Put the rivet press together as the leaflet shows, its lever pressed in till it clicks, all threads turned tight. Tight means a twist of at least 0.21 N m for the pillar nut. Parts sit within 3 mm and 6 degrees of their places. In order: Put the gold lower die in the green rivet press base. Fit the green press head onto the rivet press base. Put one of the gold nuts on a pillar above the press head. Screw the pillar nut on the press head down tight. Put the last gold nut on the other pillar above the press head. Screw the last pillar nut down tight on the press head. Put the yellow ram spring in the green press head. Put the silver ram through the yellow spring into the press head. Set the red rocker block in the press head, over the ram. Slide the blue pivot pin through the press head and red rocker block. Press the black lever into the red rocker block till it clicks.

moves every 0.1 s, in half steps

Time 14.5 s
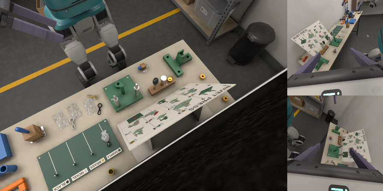C569 R432610348574567512548461421128e334622340 L513624422469553421409509541128e509645518

hold
B504500498
B516500495
B531500490
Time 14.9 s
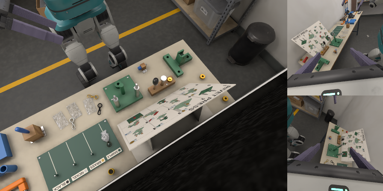C569 R433609344574566511547460421128e334622338 L515624418468553421410509542128e511645515

B544499485
B553499482
B557499481
B556499481
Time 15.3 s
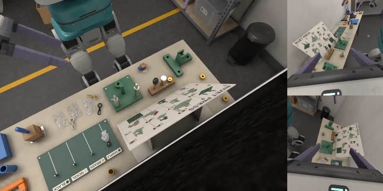C569 R440610323574567507543461419128e341622324 L526624392464553423412509547128e526645492

B550499482
B540500486
B526500491
B511500496
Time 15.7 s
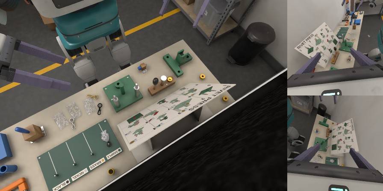C569 R445610309574567505540461417128e346622312 L533624374461553425414508551128e539645472

hold
hold
hold
hold
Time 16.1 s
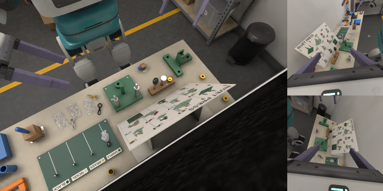C569 R444610310575567504540461417128e346622312 L533624375461553425414509550128e539645472

hold
hold
L500518490503498500492
L502540478504496501475
L501560467506496502500
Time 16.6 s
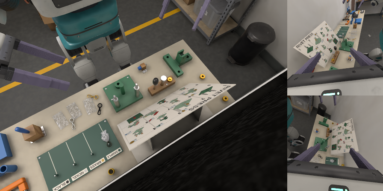C569 R444610310575567504540461417128e346622312 L533628373462554425413508549126e538645472

L498574460512492502462
L499586456520484501500
L501590457529474502484
L499592456536464503500
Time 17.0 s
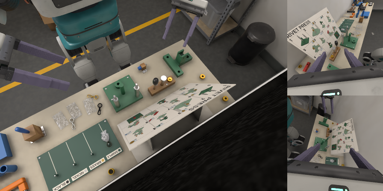C569 R444610310575567504540461417128e346622312 L533646364469564430408500540072e539644472

L498590458540456501486
L500584462538452500500e555468447
L502576466535450497490e530524411
L503564467529450495500e509552392
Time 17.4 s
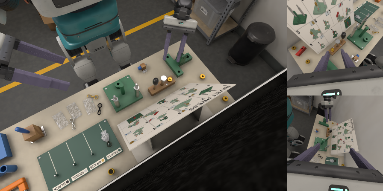C569 R444610310574567504540461417128e346622312 L532665355491583444400493506048e549640461

L504554470526450493495e499550389
L503542477521458493500
L502528484515470494500
L501516493508484496500
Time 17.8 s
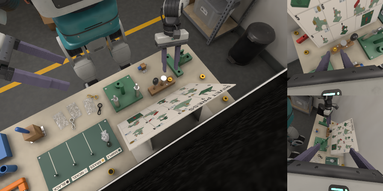C569 R444610310574567504540461417128e346622312 L533674350510590458403499474043e548649441

hold
hold
L500500500500500500500
hold
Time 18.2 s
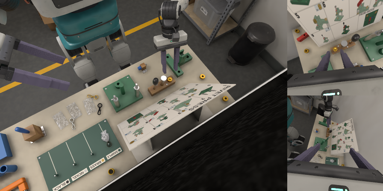C569 R444610310575567504540461417128e346622312 L533675350512591460404500472043e547649439

L501506496500500500494
L503522490
L505536484500500500492
L507540482
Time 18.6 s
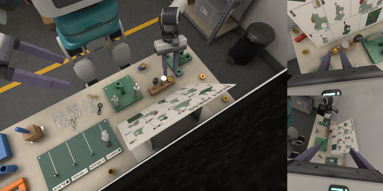C569 R444610310575567504540461417128e346622312 L534680347512591460404500472035e546650439

L505540484
L505536484
L503528487
L501514493
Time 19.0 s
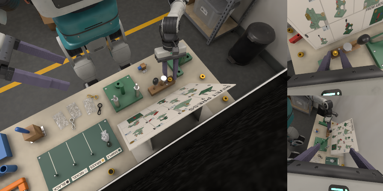C569 R444610310575567504540461417128e346622312 L535687344512591460404500472035e544652439

hold
hold
L502500501500500500493
hold
hold
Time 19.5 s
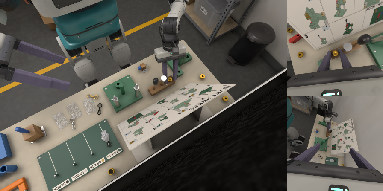C569 R444610310575567504540461417128e346622312 L535688344512591460404500472035e544652439

hold
L500500500500500500493
hold
L500500500500500500493
hold
L500500500500500500493
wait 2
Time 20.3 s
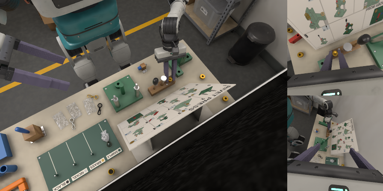C569 R444610310575567504540461417128e346622312 L535688344512591460404500472022e544652439

L500474500
L500448500
L502426504500502500500
L498414509500504500500e537456479
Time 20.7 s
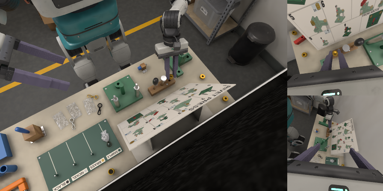C569 R444610310575567504540461417128e346622312 L535678344512591460404500472022e547650436

L481410511500508500500e550434476
L457420509500510500500e547430466
L425452501502512501500e532448454
L399486491502514501500e516464438
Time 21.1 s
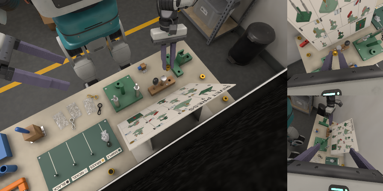C569 R444610310575567504540461417128e346622312 L526662346509591459402500479022e556637428

L391508482502514501500e502478427
L391518480500514503500e488490422
L391522482499514502500e478498421
L390524487499514502500e471496421
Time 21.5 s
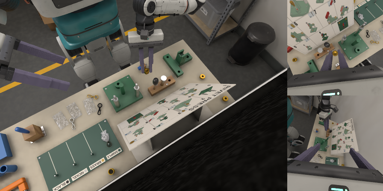C569 R444610310574567504540461417128e346622312 L502665342505591459401501489022e554634411

L391524490499514502500e467492420
L393528489499512502500e460498422
L402536485499508502500e452500426
L414542483e452500436
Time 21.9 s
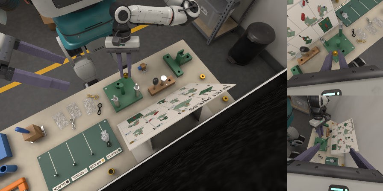C569 R444610310574567504540461417128e346622312 L479672339502591458400501497022e545633394

L444544486
L471540492
L490524497
hold
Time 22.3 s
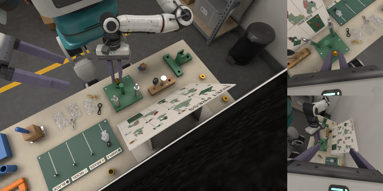C569 R444610310575567504540461417128e346622312 L471680337501591458400500497022e539636389

L502500501
L502500501
hold
L500504500
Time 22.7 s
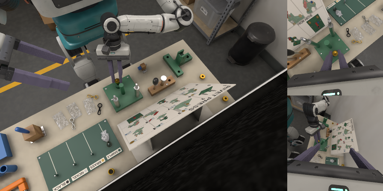C569 R444610310575567504540461417128e346622312 L471680337501591458400500497022e540636389

L500508500
L500510500
L500510500
L500510500
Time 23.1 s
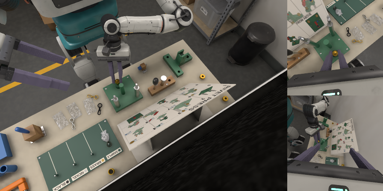C569 R444610310575567504540461417128e346622312 L471682337501591458400500497022e540637390

L500510500
L500510500
L500510500
L502510501
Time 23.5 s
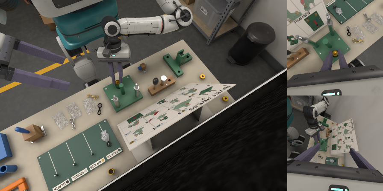C569 R444610310575567504540461417128e346622312 L471684337501591458400500497022e540637391

L502510501
L500506500
hold
hold
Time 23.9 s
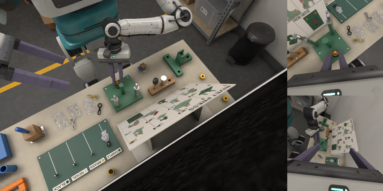C569 R444610310575567504540461417128e346622312 L471686337501591458400500497022e540638391

L500500500500500500514
hold
hold
hold
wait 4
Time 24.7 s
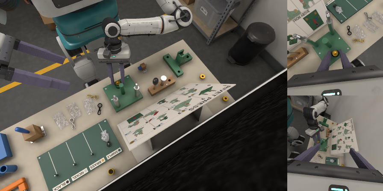C569 R444610310575567504540461417128e346622312 L471686337501591458400500497036e540638391

L500478510
L505458522503502500503
L535456533507512495500
L568464539512524489507
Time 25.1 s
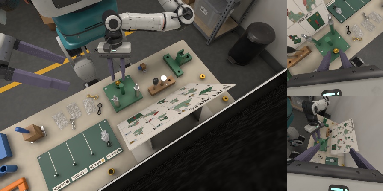C569 R444610310575566504540461417128e346622312 L474679342501591460400502501036e543634392

L591474540516532487500
L598480537517536488505
L600484539517536488500
L600484541517536488504
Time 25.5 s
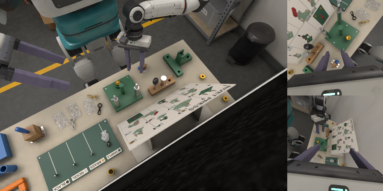C569 R444610310575566504540461417128e346622312 L495674350500595470404509527048e558623409

L600482544516536490500
L599482546515536491504
L599484546516538492500
L600482541516538492504
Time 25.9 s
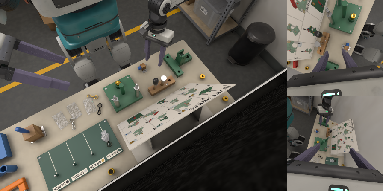C569 R444610310575566504540461417128e346622312 L516670360500598481416510553056e565613430

L600482541516538492500
L600482541518538494504
L597484542517538495500
L590484538515536497500
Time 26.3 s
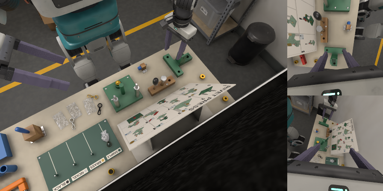C569 R444610310575566504540461417128e346622312 L538666369500600493435505576064e565607443

L573486530512528497500
L552492521508520499500e499486514
L527496511504512498500
hold
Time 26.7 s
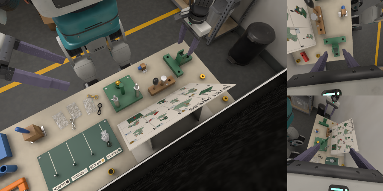C569 R444610310575567504540461417128e346622312 L550664374499600500448500585064e565604448

hold
hold
hold
L498522499500500500495
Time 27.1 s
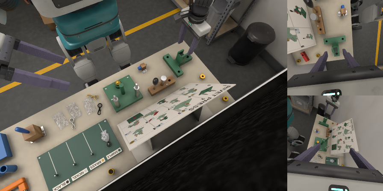C569 R444610310575567504540461417128e346622312 L550664374500600500448500585064e565604447

L498544499500500500494
L500550500
L500548500
L497546500
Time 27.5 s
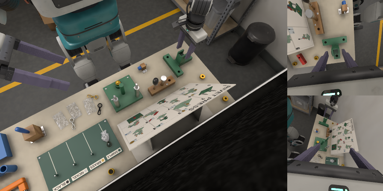C569 R444610310575567504540461417128e346622312 L550674374500600500448500585058e565606448

L498544499
L500542500
L500538500
L500522500
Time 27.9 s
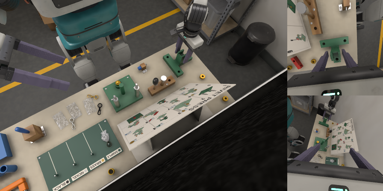C569 R444610310575567504540461417128e346622312 L549683374500600500448500585058e565609447

hold
L500500500
L500500500500500500460
L500500500500500500460
L500500500500500500460
hold
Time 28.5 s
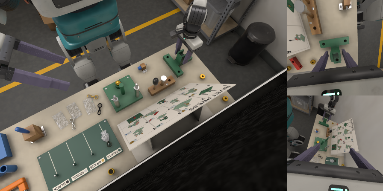C569 R444610310575567504540461417128e346622312 L549684374500600500448500585050e564609447

L500500500500500500460
L500500500500500500490
L500500500500500500490
L500500500500500500490
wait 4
L501486498
L497470498500498500500
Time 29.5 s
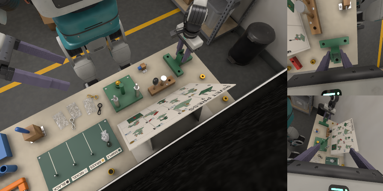C569 R444610310574567504540461417128e346622312 L550682374500600500448500585040e565609447

L482448488500488500500
L463430478500478500500
L449420467500468500500
L440420463500464500500
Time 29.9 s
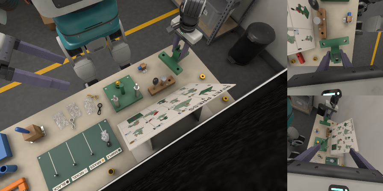C569 R444610310574567504540461417128e346622312 L541668369500600501433499574040e565608441

L436424462497462500500e502486430
L435426463497460500500e501480432
L433428462499458502500e496476422
L431430458500456500500e492460417
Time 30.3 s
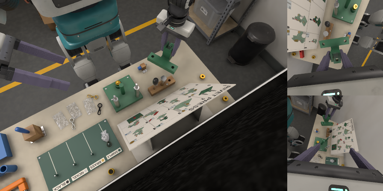C569 R444610310574567504540461417128e346622312 L526652361500600501413500550040e565604424

Re497500500 L429436454500454500500e485446416
L426444451499454502500e476438417
L423456446499452502500e470438419
L421466442497450500500e461446418
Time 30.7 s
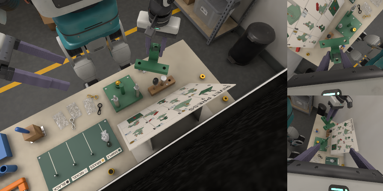C569 R444610310574567504540461417128e345622312 L510642350500600501401500517040e561592406

L421478439498448499500e453466414
L417488437497446500500e448476418
L416496438499444502500
L415500443499446502500
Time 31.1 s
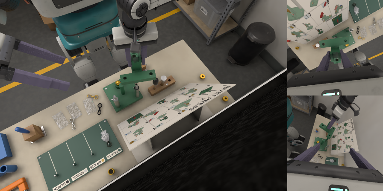C569 R444610310574567504540461417128e345622312 L492640336500600501403500476040e549586387

L420506446497448500500
L429512454498452499500
L451518469499468502500
L475522483499486502500
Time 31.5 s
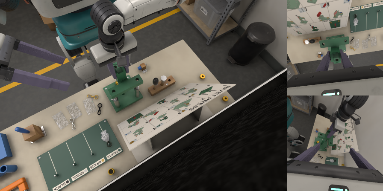C569 R444610309575567504540461417128e345622312 L479644327500600501414500449040e537585375

L492514494
hold
L500496500
hold
L500498500500498500500
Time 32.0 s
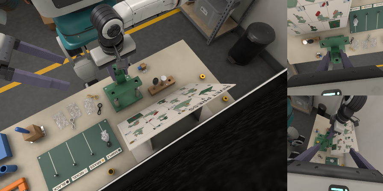C569 R444610310575567504540461417128e345622312 L478646327500600500414500448040e536586374

L500500500
L500504500498500499500
L500506500
L500506500
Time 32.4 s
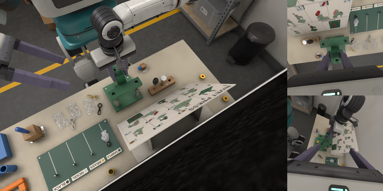C569 R444610310575567504540461417128e345622312 L478648327500600500415500448040e536587374

L500506500
L500506500
L500508500
L500508500
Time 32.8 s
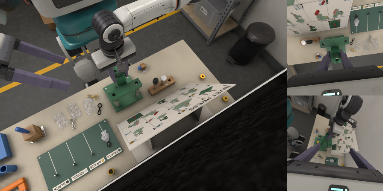C569 R444610310575567504540461417128e345622312 L478650327500600500415500448040e536588374

L500506500
L500506500
L499506502
L499508502
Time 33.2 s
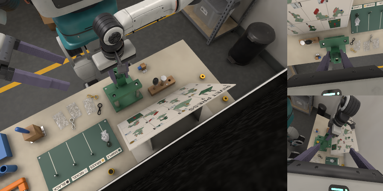C569 R444610310575567504540461417128e345622312 L478652327500600500415500448040e536589374

L500506500
L500506500
L500506500
L500508500
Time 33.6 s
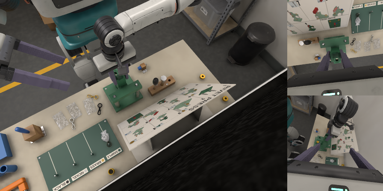C569 R444610310575567504540461417128e345622312 L478655327500600500415500448040e537590374

L500508500
L500506500
L500502500
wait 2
L500502500500500500518
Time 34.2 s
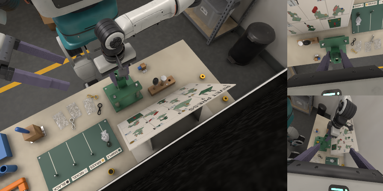C569 R444610310575567504540461417128e345622312 L478656327500600500415500448040e537591374

hold
hold
hold
hold
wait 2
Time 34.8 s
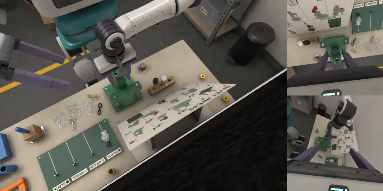C569 R444610310575567504540461417128e345622312 L478657327500600500415500448058e537591374

hold
R493512489508512506500 L500486500
R483528476517528514500 L500472500
R472542465525542520500 L500458500
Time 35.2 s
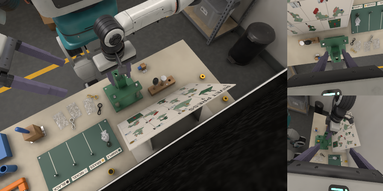C569 R442614306570571500530471409128e344621312 L478653327500600500415500448058e537590374

R465554457530554524500 L506450502
R462558452530562524500 L533446506
R463558450525566523500 L562450511
R462558449524570522500 L584472516
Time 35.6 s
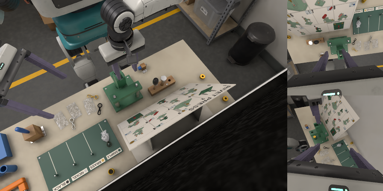C569 R434626296554583488487494401128e340617314 L487642328500600499415500448058e540585378

R460558450522572517500 L596496521
R460558450516574515500 L598514525
R460558450511574512500 L595524525
R462554452507572508500 L592532525
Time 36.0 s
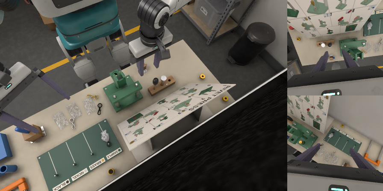C569 R425639285534590473437501422128e339617314 L509645334500600500415499448058e552588391

R465550454505568507500 L591538524
R473538466502554504500 L591542524
R480526477499536502500 L589544523500500500497
R489512488499518502500 L588544524
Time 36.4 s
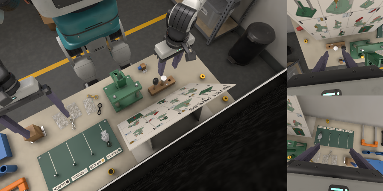C569 R420647278521591465414500449128e340619314 L528654339499600500415499448058e560593405

L588544524e520514555
Re506508499 L587546523
R500500500500500500500 L587546523
L585548525
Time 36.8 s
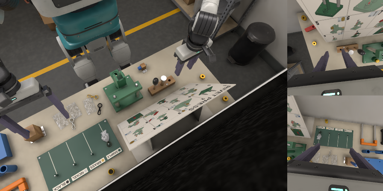C569 R419647278520591465413500450128e341620314 L547664344499600500415499448055e564597416

R500500500 L587548523
L587548523
L587548523501500498497
L582546522
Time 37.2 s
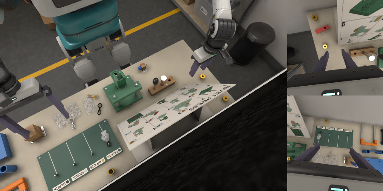C569 R419647278520591465413500450128e341620314 L566675349499600501415500448055e565601423

L575544521
L560534517498500499500
L542522511
L522510505
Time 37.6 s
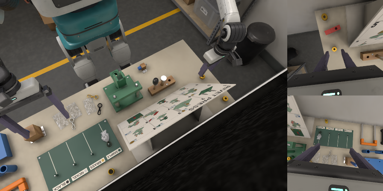C569 R420647278520591465413500450128e341620314 L578682353499600500415500448052e566604426

hold
L500500500
hold
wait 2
L501518498500500500494
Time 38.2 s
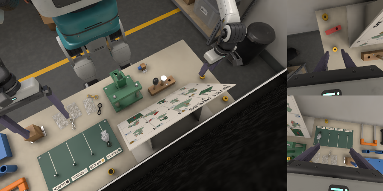C569 R420647278520591465413500450128e341620314 L578682353500600500415500448052e566604426

L501538498500500500492
L501548498
L501546498
L500540500
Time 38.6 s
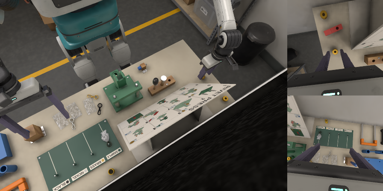C569 R420647278520591465413500450128e341620314 L578691352500600500415500448044e565607424

L500534500
L500520500
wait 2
L500500500500500500460
L500500500500500500460
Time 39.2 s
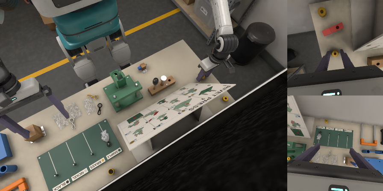C569 R420647278520591465413500450128e341620314 L578696352500600500415500448044e565609424

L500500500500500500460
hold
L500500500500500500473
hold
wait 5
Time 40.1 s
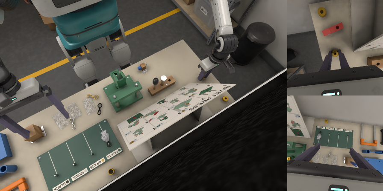C569 R420647278520591465413500450128e341620314 L578696352500600500415500448026e565609424

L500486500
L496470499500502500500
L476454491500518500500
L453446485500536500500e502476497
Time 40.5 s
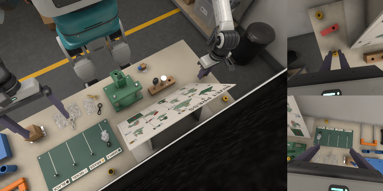C569 R420647278520591465413500450128e341620314 L575688351500600500410500456027e565607424

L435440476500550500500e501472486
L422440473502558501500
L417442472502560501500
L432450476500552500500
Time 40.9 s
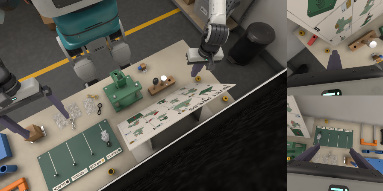C569 R419647278520591465413500450128e341620314 L558676345500600500400500497000e565602421

L464474487500528500500
hold
hold
L517510504500498500515
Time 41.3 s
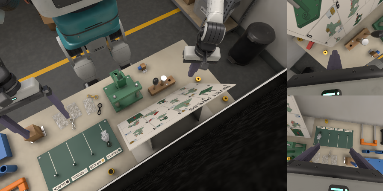C569 R420647278520591465413500450128e341620314 L556674344501600500400501505000e565601419

L538518510500496500540
L556528516500492500500
L563534517499490502539
L554530515499492502500
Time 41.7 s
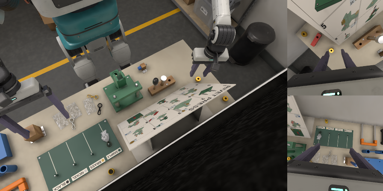C569 R420647278520591465413500450128e341620314 L568680348500600500400500499051e565603422

L540520511500494500500
L522510507
hold
hold
hold
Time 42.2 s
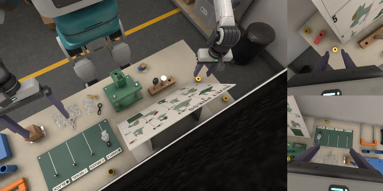C569 R419647278520591465413500450128e341620314 L572682349500600500400500497051e565604423

L501518498500500500494
L501538498500500500493
L500548500
L500544500
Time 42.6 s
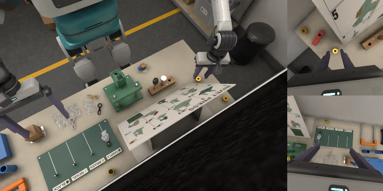C569 R420647278520591465413500450128e341620314 L572689349500600500400500497044e565607422

L500540500
L498534499
L500520500
L500506500
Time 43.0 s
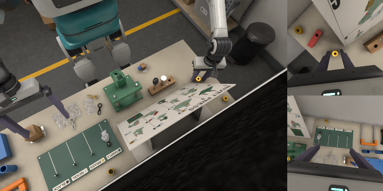C569 R420647278520591465413500450128e341620314 L572696349500600500400500497044e564609421

hold
L500500500500500500460
L500500500500500500460
L500500500500500500460
L500500500500500500464
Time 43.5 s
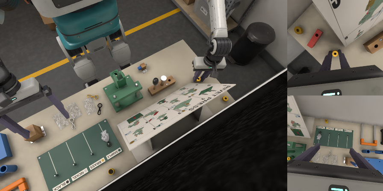C569 R420647278520591465413500450128e341620314 L572696349500600500400500497026e564609421

hold
hold
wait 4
L500486500
L496470499500502500500
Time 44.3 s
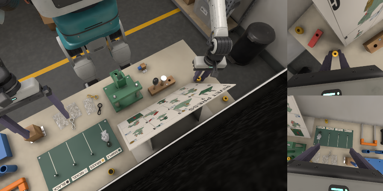C569 R420647278520591465413500450128e341620314 L572694349500600500400500497026e564609421

L478450493500510500500
L456438488500520500500
L438430484500526500500
L428428484500532500500e500472487
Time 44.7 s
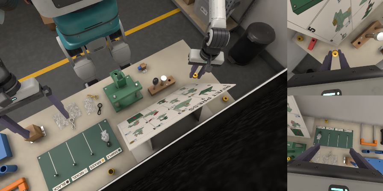C569 R419647278520591465413500450128e341620314 L562680346500600499401501513026e565605421

L424428483502534501500e497470478
L423430482502534501500e495472471
L422430479502534501500e495474468
L422434476500534500500e490474461
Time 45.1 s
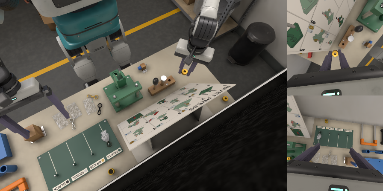C569 R419647278520591465413500450128e341620314 L545665342501600500408501539026e564598416

L419438474500536500500
L414444470500538503500
L413450464500540503500
L413458461500544500500
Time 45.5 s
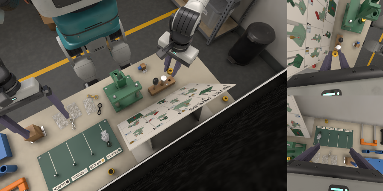C569 R420647278520591465413500450128e341620314 L526653335500600500423500564026e560593404

L410466456500546500500
L409472453500548500500
L409480448500550500500
L410488446499550502500
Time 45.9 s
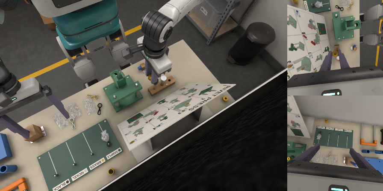C569 R419647278520591464413500450128e341620314 L506648324500600501452500588026e550590387

L410496446499552502500
L409498448499554502500
L407502449500552500500
L408510455498546499500
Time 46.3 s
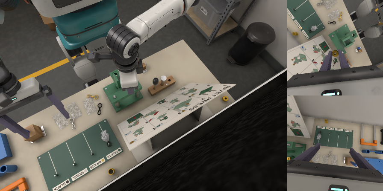C569 R419647278520591464413500450128e341620314 L486648313500600501489499599026e535590372

L414526473497528500500
L425540491
L450544501
L476540504
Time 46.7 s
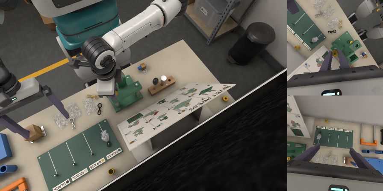C569 R419647278520591465413500450128e341620314 L473656311500600500497500600026e524593366

L492524504
hold
L500500500
hold
hold
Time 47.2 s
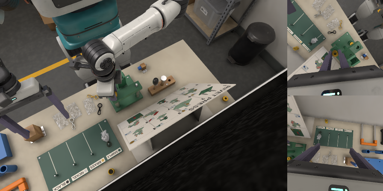C569 R420647278520591465413500450128e341620314 L472658311500600500497500600026e524595365

L500504500
L499506502
L499508502
L500508500
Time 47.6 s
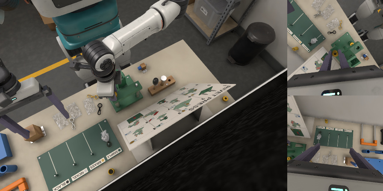C569 R419647278520591465413500450128e341620314 L472659312500600500497500600026e524595365

L502510501
L502510501
L500508500
L500508500
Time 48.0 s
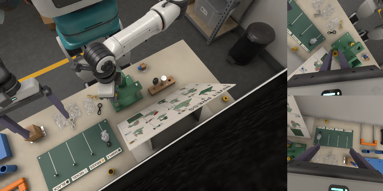C569 R419647278520591465413500450128e341620314 L472661311500600500497500600026e524596366

hold
hold
L502504501500542500500
L502504501500582500500
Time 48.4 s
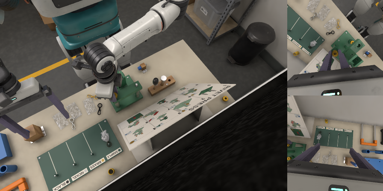C569 R419647278520591465413500450128e341620314 L472661311500600500518500598026e524596365

L502504501501596498500
L502504501501598498500
L502504501500598500500
L502504501500598500500
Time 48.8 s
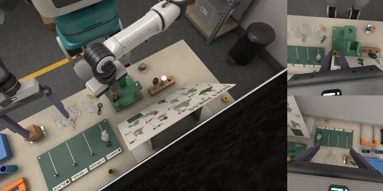C569 R419647278520591465413500450128e341620314 L472661312500600500578500562026e524597365

L502504501501598498500
L500504500500600500500
L500504500500600500500
L500504500500598500500
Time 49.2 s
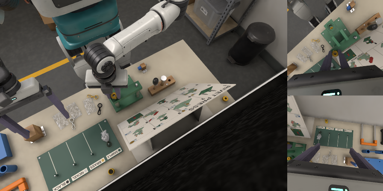C569 R420647278520591465413500450128e341620314 L472661312500600500600500493026e524597365

L500504500500598500500
L500504500500592500500
L500504500500558500500
L500504500500522500500
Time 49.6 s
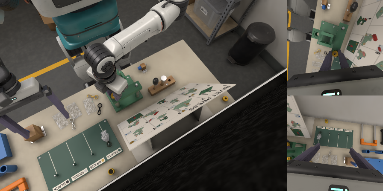C569 R419647278520591465413500450128e341620314 L472661312500600500583500444026e524597365

hold
hold
L500500500
hold
hold
hold
L500500500500500500510
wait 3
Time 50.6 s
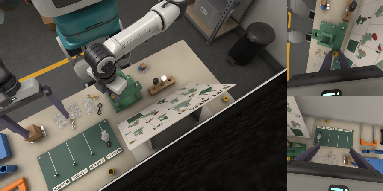C569 R419647278520591465413500450128e341620314 L472661312500600500583500444030e524597365

hold
hold
L500500500500496500500
L500502500500464500500
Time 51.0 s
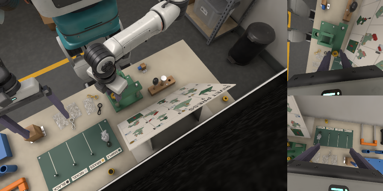C569 R420647278520591465413500450128e341620314 L472661312500600500585500448036e524597365

L500504500500420500500
L500502500500396500500
L500500500500390500500
L500500500500390500500
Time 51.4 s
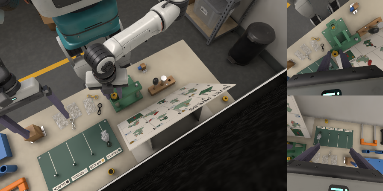C569 R420647278520591465413500450128e341620314 L472662312500600500598500521036e524597365

L499500502500390500500
L499500502500390500500
L500500500500390500500
L500500500500390500500
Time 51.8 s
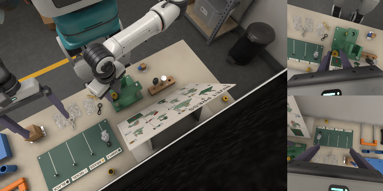C569 R419647278520591465413500450128e341620314 L472662312500600500551500586036e524596365

L500500500500390500500
L500500500500390500500
L500500500499390502500
L500500500499390502500
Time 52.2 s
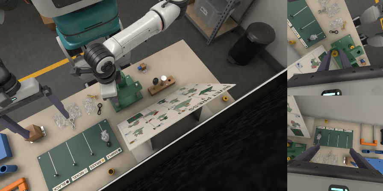C569 R419647278520591465413500450128e341620314 L472662312500600500471500596036e524596365

L501498498500390500500
L498498499500390500500
L498500499500390500500
L500500500500390500500
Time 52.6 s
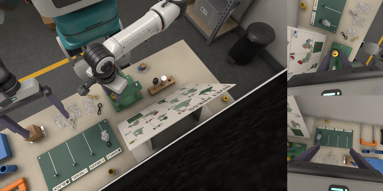C569 R419647278520591465413500450128e341620314 L472662312500600500410500543036e524596365

L500500500500390500500
L500500500500390500500
L500500500500390500500
L500500500500390500500
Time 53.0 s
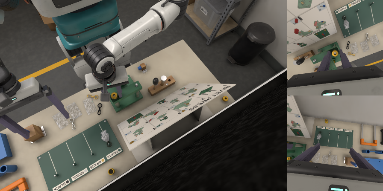C569 R420647278520591465413500450128e341620314 L472662312500600500407500462036e524596365

L500500500500390500500
L500500500500390500500
L500500500500390500500
L500500500500390500500
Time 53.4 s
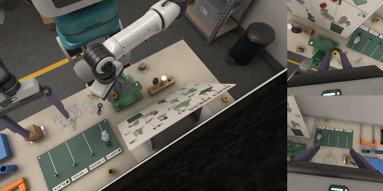C569 R420647278520591465413500450128e341620314 L472662312500600500465500406036e524595365

L500500500500390500500
L502500501500390500500
L502500501500392500500
L500500500500426500500
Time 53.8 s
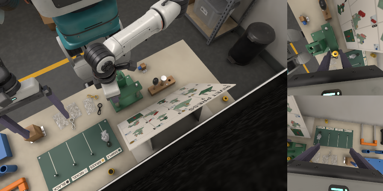C569 R420647278520591465413500450128e341620314 L472662312500600500542500409036e524595366

L500500500500470500500
hold
L500500500500500500464
hold
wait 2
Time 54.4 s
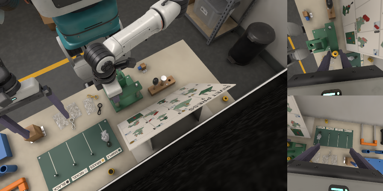C569 R419647278520591465413500450128e341620314 L472662312500600500548500412036e524595366

hold
hold
L499500502500504500500
L499500502500538500500
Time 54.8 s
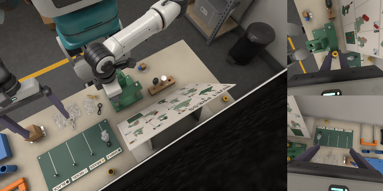C569 R420647278520591465413500450128e341620314 L472662311500600500544500410026e524595366

L499500502501582498500
L499500502501604498500
L499500502500610500500
L499500502502612501500
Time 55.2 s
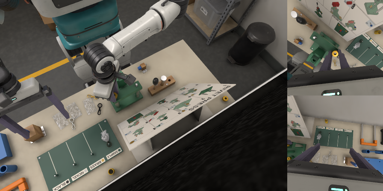C569 R420647278520591465413500450128e341620314 L472662311500600500469500405026e524595365

L499500502502612501500
L499500502500610500500
L499500502500610500500
L499500502500610500500
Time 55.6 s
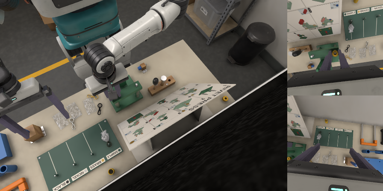C569 R420647278520591465413500450128e341620314 L472662311500600499409500459026e524595365

L499500502500610500500
L500500503501612498500
L500500503501612498500
L500500503500610500500
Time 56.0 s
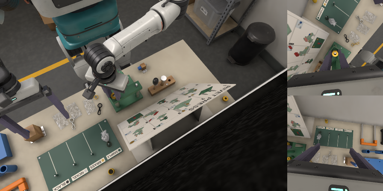C569 R419647278520591465413500450128e341620314 L472662311500600499408500539026e524596366

L500500503500610500500
L500500503501610498500
L500500503501610498500
L500500503501610498500
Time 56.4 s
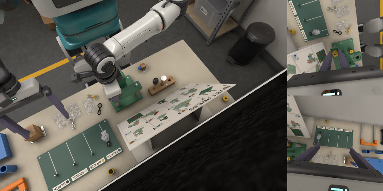C569 R419647278520591465413500450128e341620314 L472662311499600500467500594026e524596366

L500500503501610498500
L500500503500612500500
L502500501500612500500
L502500501500610500500
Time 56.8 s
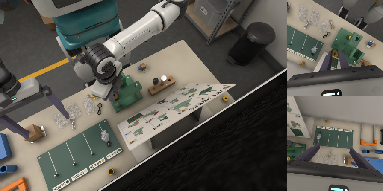C569 R419647278520591465413500450128e341620314 L472662311499600500547500588026e524596365

L502500501500610500500
L502500501498610499500
L500500500498610499500
L500500500500610500500
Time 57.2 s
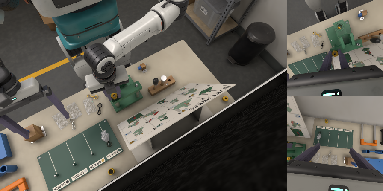C569 R420647278520591465413500450128e341620314 L472662311500600500597500525026e524597365

L500500500500610500500
L500500500500610500500
L500500500500608500500
L499500502500574500500
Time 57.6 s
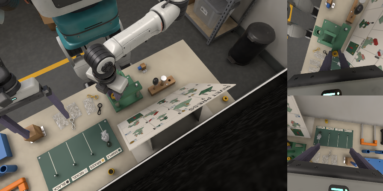C569 R420647278520591465413500450128e341620314 L472662311500600500586500449026e524597365

hold
hold
L499500502500500500500
L499500502500500500510
hold
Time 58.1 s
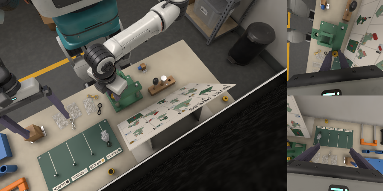C569 R420647278520591465413500450128e341620314 L472662312500600500583500444030e524597365

hold
hold
L501500498500496500500
L501500498500462500500
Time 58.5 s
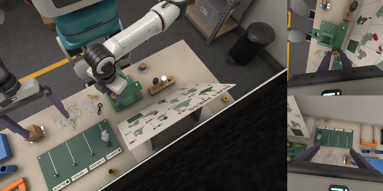C569 R420647278520591465413500450128e341620314 L472662312500600500585500448036e524597365

L500500500500420500500
L500500500500396500500
L500500500500390500500
L500500500500390500500
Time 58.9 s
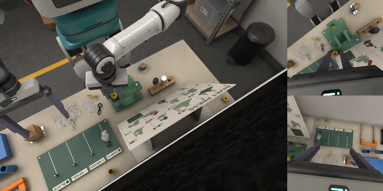C569 R420647278520591465413500450128e341620314 L472662312500600500598500522036e524597365

L500500500500390500500
L500500500500390500500
L500500500500390500500
L500500500500390500500
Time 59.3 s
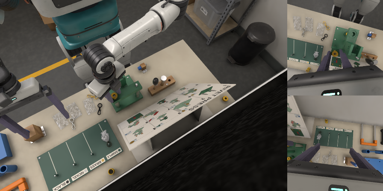C569 R420647278520591465413500450128e341620314 L472662312500600500550500586036e524596365

L500500500500390500500
L500500500500390500500
L500498500499390502500
L501498498499390502500
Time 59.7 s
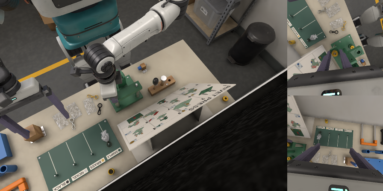C569 R419647278520591465413500450128e341620314 L472662312500600500470500595036e524596365

L501500498500390500500
L500500500500390500500
L499500502500390500500
L500500500500390500500
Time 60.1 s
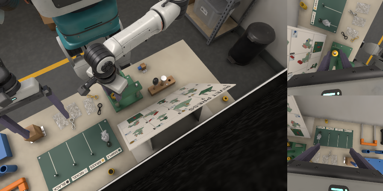C569 R420647278520591465413500450128e341620314 L472662312500600500410500543036e524596366

L500500500500390500500
L500500500500390500500
L500500500500390500500
L500500500500390500500
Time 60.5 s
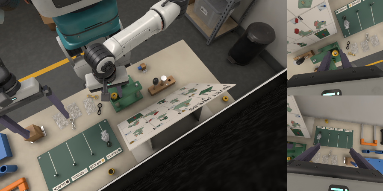C569 R420647278520591465413500450128e341620314 L472662312500600500407500462036e524595365

L500500500500390500500
L500502500500390500500
L500502500500390500500
L500500500500390500500
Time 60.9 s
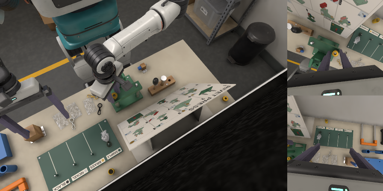C569 R420647278520591465413500450128e341620314 L472662312500600500465500406036e524595365

L500500500500390500500
L500500500500390500500
L500500500500394500500
L500500500500428500500
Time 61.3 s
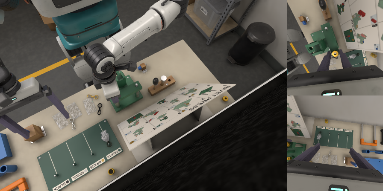C569 R419647278520591465413500450128e341620314 L472662312500600500542500409036e524595365

L500500500500470500500
hold
L500500500500500500464
hold
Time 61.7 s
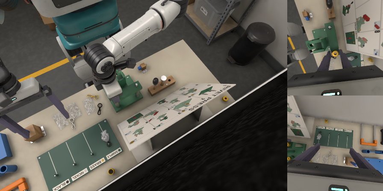C569 R419647278520591465413500450128e341620314 L472662312500600500548500412035e524594365

hold
hold
L499500502500504500500
L499500502500538500500
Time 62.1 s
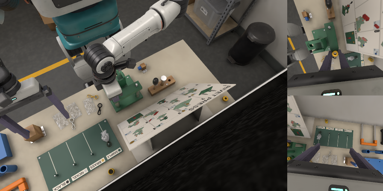C569 R420647278520591465413500450128e341620314 L472662311500600500543500410026e524594365

L499500502500582500500
L499500502500604500500
L499500502500610500500
L499500502500612500500
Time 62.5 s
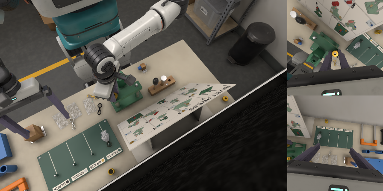C569 R420647278520591465413500450128e341620314 L472662311500600500468500405026e524595366

L499500502501610498500
L499500502500610500500
L499500502500610500500
L499500502500610500500
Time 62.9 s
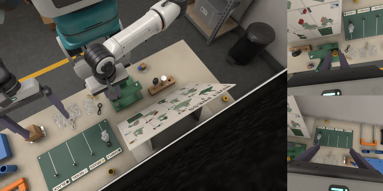C569 R420647278520591465413500450128e341620314 L472662311500600499409500459026e524595365

L499500502500610500500
L499500502501610498500
L499500502500610500500
L500500503500612500500
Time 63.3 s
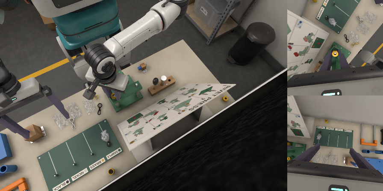C569 R420647278520591465413500450128e341620314 L472662311500600499408500539026e525596366

L500500503501612498500
L500500503501610498500
L500500503500610500500
L500500503500610500500
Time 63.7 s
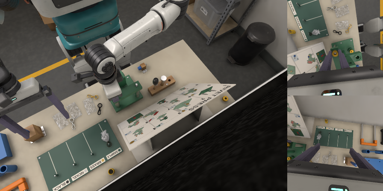C569 R419647278520591465413500450128e341620314 L472662311499600500467500594026e525596366

L500500503501610498500
L500500503501610498500
L499500502500610500500
L500500503500610500500
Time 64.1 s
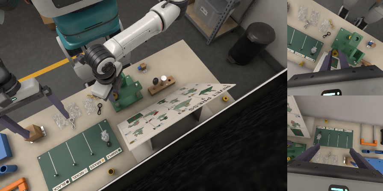C569 R420647278520591465413500450128e341620314 L472662311500600500547500588026e524596365

L500500503500610500500
L499500502500610500500
L499500502500610500500
L499500502500612500500
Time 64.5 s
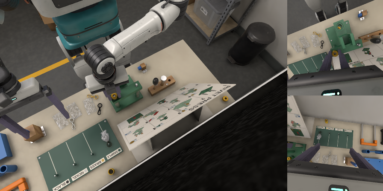C569 R420647278520591465413500450128e341620314 L472662311500600500597500525026e524597365

L499500502500612500500
L499500502500610500500
L499500502500606500500
L499500502500574500500
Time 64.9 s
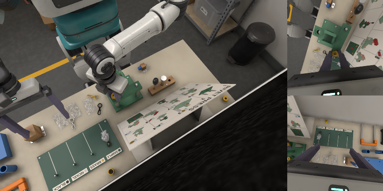C569 R420647278520591465413500450128e341620314 L472662311500600500586500449026e524597365

L499500502500530500500
hold
hold
L499500502500500500510
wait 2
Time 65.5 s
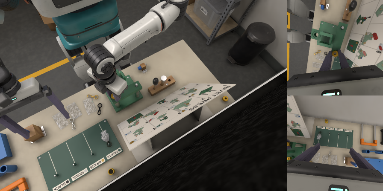C569 R420647278520591465413500450128e341620314 L472662311500600500582500443026e524597365

hold
hold
hold
L501500498500482500500
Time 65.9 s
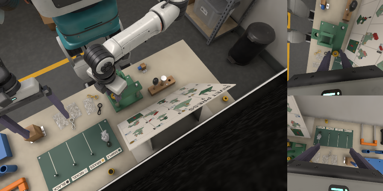C569 R419647278520591465413500450128e341620314 L472662312500600500583500444036e524597365

L501498498500440500500
L500498500500404500500
L500500500500390500500
L500500500500390500500
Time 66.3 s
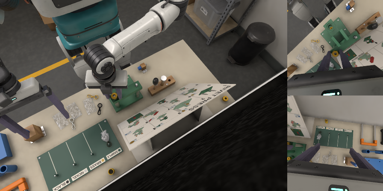C569 R419647278520591465413500450128e341620314 L472662312500600500599500511036e524597365

L500500500500390500500
L500500500500390500500
L500500500500390500500
L500500500500390500500
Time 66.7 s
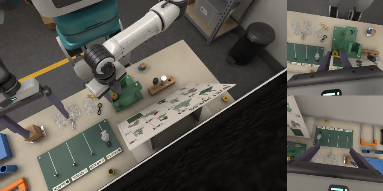C569 R420647278520591465413500450128e341620314 L472662312500600500559500581036e524596365

L500500500500390500500
L500500500500390500500
L500500500500390500500
L501500498500390500500
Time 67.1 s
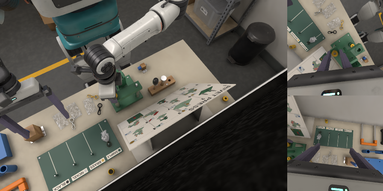C569 R420647278520591465413500450128e341620314 L472662312500600501481499598036e524596365

L501500498498390499500
L500500500498390499500
L499500502499390502500
L500500500499390502500
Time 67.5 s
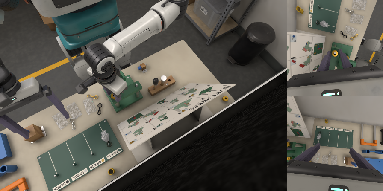C569 R419647278520591465413500450128e341620314 L472662312500600500414500552036e524596365

L500500500500390500500
L500500500500390500500
L500500500500390500500
L500500500500390500500
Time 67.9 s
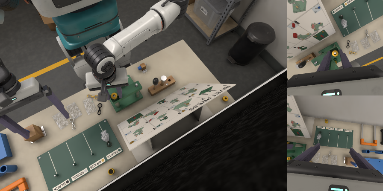C569 R420647278520591465413500450128e341620314 L472662311500600500404500472036e524595366

L500500500500390500500e498506499
L500500500500390500500
L500502500500390500500
L500500500500390500500
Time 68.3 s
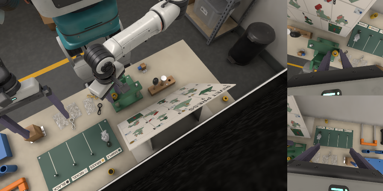C569 R419647278520591465413500450128e341620314 L472662312500600500456500410036e524596365

L500500500500390500500
L500500500500388500500
L500500500500388500500
L500500500500408500500
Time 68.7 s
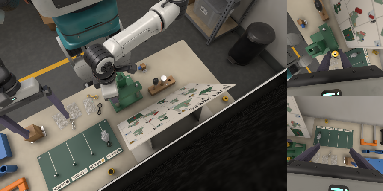C569 R420647278520591465413500450128e341620314 L472662312500600500535500406036e524596365

L500500500500450500500
hold
hold
L500500500500500500463
hold
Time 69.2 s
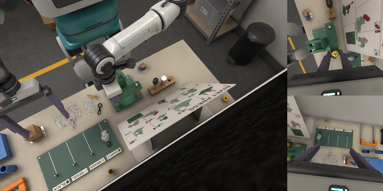C569 R420647278520591465413500450128e341620314 L472662312500600500548500412036e524596365

hold
hold
hold
hold
L499500502500518500500
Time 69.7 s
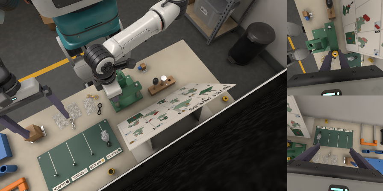C569 R420647278520591465413500450128e341620314 L472662311500600500548500412027e524596365

L499500502500560500500
L499500502502596501500
L499500502500608500500
L499500502500610500500
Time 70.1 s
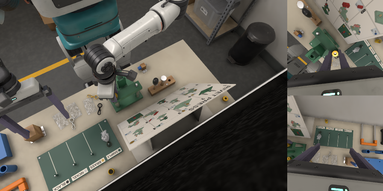C569 R420647278520591465413500450128e341620314 L472662311500600500489500401027e524596365

L499500502500610500500
L499500502500610500500
L499500502500610500500
L499500502500612500500
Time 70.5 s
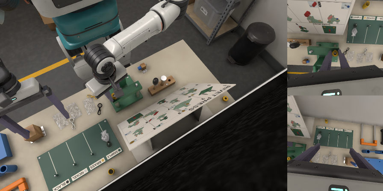C569 R420647278520591465413500450128e341620314 L472662311500600500420500440027e524596366

L499500502500612500500
L499500502500610500500
L499500502500610500500
L499500502500610500500
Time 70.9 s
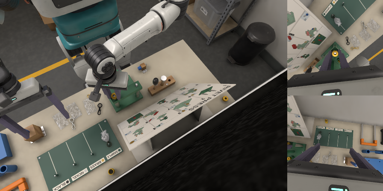C569 R420647278520591465413500450128e341620314 L472663311500600500402500519027e524596366

L499500502500610500500
L499500502500610500500
L499500502500610500500
L499500502500610500500
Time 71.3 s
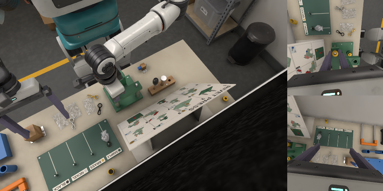C569 R420647278520591465413500450128e341620314 L472663311499600500448500585027e524597365

L499500502498610499500
L499500502498612499500
L499500502500612500500
L499500502500610500500
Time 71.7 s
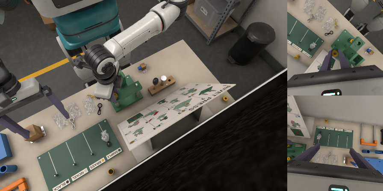C569 R420647278520591465413500450128e341620314 L472663311500600500528500596027e524597365

L499500502500610500500
L499500502500610500500
L499500502500610500500
L499500502500610500500
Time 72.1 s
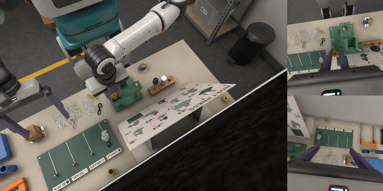C569 R420647278520591465413500450128e341620314 L472663311500600500590500545027e524597365

L499500502500610500500
L499500502500610500500
L499500502500610500500
L499500502500594500500
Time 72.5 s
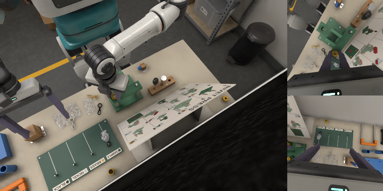C569 R420647278520591465413500450128e341620314 L472663311500600500593500464027e524597365

L499500502500552500500
hold
hold
L499500502500500500510
L499500502500500500509
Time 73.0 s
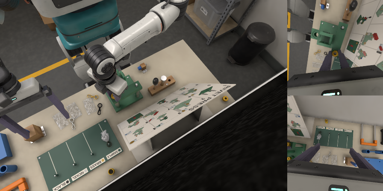C569 R420647278520591465413500450128e341620314 L472663311500600500583500444027e524597365

hold
hold
hold
hold
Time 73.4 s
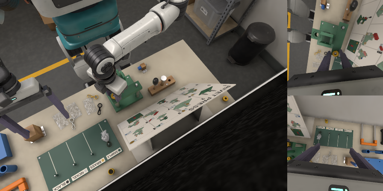C569 R419647278520591465413500450128e341620314 L472663312500600500583500444036e524597365

L503500500500496500500
L503500500500462500500
L500500500500418500500
L498500499500396500500
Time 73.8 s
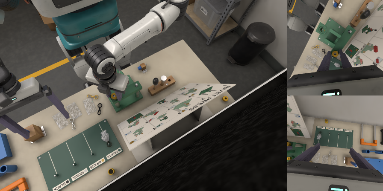C569 R420647278520591465413500450128e341620314 L472663312500600500598500480036e524597365

L500500500500390500500
L500500500500390500500
L500500500500390500500
L500500500500390500500
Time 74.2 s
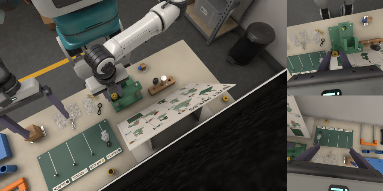C569 R419647278520591465413500450128e341620314 L472663312500600500581500559036e524597365

L500500500500390500500
L500498500500390500500
L500498500500390500500
L500500500500390500500
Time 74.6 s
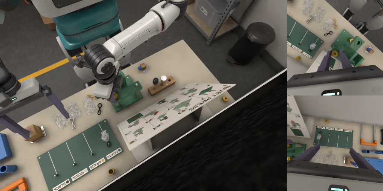C569 R419647278520591465413500450128e341620314 L472663312500600500511500599036e524597365

L500500500500390500500
L500500500500390500500
L500500500500390500500
L500500500500390500500
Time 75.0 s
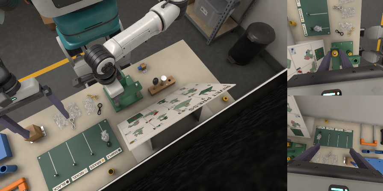C569 R420647278520591465413500450128e341620314 L472663312500600501434500575036e524596365

L501500498498390499500
L501500498498390499500
L500500500500390500500
L500500500500390500500
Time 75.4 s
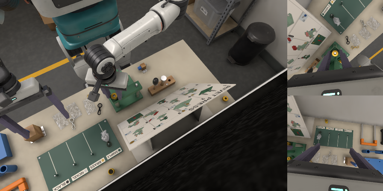C569 R419647278520591465413500450128e341620314 L472663312500600500400500503036e524596365

L500500500500390500500
L499500502500390500500
L500500500500390500500
L500500500500390500500
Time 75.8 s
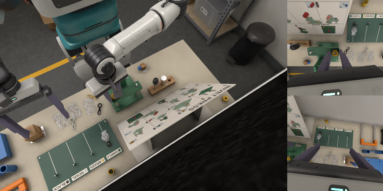C569 R420647278520591465413500450128e341620314 L472663312500600500431500428036e524596365

L500500500500388500500
L500500500500390500500
L500500500500390500500
L500500500500390500500
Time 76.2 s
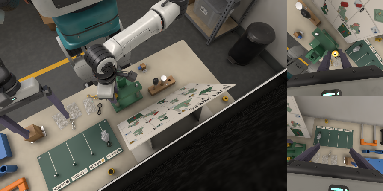C569 R420647278520591465413500450128e341620314 L472663311500600500507500400036e524595365

L500500500500392500500e502504501
L500500500500426500500
hold
hold
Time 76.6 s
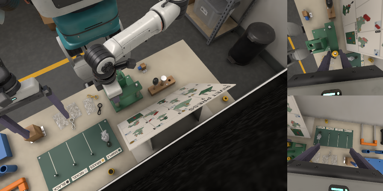C569 R419647278520591465413500450128e341620314 L472663311500600500548500412036e524596365

L499500502500500500464
hold
hold
hold
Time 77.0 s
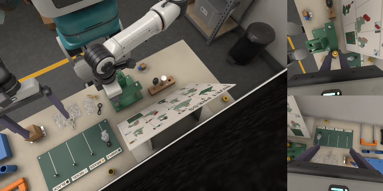C569 R420647278520591465413500450128e341620314 L472663311500600499548499412027e524596365

L500500503502504501500
L499500502503536500500
L499500502501580498500
L499500502500604500500
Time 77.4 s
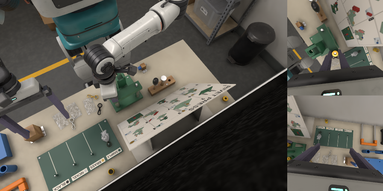C569 R420647278520591465413500450128e341620314 L472663311500600500511500401027e524596365

L499500502500608500500
L499500502500608500500
L499500502500608500500
L499500502500610500500
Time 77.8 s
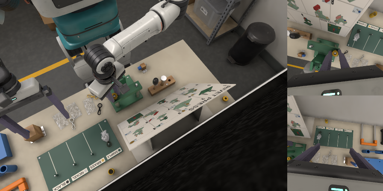C569 R420647278520591465413500450128e341620314 L472663311500600500436500423027e524596365

L499500502500610500500
L499500502500608500500
L499500502500608500500
L499500502500610500500
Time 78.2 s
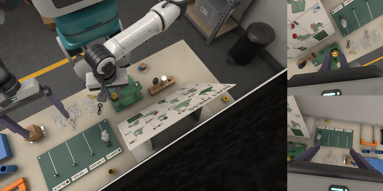C569 R420647278520591465413500450128e341620314 L472663311500600500400500494027e524596366

L499500502501610498500
L499500502501610498500
L499500502500610500500
L499500502500608500500
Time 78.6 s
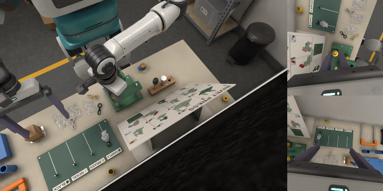C569 R420647278520591465413500450128e341620314 L472663311500600500427500568027e524597365

L499500502500608500500
L499500502500610500500
L499500502500610500500
L499500502500608500500
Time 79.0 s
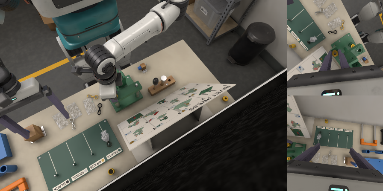C569 R420647278520591465413500450128e341620314 L472663311500600500499500600027e524597365

L499500502500608500500
L499500502500610500500
L499500502500610500500
L499500502500608500500
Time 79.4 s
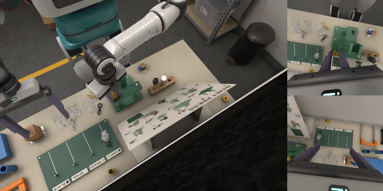C569 R420647278520591465413500450128e341620314 L472663311500600500572500569027e524597365

L499500502500608500500
L499500502500610500500
L499500502500606500500
L499500502500572500500
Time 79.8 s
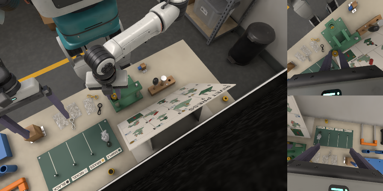C569 R420647278520591465413500450128e341620314 L472663311500600500600500500027e524597365

L499500502500530500500
hold
hold
L499500502500512500500
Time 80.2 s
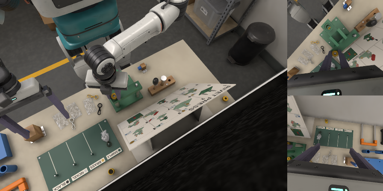C569 R420647278520591465413500450128e341620314 L472663311500600500600500493027e524597365

L499500502500524500500
L499500502500528500500
L499500502500528500500
L499500502500528500500
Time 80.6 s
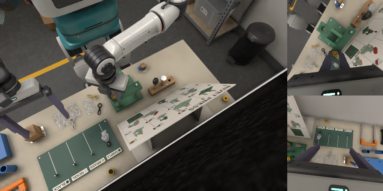C569 R420647278520591465413500450128e341620314 L472663311500600500596500472027e524597365

L499500502500528500500
L499500502500528500500
L499500502500530500500
L499500502500530500500
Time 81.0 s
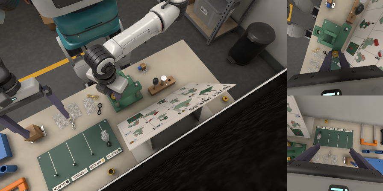C569 R420647278520591465413500450128e341620314 L472663312500600500588500453027e524597365

L500500500500528500500
L500500500500518500500
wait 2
L498500499500502500510
hold
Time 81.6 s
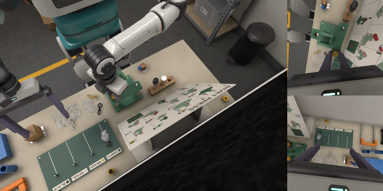C569 R420647278520591465413500450128e341620314 L472663312501600500583500445026e524597365

hold
hold
L500500500
hold
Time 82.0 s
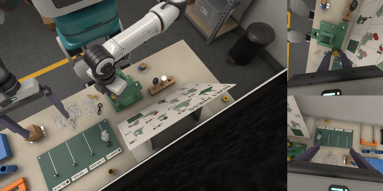C569 R419647278520591465413500450128e341620314 L472663311500600500583500444036e524597365

L502500501500492500500
L500500500500458500500
L500500500500422500500
L500500500500404500500
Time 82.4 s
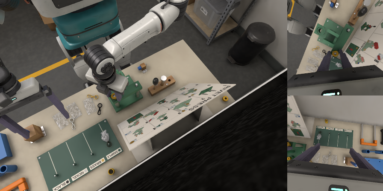C569 R419647278520591465413500450128e341620314 L472663312500600500596500472036e524597365

L500500500499402502500
L500500500499402502500
L500500500500402500500
L500500500500400500500
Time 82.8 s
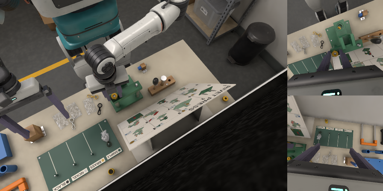C569 R420647278520591465413500450128e341620314 L472663312500600500590500544036e524597365

L500500500500408500500
L500500500500442500500
hold
hold
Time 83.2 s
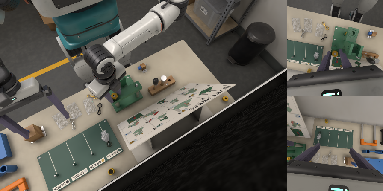C569 R419647278520591465413500450128e341620314 L472663312500600500562500578036e524597365

L500500500500500500464
hold
hold
hold
hold
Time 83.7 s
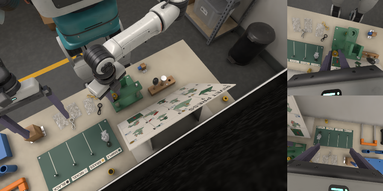C569 R419647278520591465413500450128e341620314 L472663312500600500562500578026e524597365

hold
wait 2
L502500501500514500500
L502500501500528500500
L502500501500534500500
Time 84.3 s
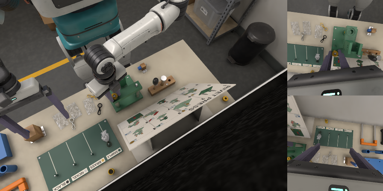C569 R419647278520591465413500450128e341620314 L472663312500600500571500571026e524597365

L500500500500494500500
hold
hold
hold
hold
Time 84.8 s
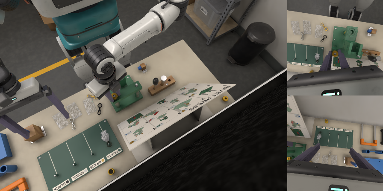C569 R419647278520591465413500450128e341620314 L472663312500600500567500574026e524597365

L500500500500512500500
L500500500500526500500
L500500500500536500500
L500500500500536500500
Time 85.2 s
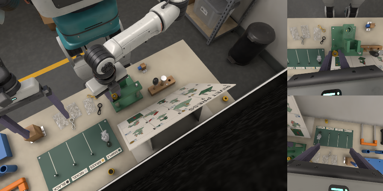C569 R420647278520591465413500450128e341620314 L472663311500600500579500561027e524597365

L500500500500524500500
hold
L500500500500504500500
hold
L499500502500502500510
L499500502500502500509
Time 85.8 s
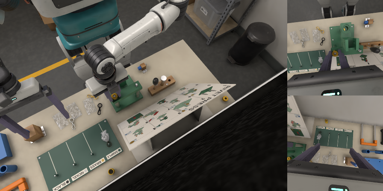C569 R420647278520591465413500450128e341620314 L472663311500600500583500556027e524597365

hold
hold
L500500500
hold
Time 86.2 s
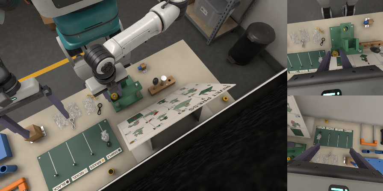C569 R419647278520591465413500450128e341620314 L472663312500600500583500555036e524597365

hold
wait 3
L500478500
L506458499500496500500
L536446500497480498500
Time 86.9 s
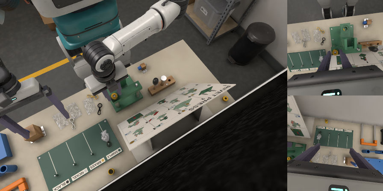C569 R419647278520591465413500450128e341620314 L472658311500600500583500556036e524595366

L568444501494460498503
L590450506494452498500
L601462511494450498500
L605474520496454499500
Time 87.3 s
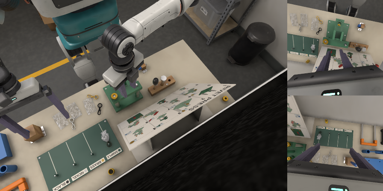C569 R420647278520591465413500450128e341620314 L490648313503600495560502580039e536589373

L606484528494454501500
L605492535490440500500
L604496537487424500503
L602498538489420501500
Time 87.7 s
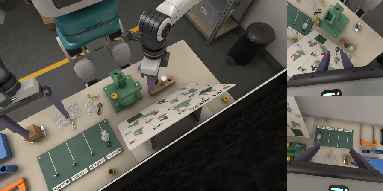C569 R420647278520591465413500450128e341620314 L513645320505599490519509598042e551589389

L604500540488424503500
L603502541486430504500
L602504543486434504500
L602508543488436506500
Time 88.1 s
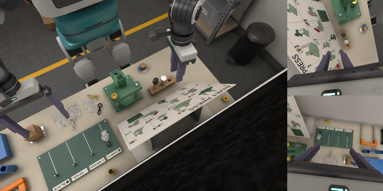C569 R420647278520591465413500450128e341620314 L536646329509598483465519592042e561591407

L602512538487434507504
L605520532484432508500
L607526526483430509505e514514570
L605534520481428511500e509516559
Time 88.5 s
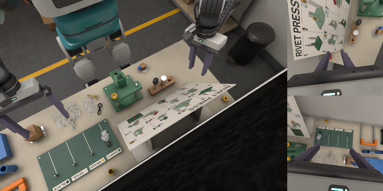C569 R419647278520591465413500450128e341620314 L559650336513597478424524560047e566595424

L601540511480428512500e505520545
L597550501479428514500e502522530
L593560492479430514503e500524516
L586566482479432514500
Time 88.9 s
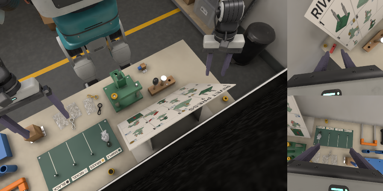C569 R419647278520591465413500450128e341620314 L580661337517594471402520507050e566600431

L580572474478434515500
L569576465478438515500
L561572462480444515500
L543558465484456510500
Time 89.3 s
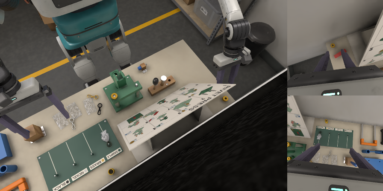C569 R420647278520591465413500450128e341620314 L596677331520592466409505459050e565606426

L527542473488470508500
L512522484492486504500
L502506494497496500500
L498500499
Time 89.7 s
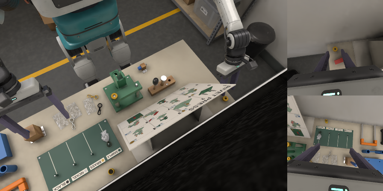C569 R420647278520591465413500450128e341620314 L600683327522591464415499447050e565610423

hold
L501502498500500500496
L505516491
L510534485500500500494
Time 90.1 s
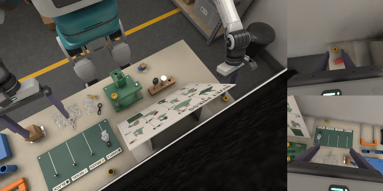C569 R419647278520591465413500450128e341620314 L601684326522591464416499446050e564610422

L511542483
L511540483
L508536486
L507530488
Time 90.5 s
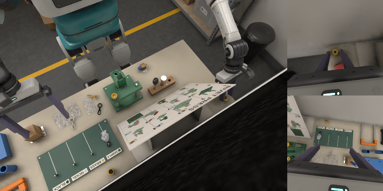C569 R419647278520591465413500450128e341620314 L603693323522591464415499447044e562614416

L503518492
hold
hold
L500500500501500498460
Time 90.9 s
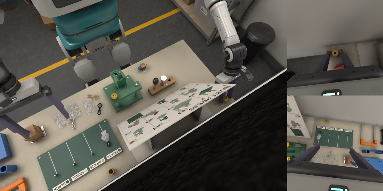C569 R420647278520591465413500450128e341620314 L603695322522591464415499447044e562616414

L500500500500500500460
L500500500500500500460
hold
L500500500500500500473
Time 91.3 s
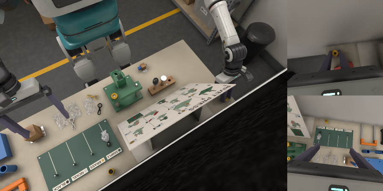C569 R419647278520591465413500450128e341620314 L603695322522591464415500447026e562615414

hold
hold
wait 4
L500486500
L498470503500502500500
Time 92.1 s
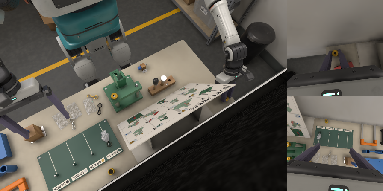C569 R420647278520591465413500450128e341620314 L603693322522591464415500447026e562615414

L483452515500504500500
L466440529500506500500
L451432543500510500500
L442430551502512501500
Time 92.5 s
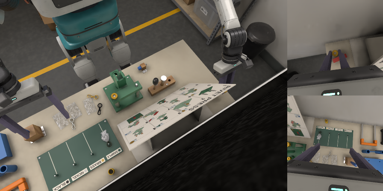C569 R420647278520591465413500450128e341620314 L595680329521590463412500452026e565609425

L436430551503512502500
L430434546503512502500e505464558
L422438537502512501500e502468545
L414446528500512503500e499482533
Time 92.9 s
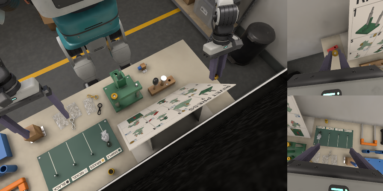C569 R419647278520591465413500450128e341621314 L579666338517591462409500459026e566603438

L405454516500514503500
L398460506502518501500
L396466496502518501500
L395472488502518501500
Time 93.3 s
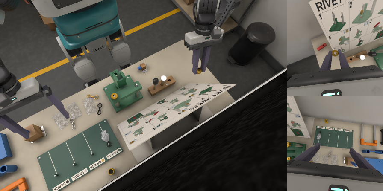C569 R419647278520591465413500450128e341620314 L557657339512591461404500471026e566601440

L393480484502518501500
L394482479500518503500
L395484478499516502500e498492445
L395486475499516502500e496490438
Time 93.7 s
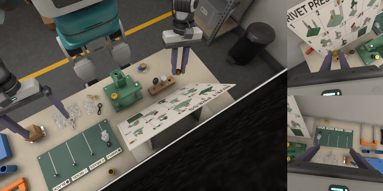C569 R420647278520591465413500450128e341620314 L534654335507591459401500483026e566600429

L395488475500518500500e492492430
L395490475500520500500e487496426
L396492476497516500500e481496424
L398494475497510500500e477494420
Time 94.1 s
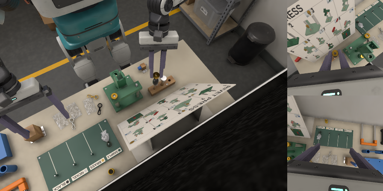C569 R420647278520591465413500450128e341621314 L511652329502591458400500495026e563598413

L402502475
L411512477
L438524484
L466528491
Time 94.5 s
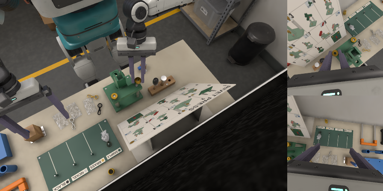C569 R419647278520591465413500450128e341620314 L495655325502591458400500496026e556599396

L487520497
hold
hold
hold
L500502500
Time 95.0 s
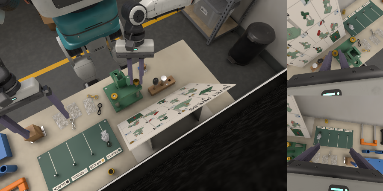C569 R420647278520591465413500450128e341620314 L494657325501591458400500497026e555600395

L501506498
L501508498
L500508500
L500508500
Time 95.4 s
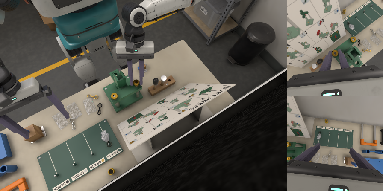C569 R419647278520591465413500450128e341620314 L494659325501591458400500496026e555601395

L500510500
L500510500
L500508500
L502506501
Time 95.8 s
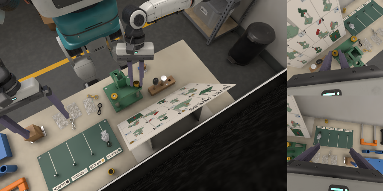C569 R419647278520591465413500450128e341620314 L494660324501591458400500496026e555602395

hold
hold
L500504500502500501511
hold
hold
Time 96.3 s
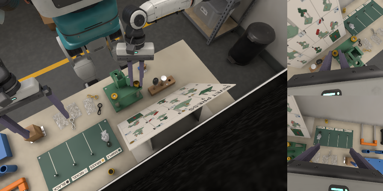C569 R419647278520591465413500450128e341620314 L494660324501591458400499497026e555603395

L499504502500500500500
hold
L500500500
L500498500504506498500
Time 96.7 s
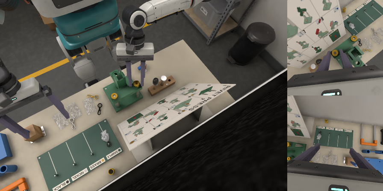C569 R419647278520591465413500450128e341620314 L494661325501591458400500497037e555603395

L500500500511516493500
L500500500517528488500
L500502500524540486500
L500502500528548487500
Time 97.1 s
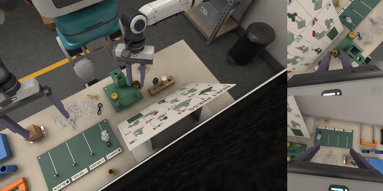C569 R419647278520591465413500450128e341620314 L494661325501595469402506517037e553600391

L502502501530552488500
L500500503529552490500
L499498502528552494500
L500500500524544496500
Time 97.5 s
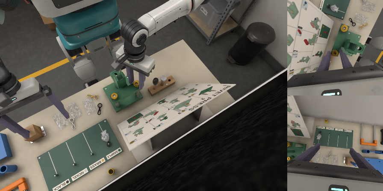C569 R419647278520591464413500450128e341620314 L494661325500600491416505554037e548597384

L500500500517532498500
L502500501511520499500
hold
L500500500500502500500
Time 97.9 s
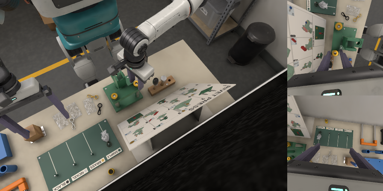C569 R420647278520591465413500450128e341620314 L494661325500600501427500568037e545597380

hold
hold
L500500500500500500462
hold
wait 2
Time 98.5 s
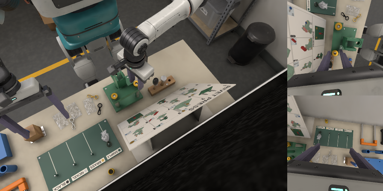C569 R419647278520591465413500450128e341620314 L494661325500600500427500568031e545597381

hold
hold
L500500500500522500500
L500500500500562500500
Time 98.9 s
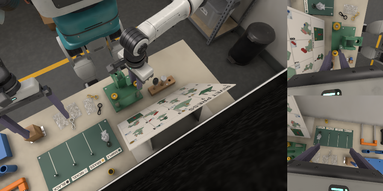C569 R419647278520591465413500450128e341620314 L494661325500600500436500577026e545597381

L500500500500588500500
L500500500500596500500
L500500500500598500500
L500500500500598500500
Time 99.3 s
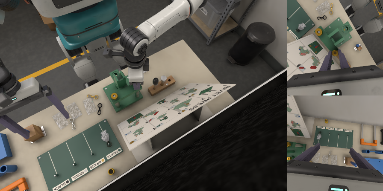C569 R419647278520591465413500450128e341620314 L494661325500600500503500600026e545597381

L500500500500598500500
L499502502500598500500
L499502502500598500500
L499502502500598500500
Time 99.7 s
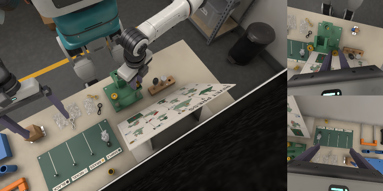C569 R420647278520591465413500450128e341620314 L494661325500600500569500572026e545598380

L500502503500598500500
L500502503500600500500
L500502503500600500500
L500502503500598500500e500496500
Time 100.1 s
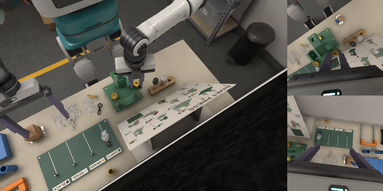C569 R419647278520591465413500450128e341620314 L494661325500600500600500506026e545598381

L500502503500598500500
L500502503500598500500
L502502501501576498500
L502500501501536498500
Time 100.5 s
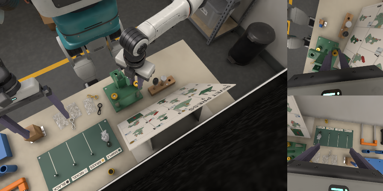C569 R419647278520591465413500450128e341620314 L494661325500600500585500448026e545598381

hold
hold
L503500502500500500510
hold
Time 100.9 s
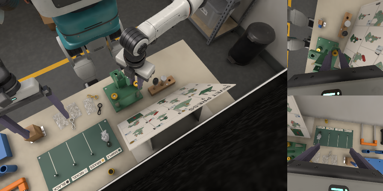C569 R419647278520591465413500450128e341620314 L494661325500600500584500446030e545598381

hold
L500500500
L498500499500492500500
L498500499500454500500
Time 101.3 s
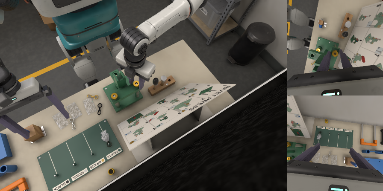C569 R419647278520591465413500450128e341620314 L494661325500600500588500452036e545598381

L500500500500412500500
L500500500500394500500
L500500500500390500500
L500500500500390500500
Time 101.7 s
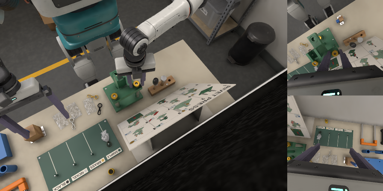C569 R419647278520591465413500450128e341620314 L494661325500600500596500529036e545598381

L500500500500390500500
L500500500500390500500e498494499
L500500500500390500500
L500500500499390502500
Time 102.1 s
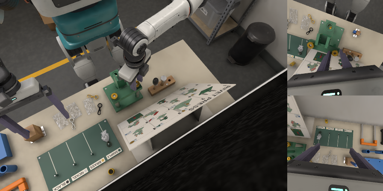C569 R420647278520591465413500450128e341620314 L494661325501600500544500590036e544597380

L500500500499390502500
L500500500500390500500
L500500500500390500500
L500500500500390500500
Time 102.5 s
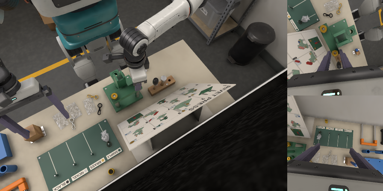C569 R419647278520591465413500450128e341620314 L494661325500600500463500593036e545597380

Re498500499 L500500500499390502500e502492501
L500500500499390502500
L500500500500390500500
L500500500500390500500
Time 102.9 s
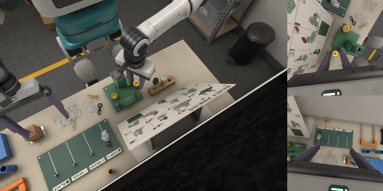C569 R419647278520591464413500450128e340620314 L494661325500600500407500536036e545596381

L500500500500390500500
L500500500500390500500
L500500500500390500500
L500500500500390500500
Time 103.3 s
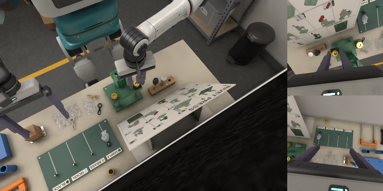C569 R419647278520591465413500450128e340620314 L494661325500600500411500455036e545596381

L500500500500390500500
L500500500500390500500
L500500500500390500500
L500500500500390500500
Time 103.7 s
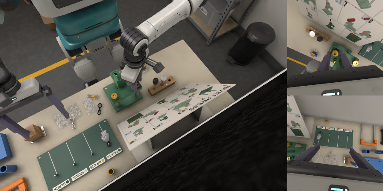C569 R420647278520591465413500450128e340620314 L494661325500600500473500404036e545596381

L500500500500390500500e498492499
L500500500500390500500
L500500500500398500500
L500500500500436500500
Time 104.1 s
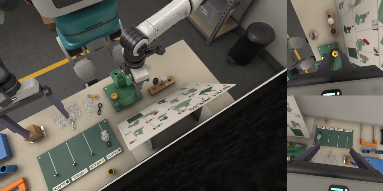C569 R419647278520591465413500450128e340620314 L494661325500600500547500412036e545595381

L500500500
hold
L499500502500500500463
hold
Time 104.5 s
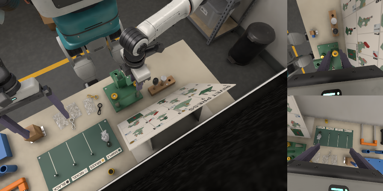C569 R420647278520591465413500450128e340620314 L494661325500600500550500414036e545595381

L500500500
hold
hold
hold
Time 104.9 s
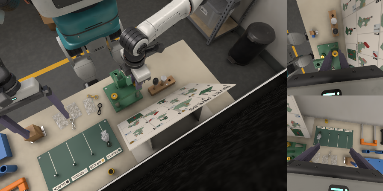C569 R420647278520591465413500450128e340620314 L494661325500600500550500414026e545595381

L500500500500508500500
L500500500502546501500
L500500500502588501500
L500500500500606500500
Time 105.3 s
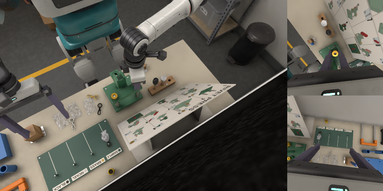C569 R420647278520591465413500450128e340620314 L494661325500600500508500400026e545596381

L500500500500610500500
L500500500500610500500
L500500500500610500500
L499500502500610500500
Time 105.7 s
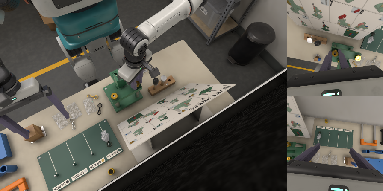C569 R419647278520591465413500450128e340620314 L494661325500600500432500426026e545596381

L500500503500610500500
L500500503500610500500
L500500503500610500500
L500500503500610500500
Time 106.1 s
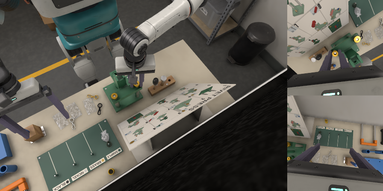C569 R419647278520591465413500450128e340620314 L494661325500600500400500500026e545597381

L502500501501610498500
L502500501501612498500
L502500501500612500500e500496500
L502500501500610500500
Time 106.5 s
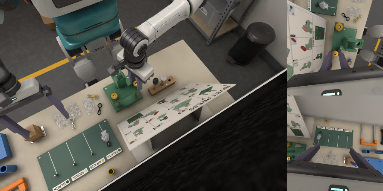C569 R419647278520591465413500450128e340620314 L494662325500600500433500574026e545597381

L502500501500610500500
L502500501500610500500
L502500501498610499500
L502500501498610499500
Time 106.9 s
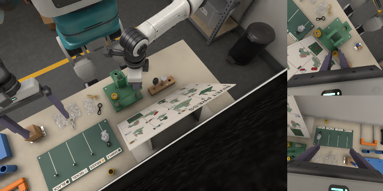C569 R419647278520591465413500450128e340620314 L494662325500600500509500600026e545597381

L502500501500610500500
L503500500500610500500
L503500500500610500500
L503500500500610500500
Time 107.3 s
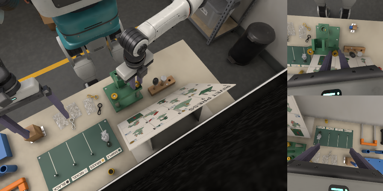C569 R419647278520591465413500450128e340620314 L494662325500600500579500561026e545598381

L503500500500610500500
L503500500500610500500
L501500498500610500500
L501500498500610500500
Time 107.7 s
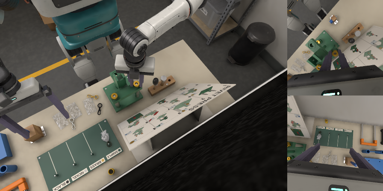C569 R419647278520591465413500450128e340620314 L494662325500600500598500483026e545598380

L500500500500602500500
L500500500500564500500
hold
L500500500500504500500
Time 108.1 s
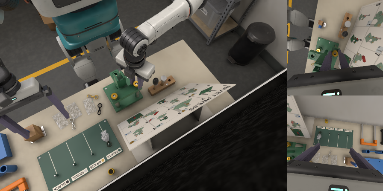C569 R420647278520591465413500450128e340620314 L494662325500600500585500447026e545598380

hold
hold
L500500500500500500510
hold
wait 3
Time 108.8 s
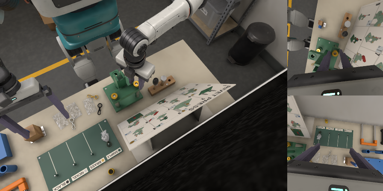C569 R420647278520591465413500450128e340620314 L494662325500600500584500446036e545598380

hold
L500500500500492500500
L500500500500454500500
L500500500500412500500
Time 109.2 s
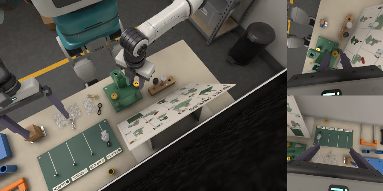C569 R420647278520591465413500450128e340620314 L494662325500600500591500459036e545598381

L500500500500394500500e500492503
L500500500500390500500
L500500500500390500500
L500500500500390500500
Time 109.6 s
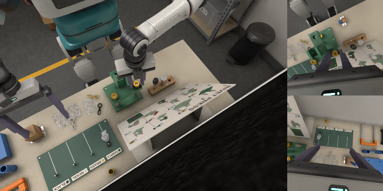C569 R419647278520591465413500450128e341620314 L494662325500600500592500538036e545597381

L500500500500390500500
L500500500500390500500
L500500500500390500500
L500500500500390500500
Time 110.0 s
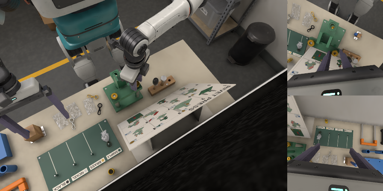C569 R420647278520591465413500450128e341620314 L494662325500600500534500594036e545597380

L500500500500390500500
L500500500500390500500
L500500500500390500500
L500500500498390499500
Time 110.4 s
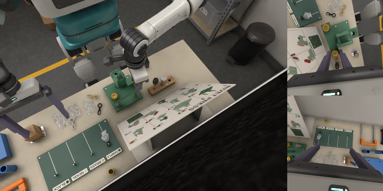C569 R420647278520591465413500450128e341620314 L494662325500600501454499589036e544597380

L500500500498390499500
L500500500499390502500
L500500500499390502500
L500500500500390500500
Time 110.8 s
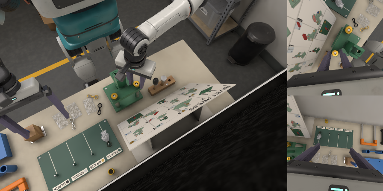C569 R420647278520591465413500450128e341620314 L494662325500600500403500526036e545597381

L500500500500390500500
L500500500500390500500
L500500500500390500500e500494500
L500500500500390500500
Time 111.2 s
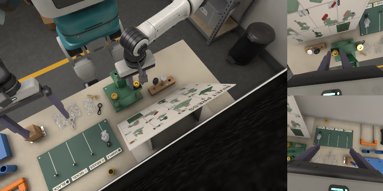C569 R420647278520591465413500450128e341620314 L494662325500600500416500446036e545597381

L500500500500390500500
L500502500500390500500
L500500500500390500500
L500500500500390500500
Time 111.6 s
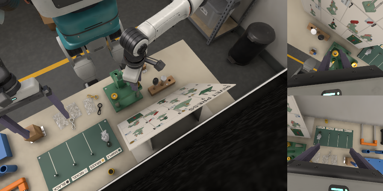C569 R420647278520591465413500450128e340620314 L494662325500600500483500402036e545596381

L500500500500390500500e498492499
L500500500500398500500
L500498500500436500500
L500500500502476501500
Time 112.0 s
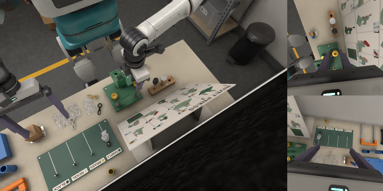C569 R419647278520591465413500450128e340620314 L494662325500600500549500413036e545595381

hold
L500500500500500500464
hold
L500500500
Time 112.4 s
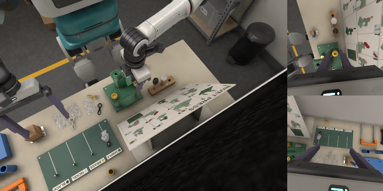C569 R419647278520591465413500450128e340620314 L494662325500600500551500414036e545595381

hold
hold
hold
L500500500500508500500
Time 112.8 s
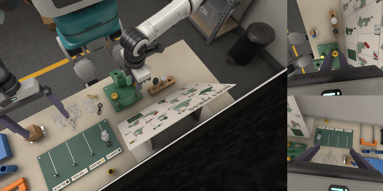C569 R419647278520591465413500450128e340620314 L494662325500600500550500413026e545595381

L500500500500546500500
L500500500500588500500
L500500500500606500500
L500500500500610500500
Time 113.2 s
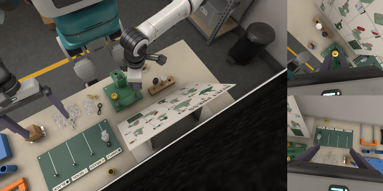C569 R420647278520591465413500450128e340620314 L494662325500600500488500401026e545596381

L499500502500610500500
L499500502500610500500
L499500502500610500500
L499500502500610500500
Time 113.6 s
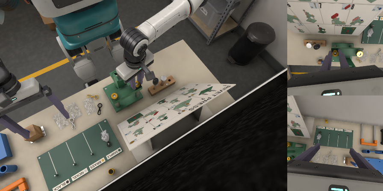C569 R420647278520591465413500450128e340620314 L494662325500600500419500441026e545597381

L500500503500612500500
L500500503500612500500
L500500503501610498500
L500500503501610498500
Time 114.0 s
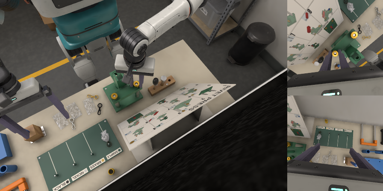C569 R419647278520591465413500450128e340620314 L494662325500600500402500520026e545597381

L500502503500610500500
L502502501500610500500
L503502502501610498500
L503502502501610498500
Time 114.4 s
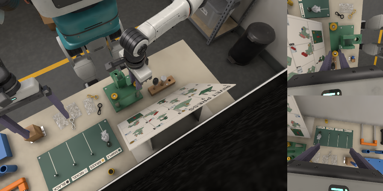C569 R419647278520591465413500450128e340620314 L494662325500600500449500586026e545598381

L503500502501610498500
L503500502500610500500
L502502501500610500500
L503502500498610499500e498494499
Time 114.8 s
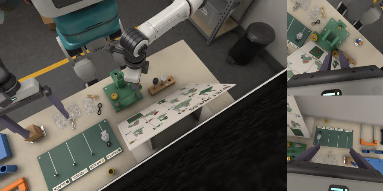C569 R419647278520591465413500450128e340620314 L494662325499600500529500596026e545598381

L503500500498610499500
L503500500498610499500
L503500500498610499500
L503500500498610499500
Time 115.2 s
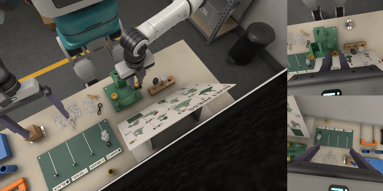C569 R419647278520591465413500450128e340620314 L494662325500600500590500544026e545598381

L503500500500610500500
L501500498500610500500
L501500498498610499500
L501500498500604500500
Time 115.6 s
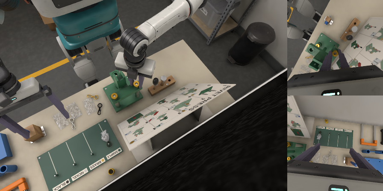C569 R420647278520591465413500450128e340620314 L494662325500600500593500464026e545598381

L501500498500564500500
L500500500498522499500
L500500500500504500500
hold
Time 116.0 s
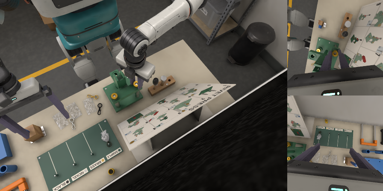C569 R419647278520591465413500450128e340620314 L494662325500600500585500447026e545598381

hold
L500500500500500500510
hold
hold
hold
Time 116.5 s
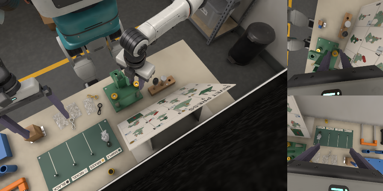C569 R420647278520591465413500450128e340620314 L494662325500600500585500447036e545598381

L500500500500492500500
L500500500500454500500
L500500500500414500500
L500500500500394500500
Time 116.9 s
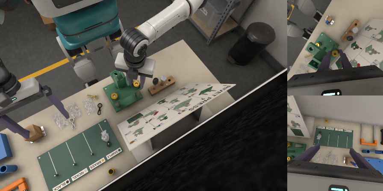C569 R420647278520591465413500450128e340620314 L494662325500600500599500487036e545598381

L500500500500390500500
L500500500500390500500
L500500500500390500500e498496499
L500500500500390500500
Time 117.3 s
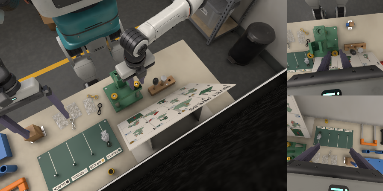C569 R420647278520591465413500450128e340620314 L494662325500600500576500565036e545598381

L500500500500390500500
L500502500500390500500
L500500500500390500500
L498500499500390500500
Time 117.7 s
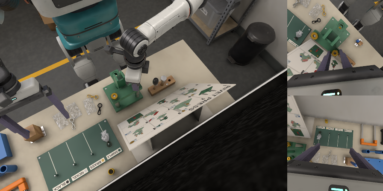C569 R420647278520591465413500450128e340620314 L494662325500600500504500600036e545598381

L498500499500390500500e500496500
Re503506500 L500500500500390500500
L500500500498390499500
L502500501498390499500
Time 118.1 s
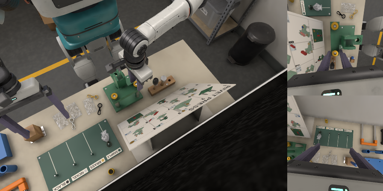C569 R419647278520591465413500450128e341621314 L494662325500600500429500570036e544598380

L500500500500390500500
L500500500499390502500e500496500
L500500500500390500500
L500500500500390500500
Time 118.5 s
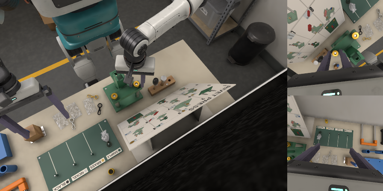C569 R420647278520591465413500450128e341620314 L494662325500600500400500495036e545597381

L500500500500390500500
L500500500500390500500
L500500500500390500500
L500500500500390500500e500494500
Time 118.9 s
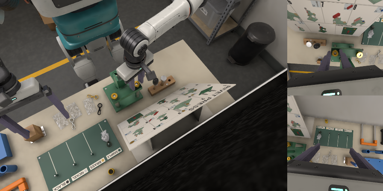C569 R420647278520591465413500450128e341620314 L494662325500600500436500423036e545597381

L500500500500390500500
L502500501500390500500
L500502500500390500500
L500500500500390500500
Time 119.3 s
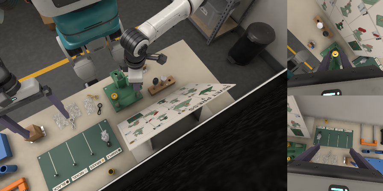C569 R420647278520591465413500450128e341620314 L494662325500600500513500401036e545596381

L500500500500398500500
L500500500500436500500
L500500500500476500500
hold
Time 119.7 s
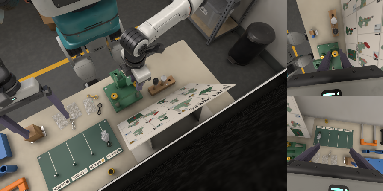C569 R419647278520591465413500450128e341620314 L494662325500600500551500414036e545597381

L500500500500500500464
hold
hold
hold
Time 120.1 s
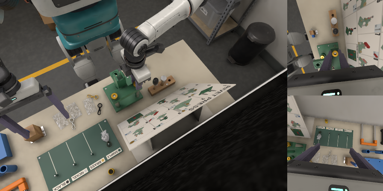C569 R419647278520591465413500450128e341620314 L494662325500600500551500414026e545597381

L500500500500508500500
L500500500500546500500
L500500500500588500500
L500500500500608500500
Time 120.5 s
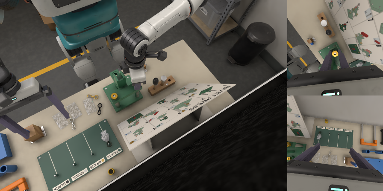C569 R420647278520591465413500450128e341620314 L494662325500600500509500400026e545597381

L500500500500610500500
L499500502500610500500
L499500502500610500500
L499500502500610500500
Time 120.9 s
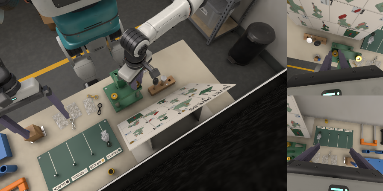C569 R420647278520591465413500450128e341620314 L494662325500600500433500426026e545597381

L499500502500610500500
L500500503500610500500
L500500503500610500500
L500500503500610500500
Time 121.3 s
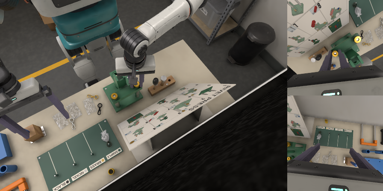C569 R419647278520591465413500450128e341620314 L494662325500600500400500499026e545598381

L500500503500612500500
L500500503500612500500
L502500501500610500500
L503500502500610500500
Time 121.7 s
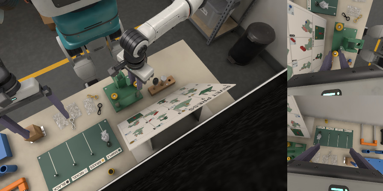C569 R419647278520591465413500450128e341620314 L494662325500600500432500574026e545598380

L503500502500610500500
L503500502498610499500
L503500502498610499500
L502500501500610500500
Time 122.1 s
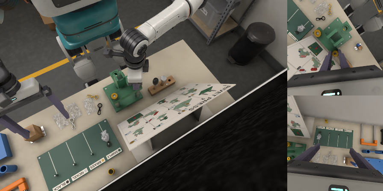C569 R419647278520591465413500450128e341620314 L494662325500600500509500600026e545598381

L503500500500610500500
L503500500498610499500
L503500500498610499500
L503500500500610500500
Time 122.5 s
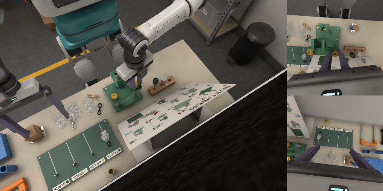C569 R419647278520591465413500450128e341620314 L494662325500600500579500561026e545598381

L503500500500610500500
L503500500498610499500
L501500498498610499500
L501500498500610500500
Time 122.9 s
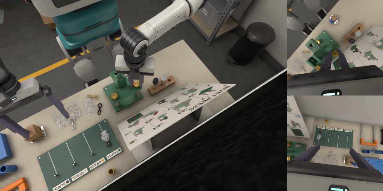C569 R419647278520591465413500450128e341620314 L494662325500600500599500483026e545598381

L501500498500602500500
L501500498500564500500
L500500500500524500500
hold
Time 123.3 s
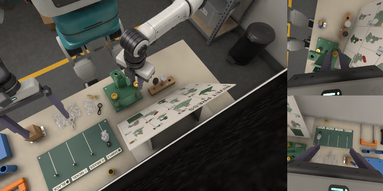C569 R419647278520591465413500450128e341620314 L494662325500600500584500446026e545599381

hold
L500500500500498500510
hold
L500500500500500500500
hold
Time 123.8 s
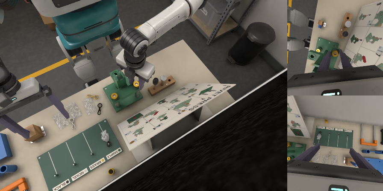C569 R420647278520591465413500450128e341620314 L494662325500600500585500447036e545599381

L500500500500492500500
L500500500500454500500
Re498500499 L500500500500414500500e500492500
L500500500500394500500
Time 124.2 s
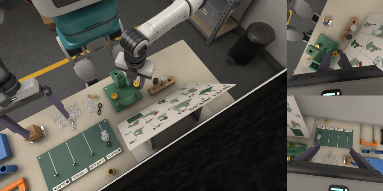C569 R420647278520591465413500450128e340620314 L494663325500600500597500477036e545598381

L500498500500390500500
L500500500500390500500
L500500500500390500500
L500500500500390500500
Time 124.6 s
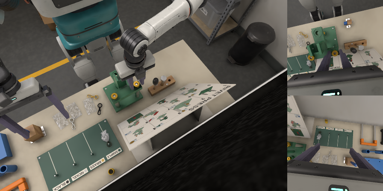C569 R419647278520591465413500450128e340620314 L494662325500600500582500557036e545598381

L500500500500390500500
L500500500500390500500
L499500502500390500500
L499500502499390502500
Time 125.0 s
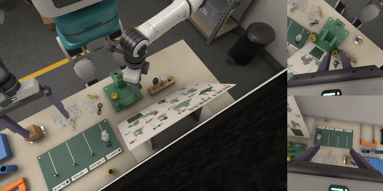C569 R419647278520591465413500450128e340620314 L494662325500600500514500599036e545598380

L500500500499390502500
L501500498500390500500
L500500500500390500500
L500500500500390500500e498494499
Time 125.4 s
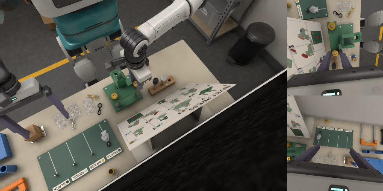C569 R419647278520591465413500450128e340620314 L494662325500600500437500577036e545598381

L500500500500390500500
L500500500500390500500
L500502500500390500500
L500500500500390500500
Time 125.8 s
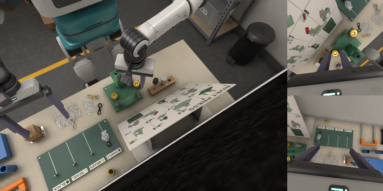C569 R420647278520591465413500450128e340620314 L494662325500600500400500505036e545597381

L500500500500390500500
L500500500500390500500
L500500500500390500500
L500500500500390500500e498494499
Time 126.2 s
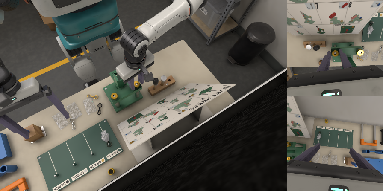C569 R420647278520591465413500450128e340620314 L494662325500600500428500430036e545598381

L500500500500390500500
L500500500500390500500
L500500500500390500500
L500500500500390500500
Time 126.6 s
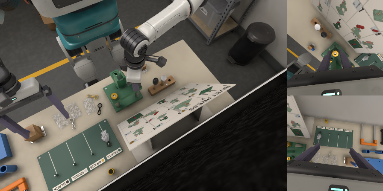C569 R419647278520591465413500450128e341620314 L494662325500600500503500400036e545597381

L500500500500396500500
L500500500500434500500
hold
hold
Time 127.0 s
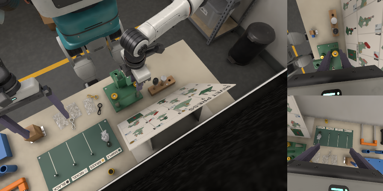C569 R420647278520591465413500450128e341620314 L494663325500600500551500414036e545597381

L500500500500500500464
hold
hold
hold
hold
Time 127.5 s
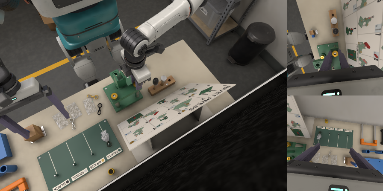C569 R420647278520591465413500450128e341620314 L494663325500600500551500414026e545597381

hold
L500500500500508500500
L500500500500546500500
L500500500500588500500
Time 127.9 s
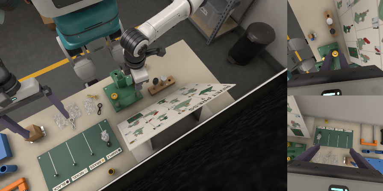C569 R420647278520591465413500450128e341620314 L494663325500600500529500404026e545597381

L500500500500606500500
L500500500500608500500
L499500502500608500500
L499500502500610500500
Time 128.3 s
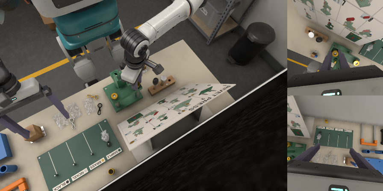C569 R420647278520591465413500450128e341620314 L494663325500600500450500413026e545597381

L499500502500610500500
L499500502500610500500
L500500503500610500500e498494499
L500500503500610500500
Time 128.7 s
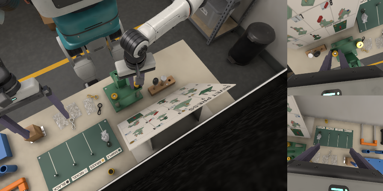C569 R419647278520591465413500450128e341620314 L494663325500600500403500478026e545597381

L500500503500610500500
L500500503500610500500
L500500503500608500500
L502500501500608500500
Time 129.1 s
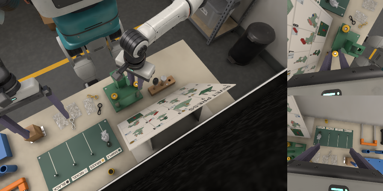C569 R419647278520591465413500450128e341620314 L494663325500600500417500556026e545597380

L502500501500610500500
L503500502500610500500
L503500502500610500500
L503500502500610500500
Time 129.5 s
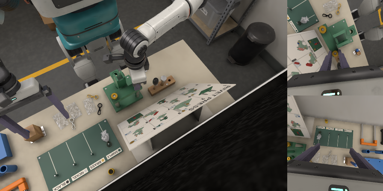C569 R419647278520591465413500450128e341620314 L494663325500600500485500599026e545598381

L502500501498608499500
L503500500498608499500
L503500500500610500500
L503500500500602500500
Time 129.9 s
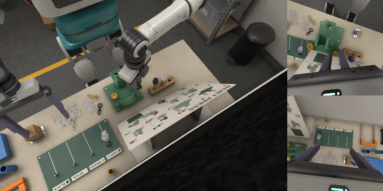C569 R419647278520591465413500450128e341620314 L494663325499600500562500579026e545598381

L503500500498564499500
hold
hold
L503500500500500500500
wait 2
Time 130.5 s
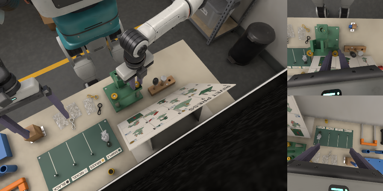C569 R419647278520591465413500450128e341620314 L494663325500600500576500565026e545598381

L503500500500512500500
L503500500500526500500
L503500500500530500500
L503500500500530500500
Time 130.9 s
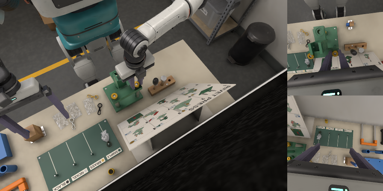C569 R419647278520591465413500450128e341620314 L494663325500600500585500553026e545599381

L503500500500530500500
L503500500500532500500
L503500500500532500500
L501500498498530499500
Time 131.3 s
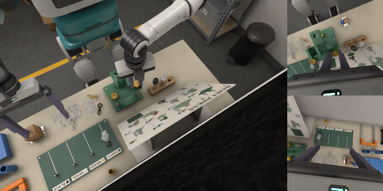C569 R419647278520591465413500450128e341620314 L494663325500600500595500532026e545599381

L500500500500498500500
hold
hold
hold
hold
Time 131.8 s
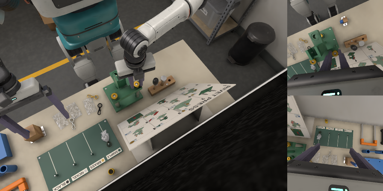C569 R419647278520591465413500450128e341620314 L494663325500600500595500532026e545599381

L500500500500514500500
L500500500500528500500
L500500500500536500500
L500500500500534500500
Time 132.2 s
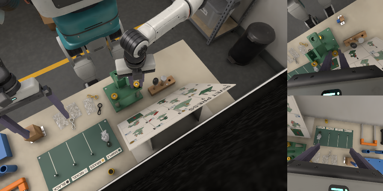C569 R419647278520591465413500450128e341620314 L494663325500600500599500517026e545599381

L500500500500522500500
hold
L499500502500506500500
hold
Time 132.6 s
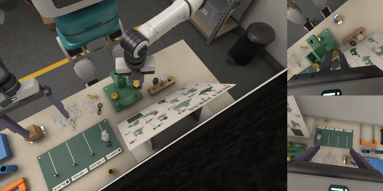C569 R420647278520591465413500450128e341620314 L494663325500600500600500509026e545599381

L500500500500504500510
hold
hold
hold
hold
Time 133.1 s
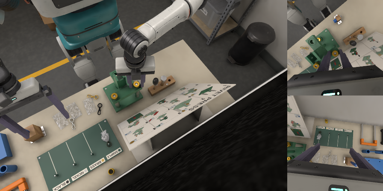C569 R420647278520591465413500450128e341620314 L494663325500600500600500508036e545599381

hold
hold
hold
R516512490500500500493 L502480501
R534524476500500500480 L502460501500496500500
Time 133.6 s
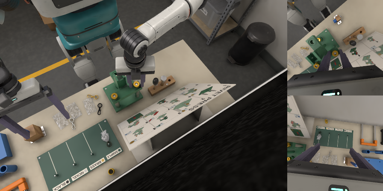C569 R421648277520591465413500450128e342621314 L494661325500600500600500507036e545598381

R553536463502500501500 L509460505497472500500
R566544453502498501466 L518472507493446499500
R572550448 L524482509492428501500
R572550448500498500486 L525490510490418503500
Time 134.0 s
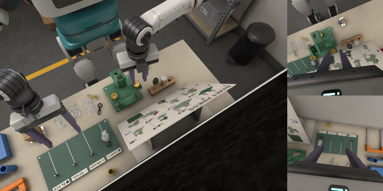C569 R434657267520592466414500449094e355627309 L497654326500600496591501541036e548595384

R574552449 L527494511489416504500
R575552447500500500487 L527494511488416506500
R576550446 L527492511488416508500
R575550445498498499487 L525492510488416508500
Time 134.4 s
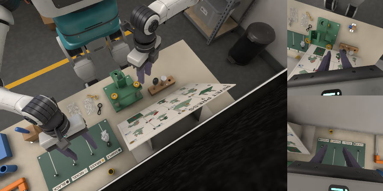C569 R450668256519593468414500449067e372631305 L503653329502599487549510587036e553595392

R572550448 L525494510488416511500
R566546453498498499494 L527494511487416513500e521496537
R553536463 L527494511488416516500
R537522473498500499500 L525492510486416517500
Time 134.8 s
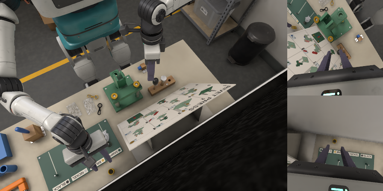C569 R464678246519593468415500448048e387631304 L509651331503598479487521597036e558594399

R520512485 L525492510486418517500
L527492511487418520500
L527492511485418522500
R498500499500500500500 L524492512485418522500
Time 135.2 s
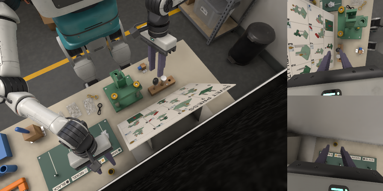C569 R467680245519593468415500448048e390631305 L515650333504596471430524568036e562596408

L525492510486420524500
L527492511486422527500
L527494511486424527500
L523492510486428524500e508500535
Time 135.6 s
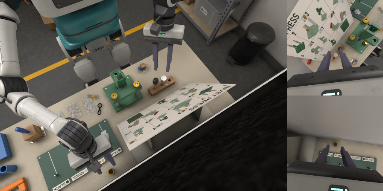C569 R466680244519593468415500448048e390631304 L520648336506593463402512514036e564599417

R500500500 L518494507489444520500
L512496504493462515500
L506500502495480509500
hold
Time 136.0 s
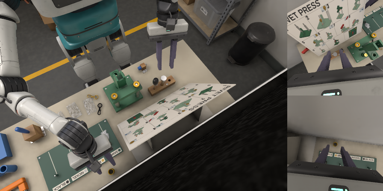C569 R466680244519593468415500448048e390630305 L523647337507591460402500483036e565599422

hold
R503520493500500500496
R507540485
R508548483
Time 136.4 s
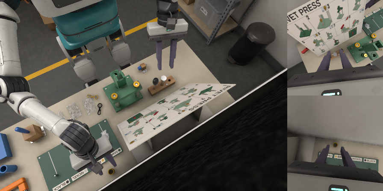C569 R467684243519593468415500448048e392631305 L523647337507591459402500482036e565599422

R508542483
R510540485498500499496
R507536488
R505522494
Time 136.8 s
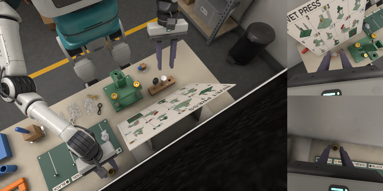C569 R469693240520593468415500448040e396633306 L523647337507591459402500483036e565599422

hold
hold
R500498500500500500496
hold
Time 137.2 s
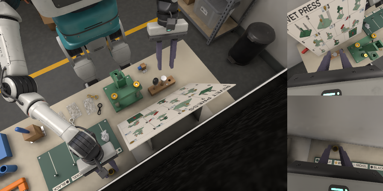C569 R469694239520593468415500448036e396633307 L523647337507591459402500483036e565599422

R500500500500500500496
hold
R500500500500500500496
hold
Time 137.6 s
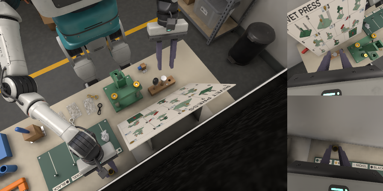C569 R469694239520593468415500448028e396633307 L523647337507591459402500483036e565599422

R500500500500500500496
hold
R500500500500500500496
hold
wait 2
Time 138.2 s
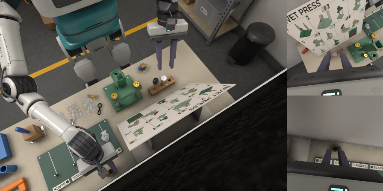C569 R469694239520593468415500448024e396633307 L523647337507591459402500483036e565599422

R500486500
R499472504
R494458526502496501500
R490452551502492501500
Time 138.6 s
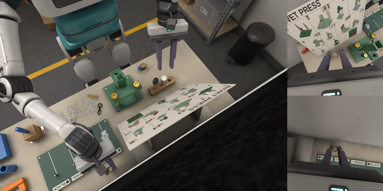C569 R469687243520593468416500446024e394632306 L523647337507591459402500483036e565599422

R485450573502490501500
R485452586502488501500e452514503
R484452590502488501500
R483452592502488501500
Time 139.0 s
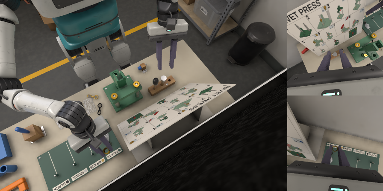C569 R465676261522593470421499439024e383634306 L523647337507591459402500483036e565599422

R483452592503488500500
R485454593504486501500
R485456593503486502500
R485456593502486501500
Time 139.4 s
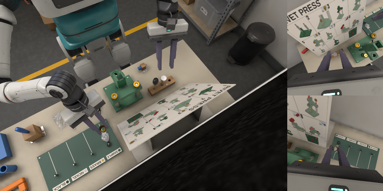C569 R462666281525593473427499432024e377634306 L523647337507591459402500483036e565599422

R485458596502484501500e479476491
R485460596502482501500e478456483
R488464598503480500500e481452482
R490470599503476500500e491456485 L502500501
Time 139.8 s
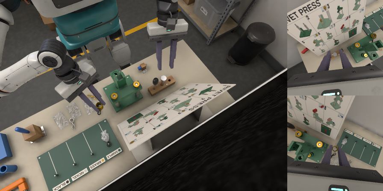C569 R459658302529593476437500422024e373626303 L523647337507591459402500483036e565599422

R494474603500474500500e500456484
R503480605500474500500e517466485
R519486602503480500500e545468485
R536492596503488500500e574462485
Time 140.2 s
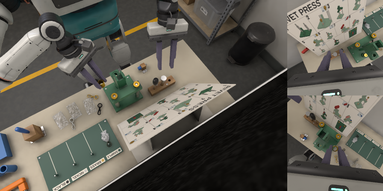C569 R461654324533593481450499413024e377618300 L523647337507591459402500483036e565599422

R551498584e588466489
R556506571500496500500e594470498
R542518546e563474501
R524524524501500498500e530490504
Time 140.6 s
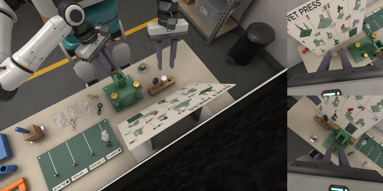C569 R471656337532593481452499412024e395611299 L523647337507591459402500483036e565599422

R510516510
hold
hold
R501500498
hold
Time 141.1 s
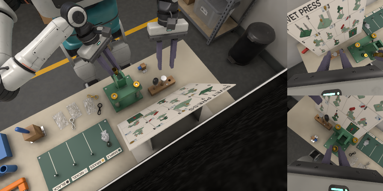C569 R472658338533593482452500412024e396612299 L523647337507591459402500483036e565599422

R499504502
R498508503
R497510500
R498510499
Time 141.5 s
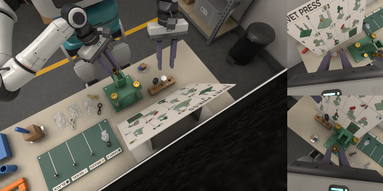C569 R471659338533592482452500412024e396613299 L523647337507591459402500483036e565599422

R500510500
R500508500
R500504500
R500502500
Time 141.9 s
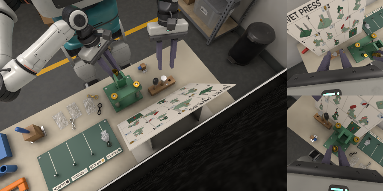C569 R471661338533593482452500412024e395614300 L523647337507591459402500483036e565599422

hold
hold
R500500500500500500516
hold
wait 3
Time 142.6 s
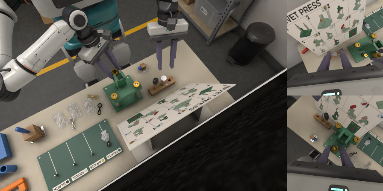C569 R471661338533593482452500412040e395614300 L523647337507591459402500483036e565599422

hold
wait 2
R493478505 L518500512502494501500
R488452511500496500500 L538500526502486501500
R498432524500474503500 L559500542502480501500
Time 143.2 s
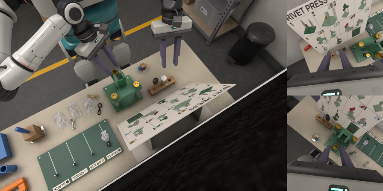C569 R470654340534593483455500411040e396611299 L529647341509591461403499476036e566599426

R518426535501452506503 L573500550503476500500
R548434533501436506500 L580502556503472500500
R574450526502432504504 L583502559500470500500
R588482511503442500500 L586500559500470500500
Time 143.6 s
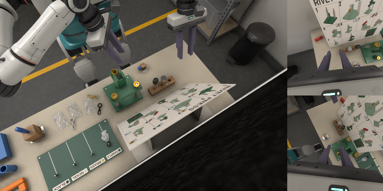C569 R482641346535594500500500400043e403603300 L547647353517592464410499456036e566599443

R594512498501454496506 L585500557501472498500
R590536487500468497500 L582500555501472498500
R587548480500480497500 L575500550498474499500
R585556481500488497500 L560500540498480499500
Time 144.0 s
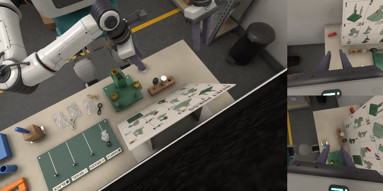C569 R501649343535593509522501402046e413607303 L564647365524591467421499439036e563599458

R581560478498490496504 L542500528500486497500
R577560477498492496500 L520500513
R570558479500494497500 L506500505500498500500
R555546482
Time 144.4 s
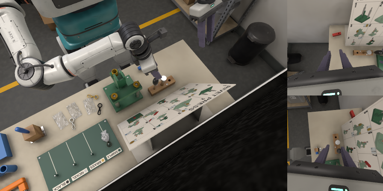C569 R517661339535593511528501404050e422612309 L568647368526591468424500436036e561598462

R537534486498498499500
R519518492
hold
hold
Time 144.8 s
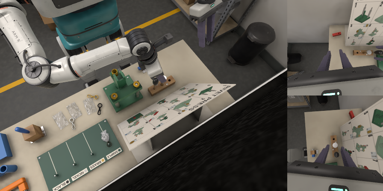C569 R521664338536593511529500404050e426613311 L568647368526591468423500436036e561598462

hold
R506518502500500500494
R513536503500500500492
R516544505
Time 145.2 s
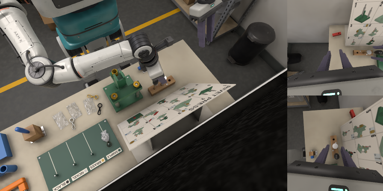C569 R523669338535593511529500404050e426615312 L568647367526591468423500436036e561598462

R516540505
R515536504
R513532503
R507518501
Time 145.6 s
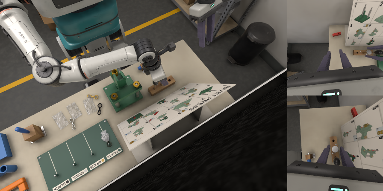C569 R526676339536593511528500404042e429619315 L568647367526591468423500436036e561598462

R502506501
hold
R500500500500500500460
R500500500500500500460
R500500500500500500460
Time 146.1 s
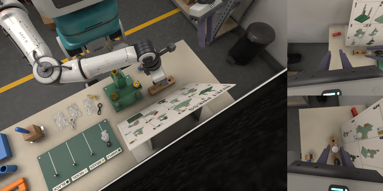C569 R526677339536593510528500404042e429619315 L568647367526591468423500436036e561598462

hold
R500500500500500500473
hold
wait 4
R500486500
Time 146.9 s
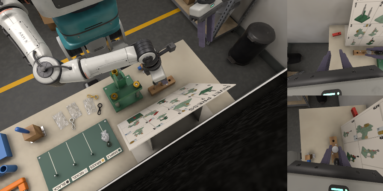C569 R526676339536593510528500404026e429619315 L568647367526591468423500436036e561598462

R500468500
R500452500
R501442498
R503428490500502500500
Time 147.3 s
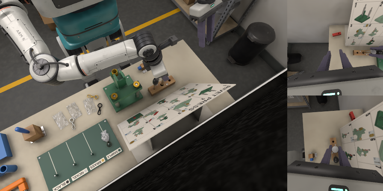C569 R526666339536593510528500404026e429615314 L568647367526591468423500436036e561598462

R504414483500504500500
R504404475500506500500
R498400473500508500500
R472404480500512500500
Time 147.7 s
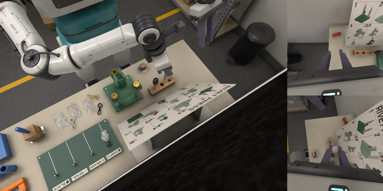C569 R526645334536593509523500403026e431603313 L568647367526591468423500436036e561598462

R442416489500518500500
R418436501499526502500e451480466
R404456508500532503500
R398470516502534501500
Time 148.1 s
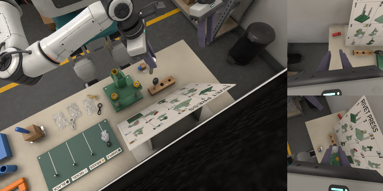C569 R507632334537593501503500400026e421598306 L568647367526591468423500436036e561598462

R394478518502532501500
R391484518500534500500
R392488516500534500500e439478480
R396496512500524500500e428470481
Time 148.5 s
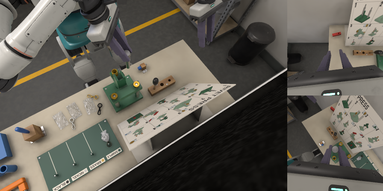C569 R484628338537592491479499402026e407595301 L568647367526591468423500436036e561598462

R405510506e423488482
R433526500
R466534498
R487526500
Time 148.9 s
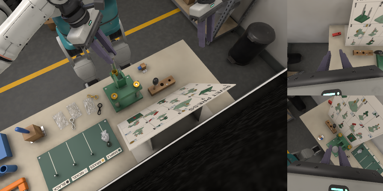C569 R472634338537593491477500403026e394596298 L568647367526591468423500436036e561598462

R497510500
hold
hold
hold
R500502500
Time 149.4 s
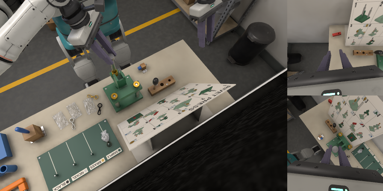C569 R472634338536593491477500403026e394596298 L568647367526591468423500436036e561598462

R500506500
R500510500
R500510500
R498510499
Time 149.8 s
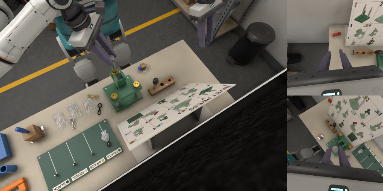C569 R472637338536593491477500403026e393598298 L568647367526591468423500436036e561598462

R498510499
R500510500
R499510502
R499510502
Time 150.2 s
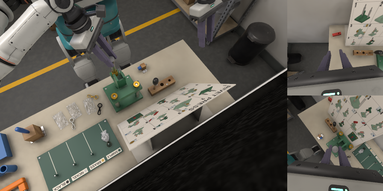C569 R472639338536593491477500403026e393599298 L568647367526591468423500436036e561598462

R500510500
R500510500
R500510500
R500510500
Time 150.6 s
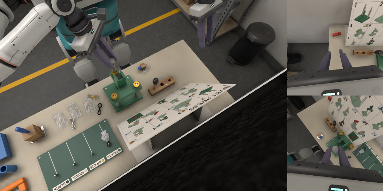C569 R472642338536593491477500403026e392601298 L568647367526591468423500436036e561598462

R500510500
R500510500
R500510500
R500510500
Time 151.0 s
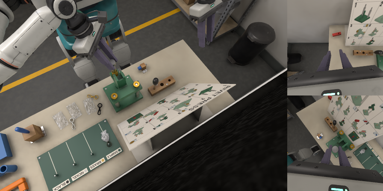C569 R472644338536593491477500403026e392602298 L568647367526591468423500436036e561598462

R500510500
R500510500
R499508502
R499504502
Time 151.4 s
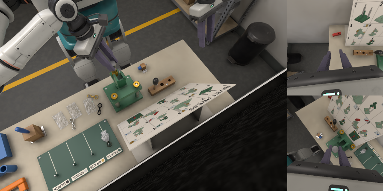C569 R472646338536593491477500403026e392604298 L568647367526591468423500436036e561598462

R500502500
hold
hold
R500518500
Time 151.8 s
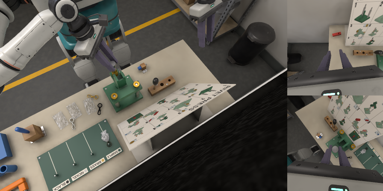C569 R472647338536593491477500403026e391604298 L568647367526591468423500436036e561598462

R500538500
R500548500
R500544500
R499530502
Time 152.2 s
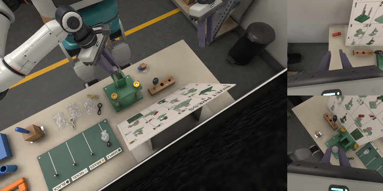C569 R472657338536593491477500403026e390609298 L568647367526591468423500436036e561598462

R499514502
R500504500
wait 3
R500500500500500500516
hold
hold
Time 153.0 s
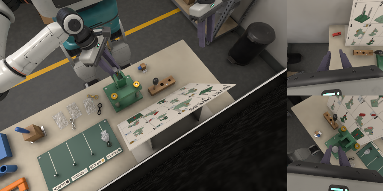C569 R472658338536593491477500403026e390611298 L568647367526591468423500436036e561598462

hold
hold
hold
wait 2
R490478500 L506512487499484507500
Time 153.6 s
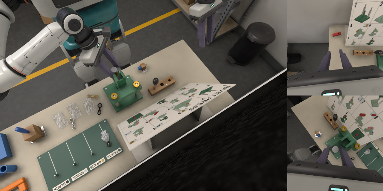C569 R472658338536593491477500403042e390611298 L568647368526591468423500436036e561598462

R478456498500504500500 L514524473499468514500
R461452472502518501500 L522538459498452522500e519506441
R447460442500532503500 L528546448499440527503e519506431
R440472421499542502500 L531550442499432530500
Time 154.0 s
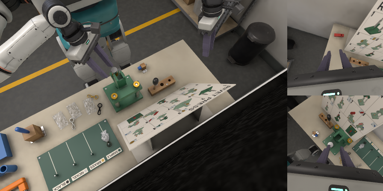C569 R464648332534593487465500406042e382605298 L572655359521595476450489414036e565599450

R439482410498548499500 L532552441500428528504
R440490406497552498500 L532554441501426524500
R441496404497552498500 L532554441504424521500
R444500404497542498500 L532554441507424521500
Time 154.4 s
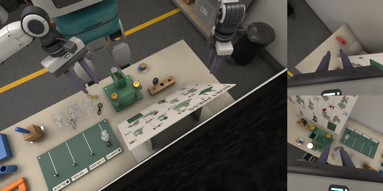C569 R451646312529592473433500426042e366604300 L579666346512598487506486401040e566604430

R444504404497528498500e422498524 L532554441507426521503
R447504409498514499500e424494529 L529552444508428516500
R452504416 L528546448508434512500
R461504433 L522536459507448508500
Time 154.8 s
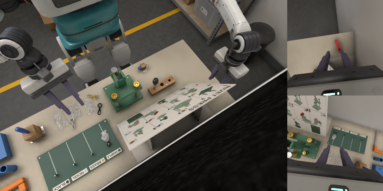C569 R439647292526592469423500436042e350603305 L585677334502600498557497418043e561608407

R473502453 L517526472505464504500
R487500477 L511512486502480501500
L504504495
hold
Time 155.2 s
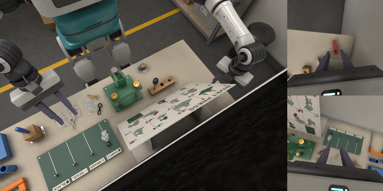C569 R436647285526592469423500436042e345603308 L587681330500600500571500430043e557609399

hold
hold
R500500500
L501512498500500500493
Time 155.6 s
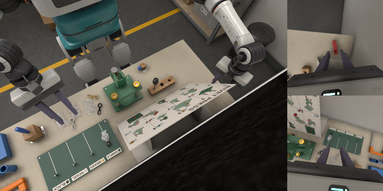C569 R436647285526591469423500436042e345603308 L587681330500600500571500430043e557609399

L503532500
L502546501
L502548501
L500546500
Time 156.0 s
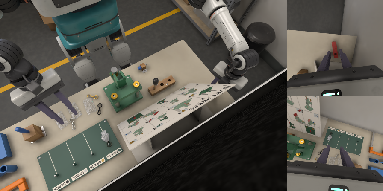C569 R436647285526591469423500436042e345603308 L588691331500600500571500430036e555613398

L500542500
L500530500
L501514498
hold
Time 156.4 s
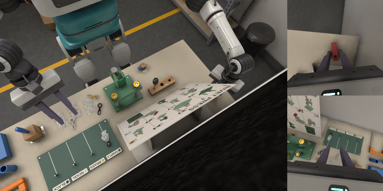C569 R436647285526591469423500436042e345603308 L588696330500600500571500430036e554615396

hold
L500498500500500500464
hold
hold
hold
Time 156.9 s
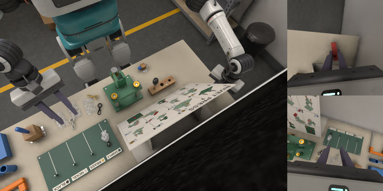C569 R436647285526591469423500436042e345603308 L588696330500600500571500430019e554615396

hold
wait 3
L500488500
L498472503500502500500
L488452518500512500500
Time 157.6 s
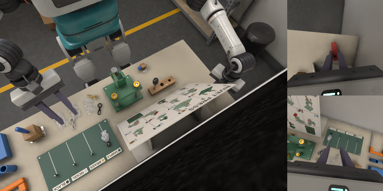C569 R436647285526591469423500436042e345603308 L587693331500600500570500429019e555614397

L476436537500522500500
L463428553502530501500
L454428558502536501500
L442432551502538501500
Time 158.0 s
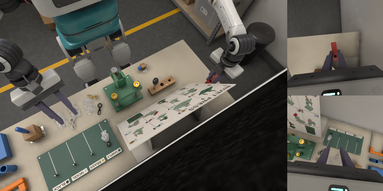C569 R436647285526591469423500436042e345603308 L580679340501600500554499416019e563609414

L428436542500536503500
L416442528500536503500
L411446516502540501500
L403452507503550502500
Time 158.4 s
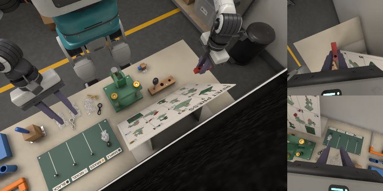C569 R436647286526591469423500436042e345603308 L563666347501600499528499404019e565605422

L400456500502558501500
L400458494502558501500
L401460493502554501500e493482461
L401464490502550501500
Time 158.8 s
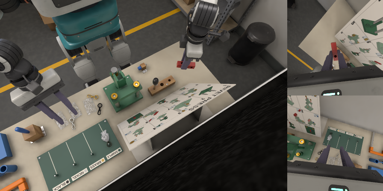C569 R436647285526591469423500436042e346603308 L542657346501600500486500401019e564602417

L400466487500548503500
L400466487500548503500
Re500498500 L400466487499548502500e479472443
L400468487500552500500e475460442
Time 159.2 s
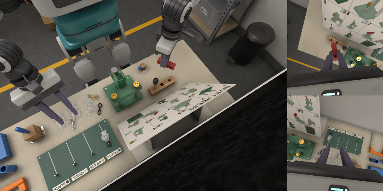C569 R436647285526591469423500436042e346603308 L520649344500600500451500413019e560598405

L402468485500556500500e467464435
L400470484500560500500e460466432
L400472484500560503500e456460437
L400474484500538503500e450464437
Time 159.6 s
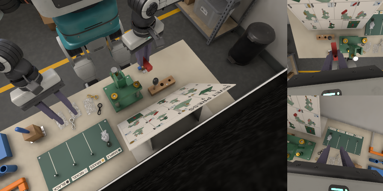C569 R436647285526591469423500436042e346603308 L498643340501600500418501442019e552589390

L398478483499514502500
L403490481
L411502480
L437516486
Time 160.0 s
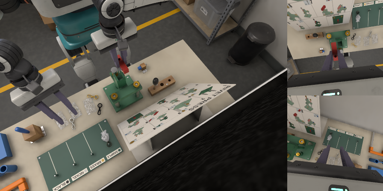C569 R436647285526591469423500436042e346603308 L477640336501600500415500447019e539585377

L465526493
L487520497
hold
hold
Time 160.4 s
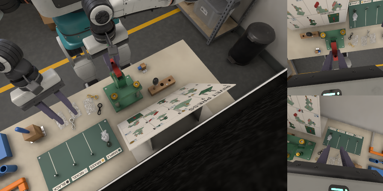C569 R436647285526591469423500436042e346603308 L473644335500600500415500447019e536587374

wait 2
L501502498
L502506497
L503510500
L502512501
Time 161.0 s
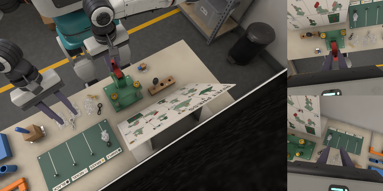C569 R436647285526591469423500436042e345603308 L473645335500600500415500447019e536587374

L500512500
L500512500
L500500500
hold
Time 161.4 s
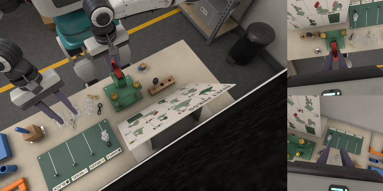C569 R436647286526591469423500436042e345603308 L473646335501600499415500447019e537587374

hold
hold
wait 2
L498500499
hold
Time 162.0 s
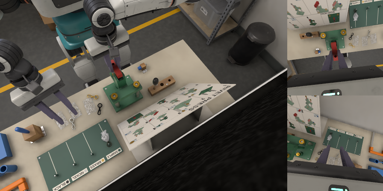C569 R436647285526591469423500436042e345603308 L473646335500600500415500447019e536588374

L497500498
L497502498
hold
L498500499502502501500
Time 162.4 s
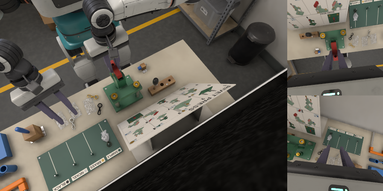C569 R436647285526591469423500436042e345603308 L473646335500600500415500447019e536588374

hold
L497500498500500500500
hold
hold
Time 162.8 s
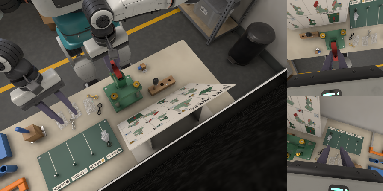C569 R436647286526591469423500436042e346603308 L473646335501600501415501447019e536588373

hold
L498504499
L498508499
L498510499
L498508499
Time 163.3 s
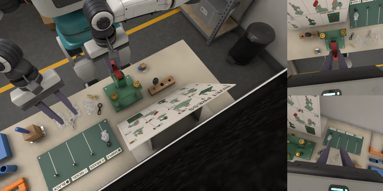C569 R436647285526591469423500436042e345603308 L473648335500600501415501447019e536588373

L498508499
L498510499
L498510499
L497510500
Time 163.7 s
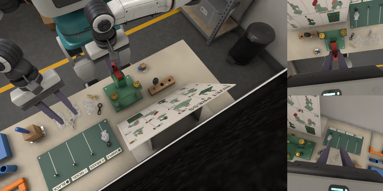C569 R436647285526591469423500436042e345603308 L473650335500600500415501447019e536590374

L497510500
L498510499
L498508499
L500508500
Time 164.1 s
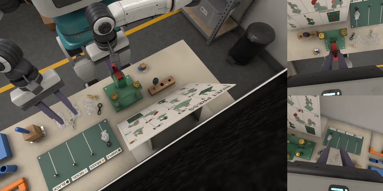C569 R436647285526591469423500436042e345603308 L473652335500600501415501447019e536591374

L500506500
hold
hold
L498502499500500500517
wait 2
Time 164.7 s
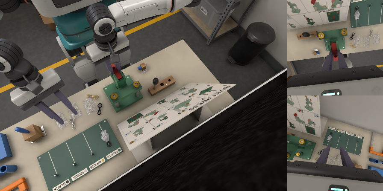C569 R436647286526591469423500436042e345603308 L473652335500600500415500447025e536591374

hold
L500500500
hold
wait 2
R492500484500504500500 L500476500
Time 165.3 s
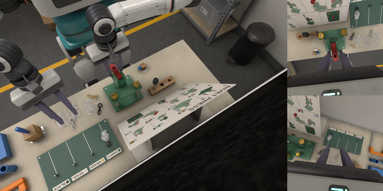C569 R436647285526591469423500436042e345603308 L472652335500600500415500447036e536591374

R483500466500508500500 L505452504500506500500
R473500450500512500500 L522446530498530496500
R467500438500514500500 L540456555496558492500
R466500434500514500500 L546486565494576488500
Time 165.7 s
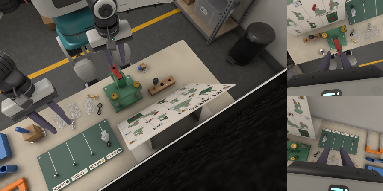C569 R431647275523592467418500442042e343603309 L477642341503600498405502468036e540586378

R467500438500514500500 L542518559494584488503
R474500449500512500500 L537554553497576488500
R483498463497508500500 L533578549500566487504
R491498483497506500500 L529588544500572484500
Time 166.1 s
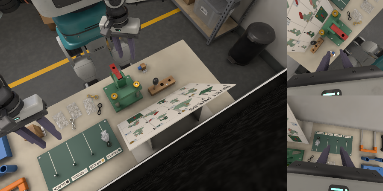C569 R425647264520592465414500449042e342603310 L485652353509599491404511524040e549592386

R497500495 L527588540499582482500
R500500500500500500500 L526590538501582480500
L525588536502574481503
L520570529504556485500
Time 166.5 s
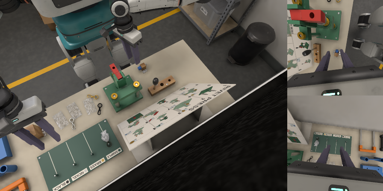C569 R425647264520591465413500450042e342603310 L491672361516597484436523573043e553601391

L514548521503536490500
L507526511502518494500
hold
L500500500500500500500
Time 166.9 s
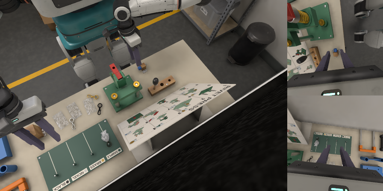C569 R425647264520591465413500450042e342603310 L493679364518597482451524584043e554604392

hold
L500502500500500500488
L504520495e502502501
L506540492500500500487
L507548491
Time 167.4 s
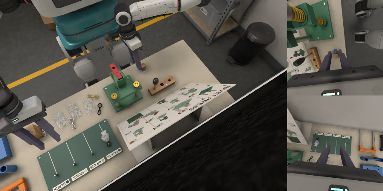C569 R425647264520591465413500450042e342603310 L494684363518597482451524584030e554606393

L507546491
L509542492
L507536495
L504522495
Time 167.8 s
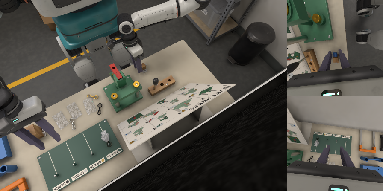C569 R425647264520591465413500450042e342603310 L495693361518597482451524584030e554611394

hold
L500500500
L499498502500500500470
hold
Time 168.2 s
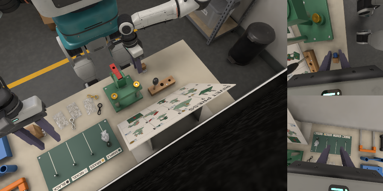C569 R425647264520591465413500450042e342603310 L495693361518597482451524584029e554611394

L500500500
hold
hold
hold
L491500493
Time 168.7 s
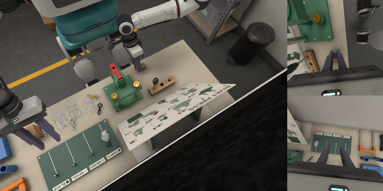C569 R425647264520591465413500450042e342603310 L495693361518597482451524584016e554611394

L478502485
L471502482
L463502478
L471502482
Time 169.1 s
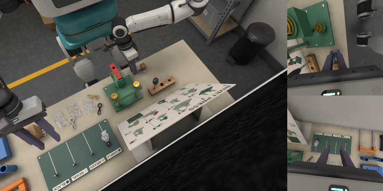C569 R425647264520591465413500450042e342603310 L489693357518597482451524584016e549613388

L474498484
L480482489
L488464493
L494450495
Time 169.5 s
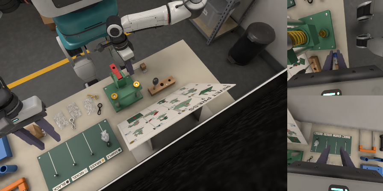C569 R425647264520591465413500450042e342603310 L486688355518597482451524584016e546612384

L495440493
L492422491499500502500
L490406490e496444489
L490398487e493436487
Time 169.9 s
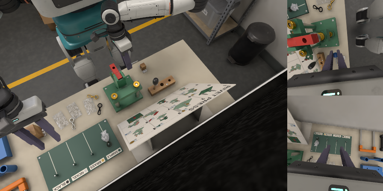C569 R425647264520591465413500450042e342603310 L484670353517597481451525583016e546603382

Re499496502 L488396486e490438490
L487398482e490436490
L482402475499500502500e482416493
L470410461e468420485
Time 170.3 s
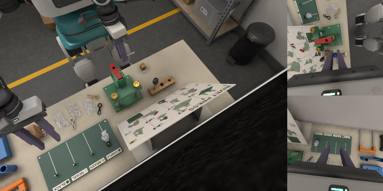C569 R425647264520591465413500450042e342603310 L480648348516597481451525583016e543587380

L458422446499498502500
L448454433499498502500
L440484421498500503500
L439510416
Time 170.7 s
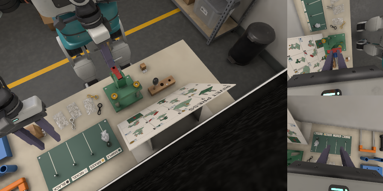C569 R425647264520591465413500450042e342603310 L468639333515597481449524583016e531579372

L442526415496500502500
L454544423
L470554435496502502500
L491550460
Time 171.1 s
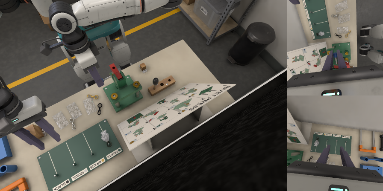C569 R425647264520591465413500450042e342603310 L459648318514597480450524583016e518584364

L508540483498500503500
L510524497
L503508500
hold
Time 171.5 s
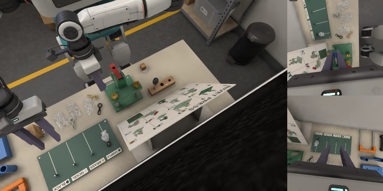C569 R425647264520591465413500450042e342603310 L461652317513597479449524583016e520587364

hold
L502500501
L503500502
L506500505
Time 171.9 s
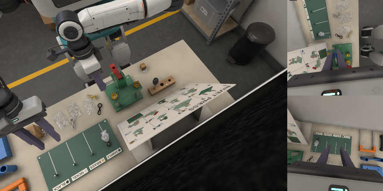C569 R425647264520591465413500450042e342603310 L461652318513597479449524583016e520587364

L508500506
L511500506
L511500506
L511500506
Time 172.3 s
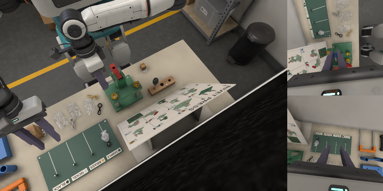C569 R425647264520591465413500450042e342603310 L463652319513597479449524583016e522587365

L509500507
L509500507
L509500505
L509500505
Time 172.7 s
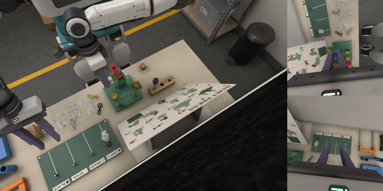C569 R425647264520591465413500450042e342603310 L465652320513597479449524583016e524587366

L509500507
L509500507
L511500506
L511500506
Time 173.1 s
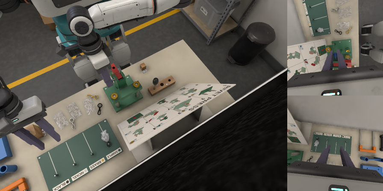C569 R425647264520591465413500450042e342603310 L467652322513597479449524583016e526587367

L511500506
L509500505
L509500505
L508500506
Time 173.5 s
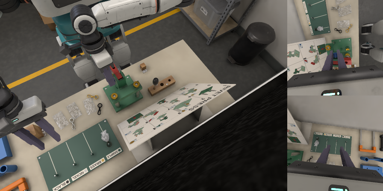C569 R425647264520591465413500450042e342603310 L470652323513597479449524583016e528587369

L506500505
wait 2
L500500500500500500514
R500500500
hold
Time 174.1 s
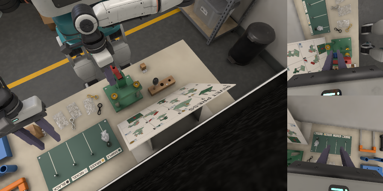C569 R425647264520591465413500450042e342603310 L470652323513597479449524583016e529587369

hold
hold
hold
hold
hold
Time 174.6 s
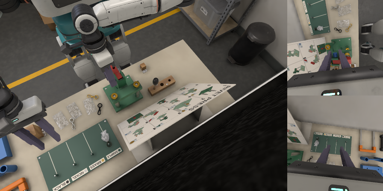C569 R425647264520591465413500450042e342603310 L470652323513597479449524583030e529587369

L499480504
L500458510497496500500
L522440517489476507500
L548436526482456516504
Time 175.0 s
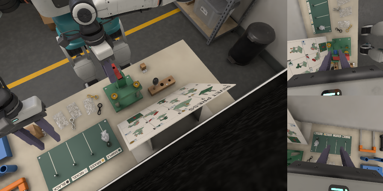C569 R424647264520591465413500450042e342603310 L471644325512596477443526578030e532583372

L575456531476446524500
L591486534474442526506
L598508535475442528500
L596520533478442531504
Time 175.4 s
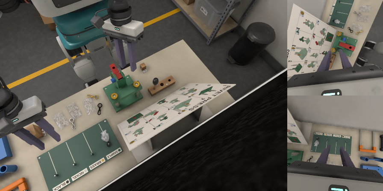C569 R425647264520591465413500450042e342603310 L490640332507592462412523541036e552586391

L590538531479444532500
L581556526481450531503
L569576519487464523500
L556588514492478514500e520546587
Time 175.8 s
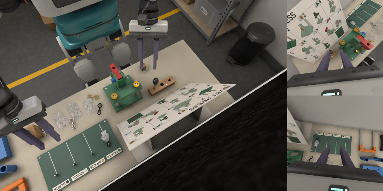C569 R425647264520591465413500450042e342603310 L508651338502587451400505505041e565599418

L540594511494488508500
L527592511496492505503
L517576511
L511554506500498500500
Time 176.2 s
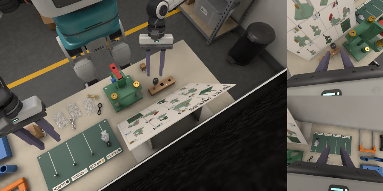C569 R425647264520591465413500450042e342603310 L514670341502586449400501498044e566608429

L504530501
hold
hold
hold
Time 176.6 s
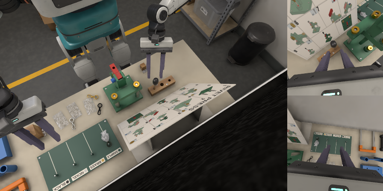C569 R425647264520591465413500450042e342603310 L515674341502586449400501497044e565609429

hold
L502518488500500500493
L502536478500500500492
L502544476
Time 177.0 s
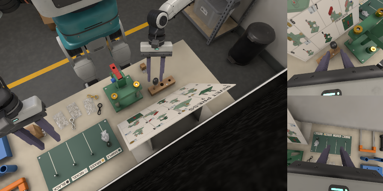C569 R425647264520591465413500450042e342603310 L515679338502586449400501497044e565611427

L502540476
L502536478
L499532482e495512483
L499520489e499502489
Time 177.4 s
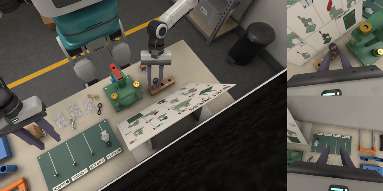C569 R425647264520591465413500450042e342603310 L515687333502586449400501498036e564615423

Le500502497
hold
L502500501500500500464
hold
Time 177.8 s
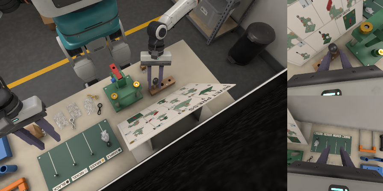C569 R425647264520591465413500450042e342603310 L515687333502586449400501498036e563616423

hold
hold
hold
hold
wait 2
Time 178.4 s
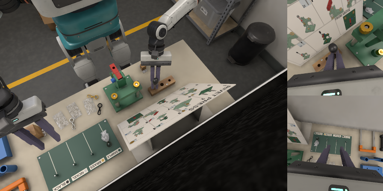C569 R425647264520591465413500450042e342603310 L515687333502586449400501498008e563616423

L500484500
L500468500
L500454500
L497446500
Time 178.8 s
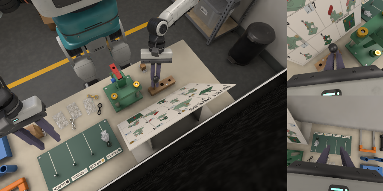C569 R425647264520591465413500450042e342603310 L515681333502586449400501497008e564613423

L486436502e505468491
L472426503
L457418506
L450416508
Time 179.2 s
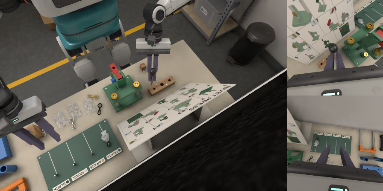C569 R425647264520591465413500450042e342603310 L510665334502586449400501497008e564606419

L447414509
Re500502500 L445414508e487452446
Re500500500 L443418508e481448441
L437422509e474448436
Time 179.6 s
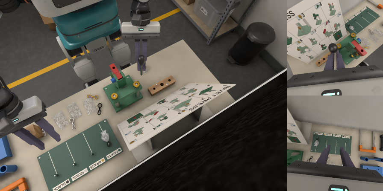C569 R425647264520591465413500450042e342603310 L498647336502586449400501497008e561597407

L427430508e465452426
L418442506e454452420
L413462503e444454419
L416480499
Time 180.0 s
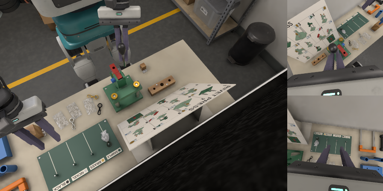C569 R425647264520591465413500450042e342603310 L480634337502586449400501497008e551586390

L440502498
L466520498
L486518499500500503500
hold
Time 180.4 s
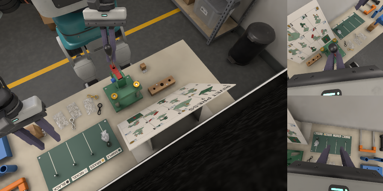C569 R425647264520591465413500450042e342603310 L471636337502586449400501497008e544585382

L500502500
hold
hold
L502502501
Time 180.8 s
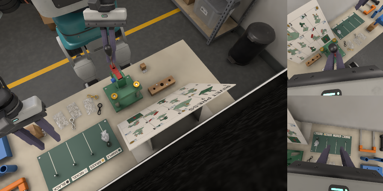C569 R425647264520591465413500450042e342603310 L471636337502586449400500497008e544585382

L502506501
L501510498
L501510498
L500508500
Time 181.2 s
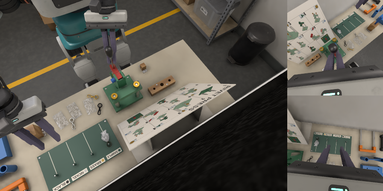C569 R425647264520591465413500450042e342603310 L472638337502586449400500497008e545586382

L500508500
L500508500
L500508500
L500508500
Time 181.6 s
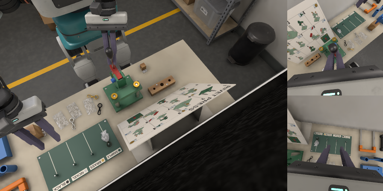C569 R425647264520591465413500450042e342603310 L471640337502586449400500497008e545588382

L500508500
hold
hold
hold
L500504500
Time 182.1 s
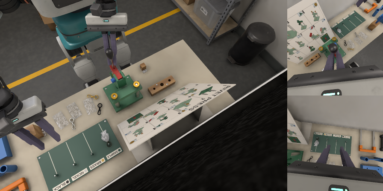C569 R425647264520591465413500450042e342603310 L471641337502586449400500497008e545588382

L500506500
L500508500
L500510500
L501512498
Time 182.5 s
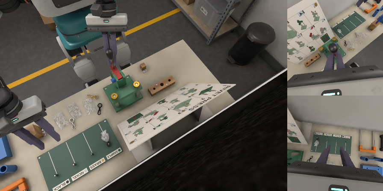C569 R425647264520591465413500450042e342603310 L471642337502585448400500497008e545589382

L501516498
L500520497
L500522497
L501526496
L501528496
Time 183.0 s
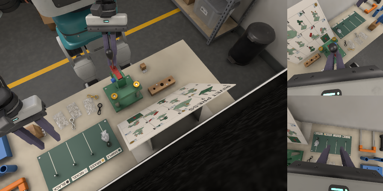C569 R425647264520591465413500450042e342603310 L471642337502585448400500497008e545589381

L501530496
L501534496
hold
hold
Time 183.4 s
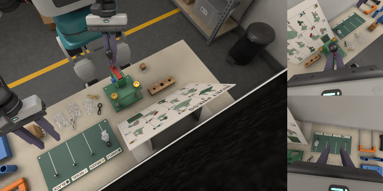C569 R424647264520591465413500450042e342603310 L471642337502584446400500497008e545589381

L502526497
L501518498
L500510500
L502502501
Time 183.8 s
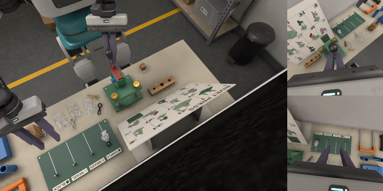C569 R425647264520591465413500450042e342603310 L471642337502585447400500497008e545589381

L502496501
L502494501
L500494500
hold
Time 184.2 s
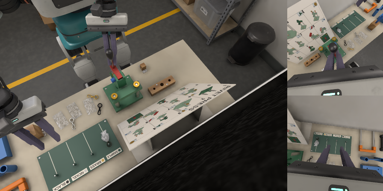C569 R425647264520591465413500450042e342603310 L471641337501586449400500497008e545589382

hold
L500502500
L500506500498500499527
hold
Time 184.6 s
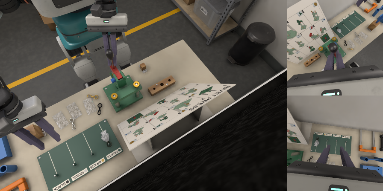C569 R425647264520591465413500450042e342603310 L472642337502586449400500497009e545589382

hold
L500502500
hold
hold
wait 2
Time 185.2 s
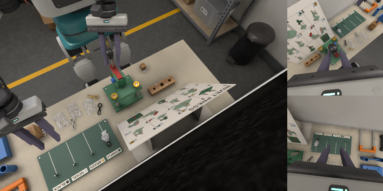C569 R425647264520591465413500450042e342603310 L472642337502586449400500497035e545589381

L501490506
L500478513
L501466521
L504462527500500500510
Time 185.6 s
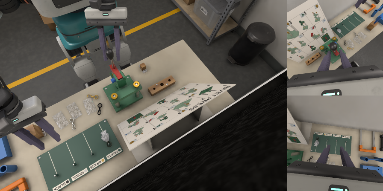C569 R425647264520591465413500450042e342603310 L472637340502586449400500497035e545586382

L528470538504508498500
L555482546507518498520
L575498547508522499500
L580512544510524500530
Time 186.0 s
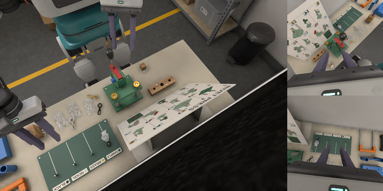C569 R425647264520591465413500450042e342603310 L484634350496588453401501510064e556588397

L577516538510524500500e556536629
L572514535508522499505e539526624
L557510528507518498500
L539508521504512498500
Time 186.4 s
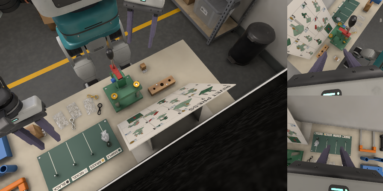C569 R425647264520591465413500450042e342603310 L498636357489591459403500526070e565594423

L520506511501506498500
hold
L500500500
hold
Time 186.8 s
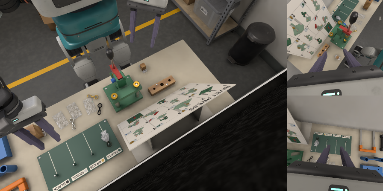C569 R425647264520591465413500450042e342603310 L500637358489591459404500527070e566595428

hold
hold
hold
hold
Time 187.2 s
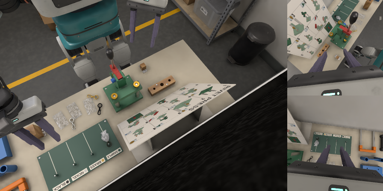C569 R425647264520591465413500450042e342603310 L500637358489591459404501527070e566595428

hold
hold
hold
hold
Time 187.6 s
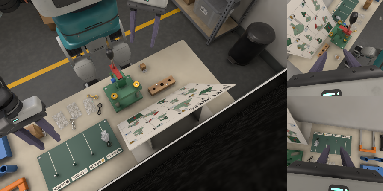C569 R425647264520591465413500450042e342603310 L500637358489591459404501527070e566595428

done
